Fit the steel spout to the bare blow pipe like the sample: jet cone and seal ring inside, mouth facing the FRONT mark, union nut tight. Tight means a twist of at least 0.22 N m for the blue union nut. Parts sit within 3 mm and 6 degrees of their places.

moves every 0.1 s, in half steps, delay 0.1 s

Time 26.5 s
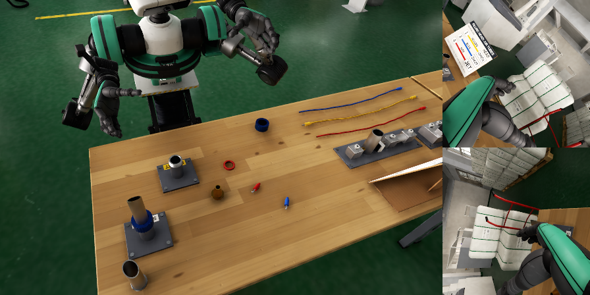C548 R443617382582486444455543422096t515488623i521606624m504606625r487607622l472604602e367680445 L526586425482514403402493518096t515512623i521394624m504394625r487393622l472396602e557648484

hold
Lm500502500
L500500500i498500500m500519499r500511501l500502501
Li496500500m500544485r500542494l502524507
Li495500500m502555462r502563467l506554496
Lm502540457r503550448l507560468
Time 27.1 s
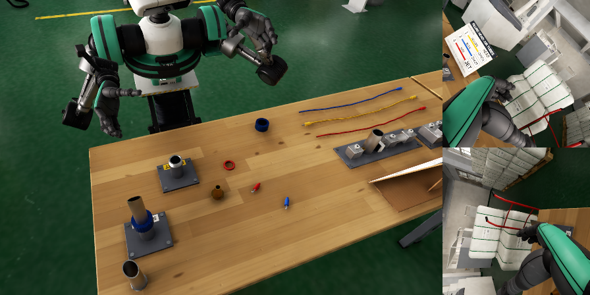C548 R443617381582486444455543422096t515488623i521606624m504606625r487607622l472604602e367680445 L526586425482514403402493518085t515512623i518395624m504429617r487424620l473412608e557648484

Li498500500m502516470l505537455
Lm501504487l501510465
Lm500501494l500500486
Lm500500496r500499495l500499495
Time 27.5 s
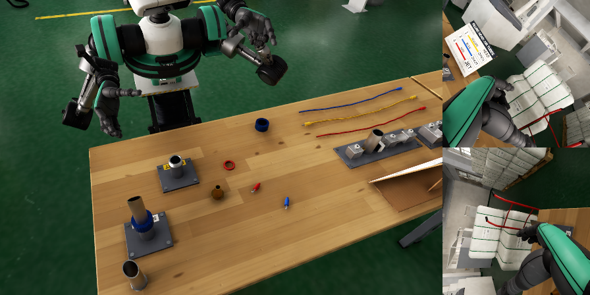C548 R443617381582486444455543422096t515488623i521606624m504606625r487607622l472604602e367680445 L526586425482514403402493518072t515512623i515395624m506456578r490461571l478461564e557648484

Rm500498500 Lm500500497l500499497
Ri498500500m500481499r500489501l500498501 Lr500500498l501500498
Ri496500500m500456485r500458494l502476507 Lr500500499
Ri495500500m502445462r502437467l506446496
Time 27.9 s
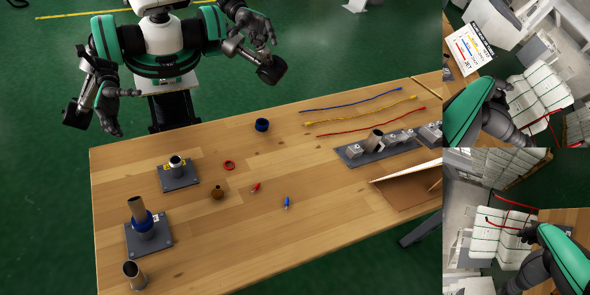C548 R443617381582486444455543422096t515488623i520606624m504593625r487599622l472602603e367680445 L526586425482514403402493518072t515512623i515394624m506457574r490460567l479461560e557648485

Rm502460457r503450448l507440468
Ri498500500m502483470l505463455
Rl501490465
Rm500499494r500500495l500500486
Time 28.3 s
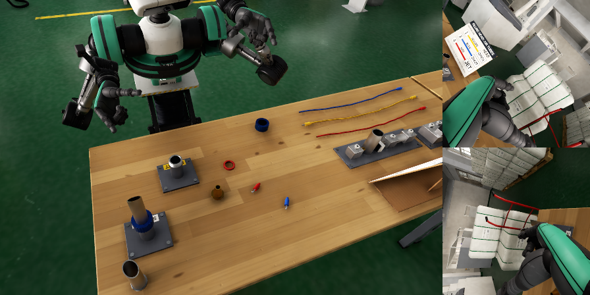C548 R443617381582486444455544422071t515488623i516605624m506544580r490539572l479538570e367680445 L526586425482514403402493518072t515512623i515394624m506457574r490460566l479461560e557648485

Rm500500495r500501495l500501495
Rl500501497 L498512492504504498500t500498501i500502501
Rr500500498l501500498 L497532477508510495500t500493502i500507502m500500499r500500499l500499499
Rr500500499 L496556460512514491500t500498501i500502501m500499500r499500500l500499500
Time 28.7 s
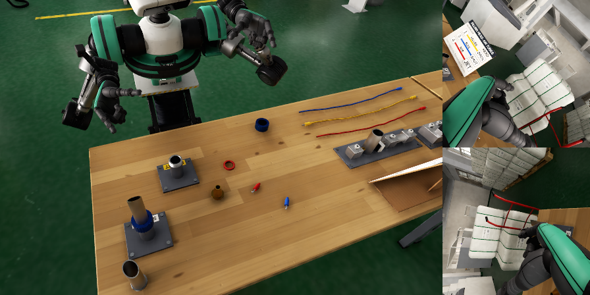C548 R443617382582486444455543422072t515488623i515606624m506543574r490540567l478539560e367680445 L526588424480516403402494520070t515511623i515396624m506457574r490460566l479461560e557648485

L496574449518518490500t500494501i500504501m500499500r499500500
L494586443519520488500t500496500i500501499m500500501r500500501e503546541
L493592445516520489500t500495500i500502500e505544547
L495594450515518490500t500496500i500505499l500501500e502540543
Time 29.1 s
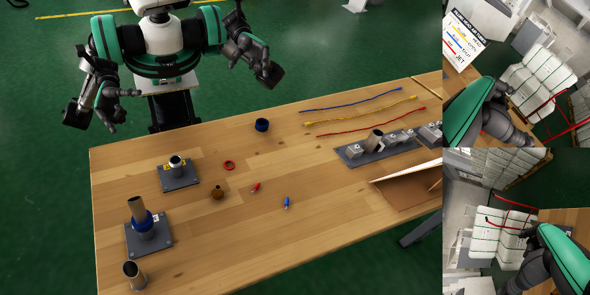C548 R443617381582486444455543422072t515488623i515606624m506543574r490540566l479539560e367680445 L524606413469530410405498532058t515504625i516405627m506456575r490460566l479460560e557658492

L494596452515516490500t500495500e498536538
L494594452515516490500i500503498e497530533
L494594452515516490500t500496500r500500499e495524527
L494596452514516492500t500492500i500503500e495522520
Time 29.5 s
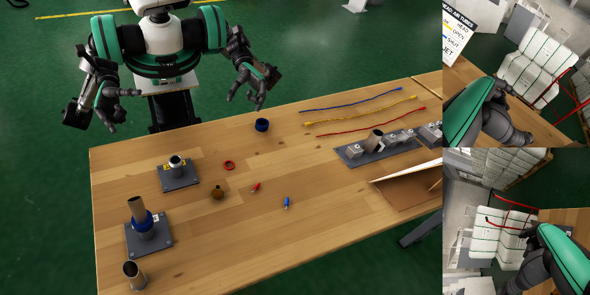C548 R443617381582486444455543422072t515488623i515606624m506543574r490540566l479539560e367680445 L522627402460543419410501544050t515499625i516410626m506456575r490460567l479461560e557665500

L494596452512516491500t500496500i500505500e493518512
L494596452513516489500t500492500e491516507
L492596451513514489500t500497500i500504500e488514500
L492596454512514491500t500497500i500505500e486514496
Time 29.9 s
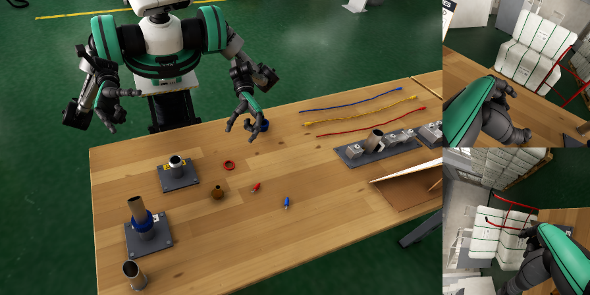C548 R443617381582486444455543422072t515488623i515606624m506543574r490540566l479539560e367680445 L521649392455554429416502555041t515491625i516415625m506456575r490460566l479461560e556670503

L493598456511514493500t500497500e487514495
L492598458511512493500
L494598459511512493500t500501500m500500499
L494584466509510493500t500496500i500506500l500499499
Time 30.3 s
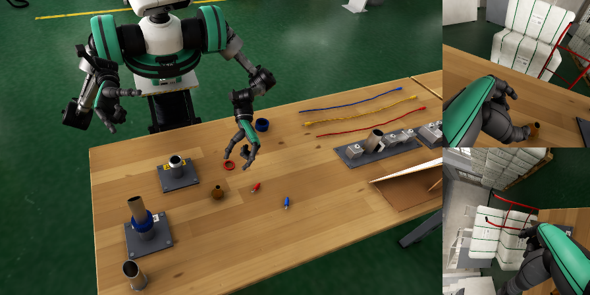C548 R443617381582486444455544422072t515488623i515606624m506543574r490540566l479539560e367680445 L519671383451563439422501563035t515488625i516419625m506456575r490460566l479461560e553673502

L494562475508506495500t500499500i500501500l500499500
L497534485504504498500t500495500i500504500
L499512495t500500499i499497500
hold
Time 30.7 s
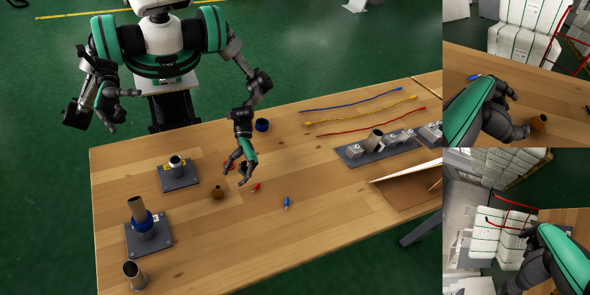C548 R443617381582486444455544422072t515488623i515606624m506543574r490540566l479539560e367680445 L519683378450566444426500567031t515485625i516423626m506456574r490460566l478460560e550675499

Lt500502500
Ll501501500
hold
hold
L500498500
hold
L500498500
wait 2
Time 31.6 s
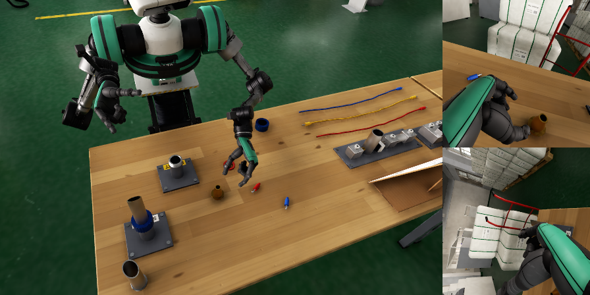C548 R443617381582486444455543422072t515488623i515606624m506543574r490540566l479539560e367680445 L519682378450566444426500567034t515487624i515419626m506456574r490460566l479461560e549675499

B500499501
B500490508
B501476519
B502464529
L489498495 B503457534
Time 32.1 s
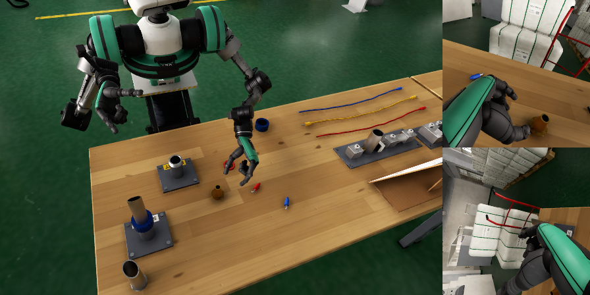C548 R444617381584486447457543421072t515488623i515606624m506543574r490540566l479539560e365680441 L519683379451566443424500565034t515487624i515419626m506456574r490460566l479461560e545675501

B503457534
B502464529
B501476520
hold
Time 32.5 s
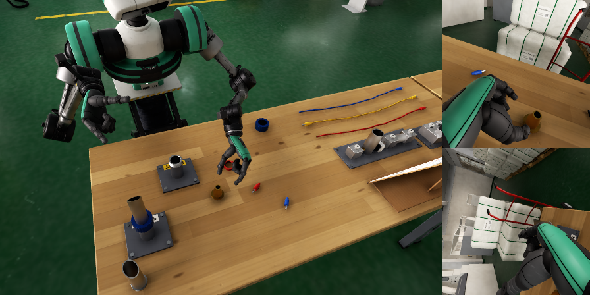C548 R438617373588486455465544417072t515488623i515606624m506543574r490540566l479539560e356680427 L514682379458567439418500557034t515487624i515419626m506456574r490460566l479461560e530675504

hold
B500499501
B500497502
B500496502
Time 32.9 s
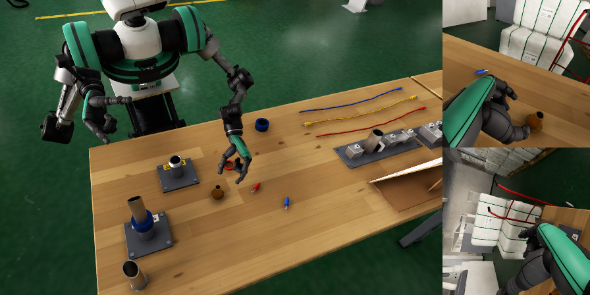C548 R440617373589486457466543416072t515488623i515606624m506543574r490540566l479539560e355680425 L516682380458566438417500556034t515487624i515419626m506456574r490460566l479461560e528675504

B500496503
B500495504
B500494505
B500494505
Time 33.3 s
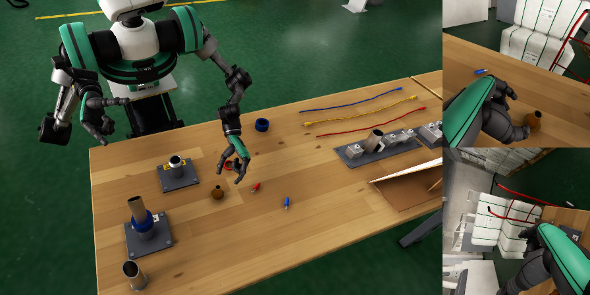C548 R439617372589486457467544416072t515488623i515606624m506543574r490540566l479539560e354680424 L514682380459566437416500555034t515487624i515419626m506456574r490460566l479461560e527675505

B500493506
B501492506
B501491507
B500491507
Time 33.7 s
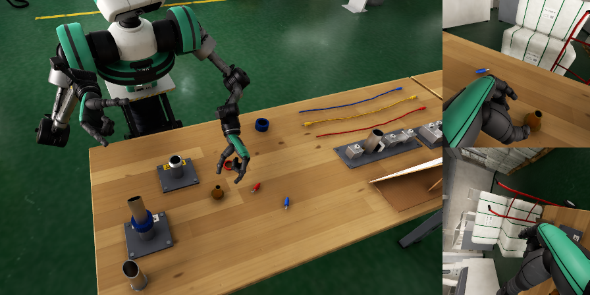C548 R438617371590486459468543416072t515488623i515606624m506543574r490540566l479539560e353680421 L514682380460566437415500553034t515487624i515419626m506456574r490460566l479461560e524675505

B500490508
B500490508
B500490508
B501490508
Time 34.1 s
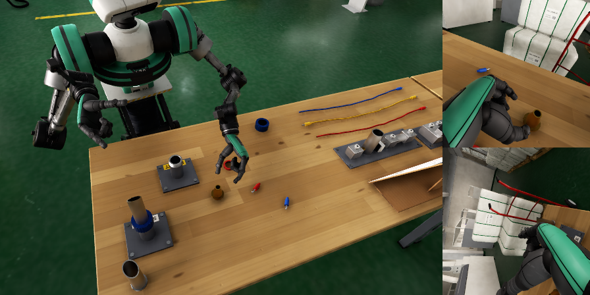C548 R438617369591486461470543415072t515488623i515606624m506543574r490540566l479539560e352680417 L513682380462566436414500551034t515487624i515419626m506456574r490460566l479461560e520675505

B501489509
B500489509
B500489509
B501489508
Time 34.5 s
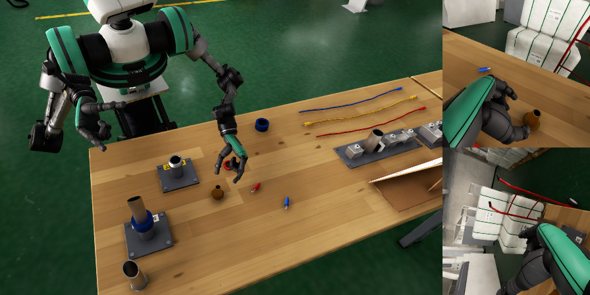C548 R438617367592486464473544414072t515488623i515606624m506543574r490540566l479539560e350680413 L513683380463566435413500549034t515487624i515419626m506456574r490460566l479461560e516675506

B501490508
B500490508
B500490508
B500491508
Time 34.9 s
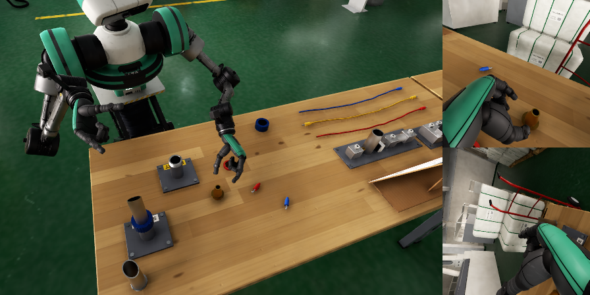C548 R437617366593486466475544414072t515488623i515606624m506543574r490540566l479539560e348680409 L512683381465566434412500547034t515487624i515419626m506456574r490460566l479461560e512675506

R499498501 B500491507
B500491506
B501492506
B501494506
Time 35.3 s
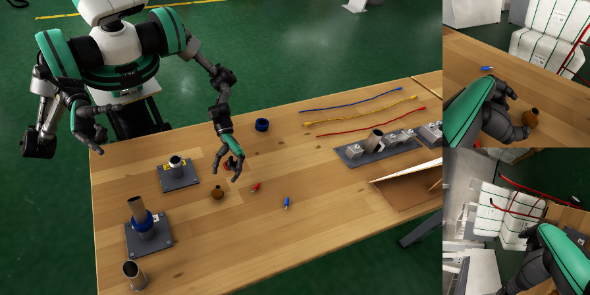C548 R437617365594486468477543413072t515488623i515606624m506543574r490540566l479539560e347680406 L511682381466566433411500545034t515487624i515419626m506456574r490460566l479461560e509675506

B500494505
B500494504
B500495504
B500497503
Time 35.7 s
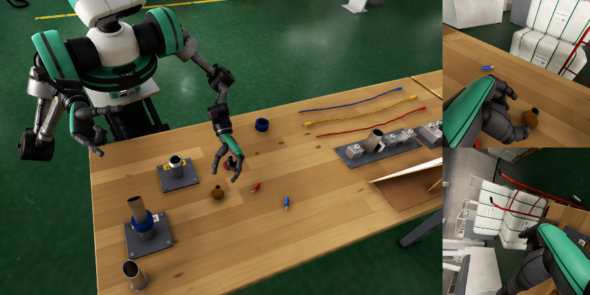C548 R437617364594486469478543413072t515488623i515606624m506543574r490540566l479539560e346680403 L511682381467566433410500544034t515487624i515419626m506456574r490460566l479461560e506675506

B500497502
B500498502
hold
hold
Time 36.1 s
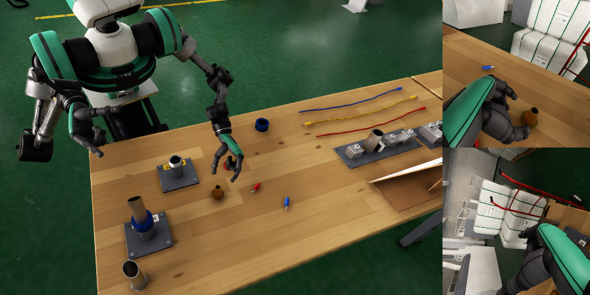C548 R437617363594486470479543412072t515488623i515606624m506543574r490540566l479539560e346680402 L510682381468566432410500543034t515487624i515419626m506456574r490460566l479461560e505675506

hold
hold
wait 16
L493518487t500497500i500503500
L485536473t500495500i501505500
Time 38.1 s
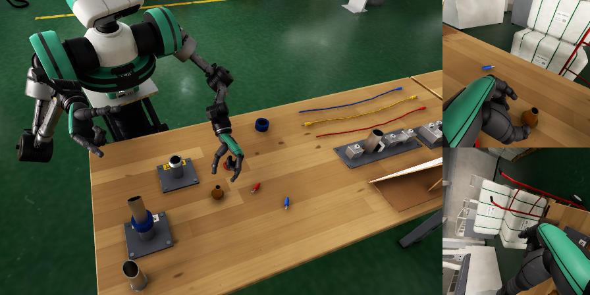C548 R437617363594486470479543412072t515488623i515606624m506543574r490540566l479539560e346680402 L510682381468566432410500543034t515487624i515419626m506456574r490460566l479461560e505675506

L483542467t500498500i500502500
L484538468t500494500i500505500
L487526474t500490500i500510500
L489516480t500489500i500513500
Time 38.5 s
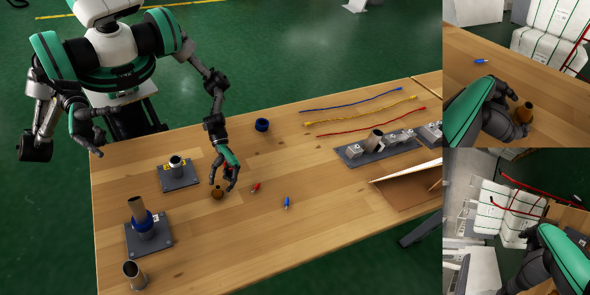C548 R437617363594486470479544413072t515488623i515606624m506543574r490540566l479539560e346680402 L507691375468566432410500543028t515483625i515424626m506456574r490460566l479461560e501679501

L493506487t500499500i500503500
Lt500492498i501508498m500500499r500499499l500499499
L500500500t501485496i502515495m500500497r500500497l500500497
Lt502479494i503521493
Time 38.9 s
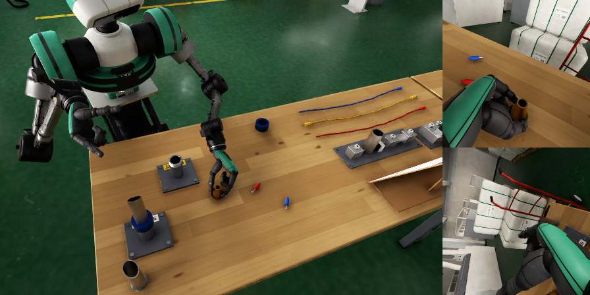C548 R437617363594486470479543412072t515488623i515606624m506543574r490540566l479539560e346680402 L506693372468566432410500543016t515475624i515433625m506456574r490460566l479461559e500679498

Li503519494m500500497r500500497l501500497
Lm500500497r500500497
Lm500500497r500500497l501499498
Lm500500497r500500497l500500498
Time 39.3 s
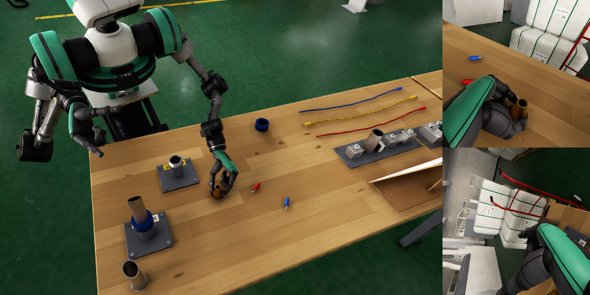C548 R437617363594486470479543412072t515488623i515606624m506543574r490540566l479539560e346680402 L506693372468566432410500543013t515473624i516435625m506456570r490460562l479461556e499679498

L500488500
L499466501m500500497r500499497l500500498
L493448510500504500500
L481442526500510500500m500500497l500499498e523482516
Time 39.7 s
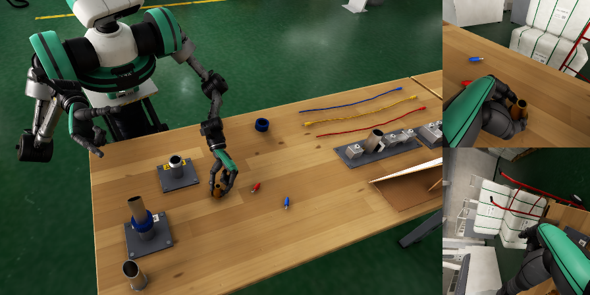C548 R437617363594486470479544413072t515488623i515606624m506543574r490540566l479539560e346680402 L506690372468566432410500543013t515473624i516434625m506456566r490460559l479461553e500679498

L469444546500514500500e527482535
L457448562500518500500m500499498r499499499l500499499e526484549
L448452570500522500500e525482556
L446454572500522500500e525480556
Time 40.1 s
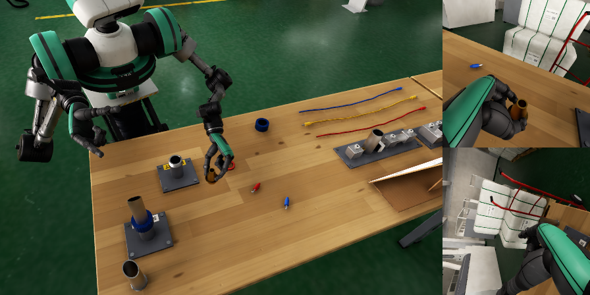C548 R437617363594486470479543412072t515488623i515606624m506543574r490540566l479539560e346680402 L499678381462566436414500551013t515473624i516435625m506456563r490459557l478459552e505675505

L448454570500522500500r500498499l500499499
L449454569501522501500
L454462562501520501500
L464470547500514500500
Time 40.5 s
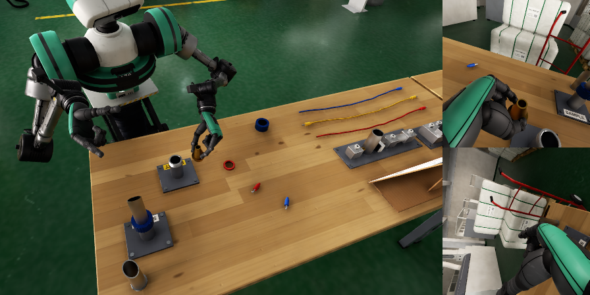C548 R437617363594486470479543412072t515488623i515606624m506543574r490540566l479539560e346680402 L487669396453567442423500564013t515473624i516435625m506455563r490457556l478458551e510671516

L479480528500508500500
L492492512
hold
L500498500500502500500
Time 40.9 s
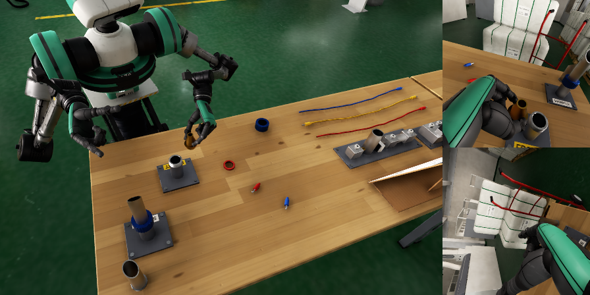C548 R437617363594486470479543412072t515488623i515606624m506543574r490540566l479539560e346680402 L482665403449567446427500569013t515473624i516435625m506455563r490457556l478458550e511668521

L500498500
hold
L489500494503500500500t504481494
L468500480510500502500
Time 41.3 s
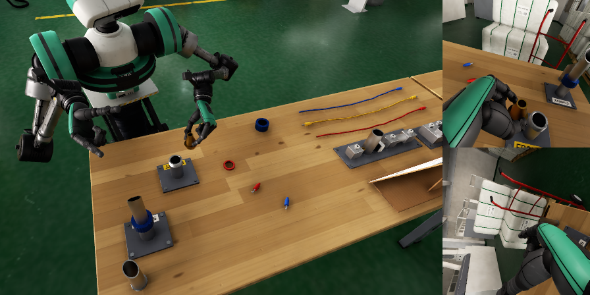C548 R437617363594486470479543412072t515488623i515606624m506543574r490540566l479539560e346680402 L482665403449567446428500569013t515473624i516435625m506455563r490457556l478458550e511668521

L450502467513500502500
L442502461515500502500
L449508466514500501500
L471514475
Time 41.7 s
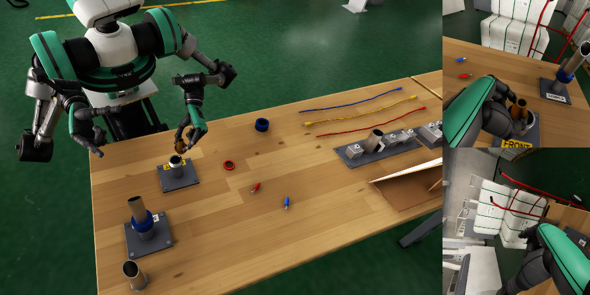C548 R437617363594486470479544413072t515488623i515606624m506543574r490540566l479539560e346680402 L473666397447570452428493569013t516473624i516434625m506455563r490457556l478458550e509671507

L489516485503500500500
L497514491
L502512493
L502508493
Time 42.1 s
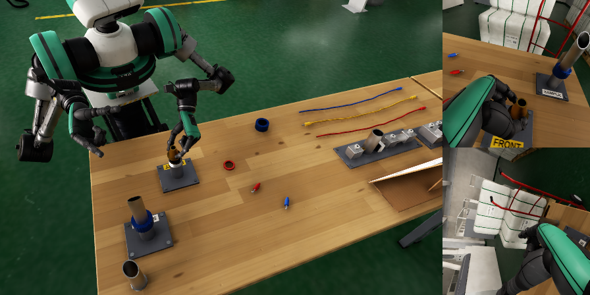C548 R437617363594486470479543412072t515488623i515606624m506543574r490540566l479539560e346680402 L469669393447572455428490569013t517473624i516434625m506455563r490457556l478458550e506672501

L500504494
L500502494497500500500
L500504497493500498500
L500506503489500500500t501482495
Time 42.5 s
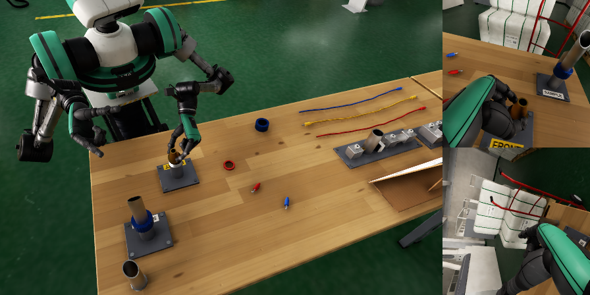C548 R437617363594486470479543412072t515488623i515606624m506543574r490540566l479539560e346680402 L469671391447572454428491569013t517473624i516434625m506455563r490457556l478458550e506673501

L500506506486500499500
L498508507485500498500e502506531
L497504506487500498500
hold
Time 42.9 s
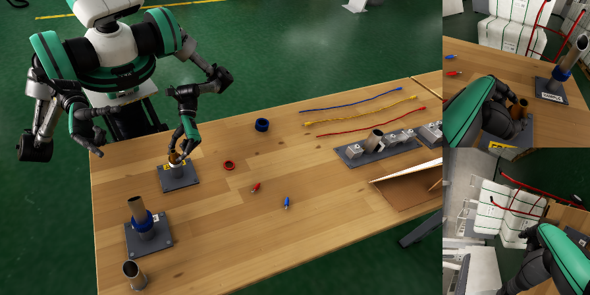C548 R437617363594486470479543412072t515488623i515606624m506543574r490540566l479539560e346680402 L469672392448568448428498569013t516473624i516434625m506455563r490457556l478458550e506675506

L500500500
hold
hold
hold
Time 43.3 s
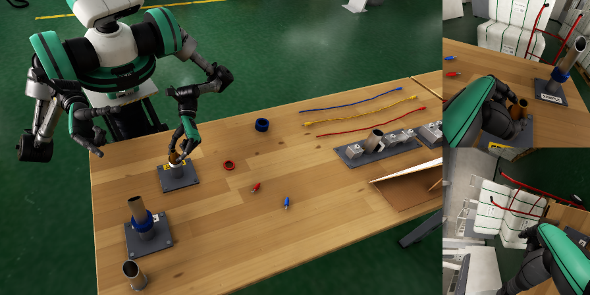C548 R437617363594486470479543412072t515488623i515606624m506543574r490540566l479539560e346680402 L469673392448567446428500569013t515473624i516434625m506455563r490457556l478458550e506675508

R493510495498498507500t500502501i500498501 L499504501
R485522490495494515500t500505502i500495502l500500499 L499510501t502486496i501514496
R478536479492492524500t500502501i500498501l500501500 L499508501t500495499i500505499
R474544472490490528500t500505501i500495501 Lt500501500i500499500
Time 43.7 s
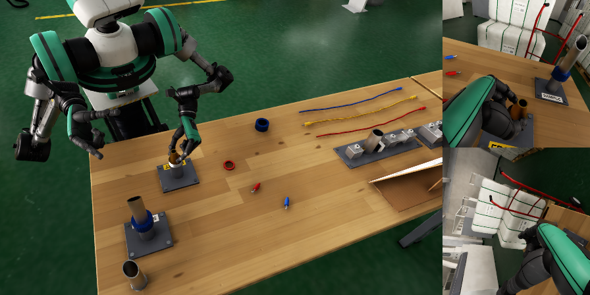C548 R435620362596491472478541411069t515490624i515603625m506543574r490540566l479539560e342680403 L469674392448567446428500569013t515473624i516434625m506455563r490457556l478458550e506676508

R479548460490490531500t500505500i500495500e436476508 Lt500501500i501499500
R485550446490490531500t500508500i500494500 Lt500502500i501499500
R491552435490490531500t500507501i500497500 Lt500503500i500499500
R496554428490490534500t500507501i500498500m500500498r500501498l500500498 L501500501t500506500i500495500m500500502r500501501l500501501
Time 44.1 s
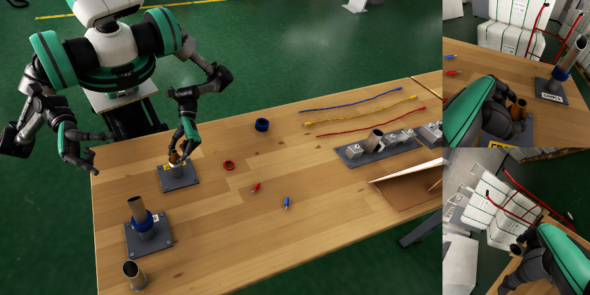C548 R431631353597511480477529407057t515496625i516593627m506543574r490540566l479540560e330675405 L469674392448567446428500569016t515475624i516432625m506455563r490457556l478458550e506676509

R497554423490490534500t500496499i500509498m500501500r500501500l500499500 L514492515t500507500i500492500m500501506r500501502l501503503
R497554423490490531500t499500499i499506497m500500501r500500501 L530486529t500502500i500497500m500502507r500502506l501502505
R499552422490490531500t499506499i499501498 L545486540500498500500t500503500i499496500m500501507r500501504
R499552419490490531500t500509499i500494498 L556490543t500503500m500500505r500503504l500500505
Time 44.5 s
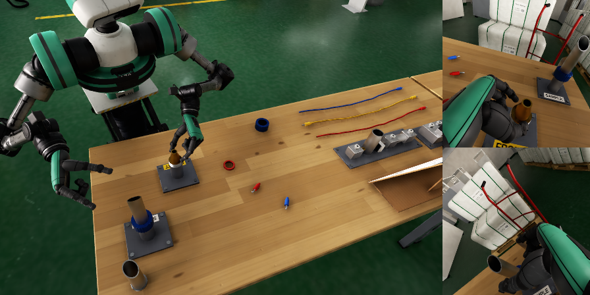C548 R431645337593533486480516403056t515499625i515595627m506544574r490541566l479539559e326669402 L472673395449567446428500569025t515481624i516425625m506457568r490458559l479461553e507674513

R503550415490492528500t500509499i500491499 L571504538501496499500t500506500i500494500m500499504r500502503
R506546412492492527500t500505500i500495500m500500499r500500499l500501499 L584520531503494497500t500502500i500498500r500501503l500500503
R508542411494494522500t501517499i501483500m500500497r500500497l500501498 L591530527504494499500t500506500i500494500m500500501
R507536414494494520500t500503500i500496500m500500499r499500500l500501500 L592532526503492500500t500502500i500498500r500500502e513458556
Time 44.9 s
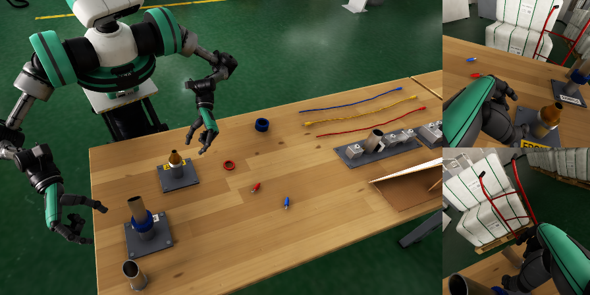C548 R431657319585551490485506401040t515510624i515585625m506543574r490540566l479539560e331665396 L487674404451568445426500567031t515485624i515421625m506456574r490461563l478461558e511667526

R508528432495496515500t501510499i501488499m500500499r500500499l500500499 L592532529501492499500t500507500i500493500r500499502l501500501e511458550
R507518455497498511500t500492500i500507500m500500502r500500501l500500501 L592530529503494497500t500502500i500498500
R504508477497500506500r500500501 L591530527503494497500t500505500i500495500
R502500493i499508500 L587528526501492499500
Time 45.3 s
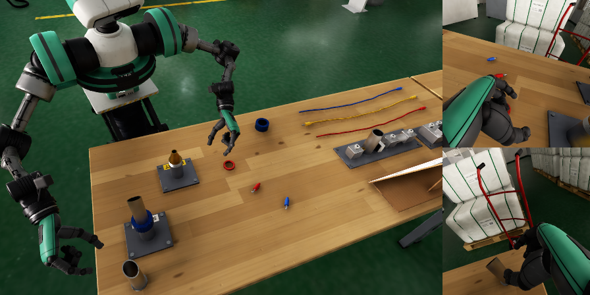C548 R432664304579561492489501401026t515518624i516575625m506543573r490540565l478539559e340662391 L507681410454570445423499563039t515490624i515416625m506456574r490460566l479461560e513659537

L569524521501494499500
L546518514501496499500
L524508508
hold
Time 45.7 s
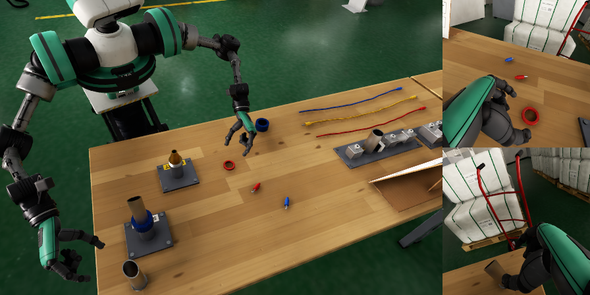C548 R432664303578561491488500401038t515510624i515583625m506543574r490540566l478540559e341662390 L523686414457571444420500560043t515493624i515413625m506456574r490460566l479461560e514655541

hold
hold
L500500500
R503502500 L497502497t500499500i500502500
R514514501 L487510483
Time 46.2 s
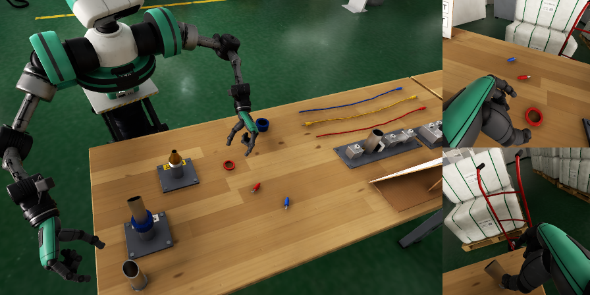C548 R432664303578561491488500401038t515510624i515583625m506543574r490540566l478540559e341662390 L524686415458571444420500560043t515493624i515413625m506456574r490460566l479461560e514654541

R527528502e514504501 L476522465t500496500i500502500
R535540503e520510501 L469530455t500496500i500502500
R540544501t500503500i500497500 L468532456t501491500i501508500m500500498r500500498l500500498
R544548500t500505500i500496500 L476530471t500499500i500501500m500500501r499500500l500501500
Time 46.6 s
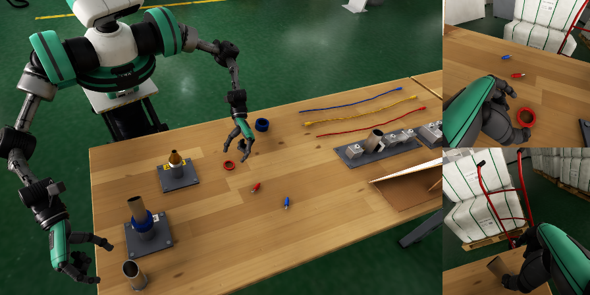C548 R437669304578561491488500401038t515510624i515583625m506543574r490540566l478540559e344663391 L519690408457571444420499560039t515490624i515415625m506456574r490460566l479461560e512662535

R544540497t500510500i501491500m500500497r500500498l501500498 L491524487t500494500i500506500m500500499r500500499l500500499
R538532497t500500501i500499500m501500500r501500500l501499500 L497524497t500503500i500498500m500500501r500500501l500500501
R530524497t500505500i500494500m500500499r500500499 L499522501i500499500
R524516497t499500500i500498500m500500501r500500501l500500501 L499512501
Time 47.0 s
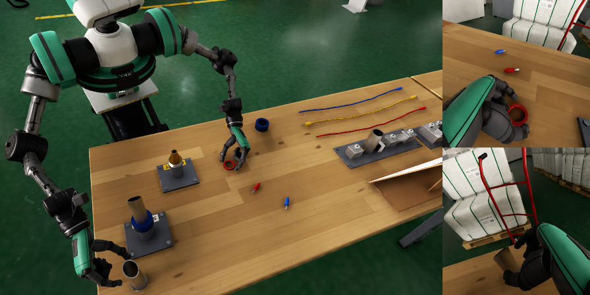C548 R447678303578561491489500401028t515517624i515577625m506543573r490540565l479539558e352667391 L516697404457571444420499560032t515485624i515420626m506456573r490460565l479461559e510667531

R520512498t500507500i500492500 Li499498500
R513508499t500509500i500495500m500500501
Rt500505500i500495500 Lt498502501i498498500
R501500499t500505500i500501500 Li498497500
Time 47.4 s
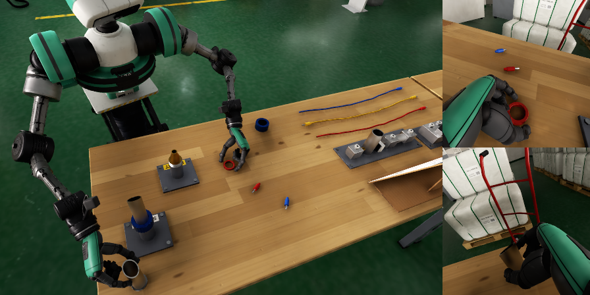C548 R451681303578561491488500401021t515522625i515572626m506543574r490540566l479539559e356667391 L516697404458570443420500560035t516487624i516419626m506456574r490460566l479461560e510668531

Rt500504499i500494499 L500508500t497503501
Rt501512497i502486497m500500497r500500498l500500498 Lt497503500
Rt502518494i503479494r500500497
Rt502519494m500500497r500500497l501500497 L500508500t498500499i499502500
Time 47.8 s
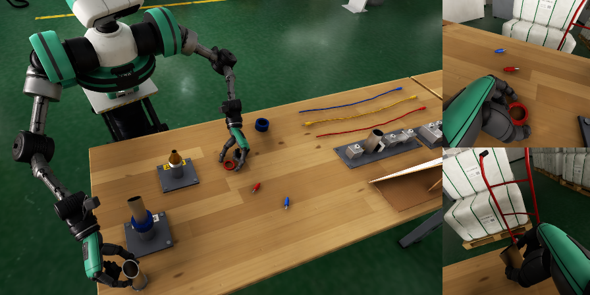C548 R451681303578561491488500401017t515525624i516570625m506543572r490540565l479539558e356667391 L516697404458570443420500560035t516488625i515419626m506456574r490460566l479461560e510668531

Rt502519495i502479494m500500497r500500497 L501504501t498493500i499508500
Rm500500497r500500497l501501498 L503498503t499489500i500512500
Rm500500497r500500497l500500498 Lt499488500i500512500
Rt502520495i503480495m500500497r500500497l500500498 Lt499490500i500506500
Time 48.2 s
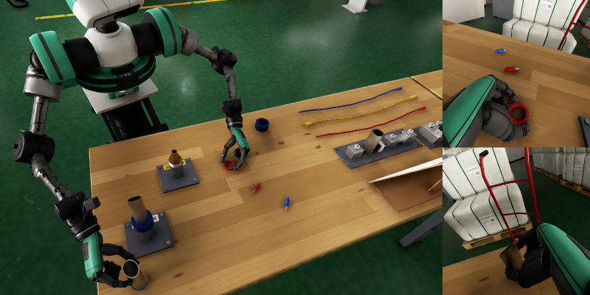C548 R451681303579561491488500401017t515525624i515569625m506543569r490540561l479540555e356667391 L517697404458571443420500560025t516482625i515427626m506457574r490460566l479461560e510667531

Lt499498499i500504499m500500499l500500499
Rm500500497r500501497l500501498 Lt500499499i501505499m500500497r500500498l500500498
Lt500495498i501510498r500500497l501500497
Rt502519495i502481494m500501498l500501498 Lt500493499m500500497r500500497
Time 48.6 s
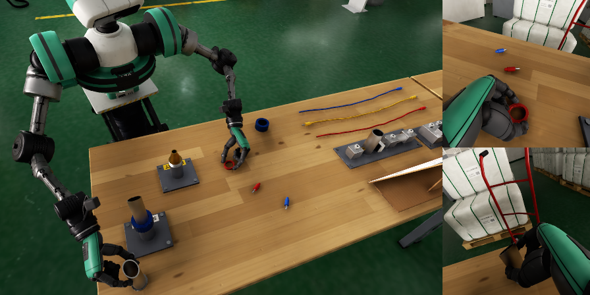C548 R451681303578561491488500401016t515525624i516569626m506543565r490540558l479540553e356667391 L517697404458571444420500560022t515480625i515429626m507456572r490460565l478461558e510667531

Rt502518495i502482495m500501498r499501499 L500498500i500506499m500500497r500499497l501499498
Rt502517495i502483495l500501499
R500496500m500501499r500501499l500501499 L500496500
R499476501r500502499 L500480500
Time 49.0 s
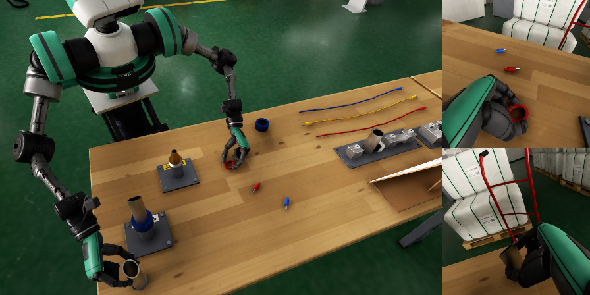C548 R451681303578561491488500401017t515525624i515569625m506544563r490541557l478541551e356667391 L517697404458571444420500560019t515478624i515431625m507456569r490459562l479460556e510667531

R496454504500498500500 L500462500
R474446516500488500500t502520495i502481495 L491452503500502500500
R451452532500476500500 L477448502500504500500
R433464546500468500500 L453440500499508499500e510484496
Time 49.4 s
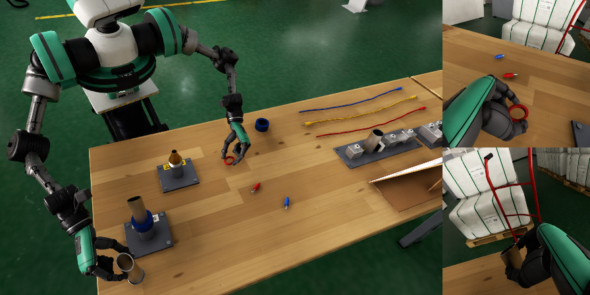C548 R447673305579562495494500400017t515525624i514569625m506545563r490543556l478542551e353665390 L516689404457571444420499560018t515477624i515432625m507456569r490459561l479460556e511665531

R429474553500464500500 L428434499499512499500
R440478559500462500500t502517496i503482495e420480514 L417430498500512500500
R455476566500460500500t502516496i503483495e436480513 L415430500501512501500
R470476571500460500500t502515496i503484495e453486514 L415432500500514500500
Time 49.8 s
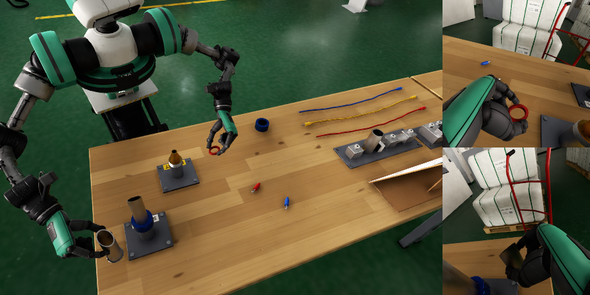C548 R434668318577562515520500402017t515525624i514569626m506545563r490543556l478542551e336662392 L500675404453571447425500566018t515477624i515432625m507456569r490459561l479460556e513663529

R479476574500460500500t502514496i502485496 L418434500500514500500
R483476576500460500500t502516496i502484496 L434446499500510500500
R484476577500460500500t503520495i503482495 L453462500500506500500
R487476577501460499500i503481495 L476480501500504500500
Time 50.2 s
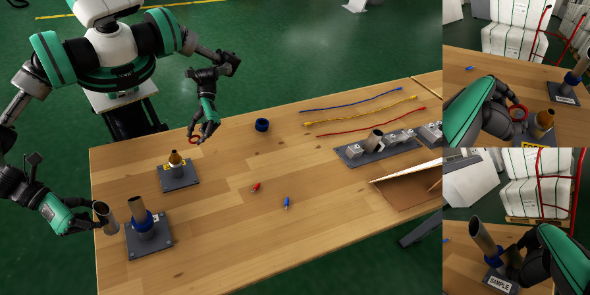C548 R429663334570562536547500412018t515525624i514569625m506545563r490543556l478542551e327660395 L484662404450571451430500572018t515477624i515432625m507456569r490459561l479460556e514663521

R490476577501460499500
R501476581500462500500i503480494
R514476585501462501500t502519495
R531476586501462501500t502518495i503481495
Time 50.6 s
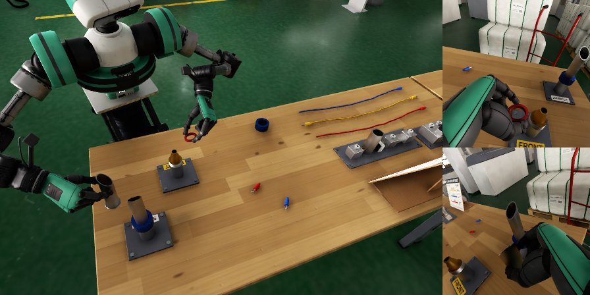C548 R428658352557562554569500428017t515525624i515569625m506545563r490543556l478542551e324659396 L482661404449571451431500573018t515477624i515432625m507456569r490459561l479460556e514663519

R545478584500466500500
R544484568501472499500 Lt501496499l500500499
R534488548501480499500
R516492523t502517495i503482495
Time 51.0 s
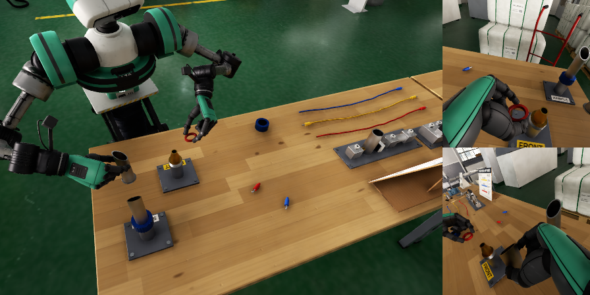C548 R436654369543562566584500446017t515525624i515569625m506545563r490543556l478542551e331661394 L482661404449571451431500573018t515477624i515432625m507456569r490459561l479460555e514663519

R504496507500498500500i503483495
hold
Rt502518495i502482495
Rt502520494i502481494 L496500498
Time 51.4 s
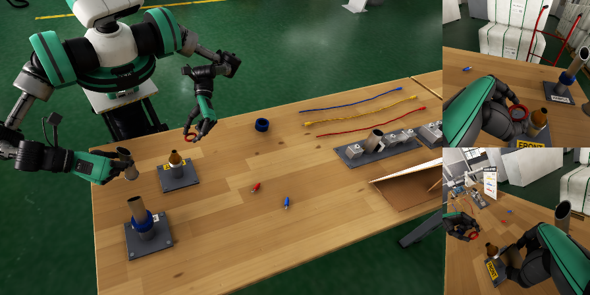C548 R437653370541562567585500447018t515525624i516569625m506545563r490543556l478542551e333661393 L482661404449571451431500573018t516477624i515432625m507456569r490459561l479460555e514663519

L482500487
L466500472
L452500460
L449502457
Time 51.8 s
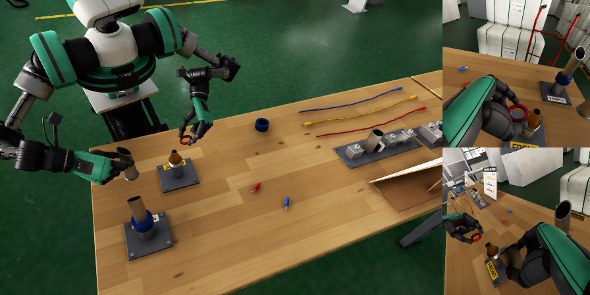C548 R437653370541562567585500447017t514525624i515569625m506545563r490543556l478542551e333661393 L477661400449571451431500573018t516477624i515432625m507456569r490459561l479460555e513665514

L459508464
L471518475t501497500i500504500
L483526488t500499500i500501500
L496530498t500501500i500499500
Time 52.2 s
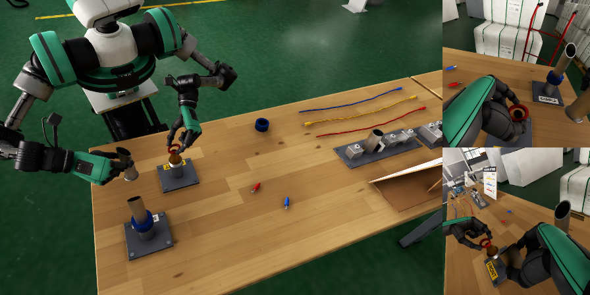C548 R437654370541562567585500447017t514525624i515569625m506545563r490543556l478542551e333661393 L469664392449571452431500573019t516478624i515431626m507456569r490459561l479460555e509669503

L500526503t500501500i500499500
L499522501t500501500i500499500e501502513
L500520500
L501520501
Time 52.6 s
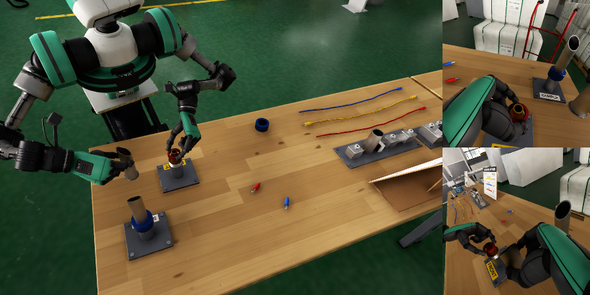C548 R437653370541562567585500447017t514525624i515569625m506545563r490543556l478542551e333661393 L469669392449571451431500573022t516480624i515429626m507456569r490459561l479460555e508671505

L500522503i500501499
L499520501t500501499i501501499
L499510501t499508499i500494499m500500502r500500502l500500502
L499502501t499512500i500489500m500500504l500501502
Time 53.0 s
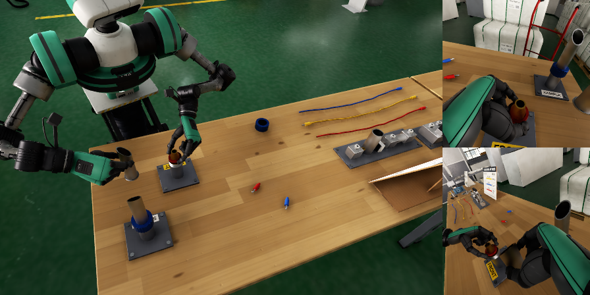C548 R437654370541562567585500447017t514525624i515569625m506545563r490543556l478542551e333661393 L469674392449571451431500573025t516482624i515426625m507456569r490459561l479460555e508672507

R499498501 Lt499510500i500488499m500500504r500500502l500501503
Lt500503500i500495500m500500503r500500502
Lt500499500r500500502l500500502
Li500502501m500500501r500500502
hold
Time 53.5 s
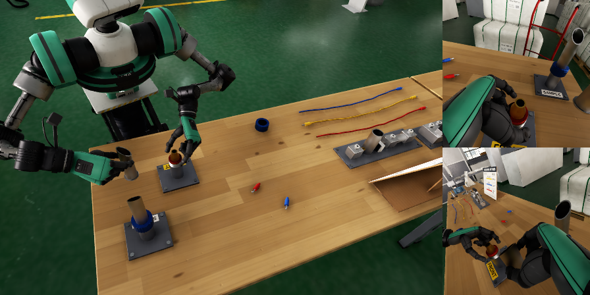C548 R437654370541562567585500447017t514525624i515569625m506545563r490543556l478542551e333661393 L469674392449571451431500573039t515490624i515416625m507457573r490459565l478461559e508672507

hold
hold
R517490503500498500500 L516492515
R535480506500494500500 L533486532
R556472511500492500500 L545484543
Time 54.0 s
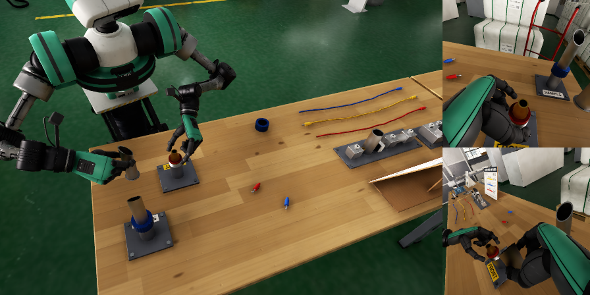C548 R439652371541561568586500448017t514525624i515569625m506545563r490543556l478542551e334661392 L471673394449571451431500573038t515490624i515417626m507457574r490459566l478461559e508672508

R570468514500492500500 L553486549500498500500t500502501i500498500
R573464514500492500500t503520495i503480494 L563494556500494500500
R567464514500492500500 L570506563501492501500t500503500i500497500e519448597
R553472510500494500500 L577512568501490501500i500497500
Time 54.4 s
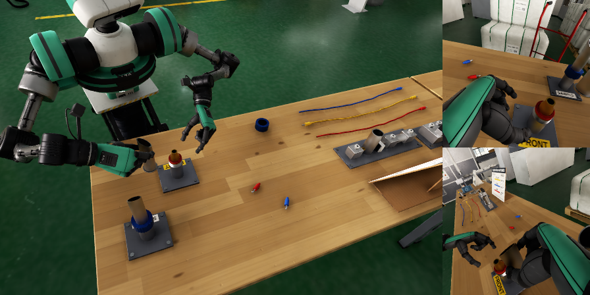C548 R454646373536561570589500455017t514525624i515569625m506545563r490543556l478542551e349659387 L484671406450571450429500571041t515492625i515415626m507457574r490459566l478461559e513666523

R537480507 L580512568500490500500t500503500i500497500
R517490503 L577512568500490500500t500502500
R503494500499500499500 L575512569500490500500t500503500i500498500
R497498500t503519495i503481495 L575512569500490500500i500498500
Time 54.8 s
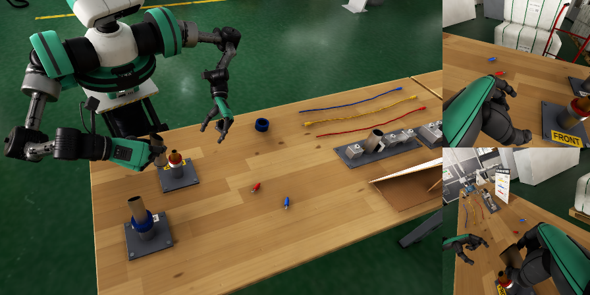C548 R461642375534562571590500456017t515525624i514569625m506545563r490543556l478542551e358657385 L501674421454571446424500565046t515495625i515412626m507457574r490459566l478461559e515648545

L577512568500490500500t500502500i500497500e480332537
L577512568500492500500e469366526
L578512569500492500500t500503500i500497500
L578512569501490501500t500502500
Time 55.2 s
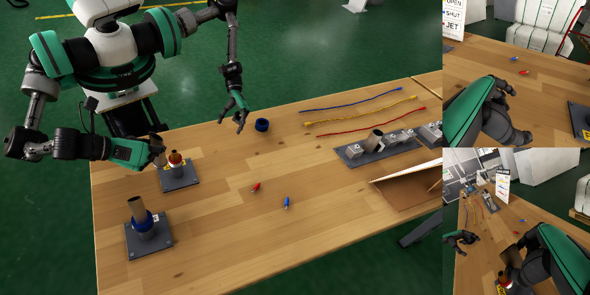C548 R460643375534562571590500457018t515525624i514569625m506545563r490543556l478542551e358656385 L517677435458571443420500560049t515497625i515409626m507457574r490459566l478461559e510614555

Rt502518495i503483495 L577510571500490500500t500503500i500498500
L575514569500490500500
L575514569500490500500i500499500
L575514569501490499500
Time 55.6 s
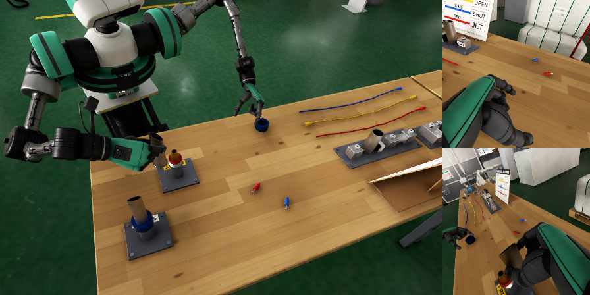C548 R460642375534562571590500457018t515525624i515569625m506545563r490543556l478542551e358657385 L534679450462570440415500553054t515500625i515407626m507457574r490459566l478461559e504599555

Rt502519495i503482495 L577514568501492499500
L575514567501492501500
L571512565501492501500
L557510553500492500500
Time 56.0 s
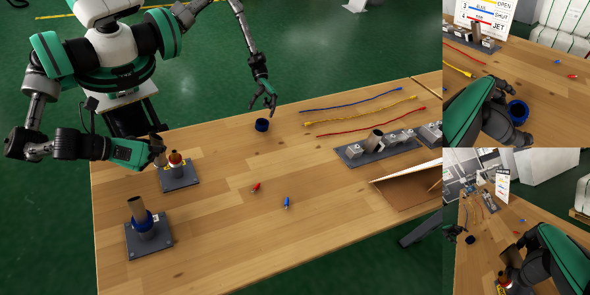C548 R460642375534562571590500457017t515525624i516569625m506545563r490543556l478542551e358657385 L551682465466571438412500548054t515500625i515406626m507457574r490459566l478461559e503593551

L540506537
L519502518
L505500506
hold
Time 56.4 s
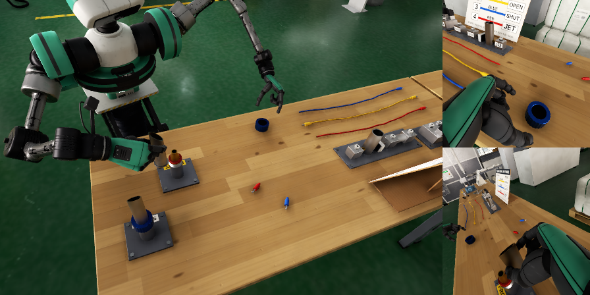C548 R460642375534562571590500457017t515525624i516569625m506545563r490543556l478542551e358657385 L558683472467570437411500546054t515500625i515406626m507457574r490459566l478461559e504593549

hold
R509502522 L493512487500498500500t500499500
R520508542e497506503 L487526471t500494501i500506501m500500499r500500499l501500499
R523510555 L483536461t500497500i500503500m500500501r500500501l501500500
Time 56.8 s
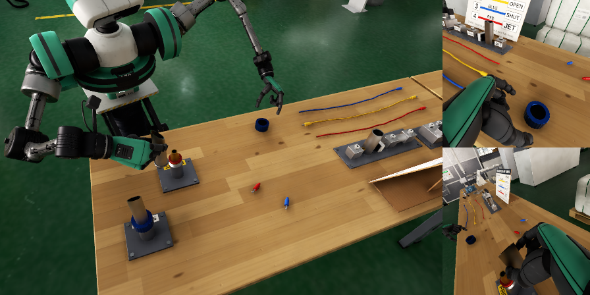C548 R462643378534562571590500457017t515525624i516569625m506545563r490543556l478542551e358657386 L557685469468571437411500545053t515500625i515406626m507457574r490459566l478461559e505594550

R526512558 L483536458t500497500i500503500m499500500r500501500
R524516552 L486532464t500502499i500497499m500500501r500500501l500500501
R517522542 L487522471t500497499i500503499
R509528524501500501500 L488514475t500491500i500509500
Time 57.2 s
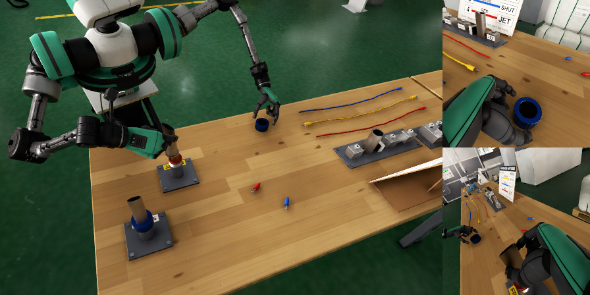C548 R467646389534562571590500457017t515525624i516569625m506545563r490543556l478542551e358660387 L554693461468571437411500545049t515497624i515409626m506457574r490460566l479461559e509604552

R504530507t504519495i502481495 L489508480t500488500i500512500
R500528500 L493506490t500496500i500503500
R499522499 Lt501492500i501507500m500500498r500500498l500500498
R499520499t502519495 Lt501485499i501514499m500500497r500500497
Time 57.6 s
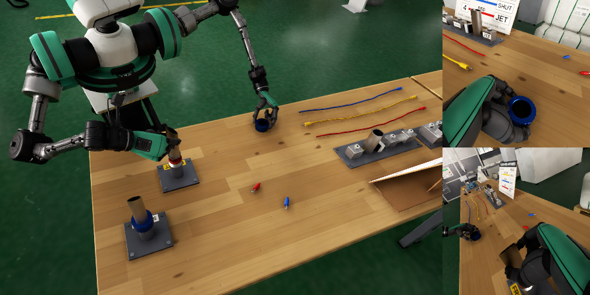C548 R468653391534562571590501457018t516525624i515569625m506545563r490543556l478542551e357663388 L553694458468571437411500545037t515489624i515418625m507457574r490460566l479461560e510609553

R500518500t502518496i502483495 Lt501481498i502518498m500500497l501500497
R500512500t502517496 Lm500500497r500500497
Ri502484495 Lt501479496i502521496m500500497r500500497l501499498
Rt502517496 Lm500500497l500500498
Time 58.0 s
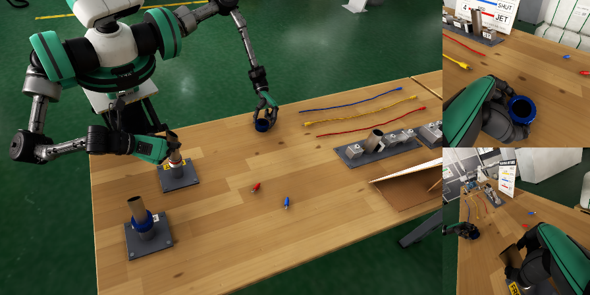C548 R468656391534561571590500457018t516524625i515568625m506545563r490543556l478542551e357665389 L553694458468571437411500545034t515487625i516419626m507456570r490460562l479461556e510609553

Lm500500497r500500497l500500498
Rt502519495i503483496
Rt502521494i503482495 Lt501479497m500500497r500500497l500499498
R500500500500496500500i503481495 L499488499
R501498499500490500500 L499466499m500500497r499499498l500499498
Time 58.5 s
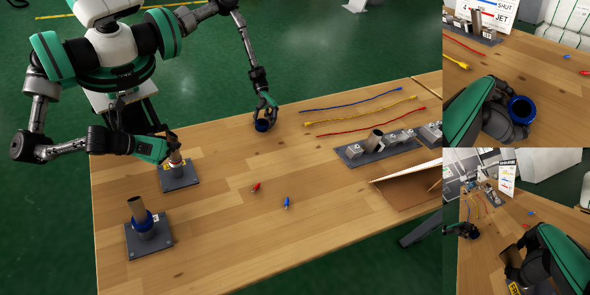C548 R468656391534561571590500457018t516524624i515569625m506545563r490543556l478542551e357665389 L553694458468571437411500545033t515486624i516420625m507456566r491460559l479460554e510609553

R504496499500478500500t501520494 L493446490
R507498499500464500500 L480440475500502500500
R507498499500460500500 L462440456500504500500t502480497i501519497m500499499r500499499l500499499
R503496500500470500500t502518495i503481494 L450442443500506500500
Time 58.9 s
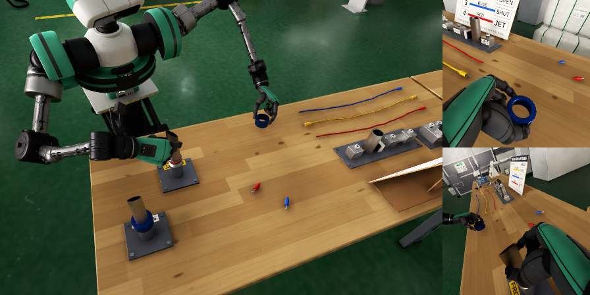C548 R468656391522562576596500472017t515525624i515569625m506545563r490543556l478542551e363663388 L550685456468571437411500545034t515487624i516420625m507456563r490459557l478459552e507601552

R501498501500484500500t501509498i501490498 L443442436500506500500
Rt501500500i500499500 L442442434500504500500m500499500r500499499
Rt500499500i500501500 L440442436500504500500
Rt500499500i500502500 L441444437500504500500t501481497i502518497r500499499
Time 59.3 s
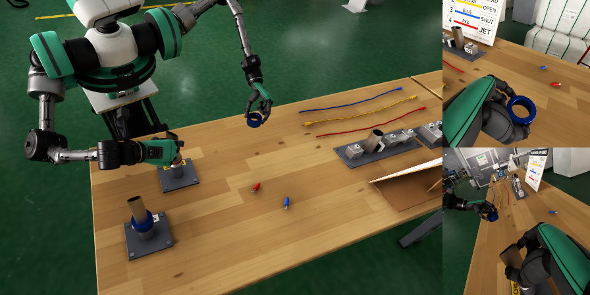C548 R468656391510561578599501487019t515524624i515569625m506545563r490543556l478542551e369661388 L539673442466571438412500548034t515487624i515420625m507455563r490458556l478458551e506596550

Rt500499500i500502500 L443444436499504501500
Rt500498500i500502500 L443444433497504500500e511492474
R499500499500506500500t500492500i500507500m500499504r500498504l500499503 L442444434499504499500e508484465
R496500498500514500500t500492500i500507500m500498507r500499504 L443442436500504500500e504476458
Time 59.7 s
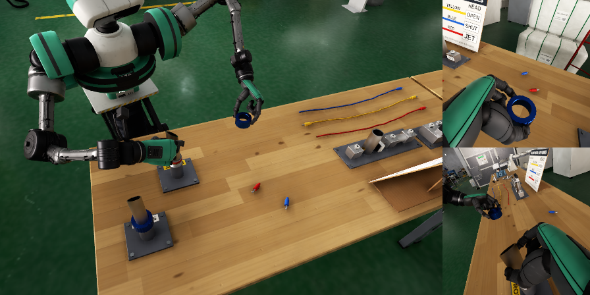C548 R468656391510561578599501486022t515522624i515572626m506545563r490543556l478542551e369661388 L526661427464571439414500551034t515487624i515420625m507455563r490457556l478458551e507594546

R493500498500532500500m500498507r500498507l501498506 L443442436500504500500e499468452
R490500501500552500500m500500506l500499503 L443442436497504500500e492460445
R487502504500564500500m500500505r500500503l500500503 L443442436497504500500e485454440
R487500507500568500500r500500502l500500502 L442442434500504500500e482456440
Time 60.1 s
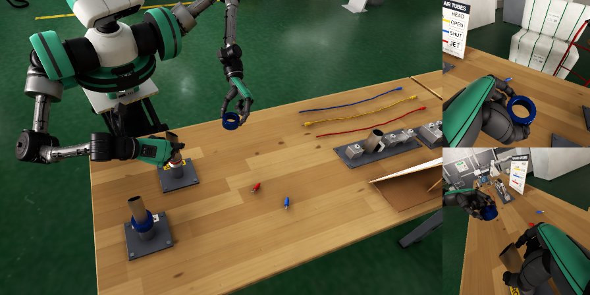C548 R468656391528562573593501463032t515514624i515579626m506543571r490541563l478540556e359664389 L513649413462571440415500553034t515487624i515420625m507455563r490457556l478458551e507587535

R490500510500568500500m500500502r500500502 L442444434500504500500e492478445
R491502511500568500500 L444446437500504500500e506500451
R494502511500568500500r500500502l501500501 L454452444499504501500e511508459
R497500511500570500500e519526512 L465462459e510508466
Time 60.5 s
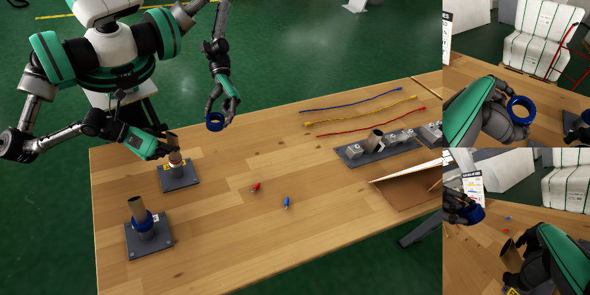C548 R466656391561562550563500423032t515514624i515579626m506543574r490541565l478540558e345665391 L500637398460571442417500556034t515487624i515420625m507455563r490457556l478458551e505582523

R497500508500560500500 L478476477e506508480
R497498506500542500500l500499501 L492488491e503504492
R500498503500524500500t500506500i500494500
R504498502t500511500i500489500
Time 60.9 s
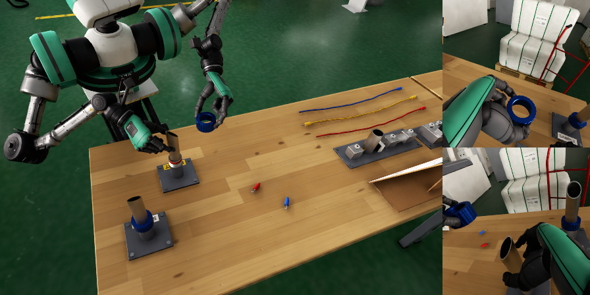C548 R466656392576561521526500403032t515514624i515579626m506543574r490541566l479539559e349669393 L494632392459571442418500557034t515487624i515420625m507455563r490457556l478458551e507583518

R504502502t500512500i500488500
Rt500503499i500496499r500500499
Rt501508498i502490498m500500498r500500498l500501498
Rt501516496i502483495m500500497r500500497l501500497
Rt502519495i503481494m500500497r500500497l501501497
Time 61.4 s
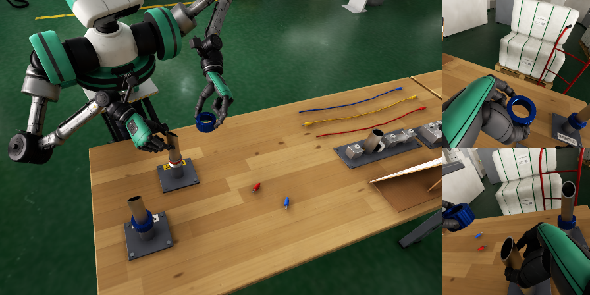C548 R467656392577561517522500402019t515523624i515570625m506543574r490541566l478539559e352670393 L494632392459570442418500557034t515487624i515420625m507455563r490457556l478458551e507583518

Rt502520495i503481495m500500497r500500497l501501497
R500500500500496500500m500500497r500500497
R500498497500488500500m500500497r500500497l500500498
R502500496501472501500m500500497r500500497l500500498
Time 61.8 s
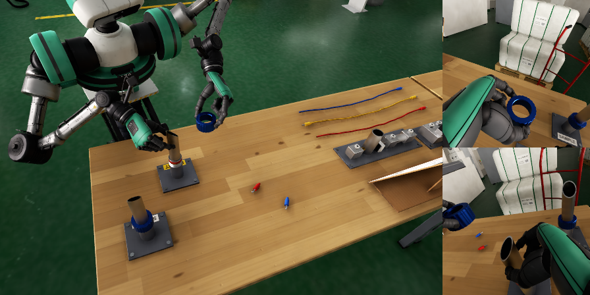C548 R467656392577561518523500403017t515524624i516569625m507543570r490541562l479540555e351670393 L494632392459570442418500557034t515487624i515420625m507455563r490457556l478458551e507583518

R503500494501454501500
R503498492500444500500i501481494m500500497r500501497l500501498
R505498493500440500500
R505498493501440499500
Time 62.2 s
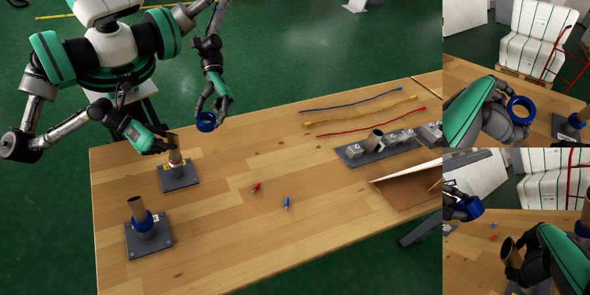C548 R467656392567562541551501414017t516524624i516569625m507543566r490541559l479540553e346666391 L494632392459570442418500557034t515487624i515420625m507455563r490457556l478458551e507583518

R506498495501440499500m500501498r499501498l500501498
R507496496500440497500
R507496496499440499500
R507496499499448499500
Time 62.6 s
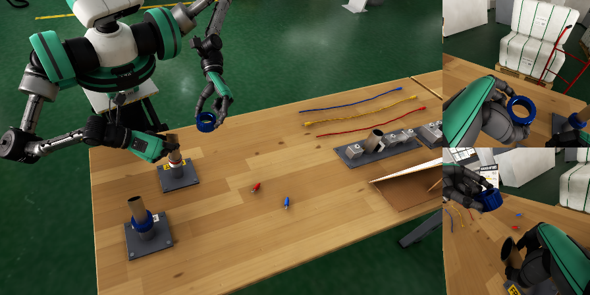C548 R468656391543562566583501445017t515524624i515568625m507544564r490542556l478542551e351663389 L494632392459570442418500557034t515487624i515420625m507455563r490457556l478458551e507583518

R504496502501464499500
R501496501501480499500
hold
hold
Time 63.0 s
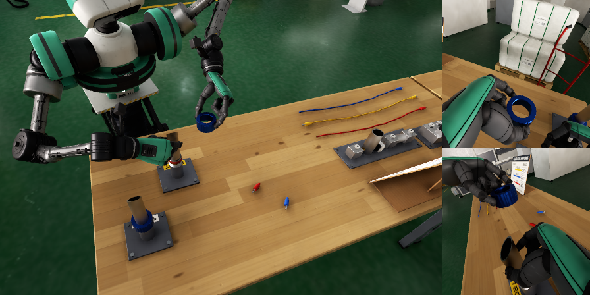C548 R468656392523561576596500471017t515524624i515568625m507544563r490542556l478542551e361662388 L495632392459570442418500557034t515487624i515420625m507455563r490457556l478458551e507583518

hold
hold
Le511514500
Le528538501
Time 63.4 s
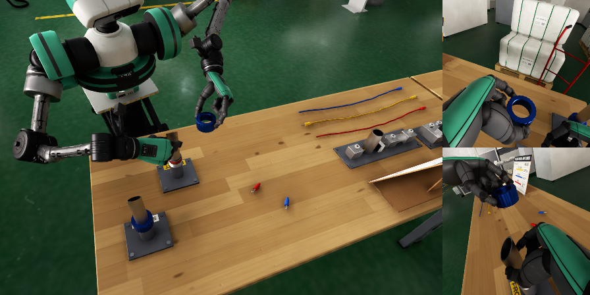C548 R468656392523561576596500471017t515524624i515568625m507544563r490542556l478542551e361662388 L494632392459570442418500557034t515487624i515420625m507455563r490457556l478458551e507583518

Le535552503
Le534556498
Le531556498
L500498500e527554497
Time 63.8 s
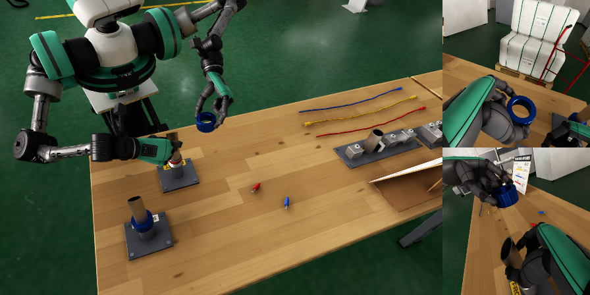C548 R468656392523561576596500471017t515524624i515568625m507544563r490542556l478542551e361662388 L494632392459570442418500557034t515487624i515420625m507455563r490457556l478458551e513593518

L501500501e524556494
Le520552492
L499500501500500500500e517548492
L499500501e513546488
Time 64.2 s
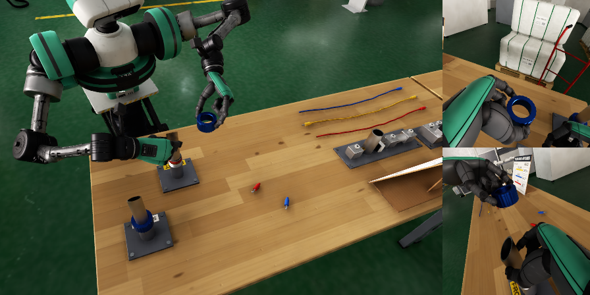C548 R468656392523561576596500471017t515524624i515568625m507544563r490542556l478542551e361662388 L495632392459570442418500557034t515487624i515420625m507455563r490457556l478458551e519604517

Le512546489
Le512546489
L500498500
hold
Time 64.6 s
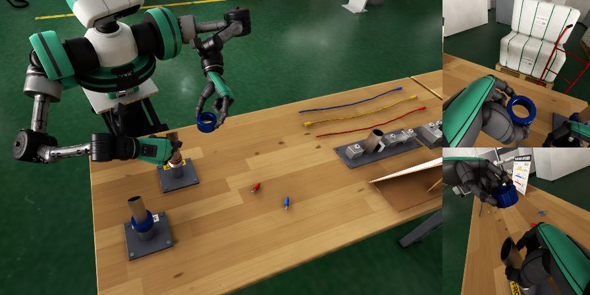C548 R468656391523561576596500471017t515524624i515568625m507544563r490542556l478542551e361662388 L495632392459570442418499557034t515487624i515420625m507455563r490457556l478458551e522614515

hold
hold
hold
R500498500500498500500 L513500517501496499500
L531500537501490499500e499496540
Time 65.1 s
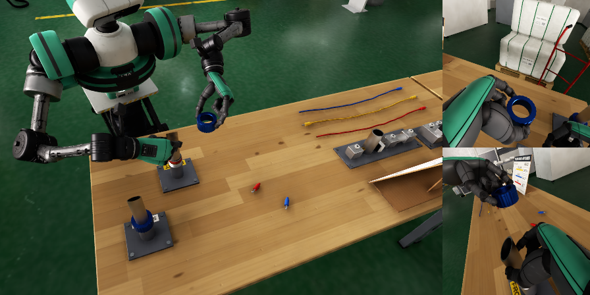C548 R468656392523561576596500471017t515524624i515568625m507544563r490542556l478542551e361662388 L495632392459570442418500557034t515487624i515420625m507455563r490457556l478458551e522615515

R500498503499496501500 L549500556499484499500e495492562
Rt502515496i503486496r500501500 L558500569499480499500e490488577
R500498500500498500500t501505499i501495499 L564502575500480500500e487498580
R499496499t500499500i500501500r500499500 L564502572501480501500
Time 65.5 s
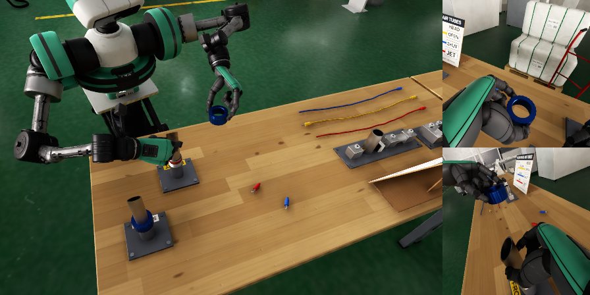C548 R468656392521562576596500473018t515524624i515568625m507544563r490542556l478542551e362662388 L505632403467571438412501548034t515487624i515420625m507455563r490457556l478458551e521614527

Rt500499500r500499500 L564504572501478501500
Rt500498500i500501500 L565504570500478500500
Rt500498500i500502500 L565504570501480499500
R499498499t500495500i500506500m500500502r500500501l500499501 L560504567501480499500
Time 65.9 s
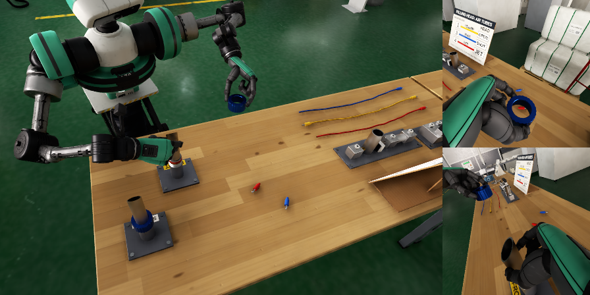C548 R468656391521561576596500474021t514522624i515571625m507544563r490542556l478542551e362661388 L519633418477570433406500533034t515487624i515420625m507455563r490457556l478458551e517619543

R492492480t500493500i500508500m500499506r500499504l500499503 L546502553500484500500
R485484457m500498507r500499507l501497504 L533500535500488500500
R474484445500504500500m500499507r500499506l501498505 L516500518
R461494443500508500500t501499500m500500505l500499503
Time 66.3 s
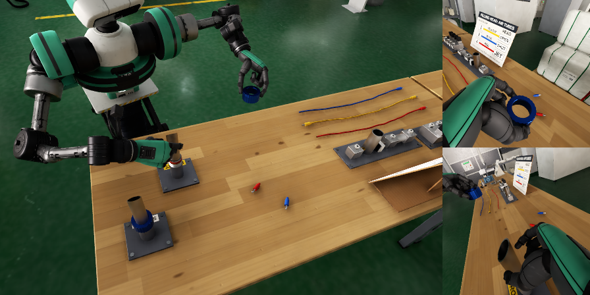C548 R467654387521561576596500474030t514516624i515578625m507543569r490541560l478540553e363660387 L531634430485570430402500521034t515487624i515420625m507455563r490457556l478458551e514625551

R435512454500514500500r500500502l500500502 L500498500501500499500
R412530464500522500500r500500502l500500502
R402540474500524500500r500500502e382514525
R407538477500524500500m500500501r500500502l501500502
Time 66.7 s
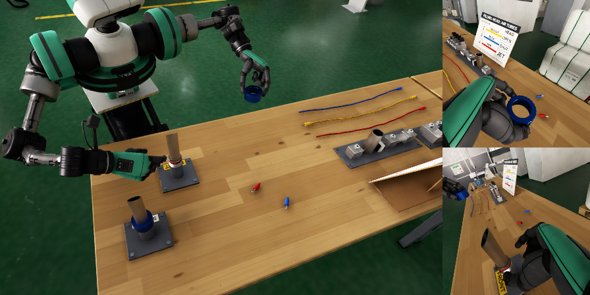C548 R454657376529561573593500463032t515515624i515579625m507543573r490540564l478539557e350661388 L532634431486571431402501520034t515487624i515420625m507455563r490457556l478458551e514626552

R427530480500518500500l501500502
R450522487500512500500 L500500500
R475512493
hold
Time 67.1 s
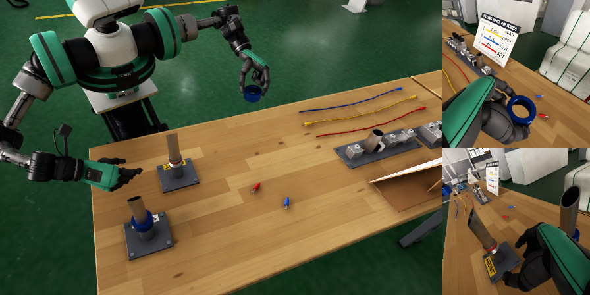C548 R438663372540561568586500450032t515515624i515579625m507543574r490540566l479539559e330661394 L531634431486571431402501520034t515487624i515420625m507455563r490457556l478458551e514626552

hold
hold
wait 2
L501498501
L504500504
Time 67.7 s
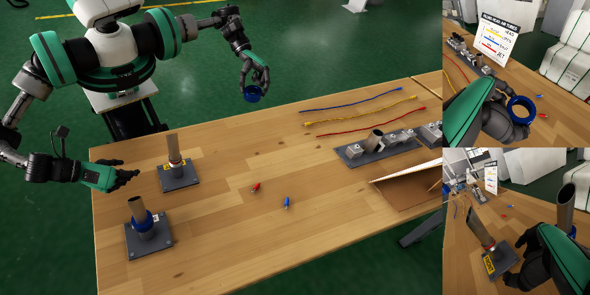C548 R437664371540561568586500450032t515515624i515579625m507543574r490540566l479539560e330661394 L531634431486571431402501520034t515487624i515420625m507455563r490457556l478458551e514626552

L504500507500498500500
L504500507
L504500507500498500500
L505500509
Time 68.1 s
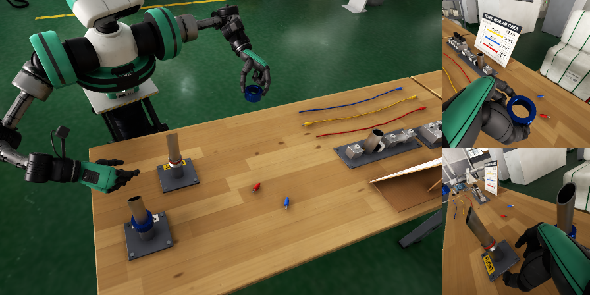C548 R437664371540561568586500450032t515515624i515579625m507543574r490540566l479539560e330661394 L532634432487571431402501520034t515487624i515420625m507455563r490457556l478458551e513626552

L507500510500498500500
L507502510500498500500
L504504510500498500500
L503504509500498500500e497510506
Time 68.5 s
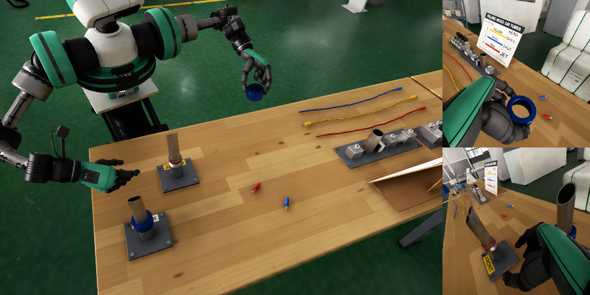C548 R437664371540561568586500450032t515515624i515579625m507543574r490540566l479539560e330661394 L534634434488571431402501518034t515487624i515420625m507455563r490457556l478458551e513628554

L503504506e498508504
L500504503e497506503
Re501500501 L496504501e502520496
L492506497500502500500e502524493
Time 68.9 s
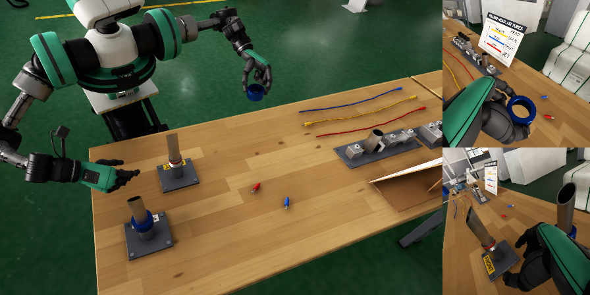C548 R437664371540561568586500450032t515515624i515579625m507543574r490540566l479539560e330662394 L534635435488571431402501517034t515487624i515420625m507455563r490457556l478458551e512629555

L486504491500504500500e505522490
L478508485500508500500e506514486
L474506481500508500500e506504489
L475504479500508500500e505488493
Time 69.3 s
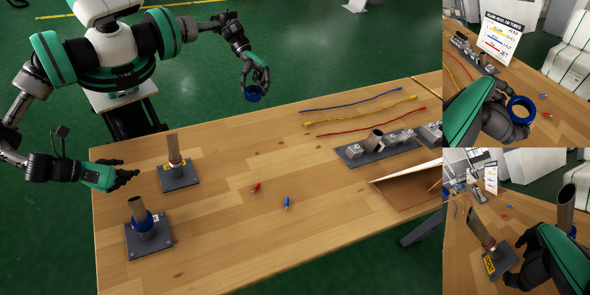C548 R437664371540561568586500450032t515515624i515579625m507543574r490540566l479539560e330662394 L532636434487571431402501519034t515487624i515420625m507455563r490457556l478458551e513632553

L477500481500508500500e502468496
L481498488500506500500e500462500
Le500488500
Re497494500 L494496497499502501500e506530489
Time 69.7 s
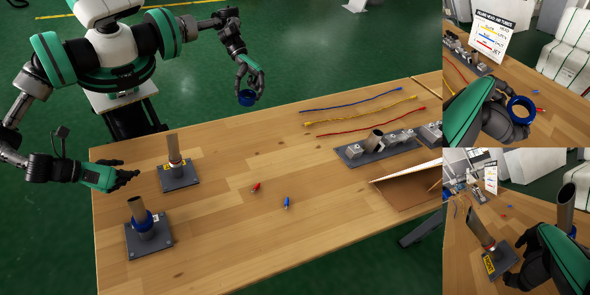C548 R437664371540561568586500450032t515515624i515579625m507543574r490540566l479539560e330662394 L527637430484571432403501524034t515487624i515420625m507455563r490457556l478458551e514627552

L490500493499504501500e509542478
L481496482500508500500e514544471
L472500479500510500500e514558459
L459496470500514500500e515562445
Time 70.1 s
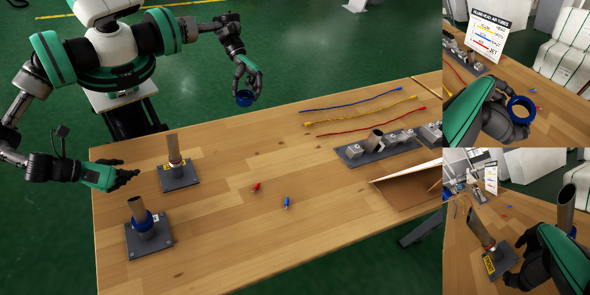C548 R437664371540562568586500450032t515515624i515579625m507543574r490540566l479539560e329661394 L525637429481571432404500527034t515487624i515420625m507455563r490457556l478458551e515633549

L441490457500520500500e517552430
L427486451500524500500e517530427
L425486455500524500500e515510440
L429486462499522499500e512492451
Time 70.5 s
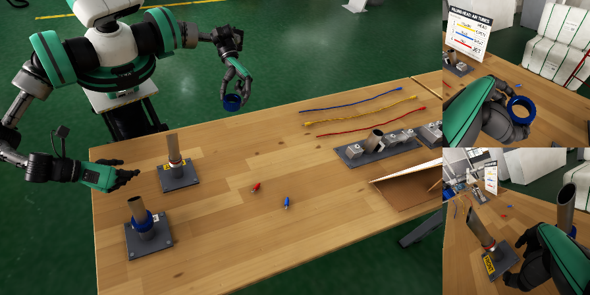C548 R437664371540561568586500450032t515515624i515579625m507543574r490540566l479539560e329661394 L513636421472571436408500540034t515487624i515420625m507455563r490457556l478458551e519644535

L433488469500520500500e511484462
L437488474499518501500e508478468
L444490478499518501500e507476475
L448492483499516501500e505474482
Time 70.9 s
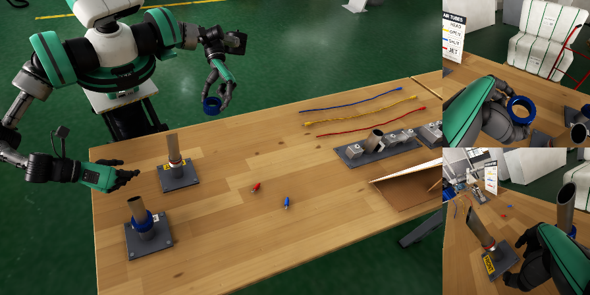C548 R437664371540561568586500450032t515515624i515579625m507543574r490540566l479539560e329661394 L498633413463571440415500553034t515487624i515420625m507455563r490457556l478458551e521641525

L455496484500514500500e505474485
L461494487500512500500e505478487
L466498490500510500500e503480489
L472498493499508501500e502482493
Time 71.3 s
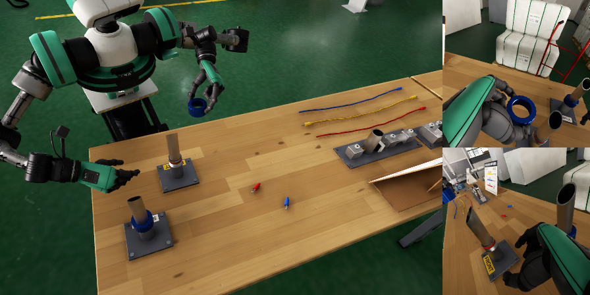C548 R437664371540561568586500450032t515515624i515579625m507543574r490540566l479539560e329661394 L488632410457571445421500562034t515487624i515420625m507455563r490457556l478458551e522636521

L477498496500506500500e502484496
L483498497500506500500e500488494
L487498498e500490497
hold
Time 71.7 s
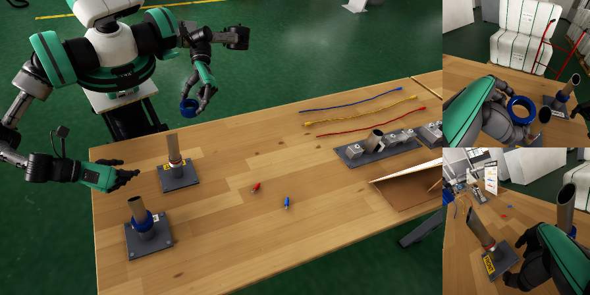C548 R437664371540561568586500450032t515515624i515579625m507543574r490540566l479539560e329661394 L483632408453571447425500566034t515487624i515420625m507455563r490457556l478458551e523632520

L497500500
hold
hold
L485500481
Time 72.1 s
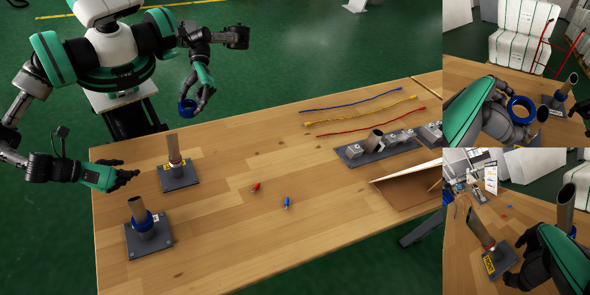C548 R437664371540561568586500450032t515515624i515579625m507543574r490540566l479539560e329661394 L482632408453571447425500566034t515487624i515420625m507455563r490457556l478458551e523632520

L470504462
L460506448
L455508443
L461518452
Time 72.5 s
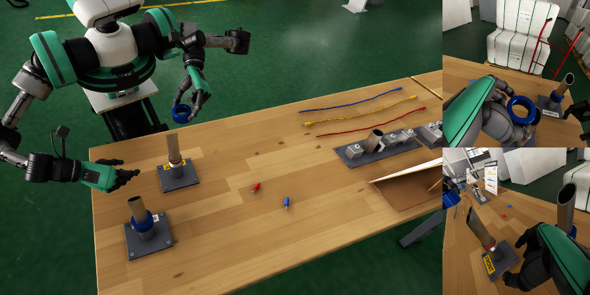C548 R437664371540561568586500450032t515515624i515579625m507543574r490540566l479539560e329661394 L477633401453571447425500566034t515487624i515420625m507455563r490457556l478458551e522633509

L470528465e490506457
L484538482e496510487
L494546497
L500548503
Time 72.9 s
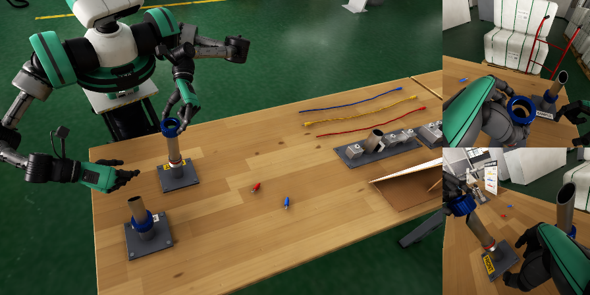C548 R437664371540561568586500450032t515515624i515579625m507543574r490540566l479539560e329661394 L470639392453571447425500566034t515487624i515420625m507455563r490457556l478458551e521635500

L500546503
L500540503
L498538504
L498542504
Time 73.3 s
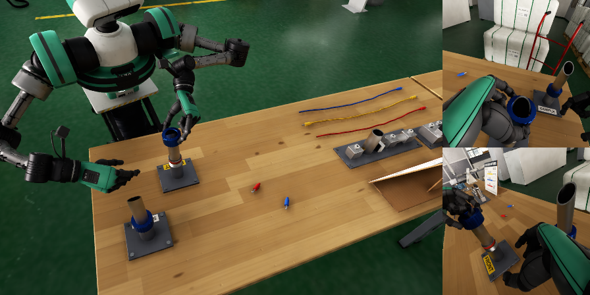C548 R437664371540561568586500450032t515515624i515579625m507543574r490540566l479539560e329661394 L470649393453571447425500566034t515487624i515420625m507455563r490457556l478458551e521640502

L498550504
L499556501
L500558500e498518510
L500548500
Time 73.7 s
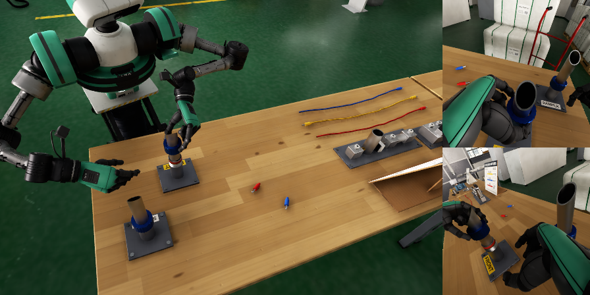C548 R437664371540561568586500450032t515515624i515579625m507543574r490540566l479539560e329661394 L470660393453571447425500566034t515487624i515420625m507455563r490457556l478458551e520645505

L499534501
L499526501
L499524501
L499524501
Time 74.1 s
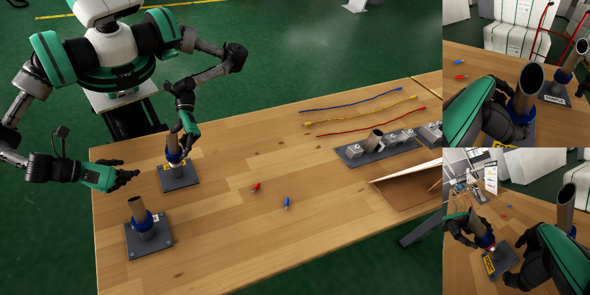C548 R437664371540561568586500450032t515515624i515579625m507543574r490540566l479539560e329661394 L470669393453571447425500566034t515487624i515420625m507455563r490457556l478458551e520648506

L500520500
L500512500t501480497i501520497
hold
hold
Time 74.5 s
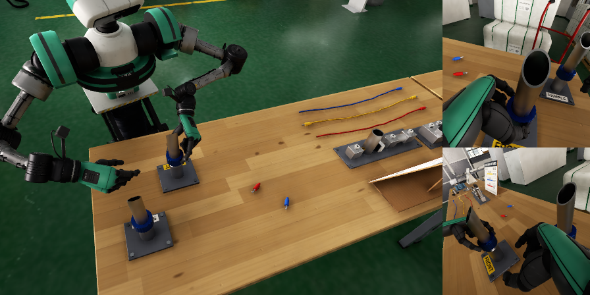C548 R437664371540561568586500450032t515515624i515579625m507543574r490540566l479539560e329661394 L470673393453571447425500566034t515486624i515419625m507455563r490457556l478458551e519649507

hold
L500502500501514501500t501482497i502520497
L503500497501530501500t501483498i502519498
L504500496503546500500
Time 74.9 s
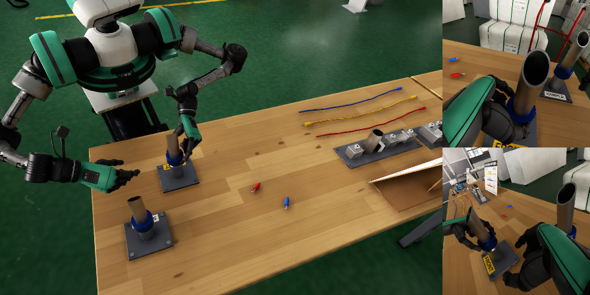C548 R437664371540561568586500450032t515515624i515579625m507543574r490540566l479539560e329661394 L470673393450571450430500571034t515486624i514419625m507455563r490457556l478458551e520649507

L506502495501556499500t501484498i502518498
L505502493500558500500
L505502490500558500500
L503500489501558501500
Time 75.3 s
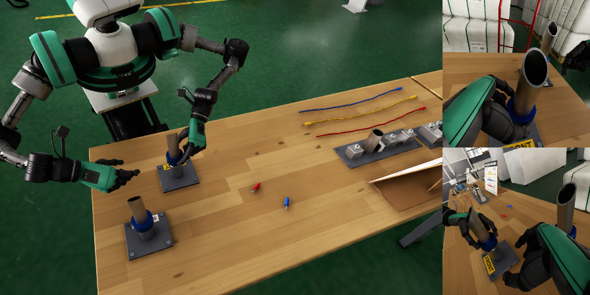C548 R437664371540561568586500450032t515515624i515579625m507543574r490540566l479539560e329661394 L471673393435571475464500593034t516486624i515419625m507455563r490457556l478458551e521644508

L502500490501558501500
L500502489500568500500
L498502486500584500500
L495500486500588503500
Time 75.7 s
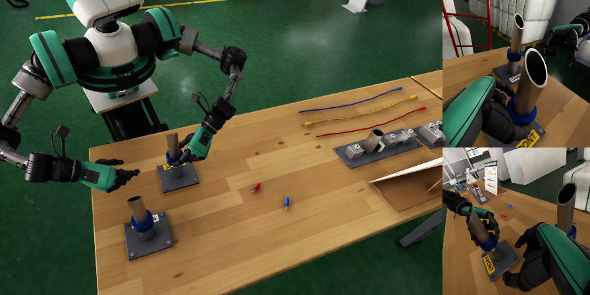C548 R437664371540562568586500450032t515515624i515579625m507543574r490540566l479539560e329661394 L471673392431571508511499599034t516487625i515420625m507455563r490457556l478458551e518647497

L493500487501582501500
L493500490500574500500t499483498i501516498
L492500494499558499500
L494500497500540497500
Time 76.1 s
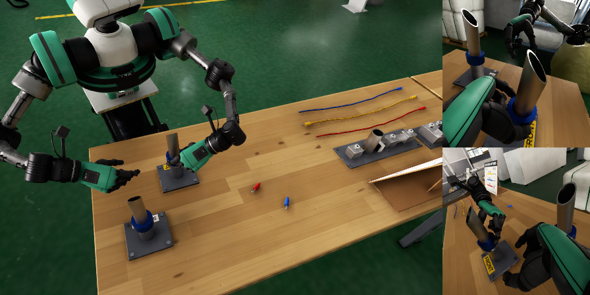C548 R437664371540561568586500450032t515515624i515579625m507543574r490540566l479539560e329661394 L470673391445570545564501577035t516488625i515420625m507455563r490457556l478458551e504646470

L496500498501522499500i502515498
hold
hold
hold
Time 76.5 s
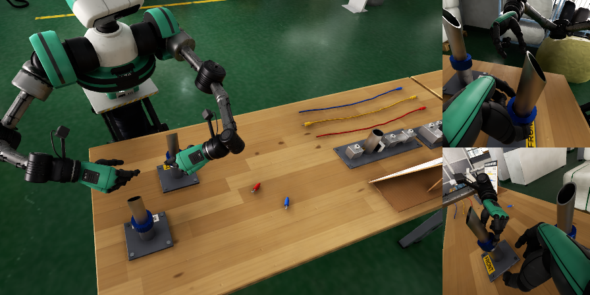C548 R437664371540561568586500450032t515515624i515579625m507543574r490540566l479539560e329661394 L470673390452571552574501567035t516488625i516420625m507455563r490457556l478458551e495642461

Lt499487499i501511499
Lt500496500i500504500
Lt500501500i500499500
Lt500501500i500499500
Lt500501500i500498500
Lt500502500i500498500
Lt500505500i500494500m500501502r500501501l500501501
L501498501m500501505r500501502l500500503
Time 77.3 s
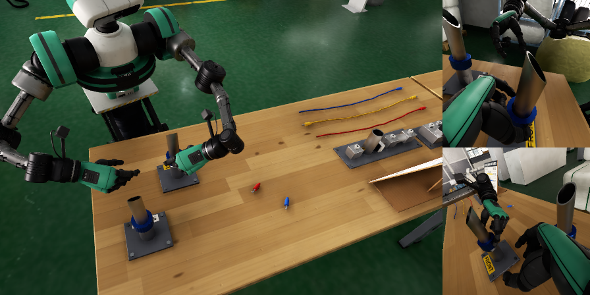C548 R437664371540561568586500450032t515515624i515579625m507543574r490540566l479539560e329661394 L470673390452571552574500567040t516491625i515417626m507455563r490457556l478458551e495642461

Lt500502500m500500506r500500505l501502505
Lm500500506r500501504l500501503
L500498500500498500500m500500505r500502507l501502505
L501496501500484500500m500501505r500501505
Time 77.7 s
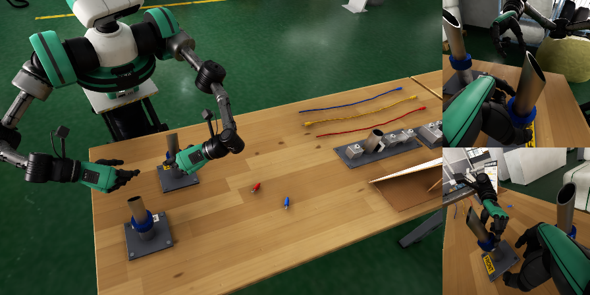C548 R437664371540561568586500450032t515515624i515579625m507543574r490540566l479539560e329661394 L470673391452571552574500567045t516494625i515413625m507456570r490459561l478460555e495642461

L504494504500468500500r500500504
L510494507500448500500l500500501e576524593
L510496510500430500500l500500501e582522618
L508498514500420500500e573516632
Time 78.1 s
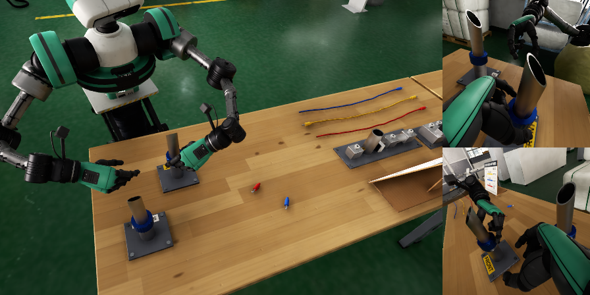C548 R437664371540561568586500450032t515515624i515579625m507543574r490540566l479539560e329661394 L471672391440571536551499586044t516494625i515413625m507456574r490459565l479461559e506646472

L506500516500414500500e560502632
L502500517499412501500e548482622
L498500515499420501500e532470596
L497496514499432501500e516476564
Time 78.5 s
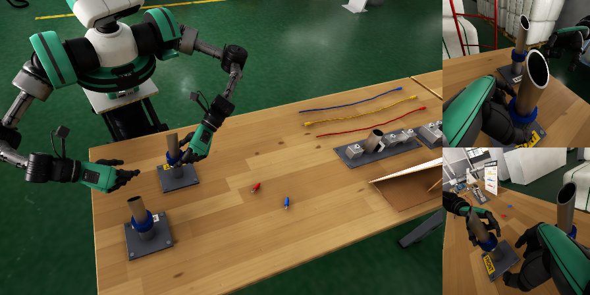C548 R437664371540561568586500450032t515515624i515579625m507543574r490540566l479539560e329661394 L472672392430572493490499599044t516494625i515413625m507456574r490459566l479461560e519646499

L492498512500440503500e506498541
L492502512501438501500e501516524
L494500508500434500500e496524504
L494498505500432500500e491530481
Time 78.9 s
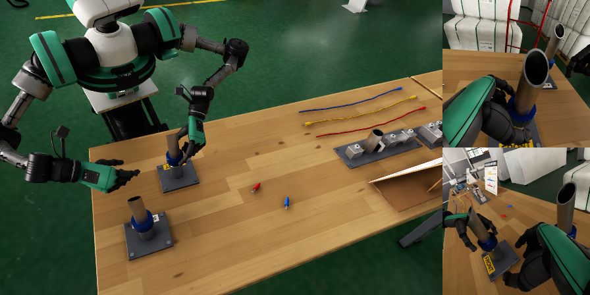C548 R437664371540561568586500450032t515515624i515579625m507543574r490540566l479539560e329661394 L471672394441571462445499584044t516494625i515413625m507456574r490459566l479461560e521644510

L491498505500424500500e483536450
L488500505500410500500e468544410
L486498502500402500500t500497500i500505500e447546372
L484498501501402499500t500491500e425540357
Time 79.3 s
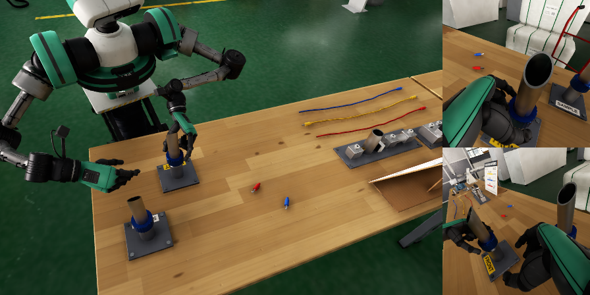C548 R437664371540562568586500450032t515515624i515579625m507543574r490540566l479539560e329661394 L470672394472570434408499538044t516494625i515413625m507456574r490459566l479461560e517652500

L479502498501412499500i500505500e427488357
L480502496501438499500t500498500i500505500e460396384
L496500498503460497500t499498500i499500500e482366421
L506498503506478497500t499502500i499501500e487404460
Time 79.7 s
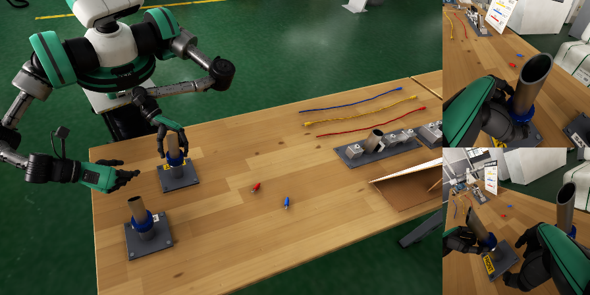C548 R437664371540561568586500450032t515515624i515579625m507543574r490540566l479539560e330661394 L468672393510569429401499485036t516487625i515415626m507456574r490459566l479461560e506647473

L506498503504502499500t500495499i500505500m500500499l500500499
L508498500503532500500t500487498i501512499m500500497r500500497l500500497e534474539
L514502501503568500500t501479497i502520498l501500497
L518502499503592500500m500500497r500500497e580474636
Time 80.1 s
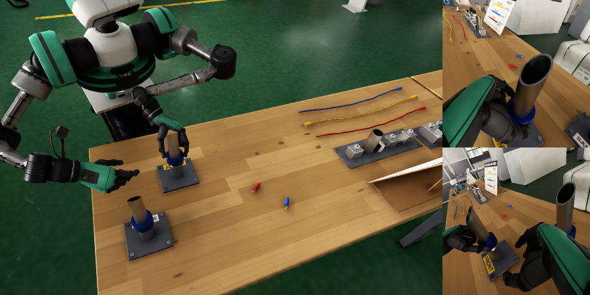C548 R437664371540561568586500450032t515515624i515579625m507543574r490540566l479539560e329661394 L469672393503571429400500496033t515485624i515418625m507456572r490459564l479461558e508633472

L517500498501600501500t501478496i502520497m500500497r500500497l501499497e567498651
L514500495500596500500m500500497e544514636
L512502495499586499500m500500497r500500497l500500498e525502600
L509502495499574501500t501480496m500500497r500500497l500500498
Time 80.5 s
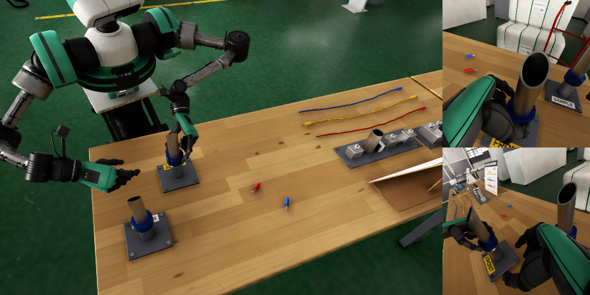C548 R437664372540561568586500450032t515515624i515579625m507543574r490540566l479539560e329661394 L470672393456571445421500562033t516485624i515418625m507456568r491459561l479460554e521632500

L506502495500566503500t500481497i501519498m500500497l500500498
L505500493500556500500t500482497i501519498m500500497r499499498l500499498
L505500493499546499500t500483497m500500497r499499498
L505500493500540500500i502519498m500499498l500499499
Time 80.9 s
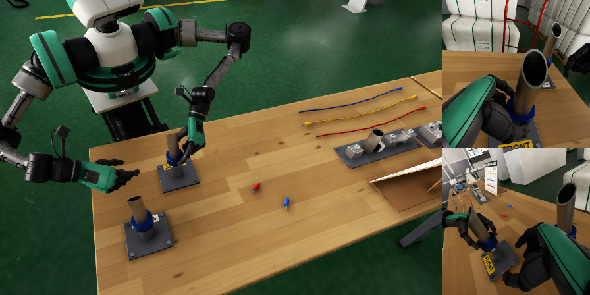C548 R437664371540561568586500450032t515515624i515579625m507543574r490540566l479539560e329661394 L470672393436571470457499590032t515484624i515417625m507456565r490459558l479460552e522627507

L503500492500538500500r500499499l500499499e498526480
L502500490500542500500e497556479
L500500489500556500500e486580456
L499500487500572500500e473574424
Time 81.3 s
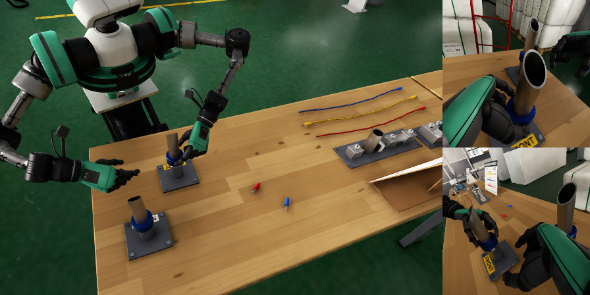C548 R437664372540562568586500450032t515515624i515579625m507543574r490540566l479539560e329661394 L471672392431572492487499599033t515485624i515418625m507455563r490458556l478459551e522631503

L498500486500580503500e460548398
L495500486500584503500e444520378
L491498487500582500500t501485498i501513499r500499499
L490498490500566500500t500494500i500505500
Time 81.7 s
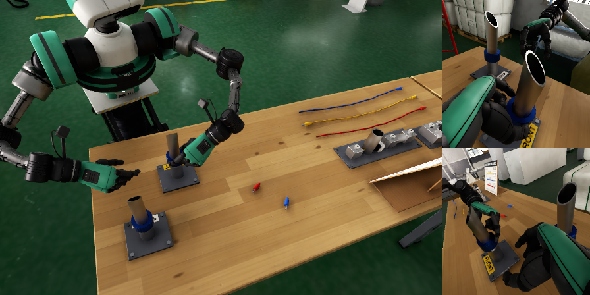C548 R437664371540562568586500450032t515515624i515579625m507543574r490540566l479539560e329661394 L471672391437571532545500589034t515486624i515419625m507455563r490458556l478459551e514642483

L492498494500544500500t500499500i500499500r500501500
L497498500499512499500t500500499i500498500r500501501
L503498503500480497500t500500499i501497500
L508500506501450499500t500500499i500497500
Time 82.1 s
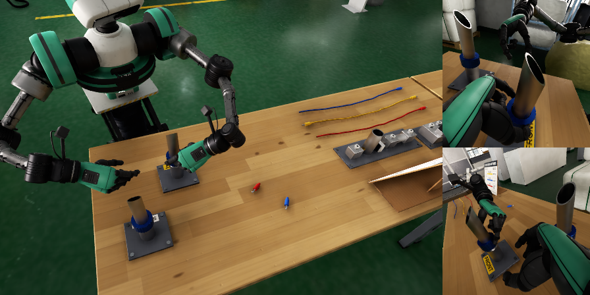C548 R437664371540561568586500450032t515515624i515579625m507543574r490540566l479539560e329661394 L470672391445571544563501577038t515489624i515418625m507455563r490458556l478459551e503641468

L510500510501428499500t500504500i500495500m500500501r500500501l500500501e575504616
L508500514500420500500t501506501m500501505r500502503l500501503e569490627
L505500517500420500500t500504501i500498500m500502507r500501506
L502498514500420500500m500501507r500501504l501502505e536456600
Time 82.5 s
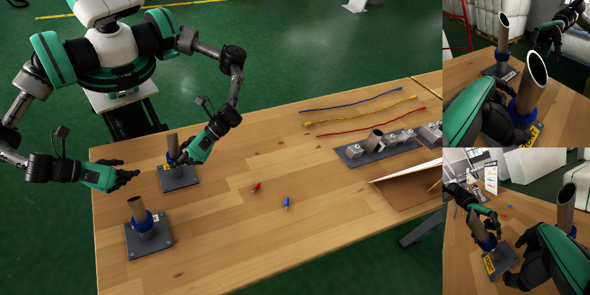C548 R437664371540561568586500450032t515515624i515579625m507543574r490540566l479539560e329661394 L471672392431571512517499599045t515494624i515413625m507456566r490460559l478459553e517641489

L498498513499432501500m500500506r500500503l500500503e523446572
L497498511499446501500t500499500r500500502l500500503
L497500511500454500500r500500502l500500502e506468530
L497498508500456500500r500500502e502488520
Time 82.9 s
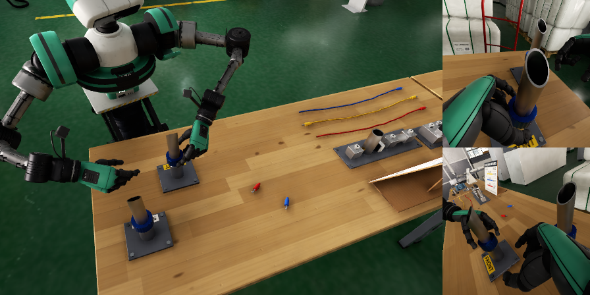C548 R437664371540561568586500450032t515515624i515579625m507543574r490540566l479539560e329661394 L471672393433571479469500595044t515494624i515413625m507457573r490460563l478460557e522631506

L494502508501452501500m500500501r500500502l500500501e501516513
L493500507500442500500r500500502l501500501e498550504
L494498505500434500500e493566487
L494496505500426500500e486552456
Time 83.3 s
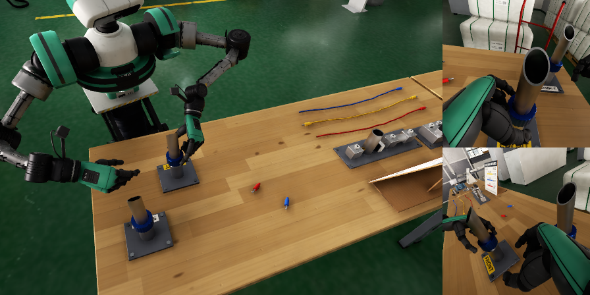C548 R437664371540561568586500450032t515515624i515579625m507543574r490540566l479539560e329661394 L470673394446571455436499576044t515494624i515413625m507457574r490460566l479460559e522634509

L490500504500414500500l500501501e476540413
L486498502499404499500t500497500i500504500e457536371
L483500499500398497500t500491500i500505500e431536346
L482500498501404499500t500496500i500505500e416514351
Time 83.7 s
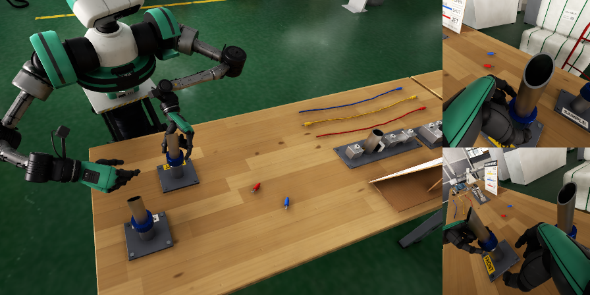C548 R437664371540561568586500450032t515515624i515579625m507543574r490540566l479539560e329661394 L470672394484570431402499522041t515492624i515415625m507457574r490460566l479461560e517644492

L483502497501430499500t500496500i500505500e434454384
L493500498503460497500t500502500i500501500e463414431
L504498502503496497500t500496500i500507500m500500499r500500499l500500499e498434486
L508498503503530500500t501488499i501514499m500500497r500500497l501500498e534466537
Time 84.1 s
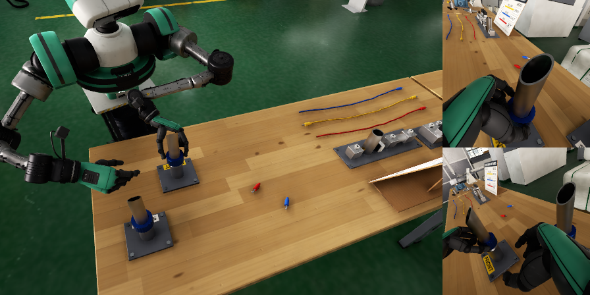C548 R437664371540561568586500450032t515515624i515579625m507543574r490540566l479539560e330661394 L469672393515570430402500480037t515489624i515417626m507457574r490460566l479461560e505637469

L513502502501566501500t501480497i502521497l501500497e570476593
L516502499501592501500m500500497r500500497e580476636
L514502498501602501500t500478497i502521497m500500497r500500497l501500497e568500655
L511502498501600501500m500500497r500500497e544526642
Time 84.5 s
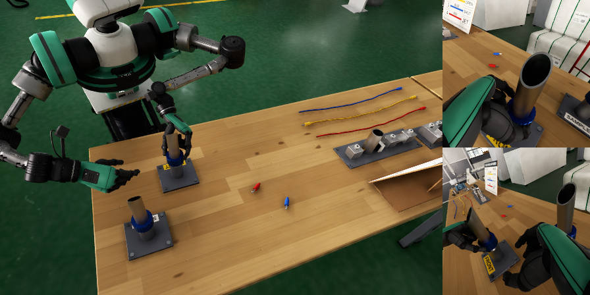C548 R437664371540561568586500450032t515515624i515579625m507543574r490540566l479539560e329661394 L470672393477571433405500532034t516487624i516420625m507457571r490460563l479461557e516630486

L510500496500588500500t500479497m500500497r500500497l500500498
L506502495500576500500t500481497m500500497r500500497l500500498
L506502495500568500500
L504500496499556501500t500482497i501521496m500500497r500499498l500499498
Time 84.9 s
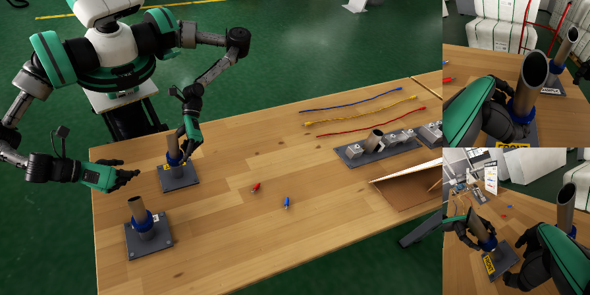C548 R437664371540561568586500450032t515515624i515579625m507543574r490540566l479539560e329661394 L470672393443572460442499581033t516485625i516419626m507457567r491460559l479461554e522631507

L503500494499546501500
L505500493500542500500
L503500492500542500500t500483497i502521497m500499498r499499499l500499499e497534479
L500500492500548500500i502520497e491568467
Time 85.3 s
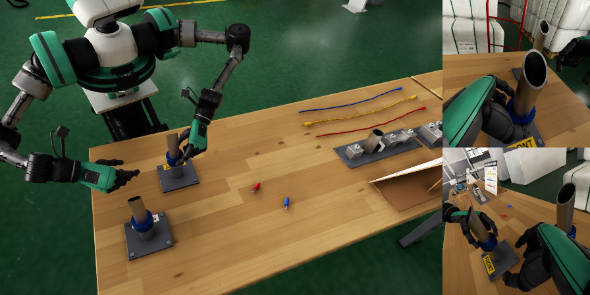C548 R437664371540561568586500450032t515515624i515579625m507543574r490540566l479539560e329661394 L470672392432571481473499596033t516486625i515419625m507457564r491460558l479460552e522627505

L500500489500564500500t500483498i502518498m500499499r499499499l500499499e479582443
L499500487499576501500i501518498r500499499l500499499
L496500487500582503500
L493500487500582500500
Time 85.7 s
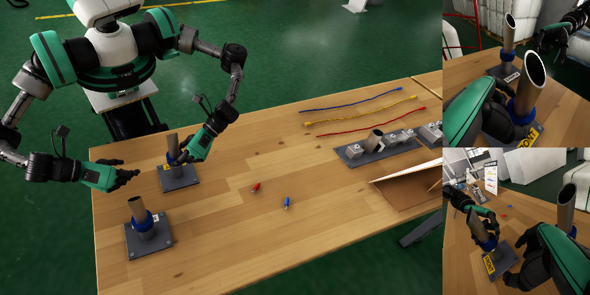C548 R437664371540562568586500450032t515515624i515579625m507543574r490540566l479539560e329661394 L471672392431571516522499598034t516487625i515420625m507455563r490458556l478459551e518641493

L493500490500576500500t500489499i501511499r500499500
L493498493500558500500t500498500i500501500r499500500
L494498497499536499500t500501500i500499500r500501500
L497498500499518499500i500498500r500501500
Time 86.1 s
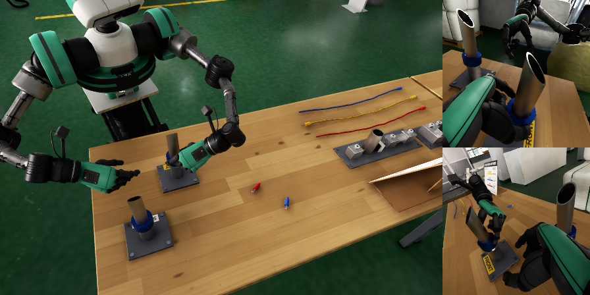C548 R437664371540561568586500450032t515515624i515579625m507543574r490540566l479539560e329661394 L470672391446570546566501576036t516489625i515420625m507455563r490458556l478459551e504642469

Lt500501500i501497500
Lt500501500i501497500
L500500500t499505500i500495500m500501503r500501502l500501502
Lm500501507r500499504l501502505
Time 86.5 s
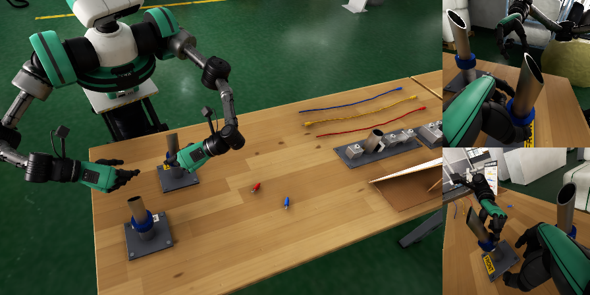C548 R437664371540561568586500450032t515515624i515579625m507543574r490540566l479539560e329661394 L470672391449571549569501572040t516490625i516416625m507455563r490459556l478459551e500641465

Lm500502507r500501505l500501504
L503500500501488499500t500501500m500500506
L504500502501472499500m500500504r500502504l500500502e541504544
L508500506499452499500m500499503
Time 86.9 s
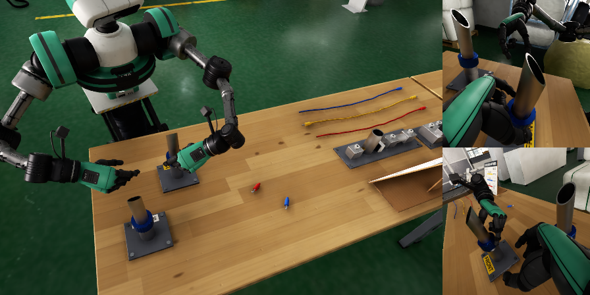C548 R437664371540561568586500450032t515515624i515579625m507543574r490540566l479539560e329661394 L470672390446571546564499576045t515494625i515413625m507457571r490460562l478460555e502641466

L510500510499432499500r500500502
L509500513500420500500r500500502l500500502e569500627
L506498516499420501500m500500501e554484619
L501498516499422501500r500499501e540462602
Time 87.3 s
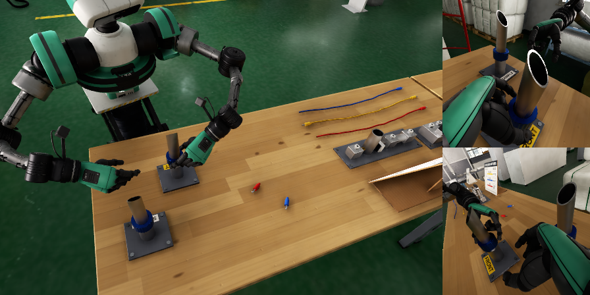C548 R437664371540561568586500450032t515515624i515579625m507543574r490540566l479539560e329661394 L471673391432572514519499598045t515494625i515413625m507456574r490461565l478460558e516642488

L499498514499430501500r500499501l501500501e527448579
L498500513499442501500e515452552
L495498510500450500500e509466536
L495500510500454500500l500501501e503488521
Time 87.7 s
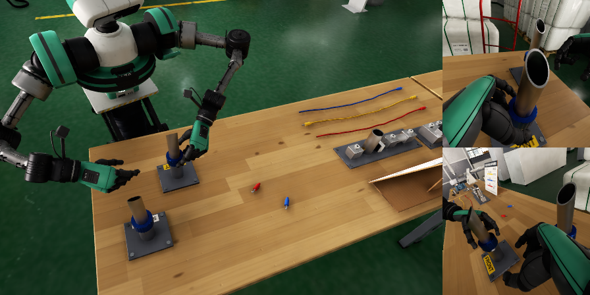C548 R437664371540561568586500450032t515515624i515579625m507543574r490540566l479539560e329661394 L471673393433571480471500596045t515494625i515413625m507456574r490460566l479460559e522633505

L494498508500452500500e501514516
L491502508501442501500e497548503
L494498505500432500500e491564484
L494498505499424499500e485556454
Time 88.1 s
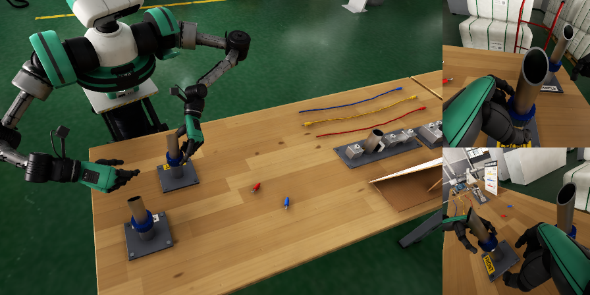C548 R437664371540561568586500450032t515515624i515579625m507543574r490540566l479539560e329661394 L470673394446572456436499577045t515494625i515412625m507456574r490460566l479461560e522636509

L490498504499412499500e474544413
L487500504500402500500t500498500i500504500e454540371
L484498501500398500500t500493500i500505500e428538349
L480500496501406499500t500490500i500505500e416508351
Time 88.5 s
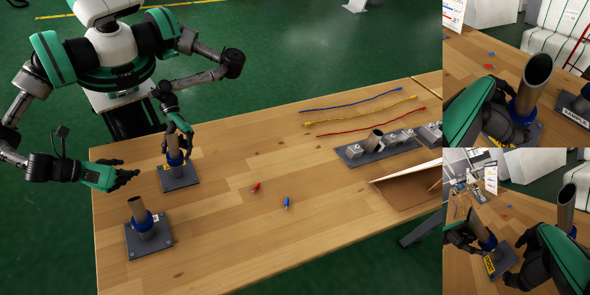C548 R437664371540562568586500450032t515515624i515579625m507543574r490540566l479539560e329661394 L470672394484571431402499521043t515493625i515415625m507456574r490460566l479461560e517646492

L483502497501430499500i500505500e436434382
L494500497502460496500t500498500i500501500e466402428
L504498502503494497500t500503500i499500500e498432483
L508500503503530500500t501496499i500505500m500500499r500500499l500500499e533466535
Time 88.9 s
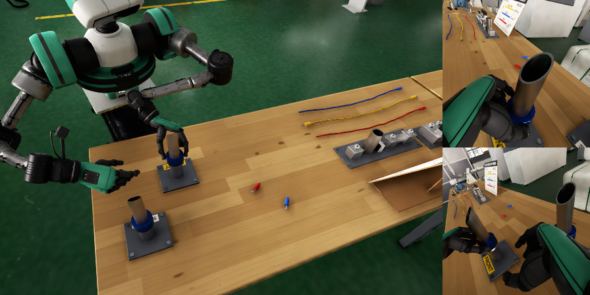C548 R437664371540561568586500450032t515515624i515579625m507543574r490540566l479539560e330661394 L468672393515570430402501480036t515487625i515416625m507456574r490460566l479461560e504637468

L515502502503566500500t501487498i501514499m500500497r500500497l501499498e570474593
L517500501503592500500t501480497i502521498l501500497e580478636
L514500498501600501500t500480497i502518498m500500497r500500497l501499497e569496651
L513500496501598501500t500477496i502520497m500500497r500500497e546514638
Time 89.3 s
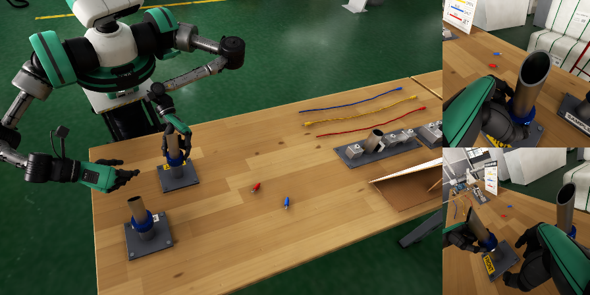C548 R437664371540561568586500450032t515515624i515579625m507543574r490540566l479539560e329661394 L469673393478571433405500531034t516486624i515419625m507456572r490460563l479461557e516631485

L510498496500586500500m500500497r500500497l500500498
L509500495500576500500m500500497r500500497l500500498
L506500495500568500500t500479497m500500497r500500497l500500498
L506498495499556501500
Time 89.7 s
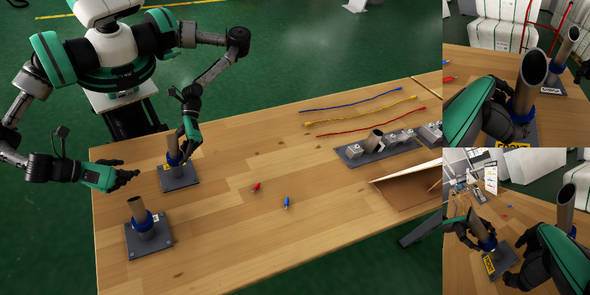C548 R437664371540561568586500450032t515515624i515579625m507543574r490540566l479539560e329661394 L470673393444572459441499581033t516485624i515418625m507456568r490460560l479460554e522630506

L506498495499546501500t501481497m500500497r500499498l500499498
L506498492499540501500e498500486
L503498492500538500500t501482497i502520497m500499497r499499498l500499498e498534483
L503498492500542500500i502519498r499499499e495556477
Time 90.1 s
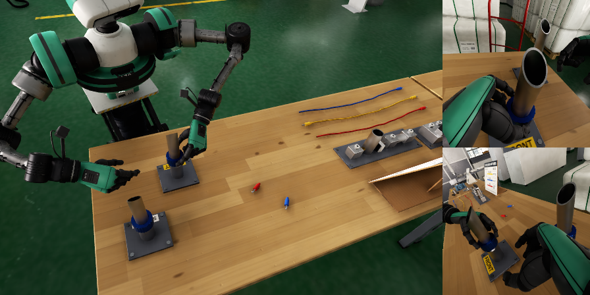C548 R437664371540561568586500450032t515515624i515579625m507543574r490540566l479539560e329661394 L470673392433571480471499596033t516485625i515419625m507456564r490459558l479459552e522626505

L503498489500558500500t501482497i502518498l500499499e485572451
L501498486500574500500t500483497i501517498r500498499
L498498486500582503500
L495498486500584503500
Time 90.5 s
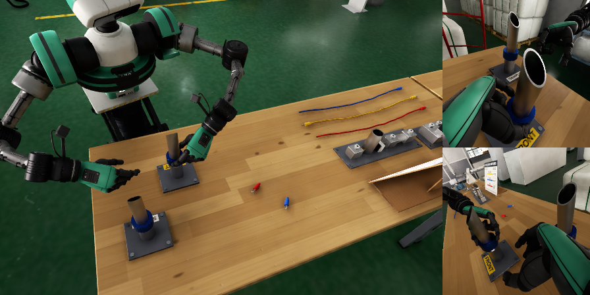C548 R437664371540562568586500450032t515515624i515579625m507543574r490540566l479539560e329661394 L470673392431572513517499599034t516486625i515419625m507455563r490458556l478458551e519639495

L493498487499580501500t501486498i501513498
L493496490500564500500t500495500i500504500
L495496494500542500500t500499500i500499500
L499496499500508500500t499500500i501498500
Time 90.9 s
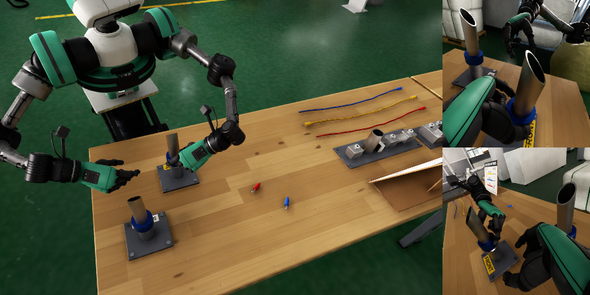C548 R437664371540561568586500450032t515515624i515579625m507543574r490540566l479539560e329661394 L470673391446571545564500577036t516488625i515419625m507455563r490457556l478458551e505641470

L504498502500476500500t500501500i501497500e533500538
L510500507501448499500i500496500
L511500512501428499500t501505500i500494500m500500502r500501501l500501501
L508500514500420500500i499496500m500501506r500502504
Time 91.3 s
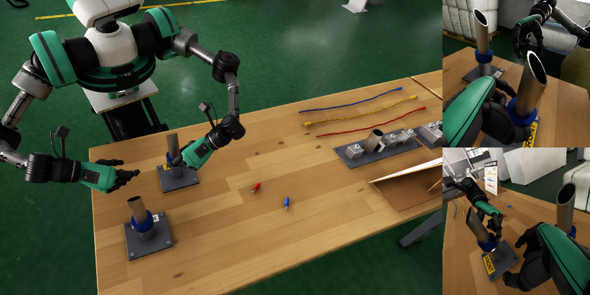C548 R437664371540561568586500450032t515515624i515579625m507543574r490540566l479539560e329661394 L471673391437571532544499590040t515490625i515416625m507455563r490457556l478458551e510641476

L502498514497422500500t500503500i500498500l501502505e550476612
L499498514497424500500m500500506r500501507l501501503e536450595
L499498514499434501500m500500506l501502504e522444567
L497498511499448501500r500500504l500501504
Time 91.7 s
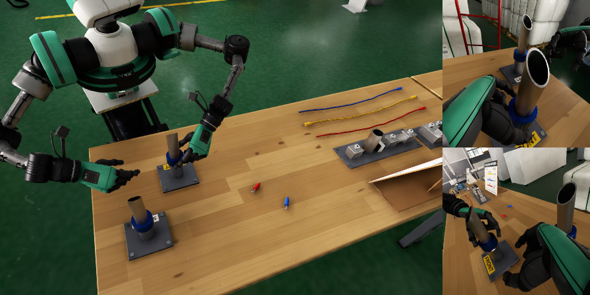C548 R437664371540561568586500450032t515515624i515579625m507543574r490540566l479539560e329661394 L471673392431572491487500599045t515494625i515412625m507456570r490460562l479460555e521636500

L497500508500456500500r500500502
L495500507501456501500r500500502e504488519
L494500508501454501500l501500501e501518513
L493500507500444500500e498550504
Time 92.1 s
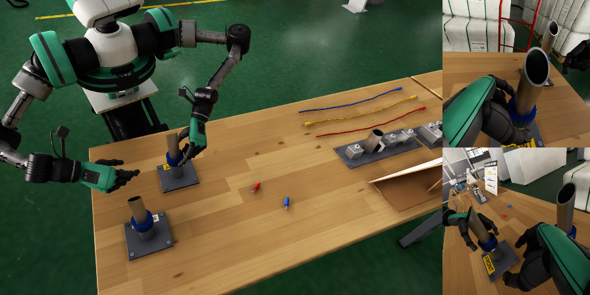C548 R437664371540561568586500450032t515515624i515579625m507543574r490540566l479539560e329661394 L471673393437571469455499589045t515494625i515412625m507456574r490460566l478461559e522628508

L493496507499434499500e493564487
L493498507499426499500
L490498504499416499500
L487500501500406500500t500498500i500503500e458536375
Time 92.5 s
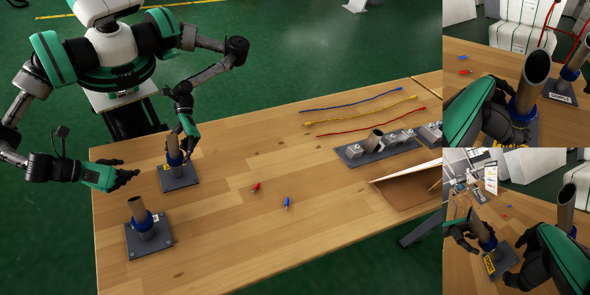C548 R437664371540561568586500450032t515515624i515579625m507543574r490540566l479539560e329661394 L470673394461571442417500556045t515494625i515412625m507456574r490460566l479461559e521639505

L484500501500398500500t500493500i500505500e432532347
L482500498499402499500t500491500i500505500e414518348
L483500497501426499500t500497500i500505500e428464381
L492500497503458497500t500502500i500505500e459422426
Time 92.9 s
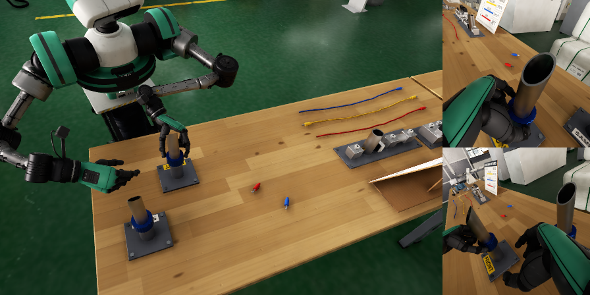C548 R437664371540561568586500450032t515515624i515579625m507543574r490540566l479539560e329661394 L468673394506570429400499490036t515487625i515416625m507456574r490460566l479461559e509646477

L501498501503494497500t500498500r500500499e495436480
L507500505503526500500t501489499i501513499m500500498r500500497l500499498e529466531
L513500502501562501500t501481497i502520497m500500497l500500497e563472586
L514500501501590501500t500481497m500500497r500500497l501500497e580472630
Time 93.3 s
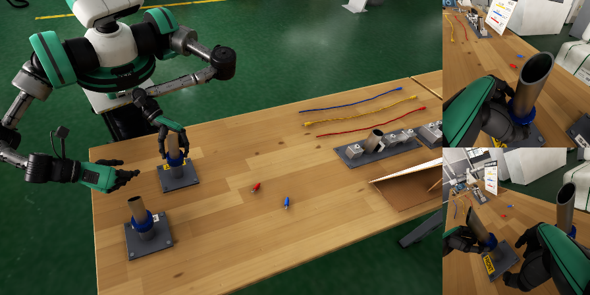C548 R437664371540561568586500450032t515515624i515579625m507543574r490540566l479539560e329661394 L469673393504571429400500494034t516487625i515419625m507456573r490459564l479461558e507634471

L513502499503602500500t501478497i502521497m500500497r500500497l501499498e572500654
L512500495503602500500m500500497r500500497l501499498e548526643
L510500496500590500500t500480497m500500497r500500497l500500498
L507500496499578501500m500500497r500500497l500500498
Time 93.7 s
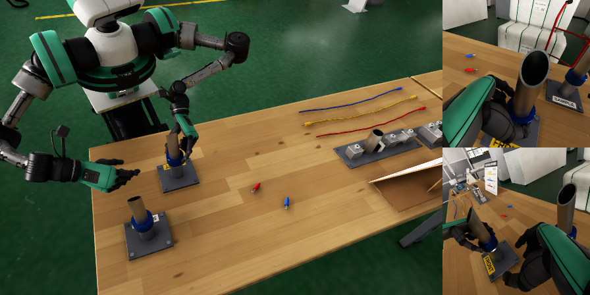C548 R437664371540561568586500450032t515515624i515579625m507543574r490540566l479539560e329661394 L470673393457572446421499562033t516486625i516419625m507456569r490460561l479460555e521633500

L505500493499568501500
L505500493499556501500t500483497i501521497m500500497r500499497l500499498
L504500496499546501500
L505500493500542500500t500484497i501520497m500500497
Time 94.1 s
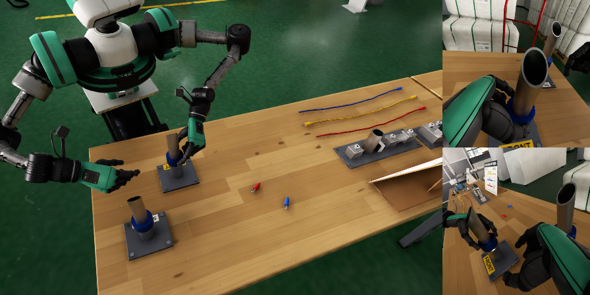C548 R437664371540561568586500450032t515515624i515579625m507543574r490540566l479539560e329661394 L470673393436571471458500591033t516485625i515419625m507456565r490459558l479460552e522628507

L503500492500542500500m500499498r499499499l500499499e497528479
L502500493500546500500e493562471
L502500490500562500500i502518498r499499499e482580448
L499500487501576501500e468568415
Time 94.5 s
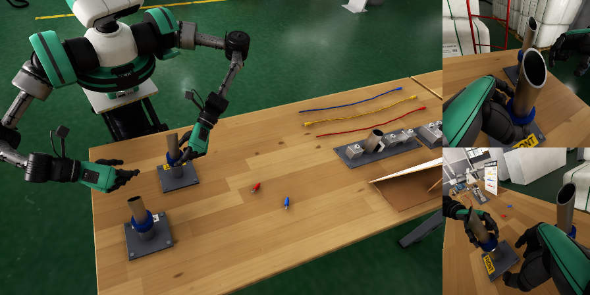C548 R437664371540562568586500450032t515515624i515579625m507543574r490540566l479539560e329661394 L470673392431572494490499600034t515487624i515420625m507455563r490458557l478459551e521633503

L498500486501582501500t501483498i502517498r500499499e454538392
L495498488500584500500e439510376
L493498490500578500500t500489499i500511499e425494378
L493498493500560500500t500497500i500503500e429486400
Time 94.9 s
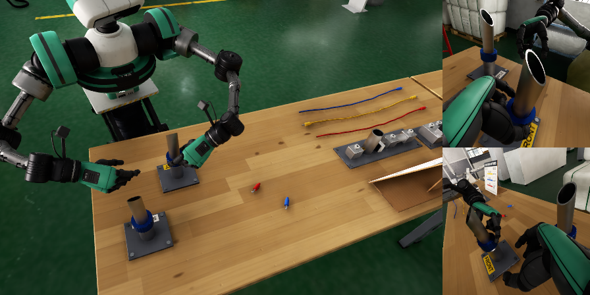C548 R437664371540561568586500450032t515515624i515579625m507543574r490540566l479539560e329661394 L470673391439571535549499587035t515487624i516420626m507455563r490457556l478459551e512643481

L496498496499538499500t500501500i500499500r500501500e445484431
L499498499500518497500i501498500
Lt500501500i501498500
L500500500t500501500i500497500
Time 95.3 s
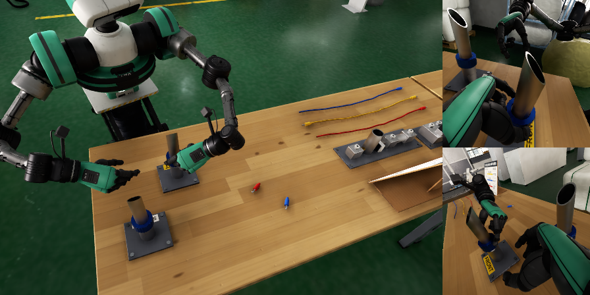C548 R437664371540561568586500450032t515515624i515579625m507543574r490540566l479539560e329661394 L470673391449571549569500573038t515490624i516418626m507455563r490458556l478459551e501640465

Lt500506500i500495500m500501503r500501502l500501501
Lt500504500i499496500m500501507r500501504l501503503
Lm500502507l500502505
L501500501500490500500m500500506r500500506
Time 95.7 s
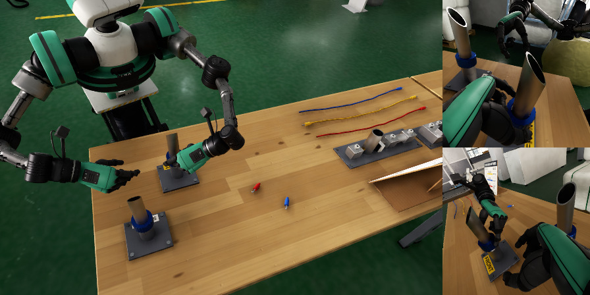C548 R437664371540561568586500450032t515515624i515579625m507543574r490540566l479539560e329661394 L470673391449571549569499573044t515494624i515413626m507456568r490459559l479461553e500640465

L506500503500474500500m500500505l500500502
L510500505500452500500r500500504l501500502
L510500510499432501500
L508498514497422500500r500500502l501500502e572500627
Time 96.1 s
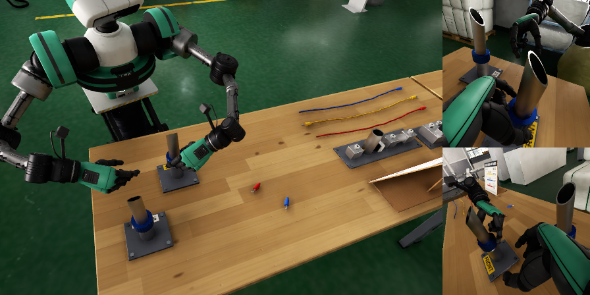C548 R437664371540561568586500450032t515515624i515579625m507543574r490540566l479539560e329661394 L471673390438571534548499588044t515494624i515413626m507457574r490459564l479461557e508642474

L505498517500420500500l500500502e556480620
L501500516500422500500e541460603
L498498513497430500500l500500501e527448579
L497498511499442501500
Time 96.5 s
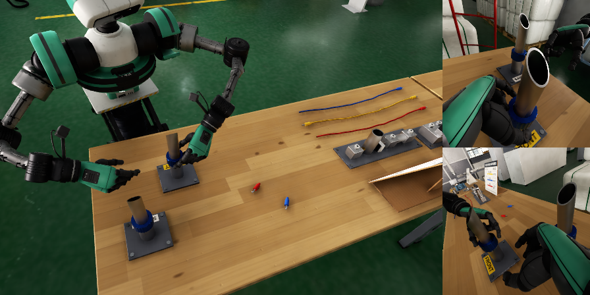C548 R437664371540561568586500450032t515515624i515579625m507543574r490540566l479539560e329661394 L471673392431572494491499600044t515494624i515413626m507457574r490459566l479461559e520638499

L497498511500452503500
L495500510501454501500e503486521
L494500508500452500500e501514516
L493500507500444500500e497546506
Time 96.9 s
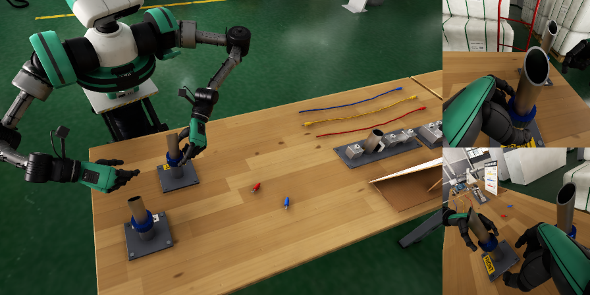C548 R437664371540561568586500450032t515515624i515579625m507543574r490540566l479539560e329661394 L471673393437571469455499590044t515494624i515413626m507457574r490459566l479461559e522631508

L493500507500434500500e493566490
L494498505499428499500
L491498505499416499500
L487498504500404500500t500498500i500502500e458538378
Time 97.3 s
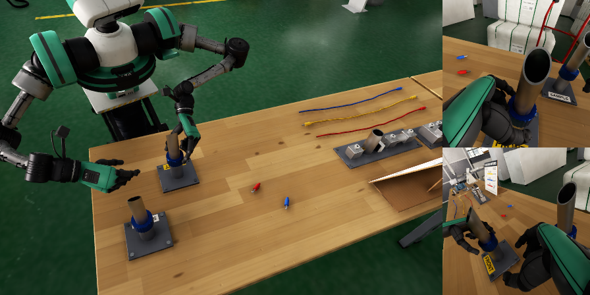C548 R437664371540561568586500450032t515515624i515579625m507543574r490540566l479539560e329661394 L470673394460571443418500557044t515494624i515413626m507457574r490459566l479461559e521642506

L484500501500398500500t500492500i500507500e432536350
L480500496500402500500t500498500i500501500e412520347
L483502497501426499500t500492500i500508500m500500499r500500499l500500499e430450374
L493500495503454497500t500498500i500500499m500500501r500501500l500500501e459406418
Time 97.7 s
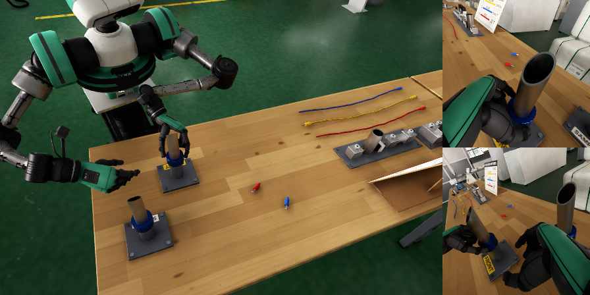C548 R437664371540561568586500450032t515515624i515579625m507543574r490540566l479539560e329661394 L468673394505570429400499491039t515490624i515415626m507457574r490459566l479461559e509648478

L503498500503484497500t500497500i500499500l500500501e488428470
L504498504503516500500i500501500
L511500503503554500500t501491499i501510500m500500498r500499498l501499499e557474570
L517502501503586500500t501484498i501518498m500500497r500500497l501500497e579472620
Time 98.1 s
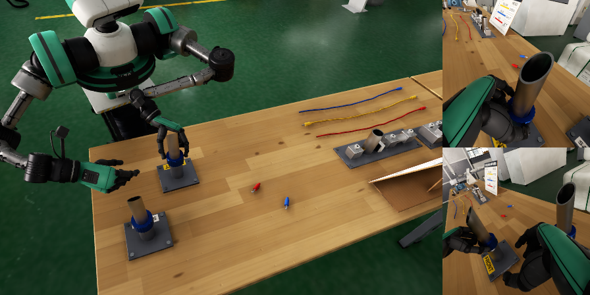C548 R437664371540561568586500450032t515515624i515579625m507543574r490540566l479539560e329661394 L468673393507571429401500490035t515487625i515416626m507457575r490460566l478461560e506634470

L516502499501600501500t501480497i502520498m500500497r500500497l501500497e578494652
L513500499501604501500t500480497i502518498m500500497r500500497l501500497e555528653
L510500496500594500500t500478496i502520497m500500497r500500497e532526620
L509500495500580500500m500500497r500500497l500500498
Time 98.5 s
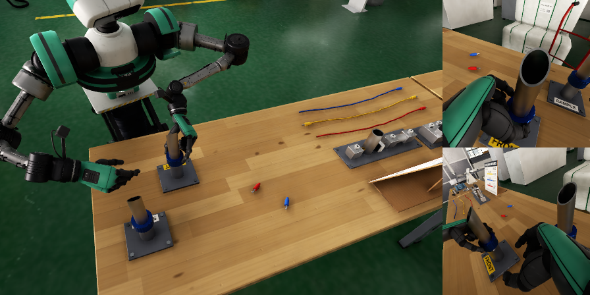C548 R437664371540561568586500450032t515515624i515579625m507543574r490540566l479539560e329661394 L470673393459572443418499558033t516485624i516418626m507457570r490460562l479461556e520634498

L507500493500572500500m500500497r500500497l500500498
L507500493499562501500
L506500495499550501500t500481497i502522497m500500497r500499497l500499498
L506500492499544501500
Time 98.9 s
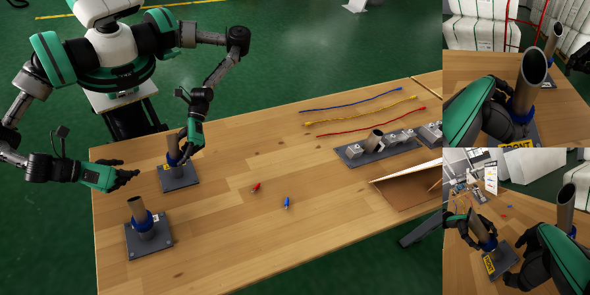C548 R437664371540561568586500450032t515515624i515579625m507543574r490540566l479539560e329661394 L470673393437571470456499590032t516484624i515417625m507457567r490460559l479461554e522630507

L505498490499542501500m500500497l500499498e496520481
L503498492500544500500e493552471
L502500487500560500500t500481497i501519498m500499498r499499499l500499499e482576448
L501500486500574500500t500482497i501518498e469570420
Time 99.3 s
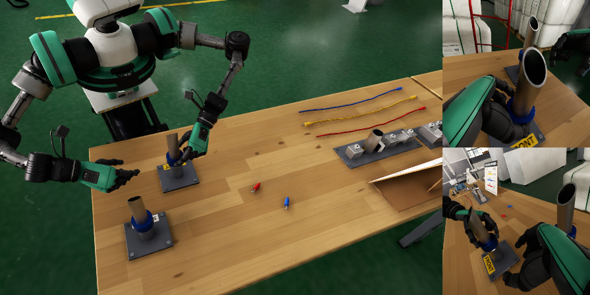C548 R437664371540562568586500450032t515515624i515579625m507543574r490540566l479539560e329661394 L470673392431572493489499599033t516486625i516419625m507456564r490459557l478459552e522634503

L498498486499580501500i501516498m500499499r500498499l500499499e456542396
R499500499 L495500486499582501500t500482497e442514379
L493500487501580501500t500485498i501513499
L493498490500564500500t500494500i501505500r499500500
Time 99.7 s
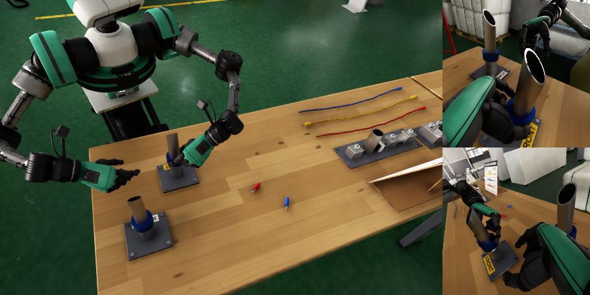C548 R437664371540562568586500450032t515515624i515579625m507543574r490540566l479539560e329661394 L470673391438571533547500589034t516487625i515420625m507455563r490457556l478458551e513643482

L495498494500544500500t499500500i500499500r499501500l500500501
L499498499501512499500t499500500i500498500
L504498502501480499500t499500500i500497500
L508500506500450497500t500501500i500497500
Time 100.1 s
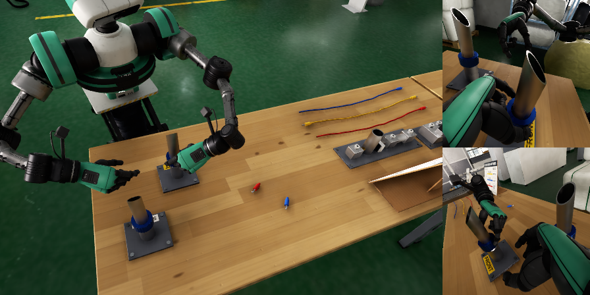C548 R437664371540561568586500450032t515515624i515579625m507543574r490540566l479539560e329661394 L470673391446571546564500577038t515490625i515418626m507455563r489458556l478458551e502642467

L510500510499430499500t501504500i500495500m500501502r500500501l501501501e576508615
L508500514500422500500t501505500m500501506r500500503l500500501e569496624
L504500516500420500500t500503500r500501503l501502503e552484618
L501500516500420500500m500500506r500501506l501503504e540462605
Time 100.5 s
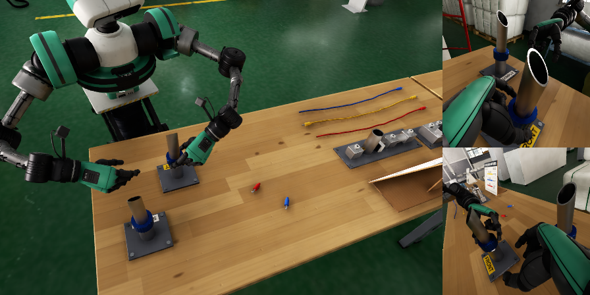C548 R437664371540561568586500450032t515515624i515579625m507543574r490540566l479539560e329661394 L471673391432572514519499598044t516494625i515413626m507456567r490458558l478459552e516643488

L499498514499430501500m500500506l501502505e527450579
L498498513499442501500r500500504
L495498510499450501500t500499500l500499503
L494500508501454501500r500500502l501500502e503494521
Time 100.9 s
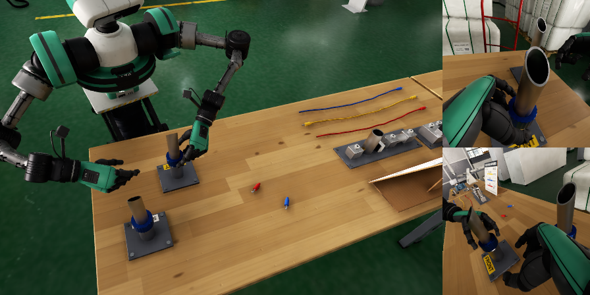C548 R437664371540561568586500450032t515515624i515579625m507543574r490540566l479539560e329661394 L471673393433572479469500595045t515494625i515413626m507457573r490459564l478461558e522634506

L494500508501450501500m500500501
L494500508500442500500r500500502e496542501
L494498505499434499500
L493498504499426499500
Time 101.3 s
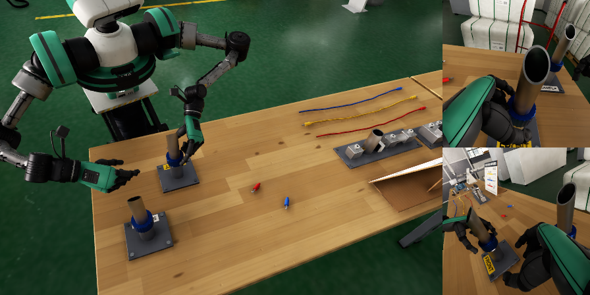C548 R437664371540561568586500450032t515515624i515579625m507543574r490540566l479539560e329661394 L470673394447571455435499576044t515494625i515413626m507457574r490460566l479461560e522637509

L488498505500414500500
L487500504500404500500t500498500i500503500e455538372
L484500501499398499500t500492500i500509500e428534346
L480500496501404499500t500499500i500502500e414508348
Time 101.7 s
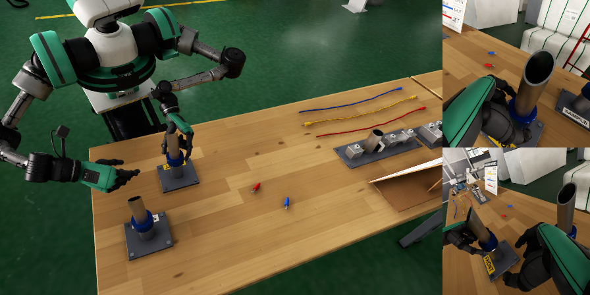C548 R437664371540562568586500450032t515515624i515579625m507543574r490540566l479539560e329661394 L470673394485570431402499521042t515493625i515415626m507456574r490459566l479461560e517645492

L483500497501430499500t500502500i500500499e431438381
L494500497503460497500t500498500e464412432
L504498502503494497500t500497500i500499500
L507500505503530500500i500499501e533470535
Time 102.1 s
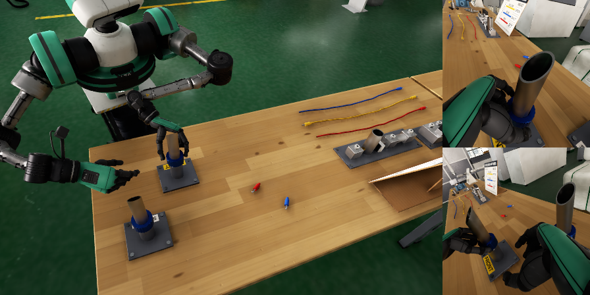C548 R437664371540561568586500450032t515515624i515579625m507543574r490540566l479539560e329661394 L468673393515570431402500479039t515490625i515416625m507456574r490459566l479461560e504637468

L513502502501568501500t500497500e572468592
L516500499501594501500t500497500
L514500498501604501500t500501500e570512658
L513498496500600500500t500493499i501508499m500500499r500500498l500499499e544538645
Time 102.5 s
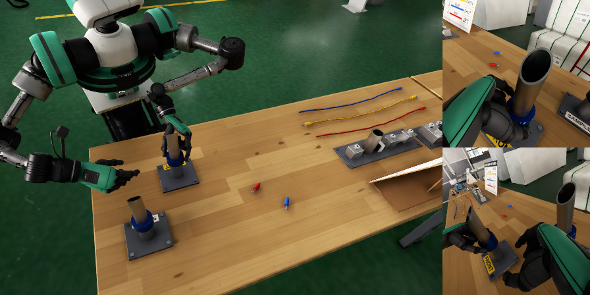C548 R437664371540561568586500450032t515515624i515579625m507543574r490540566l479539560e329661394 L469673393478571434405499531037t516487625i515415626m507457573r490459566l479461560e516631485

L512498495500588500500t500485498i501515499m500500497r500500497l500500497e523524604
L509500495499578501500t501481497i502519498e511490558
L506498492499568501500m500500497r500500497l501500497
L506496492497558500500t501481497i502522497m500500497r500500497
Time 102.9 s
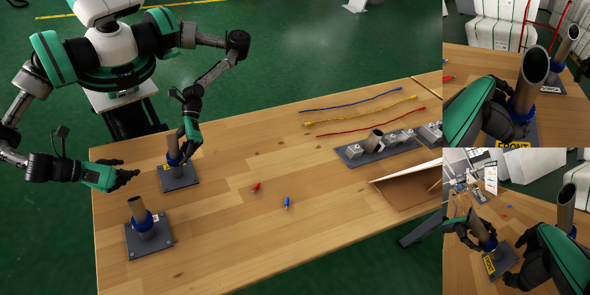C548 R437664371540561568586500450032t515515624i515579625m507543574r490540566l479539560e329661394 L470674393443572460442499581032t516484624i516417625m507457571r490460563l479461557e522634507

L505496493497548500500m500500497l501499498
L503496492499544501500m500500497r500500497l500500498
L502496490499544501500e495532477
L500496489500554500500i501519497m500500497r500499497l500500498e487566460
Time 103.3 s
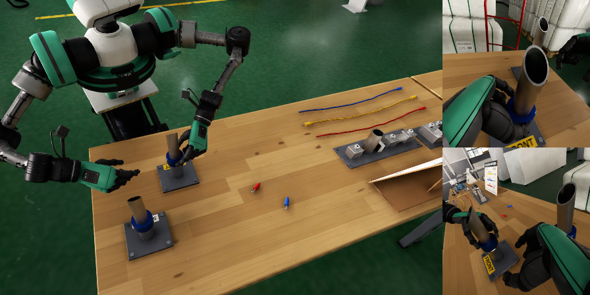C548 R437664371540561568586500450032t515515624i515579625m507543574r490540566l479539560e329661394 L470674392432571483475499597033t515485625i515419625m507457567r490460560l479461554e522630505

L499498487500570500500t502481497i502517498m500500497r500499497l500499498e476570430
L498498486499580501500i502516498m500499498e463548404
L495496486499582501500t501482497i502514498m500499498r500499498l500499499e449522383
L491496487500582500500t500482497m500499499l500499499e433502372
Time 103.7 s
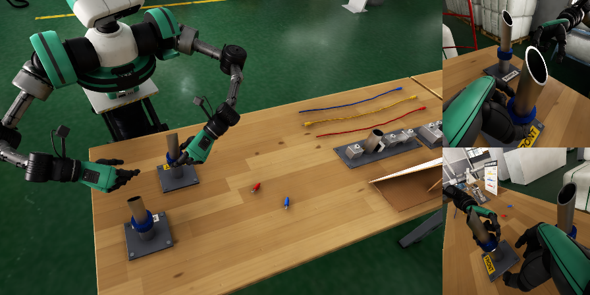C548 R437664371540562568586500450032t515515624i515579625m507543574r490540566l479539560e329661394 L471674391432571519526499596034t516486625i515419625m507456564r490459557l478460552e517642491

L490496490500572500500t500491499i500507500e424490380
L492494494501554501500t500499500i500499500m500501501r500501501l500501501
L494494497500534500500t500499500i500498500l500501501
Lt501500500i501498500
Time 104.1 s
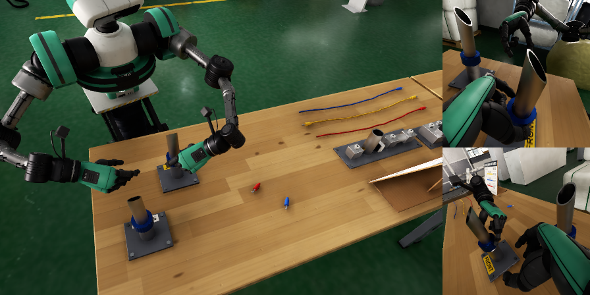C548 R437664371540561568586500450032t515515624i515579625m507543574r490540566l479539560e329661394 L470673390447571547567500574037t515489625i515419625m507456563r490459557l478460552e503641468

L499498501501504499500t501500500i500497500
Lt500501500i500497500
Lt500505500i500495500m500500504r500500502l501500502
Lm500500506r500501506
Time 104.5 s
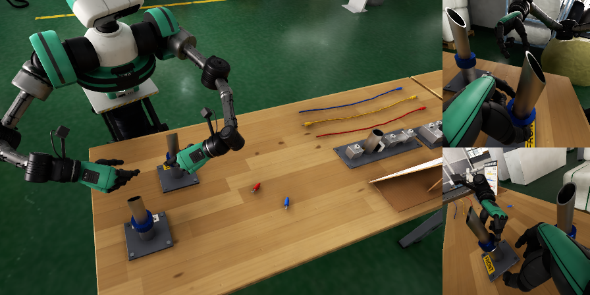C548 R437664371540561568586500450032t515515624i515579625m507543574r490540566l479539560e329661394 L470673391449571549569500572040t515491625i515416625m507457564r490459557l478460552e500640464

Lt500503500m500500506l501501505
L500502503t500500499m499500506l500501503
Lt500499500r500500502
Lm500500503r500500502l500500502
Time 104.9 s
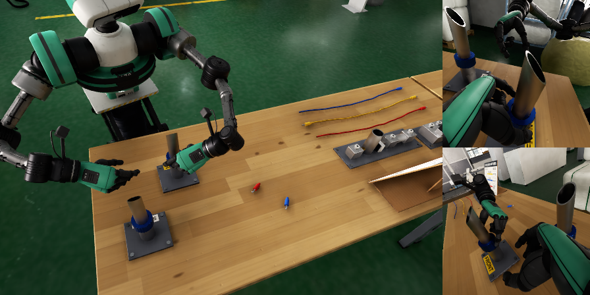C548 R437664371540561568586500450032t515515624i515579625m507543574r490540566l479539560e329661394 L470673391449571549570500572044t515494624i515413625m506457572r490460563l478461557e500640464

hold
Lr500500502
L499500501500498500500l501500502
L501498501500486500500
L506498503500468500500
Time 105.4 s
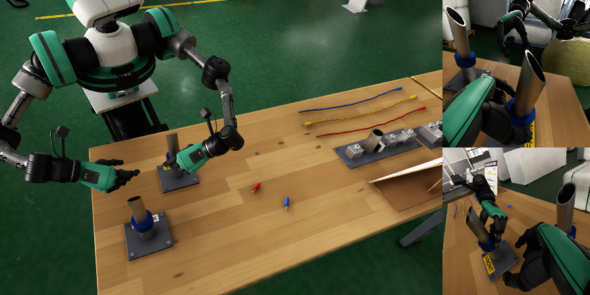C548 R437664371540561568586500450032t515515624i515579625m507543574r490540566l479539560e329661394 L469673391449571548568500573044t516494625i515413625m506457574r490460566l479461559e500641465

L510500507500446500500
L511500512499430501500e576508617
L509498516499422501500e567494626
L504498516500420500500e551480617
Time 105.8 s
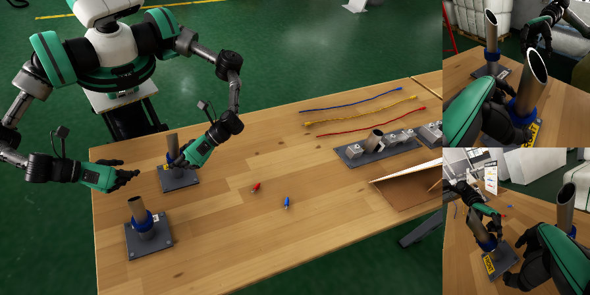C548 R437664371540561568586500450032t515515624i515579625m507543574r490540566l479539560e329661394 L471674391434571523532499595044t516494625i515413625m506457574r490460566l479461560e513643483

L501498516500422500500e537458599
L499498514499432501500e524448573
L497498511499444501500
L495498510499452501500
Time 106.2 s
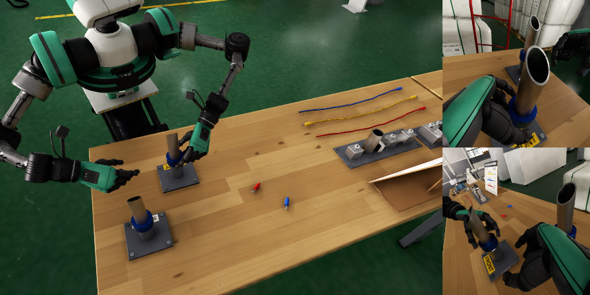C548 R437664371540561568586500450032t515515624i515579625m507543574r490540566l479539560e329661394 L471673393432571485478500598044t516494625i515413625m506457574r490460566l479461560e522635504

L494500508501456501500e502492517
L494500508501452501500e500522511
L493502507500442500500e497552503
L494498505499432499500e491566484
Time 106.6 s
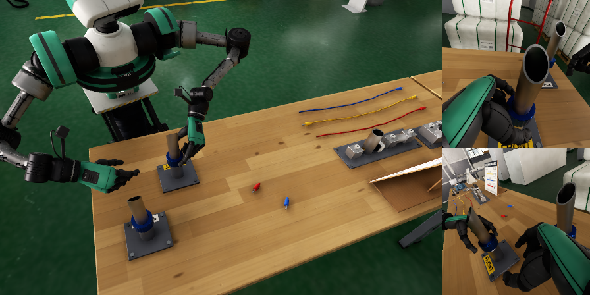C548 R437664371540561568586500450032t515515624i515579625m507543574r490540566l479539560e329661394 L470674394441571462445499584044t516494625i515412625m506457574r490460566l479461560e522633509

L494498505500422500500
L490498504500410500500
L487498504499414499500
L491496503499448499500e462554429
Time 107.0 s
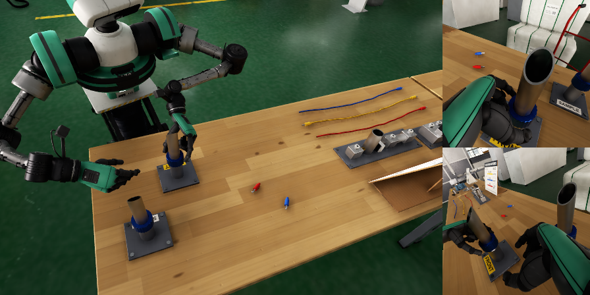C548 R437664371540561568586500450032t515515624i515579625m507543574r490540566l479539560e329661394 L469673394472571435408500539044t516494625i515412625m506457574r490460566l479461560e519645499

Le471564481
L501502501e473570503
Le469568507
Le464568509
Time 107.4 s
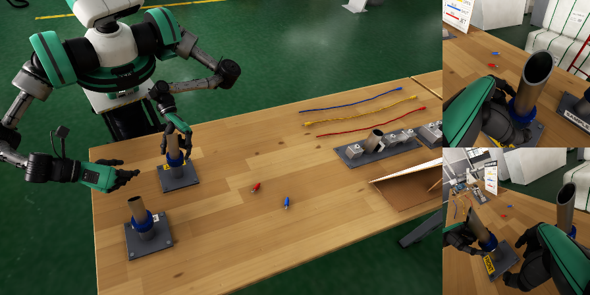C548 R437664371540561568586500450032t515515624i515579625m507543574r490540566l479539560e329661394 L469673395482571432403500525044t516494625i515412625m506457574r490460566l479461560e512658491

Le461566508
Le457566510
L501498499e453564508
L500498500497498500500e447560508
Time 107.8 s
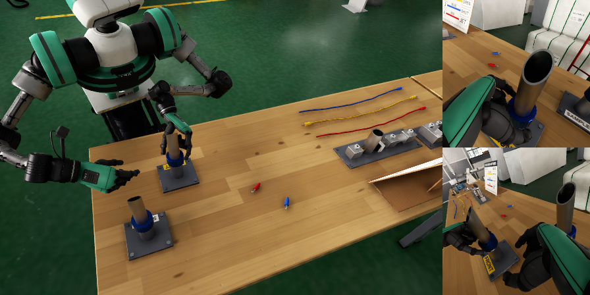C548 R437664371540561568586500450032t515515624i515579625m507543574r490540566l479539560e329661394 L469673395482571432403500525044t516494625i515412625m506457574r490460566l479461560e504672493

Le442558508
L500498500500496500500i500502500e435554503
L496502498500464500500t500494500i500506500e424540462
L489502497500424500500t500491500
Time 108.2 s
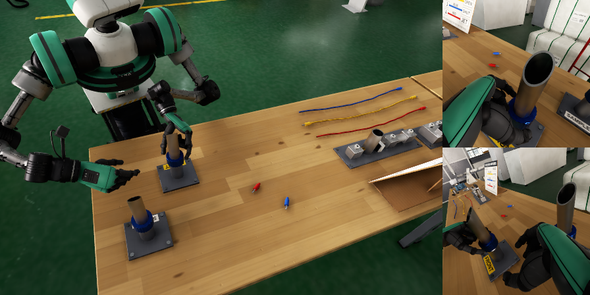C548 R437664371540561568586500450032t515515624i515579625m507543574r490540566l479539560e329661394 L470673395486571431402500520043t516493625i515414625m506457574r490460566l479461560e491685494

L482496495499424499500i500505500e381518419
L486494494499446499500t500501500i500501500e374524456
L496500498500482500500t500496500i500508500m500500499r500499499l500500499e425520493
L503500503499518499500t501489499i501516499m500500497r500500497l500500497
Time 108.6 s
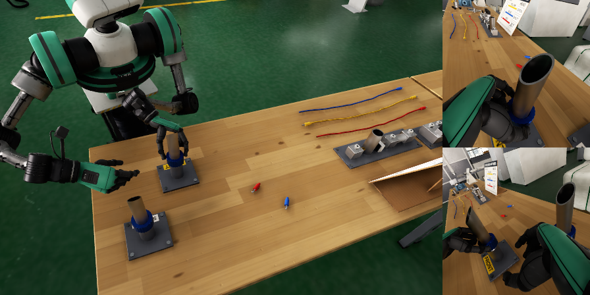C548 R437664371540561568586500450032t515515624i515579625m507543574r490540566l479539560e329661394 L468673394517571432403499476037t515488625i515417625m506457574r490460566l479461560e468690481

L510500502499556499500t501482497i502522497
L514502498500586500500m500500497r500500497l501500497
L513502496500600500500t501479496i502522496m500500497r500500497l501499497e586502592
L512500495500602500500i502520497m500500497r500500497e590484580
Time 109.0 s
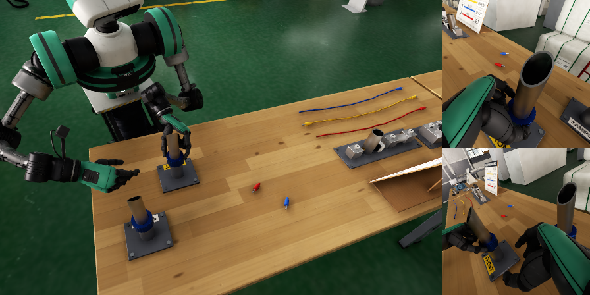C548 R437664372540561568586500450032t515515624i515579625m507543574r490540566l479539560e329661394 L470674394484572432403500522034t516487624i516420625m506457570r490460563l479461556e473693491

L509500492499602501500t500480497m500500497r500500497l500500498e586470557
L507502490499600501500t500482498m500500497r500500497l500500498
L506502489499598501500i501520497m500500497l500500498
L503502486500602503500t500483498m500500497r500499498l500499498e547450459
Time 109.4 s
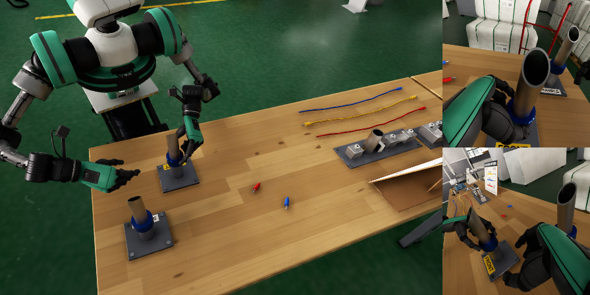C548 R437664371540561568586500450032t515515624i515579625m507543574r490540566l479539560e329661394 L470674393442572461444500583033t516487624i516420625m507457566r491460559l479460553e491688503

L501502483500604503500i501519497e526448422
L498502483499606501500t500483498m500499498l500499499e510440393
L494502484500602500500t500483498r499499499l500499499e495430380
L491500487500592500500e482420380
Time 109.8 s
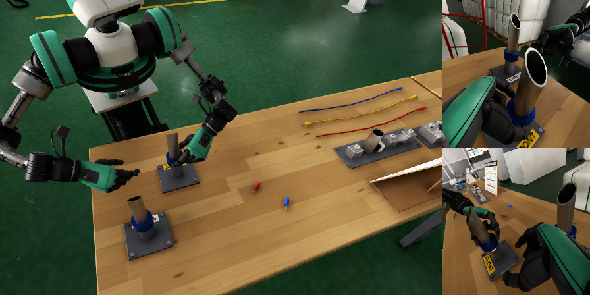C548 R437664371540562568586500450032t515515624i515579625m507543574r490540566l479539560e329661394 L471673392431571512518500598034t516487624i515420625m507456563r491459557l479459552e498676488

L488500490500582500500t499486499i501514499e479404392
L489500494501566499500t500495500i501505500e479406416
L492500497500544497500t500499500i500499500r501501501l500501500e477428440
L497500500500512497500t501500500i500498500e495480486
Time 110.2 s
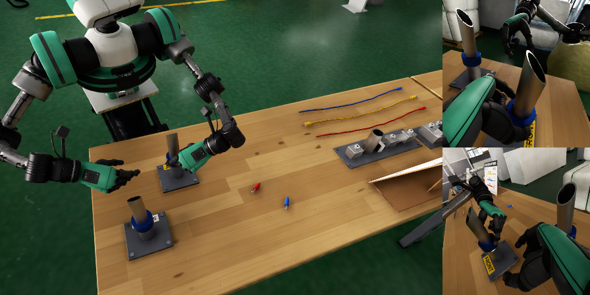C548 R437664371540561568586500450032t515515624i515579625m507543574r490540566l479539560e329661394 L470673391447570547566500575036t516489625i515421625m507456563r490459557l478459551e494657465

L503500503501480499500t500501500i500497500
L510502507500450500500i500497500
L511498509500430500500t500503500i500494500m500500501r500500501l501500501
L508498514501420501500t499504500m500501506r499500503l501502502
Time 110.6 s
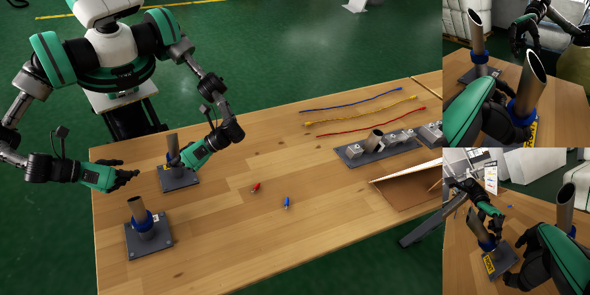C548 R437664371540561568586500450032t515515624i515579625m507543574r490540566l479539560e329661394 L471674391439571534549500587040t516491625i514418625m507456563r491460558l478459551e497660470

L505498517499412501500t499502500r499501504l500501505
L501498518500404500500m500500506r499499505l500501504
L495498518499404501500m500500506r500499504
L489498518499406501500i501499500r500499503l500500502e494530579
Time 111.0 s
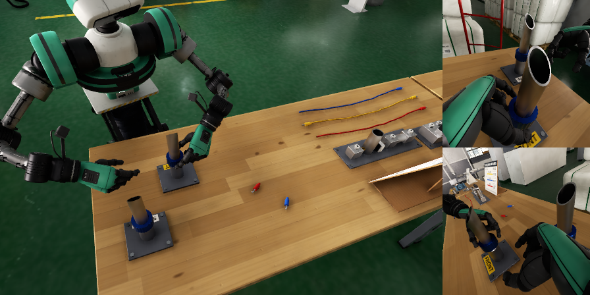C548 R437664371540561568586500450032t515515624i515579625m507543574r490540566l479539560e329661394 L472674392431572488482499598044t515494625i514413625m507456570r490460563l478461556e505673497

L485498516500406503500r500500502e474538540
L487496512499406501500r500500502l500500502e455546501
L487498509500402500500e435550459
L484496506500396500500i500502500l501500502e421544421
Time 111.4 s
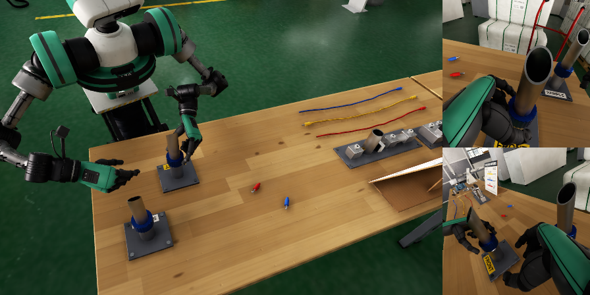C548 R437664371540561568586500450032t515515624i515579625m507543574r490540566l479539560e329661394 L470674394455571445423500563044t515494625i515412625m507457574r490459565l478461558e500681507

L483498502500394500500t500495500i500505500e408530392
L479498498503394500500t500490500i500505500e400510377
L479496495501414499500i500505500e388506400
L485494495501442499500t500503500i499505500e380516442
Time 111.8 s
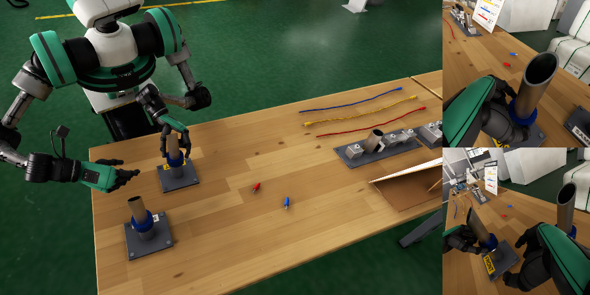C548 R437664371540561568586500450032t515515624i515579625m507543574r490540566l479539560e329661394 L469673394505570429400500492036t514488625i515417625m507457574r490459566l479461560e482688488

L496500498503480500500t501498500i500505500e421520486
L500502500503514500500t502490499i501512499m500500498r500500498l500500498
L507504499503552500500t502481497i502519497m500500497r500500497
L513504499503584500500t501481497i502520497m500500497l501500497
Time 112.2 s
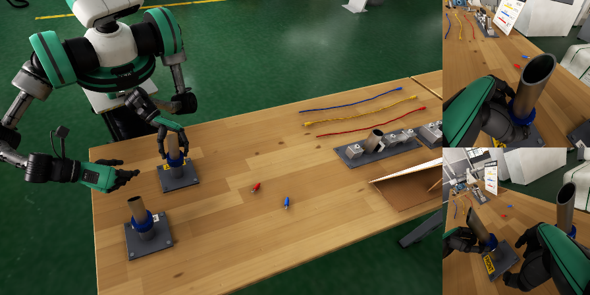C548 R437664371540561568586500450032t515515624i515579625m507543574r490540566l479539560e329661394 L469673394510571430401500486034t515487625i515419625m507457573r490459565l479461559e466692483

L514502498500600500500t501479497i502522497m500500497r500500497e586502592
L513502493500602500500t500479497m500500497r500500497l501499497e592484581
L509504492500602500500m500500497r500500497e586470557
L506504489500600500500t500481497i502521497m500500497r500500497l500500498
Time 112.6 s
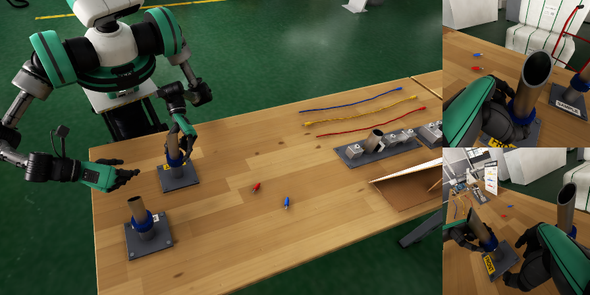C548 R437664372540561568586500450032t515515624i515579625m507543574r490540566l479539560e329661394 L470673393461571442417500555033t516487624i515420625m507457569r490459561l479460555e483692500

L505504487501600501500t500482498i502520497m500500497r500500497l500500498
L503504486501602501500t499483498i502520497m500500497l500500498e547450462
L501504483500604503500i502519497m500500497r500499498l500499498e525450425
L496504481500606503500t499484498m500499498e508444394
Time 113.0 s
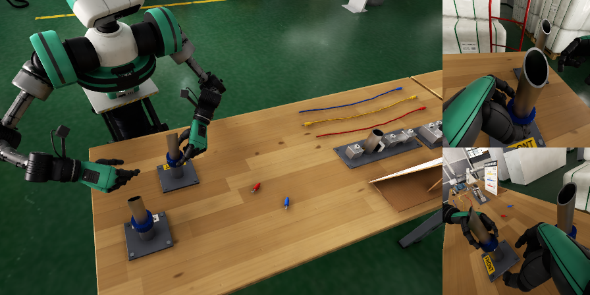C548 R437664371540562568586500450032t515515624i515579625m507543574r490540566l479539560e329661394 L471673392432572484477499597033t516487624i515420625m507457565r490460558l479460553e497682500

L492504483500602500500
L491502487500592500500m500499499r499499499l500499499
L486502491500584500500t499484498i501515498e476410392
L486502494500570500500t499493499i500507499r500500499e476408410
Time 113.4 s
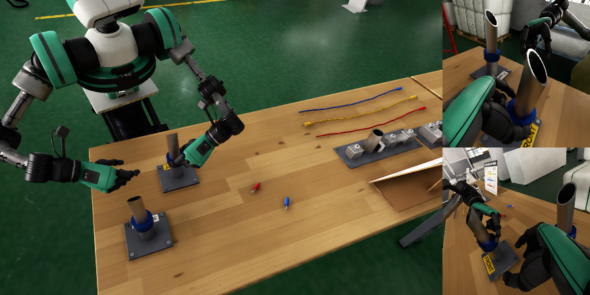C548 R437664371540561568586500450032t515515624i515579625m507543574r490540566l479539560e329661394 L471673391437570533546500589035t516488625i516421625m507455563r490458557l478459551e497668476

L489502497499552499500t501500500i500499500m500500501r501501501l500501501e476420433
L492502500499530499500t500501500e480452461
L496500501i501498500
Lt499501500i500498500
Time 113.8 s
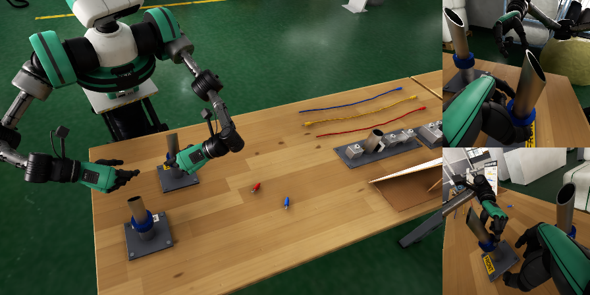C548 R437664371540561568586500450032t515515624i515579625m507543574r490540566l479539560e329661394 L470674391450571550571500570038t517490624i515419625m507455564r491459558l478460552e493652462

Lt499503500i500496500
Lt500505500i500494500m500501504r500501502l500500502
Lt500503500m500500506r499499504l500501503
L500500500501498499500t500501500m500500506r499500505
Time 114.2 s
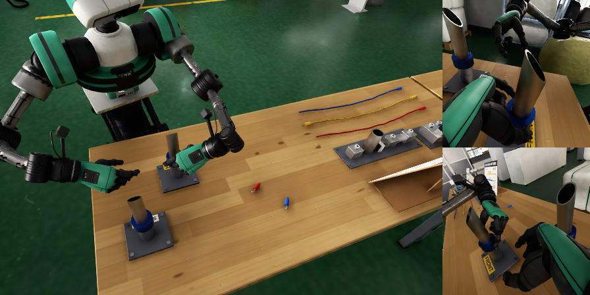C548 R437664371540561568586500450032t515515624i515579625m507543574r490540566l479539560e329661394 L470674391450571550571500570044t516494624i516414625m507456566r491460559l478460553e492651461

L504500502501486499500t499499500m500500506l501502503
L507500505500468500500i499500500l501501503e539538551
L510500507499446501500m500501503r500500502e556558587
L511500512499428501500r500500502
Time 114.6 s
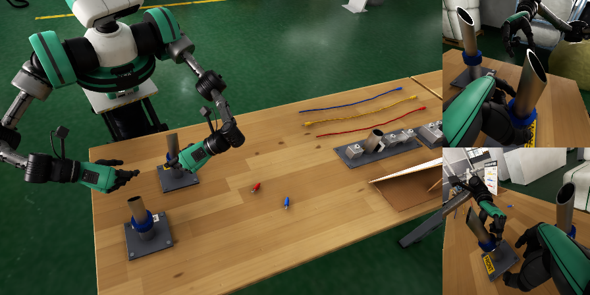C548 R437664371540561568586500450032t515515624i515579625m507543574r490540566l479539560e329661394 L470674391443571541559499581044t515494624i515413625m507456573r490460563l479462557e496655466

L508498514501416501500r500500502l500500502
L505498517501408501500
L501498518499404501500r500500501
L494496520499406501500l500499501
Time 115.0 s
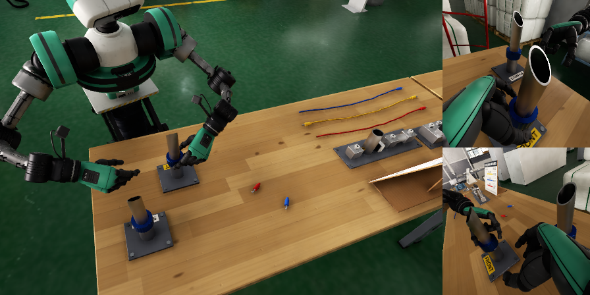C548 R437664371540561568586500450032t515515624i515579625m507543574r490540566l479539560e329661394 L472674392430572499497499600044t515493624i515413625m507457574r490460566l479462559e507668492

L488496517499410501500e500520568
L485498514499412501500e479534530
L485498511499410501500
L486498508500404500500
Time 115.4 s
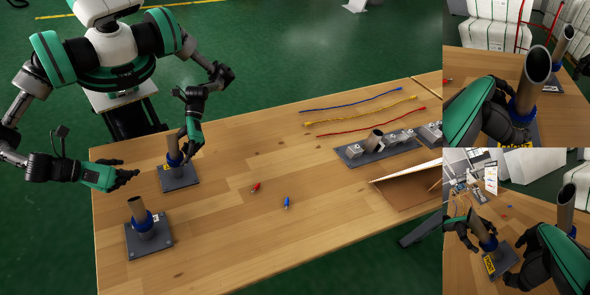C548 R437664371540561568586500450032t515515624i515579625m507543574r490540566l479539560e329661394 L470674394447571455435500576044t515493624i515413625m507457574r490460566l478461560e507673509

L486498505500398500500i500502500
L483498502500396500500t500494500i500506500e412536385
L482496498500396500500t500491500
L480494494500414500500t500496500i500506500e357534401
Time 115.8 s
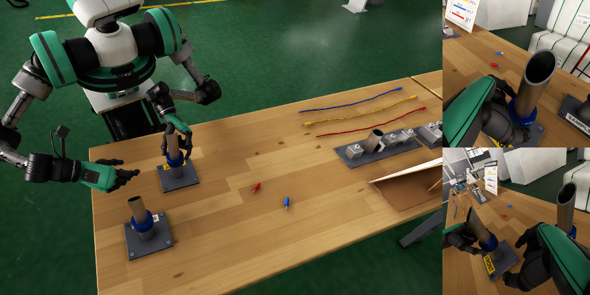C548 R437664371540561568586500450032t515515624i515579625m507543574r490540566l479539560e329661394 L470674394492570429401500511039t515491624i515417625m507457574r490460566l478461560e493684494

L485496495503442500500t501500500i501502500e342544447
L494502500506478500500t501492500i501510500m500500499r500500499l501500499e404530488
L500504503504512499500t502482498i502521498m500500497r500500497l501500497
L507504502503552500500t502474495i503528494
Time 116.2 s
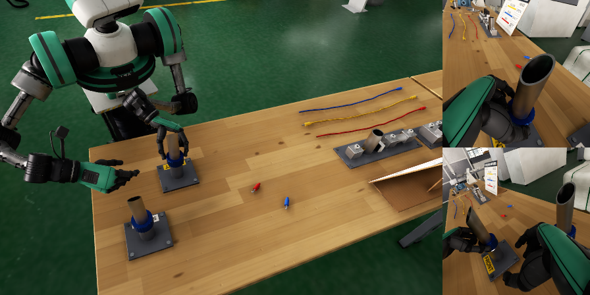C548 R437664371540561568586500450032t515515624i515579625m507543574r490540566l479539560e329661394 L469673394515570431402500479035t515487625i515419625m507457573r490460565l479461559e467691481

L513504499503584500500i503527494m500500497r500500497l501500497e572512583
L513504496500598500500t500474495i502527494m500500497r500500497l501500497e586500592
L512504495500602500500t500475495i502524495m500500497e586486581
L510504493500600500500t500478496i502522496m500500497r500500497l500500498e569478556
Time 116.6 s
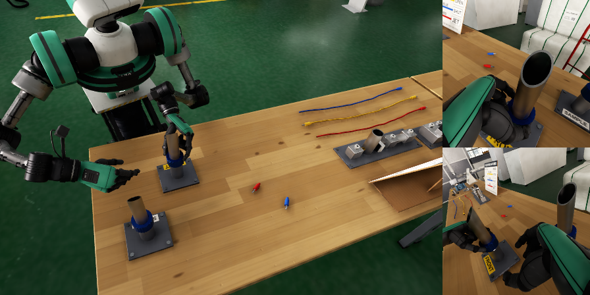C548 R437664372540561568586500450032t515515624i515579625m507543574r490540566l479539560e329661394 L470674393473571435408500539033t516487624i515421625m507457569r490460561l479461555e480692496

L507504490501598501500t499480497i502521497m500500497l500500498e561468528
L506504489501600501500t499483498i501519498m500500497r500499497l500500498e557458496
L506506486501602501500t499484498i501518498m500500497l500499498e547452462
L503506483500604503500t499485498r500499498e530450426
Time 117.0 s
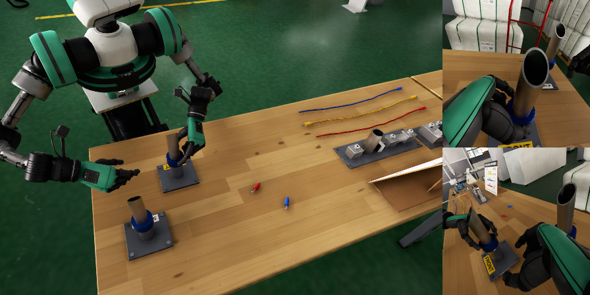C548 R437664371540562568586500450032t515515624i515579625m507543574r490540566l479539560e329661394 L470674393437572471458500591033t516486624i516419625m507457565r490459558l479461553e494685502

L498504483501606501500m500499498e512442396
L494504484500602500500r499499499l500499499
L492504486500594500500
L489504491500586500500t499486498i501515498m500499499r500499499e479406392
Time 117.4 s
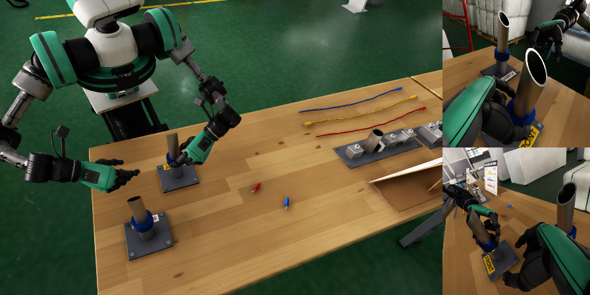C548 R437664371540562568586500450032t515515624i515579625m507543574r490540566l479539560e329661394 L471674391433571522531500595035t517488624i516421626m507456563r490458557l478459551e498673482

L489504494500568500500t499494500i500506500m500499500e479408413
L492504497500548500500t499500500i500499500m500501500r501501500l500501501e476428435
L497502500500516500500t500501500i500498500m500501501r500501501
L503500503500484500500i500498500
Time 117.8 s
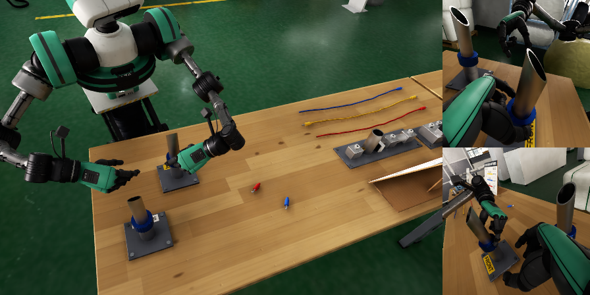C548 R437664371540561568586500450032t515515624i515579625m507543574r490540566l479539560e329661394 L470674391448571548568500573037t517490624i516420626m507456563r491459556l478459552e493655463

L508498506500454500500t499501500i500497500
L508498509500432500500t499503500i500496500
L508498514500420500500t499504500i500495500m500501505r500501504l501501502
L504498519500410500500i499496500m500500506l501501505
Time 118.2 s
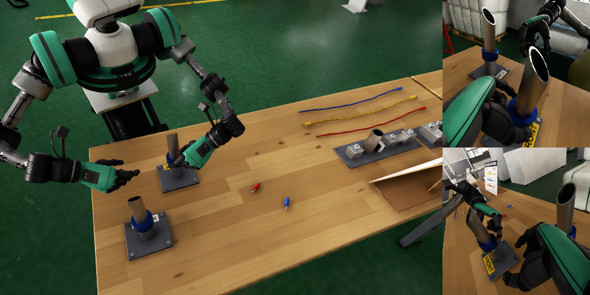C548 R437664371540561568586500450032t515515624i515579625m507543574r490540566l479539560e329661394 L471674391434571525535499594041t516492624i516416626m507456564r490459557l478460552e499665476

L498498518499404501500t499501500m500500506
L492496518499402501500m500500506r500499504
L489496518499404501500r500500504l500500502
L487496515499406501500r500499503e473538539
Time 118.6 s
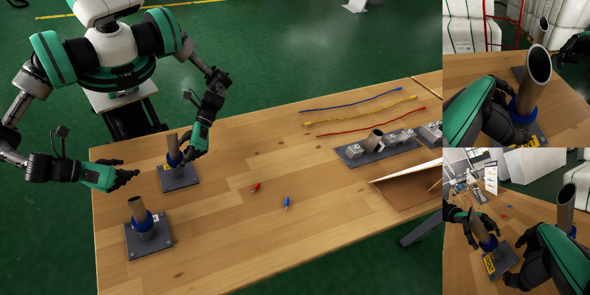C548 R437664371540561568586500450032t515515624i515579625m507543574r490540566l479539560e329661394 L471674393435572475464499593044t515494624i515413626m507457572r490459563l479461557e504675502

L485496511499406501500m500500501r500500502l500500502
L486498508500402500500
L484498506500396500500t500499500
L482496501500394500500t500495500i500506500e411528392
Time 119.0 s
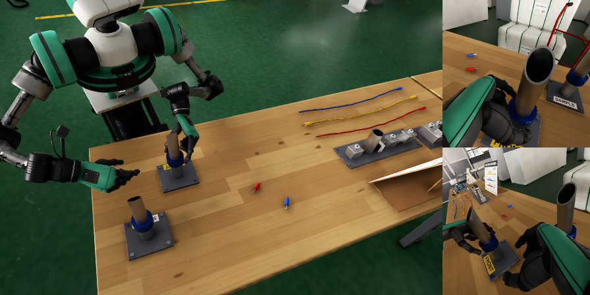C548 R437664371540561568586500450032t515515624i515579625m507543574r490540566l479539560e329661394 L470674394468571438411500546044t515494624i515413626m507457574r490459566l479461559e495685504

L479496498500396500500i500510500e405506378
L480496496501418499500t500496500i500504500e405500403
L485496495503446500500t500496500i500504500e396512444
L494500497503488500500t500496500i500500499e434518490
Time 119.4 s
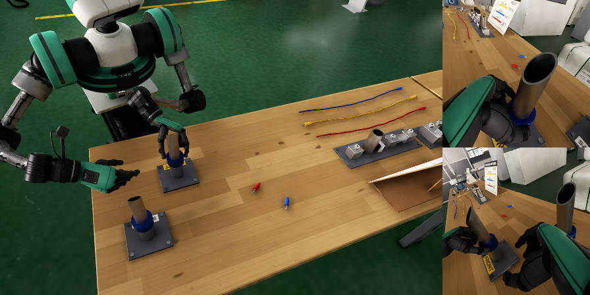C548 R437664371540561568586500450032t515515624i515579625m507543574r490540566l479539560e329661394 L469673394513570430402500482037t515489624i515418626m507457574r490459566l479461559e476689483

L503504500503526500500t500499500i500502500
L508506500503560500500t501490499i501513499m500500499r500500499l500500499
L513504499501584499500t501479497i502523497m500500497r500500497l501500497
L513502496500594500500t501473495i503528494e583496587
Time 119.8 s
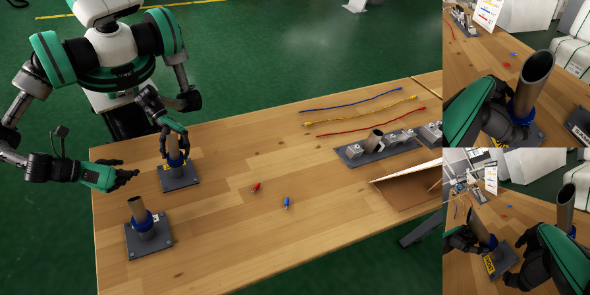C548 R437664371540561568586500450032t515515624i515579625m507543574r490540566l479539560e329661394 L469674394495571430400500508034t516487624i515419625m507457573r490459565l478461559e472693488

L512502495500598500500m500500497r500500497l501499497
L510502493500598500500t500471494i503528494m500500497r500500497
L507502490501598501500t500473495i503527494m500500497l500500498
L506502489501598501500t499474495m500500497r499500497l500500498
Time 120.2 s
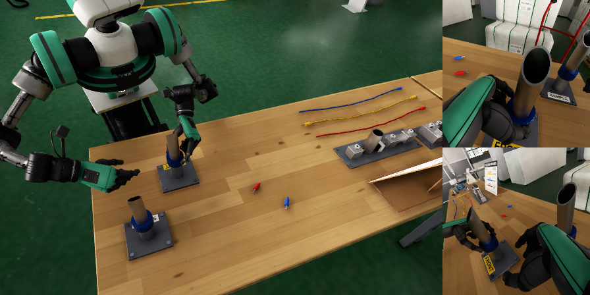C548 R437664371540561568586500450032t515515624i515579625m507543574r490540566l479539560e329661394 L470674393450572451430500572033t516486624i514420625m507457569r491459561l479460555e489689503

L505502487500596503500t499476496i503525495m500500497l500500498
L503502489500580503500t499478496i503524496m500500497r500499497l500499498
L500502492499562501500i503523496m500500497l500499498
L499502493500554500500t499479497i502522497m500499498r500499498
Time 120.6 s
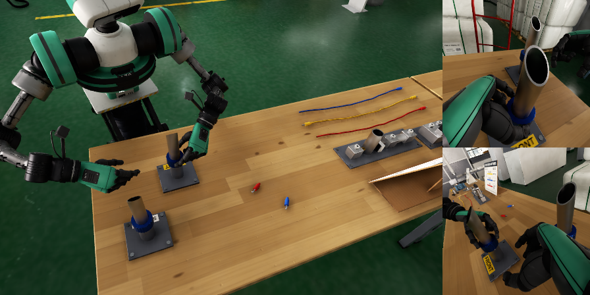C548 R437664371540561568586500450032t515515624i515579625m507543574r490540566l479539560e329661394 L471674392430571491486499599033t516487624i515420625m507457565r490459558l479460553e500679498

L497502491500552500500t499480497m500499498r500499499l500499499
L496502493500552500500i502522496m500499499
L496502493500550500500
L496502496500536500500r499499499
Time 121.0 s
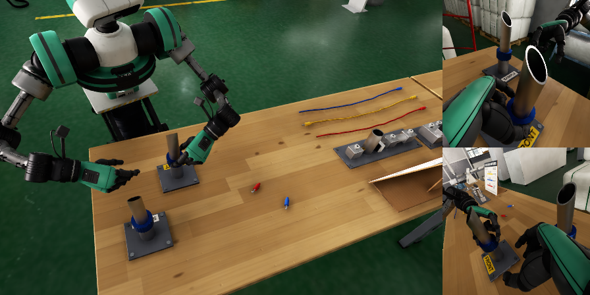C548 R437664371540561568586500450032t515515624i515579625m507543574r490540566l479539560e329661394 L470674392432571517524500597034t516487624i515420625m507456563r490458557l478458551e499672485

hold
hold
L496500498501516499500t498478496
L494502497501532499500
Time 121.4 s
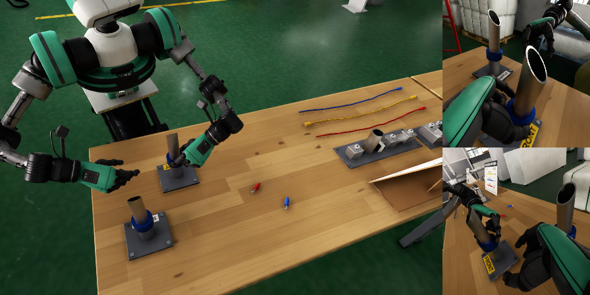C548 R437664371540561568586500450032t515515624i515579625m507543574r490540566l479539560e329661394 L470674391434571525536500593034t516487624i515420625m507455563r490457556l478458551e498669479

L493502495500538500500
L493502495500540500500t499478496i503523496e488446449
L493502495500540500500e491434449
L494502497500536500500e485436451
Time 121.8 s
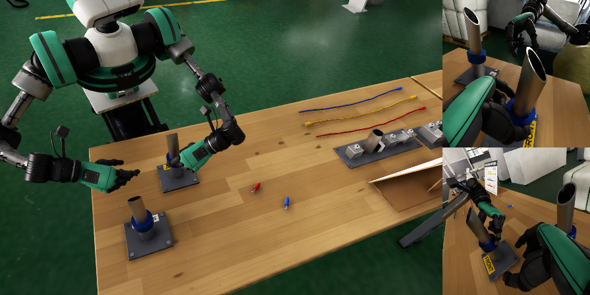C548 R437664371540561568586500450032t515515624i515579625m507543574r490540566l479539560e329661394 L470674391444570543561500580034t516488624i514421625m507455563r490457556l478458551e496660469

L496502498500522497500
L497500500500510497500t496478496i503521496
hold
hold
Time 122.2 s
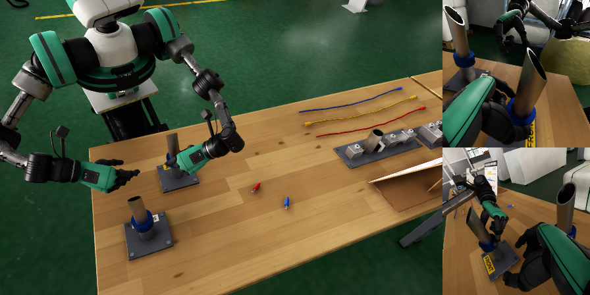C548 R437664371540561568586500450032t515515624i515579625m507543574r490540566l479539560e329661394 L470674391450571550570500571035t516488624i514421625m507455563r490457556l478458551e494651462

L500500503500494500500t497483498i503516498
L500498503500488500500t499494500i501505500e520514525
L500498503500490500500t500501500i499499500
L500498503500494500500i499499500
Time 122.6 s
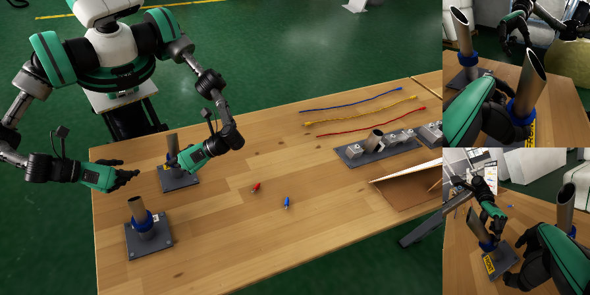C548 R437664371540561568586500450032t515515624i515579625m507543574r490540566l479539560e329661394 L470674391447571547566500575036t516489624i515420625m507455563r490457556l478458551e496653465

L501500501500484500500t501502500i500499500
L506500503500468500500t501502500i500498500
L510500507500444500500t500505500i500494500m500500502r500501501l500501501
L511500512499424501500m500501506r501503503l500500503
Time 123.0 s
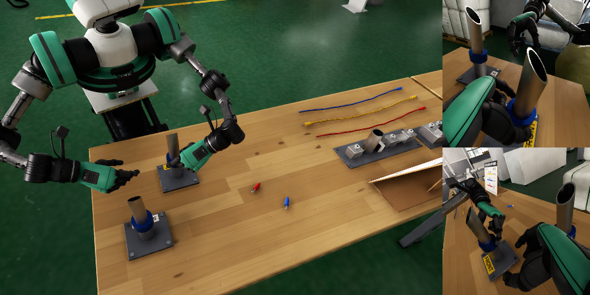C548 R437664371540561568586500450032t515515624i515579625m507543574r490540566l479539560e329661394 L470674391440571537551499586040t516492624i514418625m507455563r490457556l478458551e500657471

L506500516499412501500t499502500m500502507r500502506l500501504
L501498518500408500500m500501507l501503504e540526629
L495496518500408503500t500495500i501505500m500500506r500500507l501502506
L491496517500410503500t500490500
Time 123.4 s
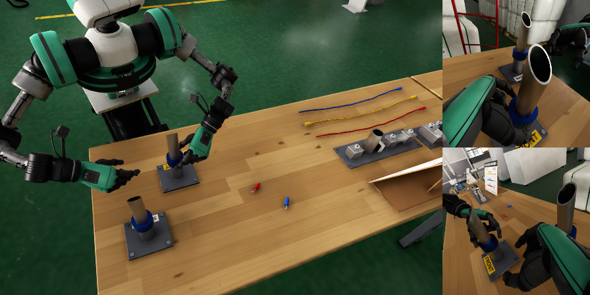C548 R437664371540561568586500450032t515515624i515579625m507543574r490540566l479539560e329661394 L472675392431572492487499599044t515494624i514413625m507457571r490460562l478461556e509667497

L487498515499416501500t500495500i501506500
L488496508499432501500t500496500i500501500
L491496503499452501500t500497500
Li500501500
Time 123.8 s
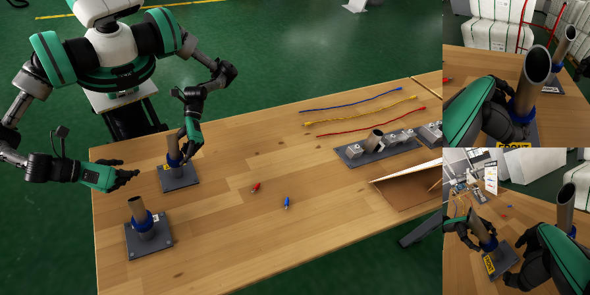C548 R437664371540561568586500450032t515515624i515579625m507543574r490540566l479539560e329661394 L470674393446571455436500577036t515487624i515416625m507457574r490460566l479461560e510670509

L500502497500506500500t500498500i500504500
L503504494501534499500t501487499i501516499m500500498r500500498l500500498
L503504492503554500500t502475496i503527496m500500497r500500497l501500497
L505502490501562501500t501470493i503530494m500500497r500500497
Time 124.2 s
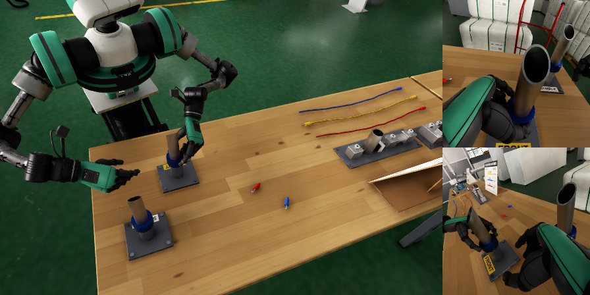C548 R437664371540561568586500450032t515515624i515579625m507543574r490540566l479539560e329661394 L470674393442571462445500584034t517486625i515418625m507457573r490460565l479461559e510669509

L505500490500564500500t499469492i504531493m500500497r500500497l501499497
L502498490500566500500t497470493i504529494m500500497r500500497
L502498490500566500500t496471493i504527495m500500497r500500497l500500498
L500498489500568503500t493475494i504524496m500500497r500500497l500500498
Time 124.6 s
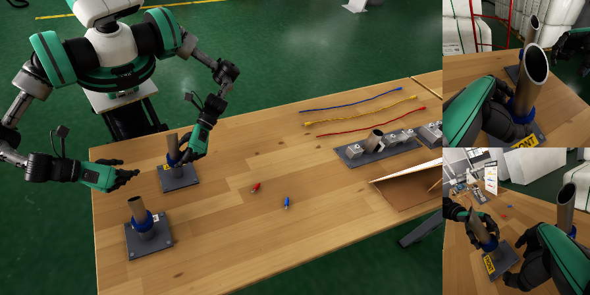C548 R437664371540561568586500450032t515515624i515579625m507543574r490540566l479539560e329661394 L470675392430571492489499599033t521486625i514420625m507457569r490460561l479460555e512665502

L505496490501568501500t491478495i503520497m500500497l500500498
L507496493500554500500t488482496i502515498m500500497r500499497l500499498
L506496495500538500500t488485497i502512499m500500497l500499498
L503496497500522500500t489485497i502511499m500499498
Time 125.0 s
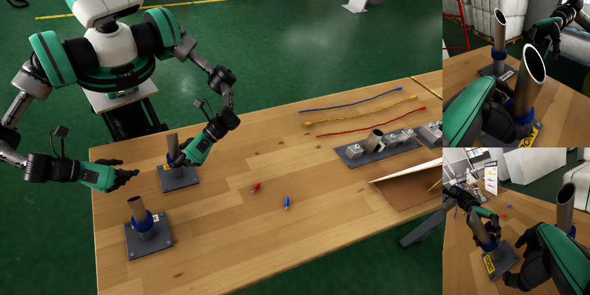C548 R437664371540561568586500450032t515515624i515579625m507543574r490540566l479539560e329661394 L470675391433571520529500596034t520487625i515421625m507457565r490460558l479460553e507663486

Lt492484498i503513499m500499498r499499499l500499499
L500498500t494479497i503517498m500499499l500499499
Lt495476496i503521497m500499499r500499499
Lt495474495i503522496r500498499
L499498499500516500500
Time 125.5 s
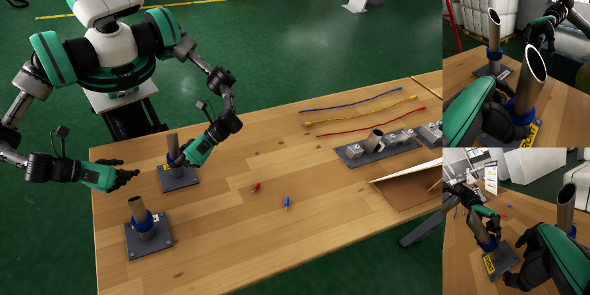C548 R437664371540561568586500450032t515515624i515579625m507543574r490540566l479539560e329661394 L470674391434571524534499594034t517487625i515420625m507455563r490459557l478458551e506661483

L497498494500532500500t494476495
L496498493500538500500
L493498495500540500500
L494498497500542500500t493476495i503520497
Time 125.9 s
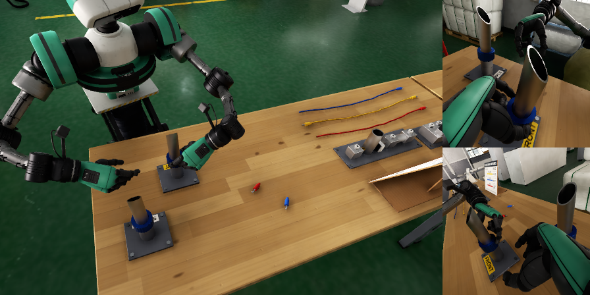C548 R437664371540561568586500450032t515515624i515579625m507543574r490540566l479539560e329661394 L470674391439571535549499587035t517488625i515421625m507455563r490457556l478458551e503658475

L496500496500542500500
L493500498500530500500
Lt496478496i504519498
Lt496479496i504518498
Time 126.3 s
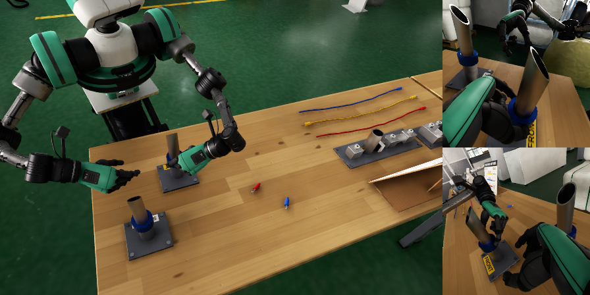C548 R437664371540561568586500450032t515515624i515579625m507543574r490540566l479539560e329661394 L470674390449570549569500573034t514487625i514421625m507455562r490457556l478458551e495650463

Li503517498
L494500503500506500500
L494500503500510500500t497478496i503518497
L493500501500516500500
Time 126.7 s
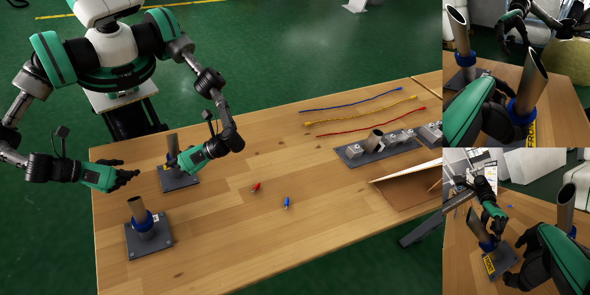C548 R437664371540561568586500450032t515515624i515579625m507543574r490540566l479539560e329661394 L470674390450571550570500571034t514487624i515421625m507455562r490457556l478458551e495650462

L493500501500522500500
L493500501500522500500
L493498501500516500500
Lt496477496i503519498
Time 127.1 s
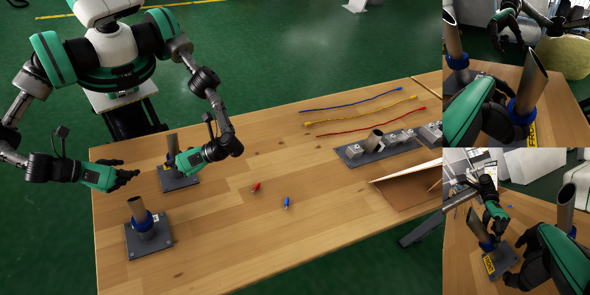C548 R437664371540561568586500450032t515515624i515579625m507543574r490540566l479539560e329661394 L470674390455570555577500563034t514487625i515421625m507455562r490457556l478458551e489644456

hold
Lt496478496i503518498
Lt497482497i503516498
Lt499492499i502506499
Lt501500500i500499500
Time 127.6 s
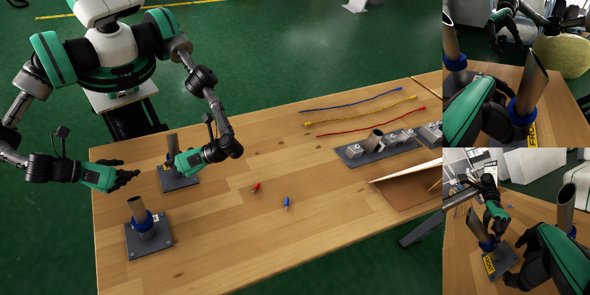C548 R437664371540561568586500450032t515515624i515579625m507543574r490540566l479539560e329661394 L470674390456570556579500562034t514487624i514421625m507455562r490457556l478458551e487643455

L496500504t500501500
Lt501501500i500498500
Lt501501500i500498500
Lt501503500i500496500m500500501
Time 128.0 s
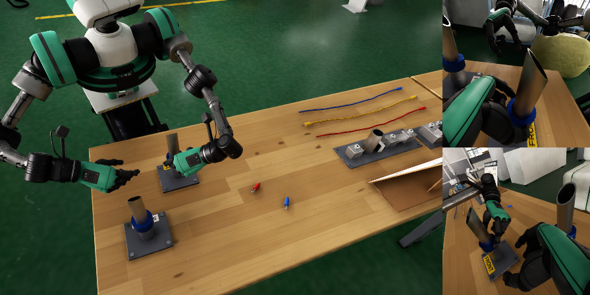C548 R437664371540561568586500450032t515515624i515579625m507543574r490540566l479539560e329661394 L470674390457570556580500560038t513490624i514419625m507455562r490457556l478458551e487643455

Lt501508500i500491500m500501505r500500503l500501501
Lt501507500m500501506r500501504l501502505
Lt501504500i501495500m500500506r500502507l500501504
Lm500500506r500501504l500501503
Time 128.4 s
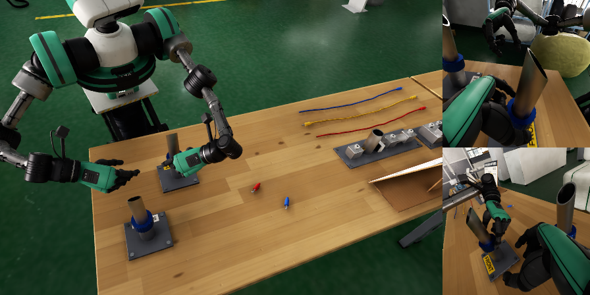C548 R437664371540561568586500450032t515515624i515579625m507543574r490540566l479539560e329661394 L469674391457570557580500560048t515497624i514411625m507456567r490457558l478459553e487643455

Lt500499500m500501505r500500503l500501504
Lr500500502l501501504
Lm500500502r500500502
hold
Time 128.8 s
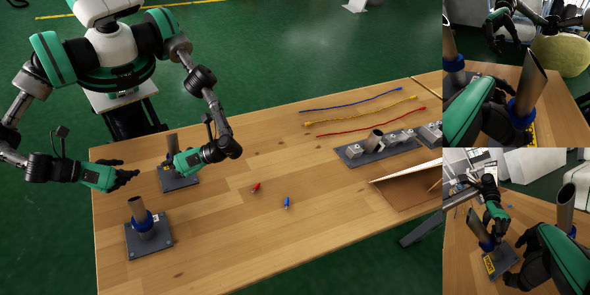C548 R437664371540561568586500450032t515515624i515579625m507543574r490540566l479539560e329661394 L470674391457570557580500560049t515497624i515410625m507457573r490459564l478461558e487643455

L509496495500494500500r500501501
L520492487499486499500r500501501
L532486479499476499500
L541482473500470500500
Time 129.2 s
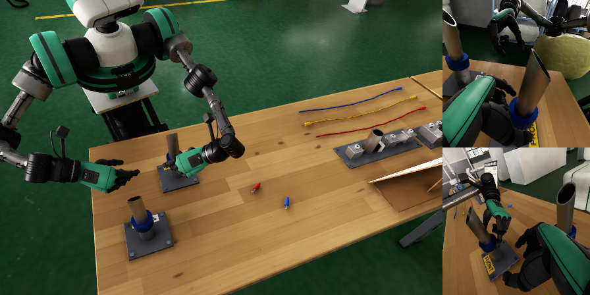C548 R437664371540561568586500450032t515515624i515579625m507543574r490540566l479539560e329661394 L471674389455571554577500564049t515497624i515410625m507456574r490459565l479461559e487642455

L549476474500466500500
L555470477500466500500
L563462483500466500500
L566458488500466500500
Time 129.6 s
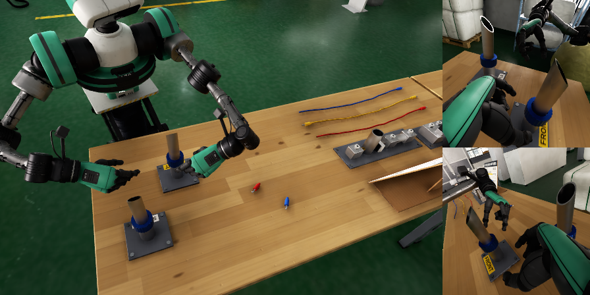C548 R437664371540561568586500450032t515515624i515579625m507543574r490540566l479539560e329661394 L481669383443571542559500581049t515497624i515410625m507456574r490460565l479461559e491638456

L555464492499472499500
L538474494499480499500
L520486498500488500500
hold
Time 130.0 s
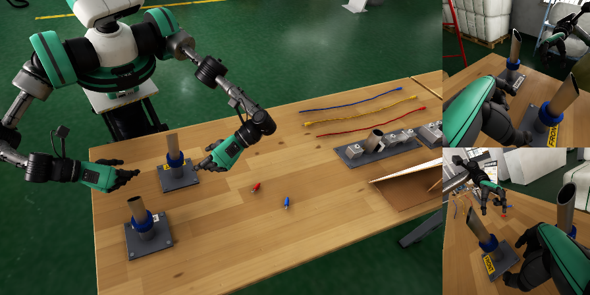C548 R437664371540561568586500450032t515515624i515579625m507543574r490540566l479539560e329661394 L493661381436571529541500591049t515497624i515410625m507456574r490460565l479461559e497636461

L500500500
hold
hold
hold
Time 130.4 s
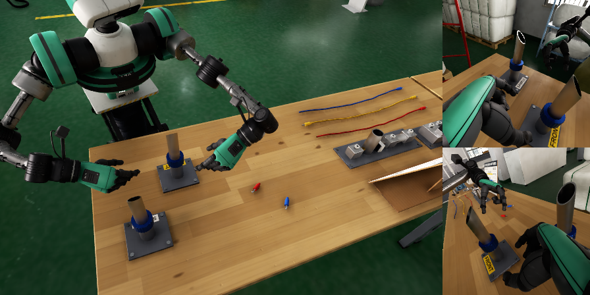C548 R437664371540561568586500450032t515515624i515579625m507543574r490540566l479539560e329661394 L494661380435571528539500592049t515497624i515410625m507456574r490460566l479461559e497636461

hold
hold
hold
hold
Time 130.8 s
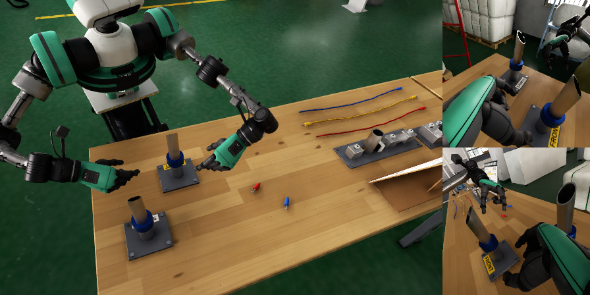C548 R437664371540561568586500450032t515515624i515579625m507543574r490540566l479539560e329661394 L494661380435571528539500592049t515497624i515410625m507456574r490460566l479461559e497636461

hold
hold
hold
hold
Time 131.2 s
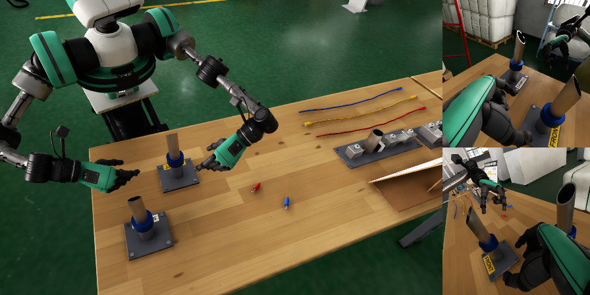C548 R437664371540561568586500450032t515515624i515579625m507543574r490540566l479539560e329661394 L494661380435571528539500592049t515497624i515410625m507456574r490460565l479461559e497636461

done
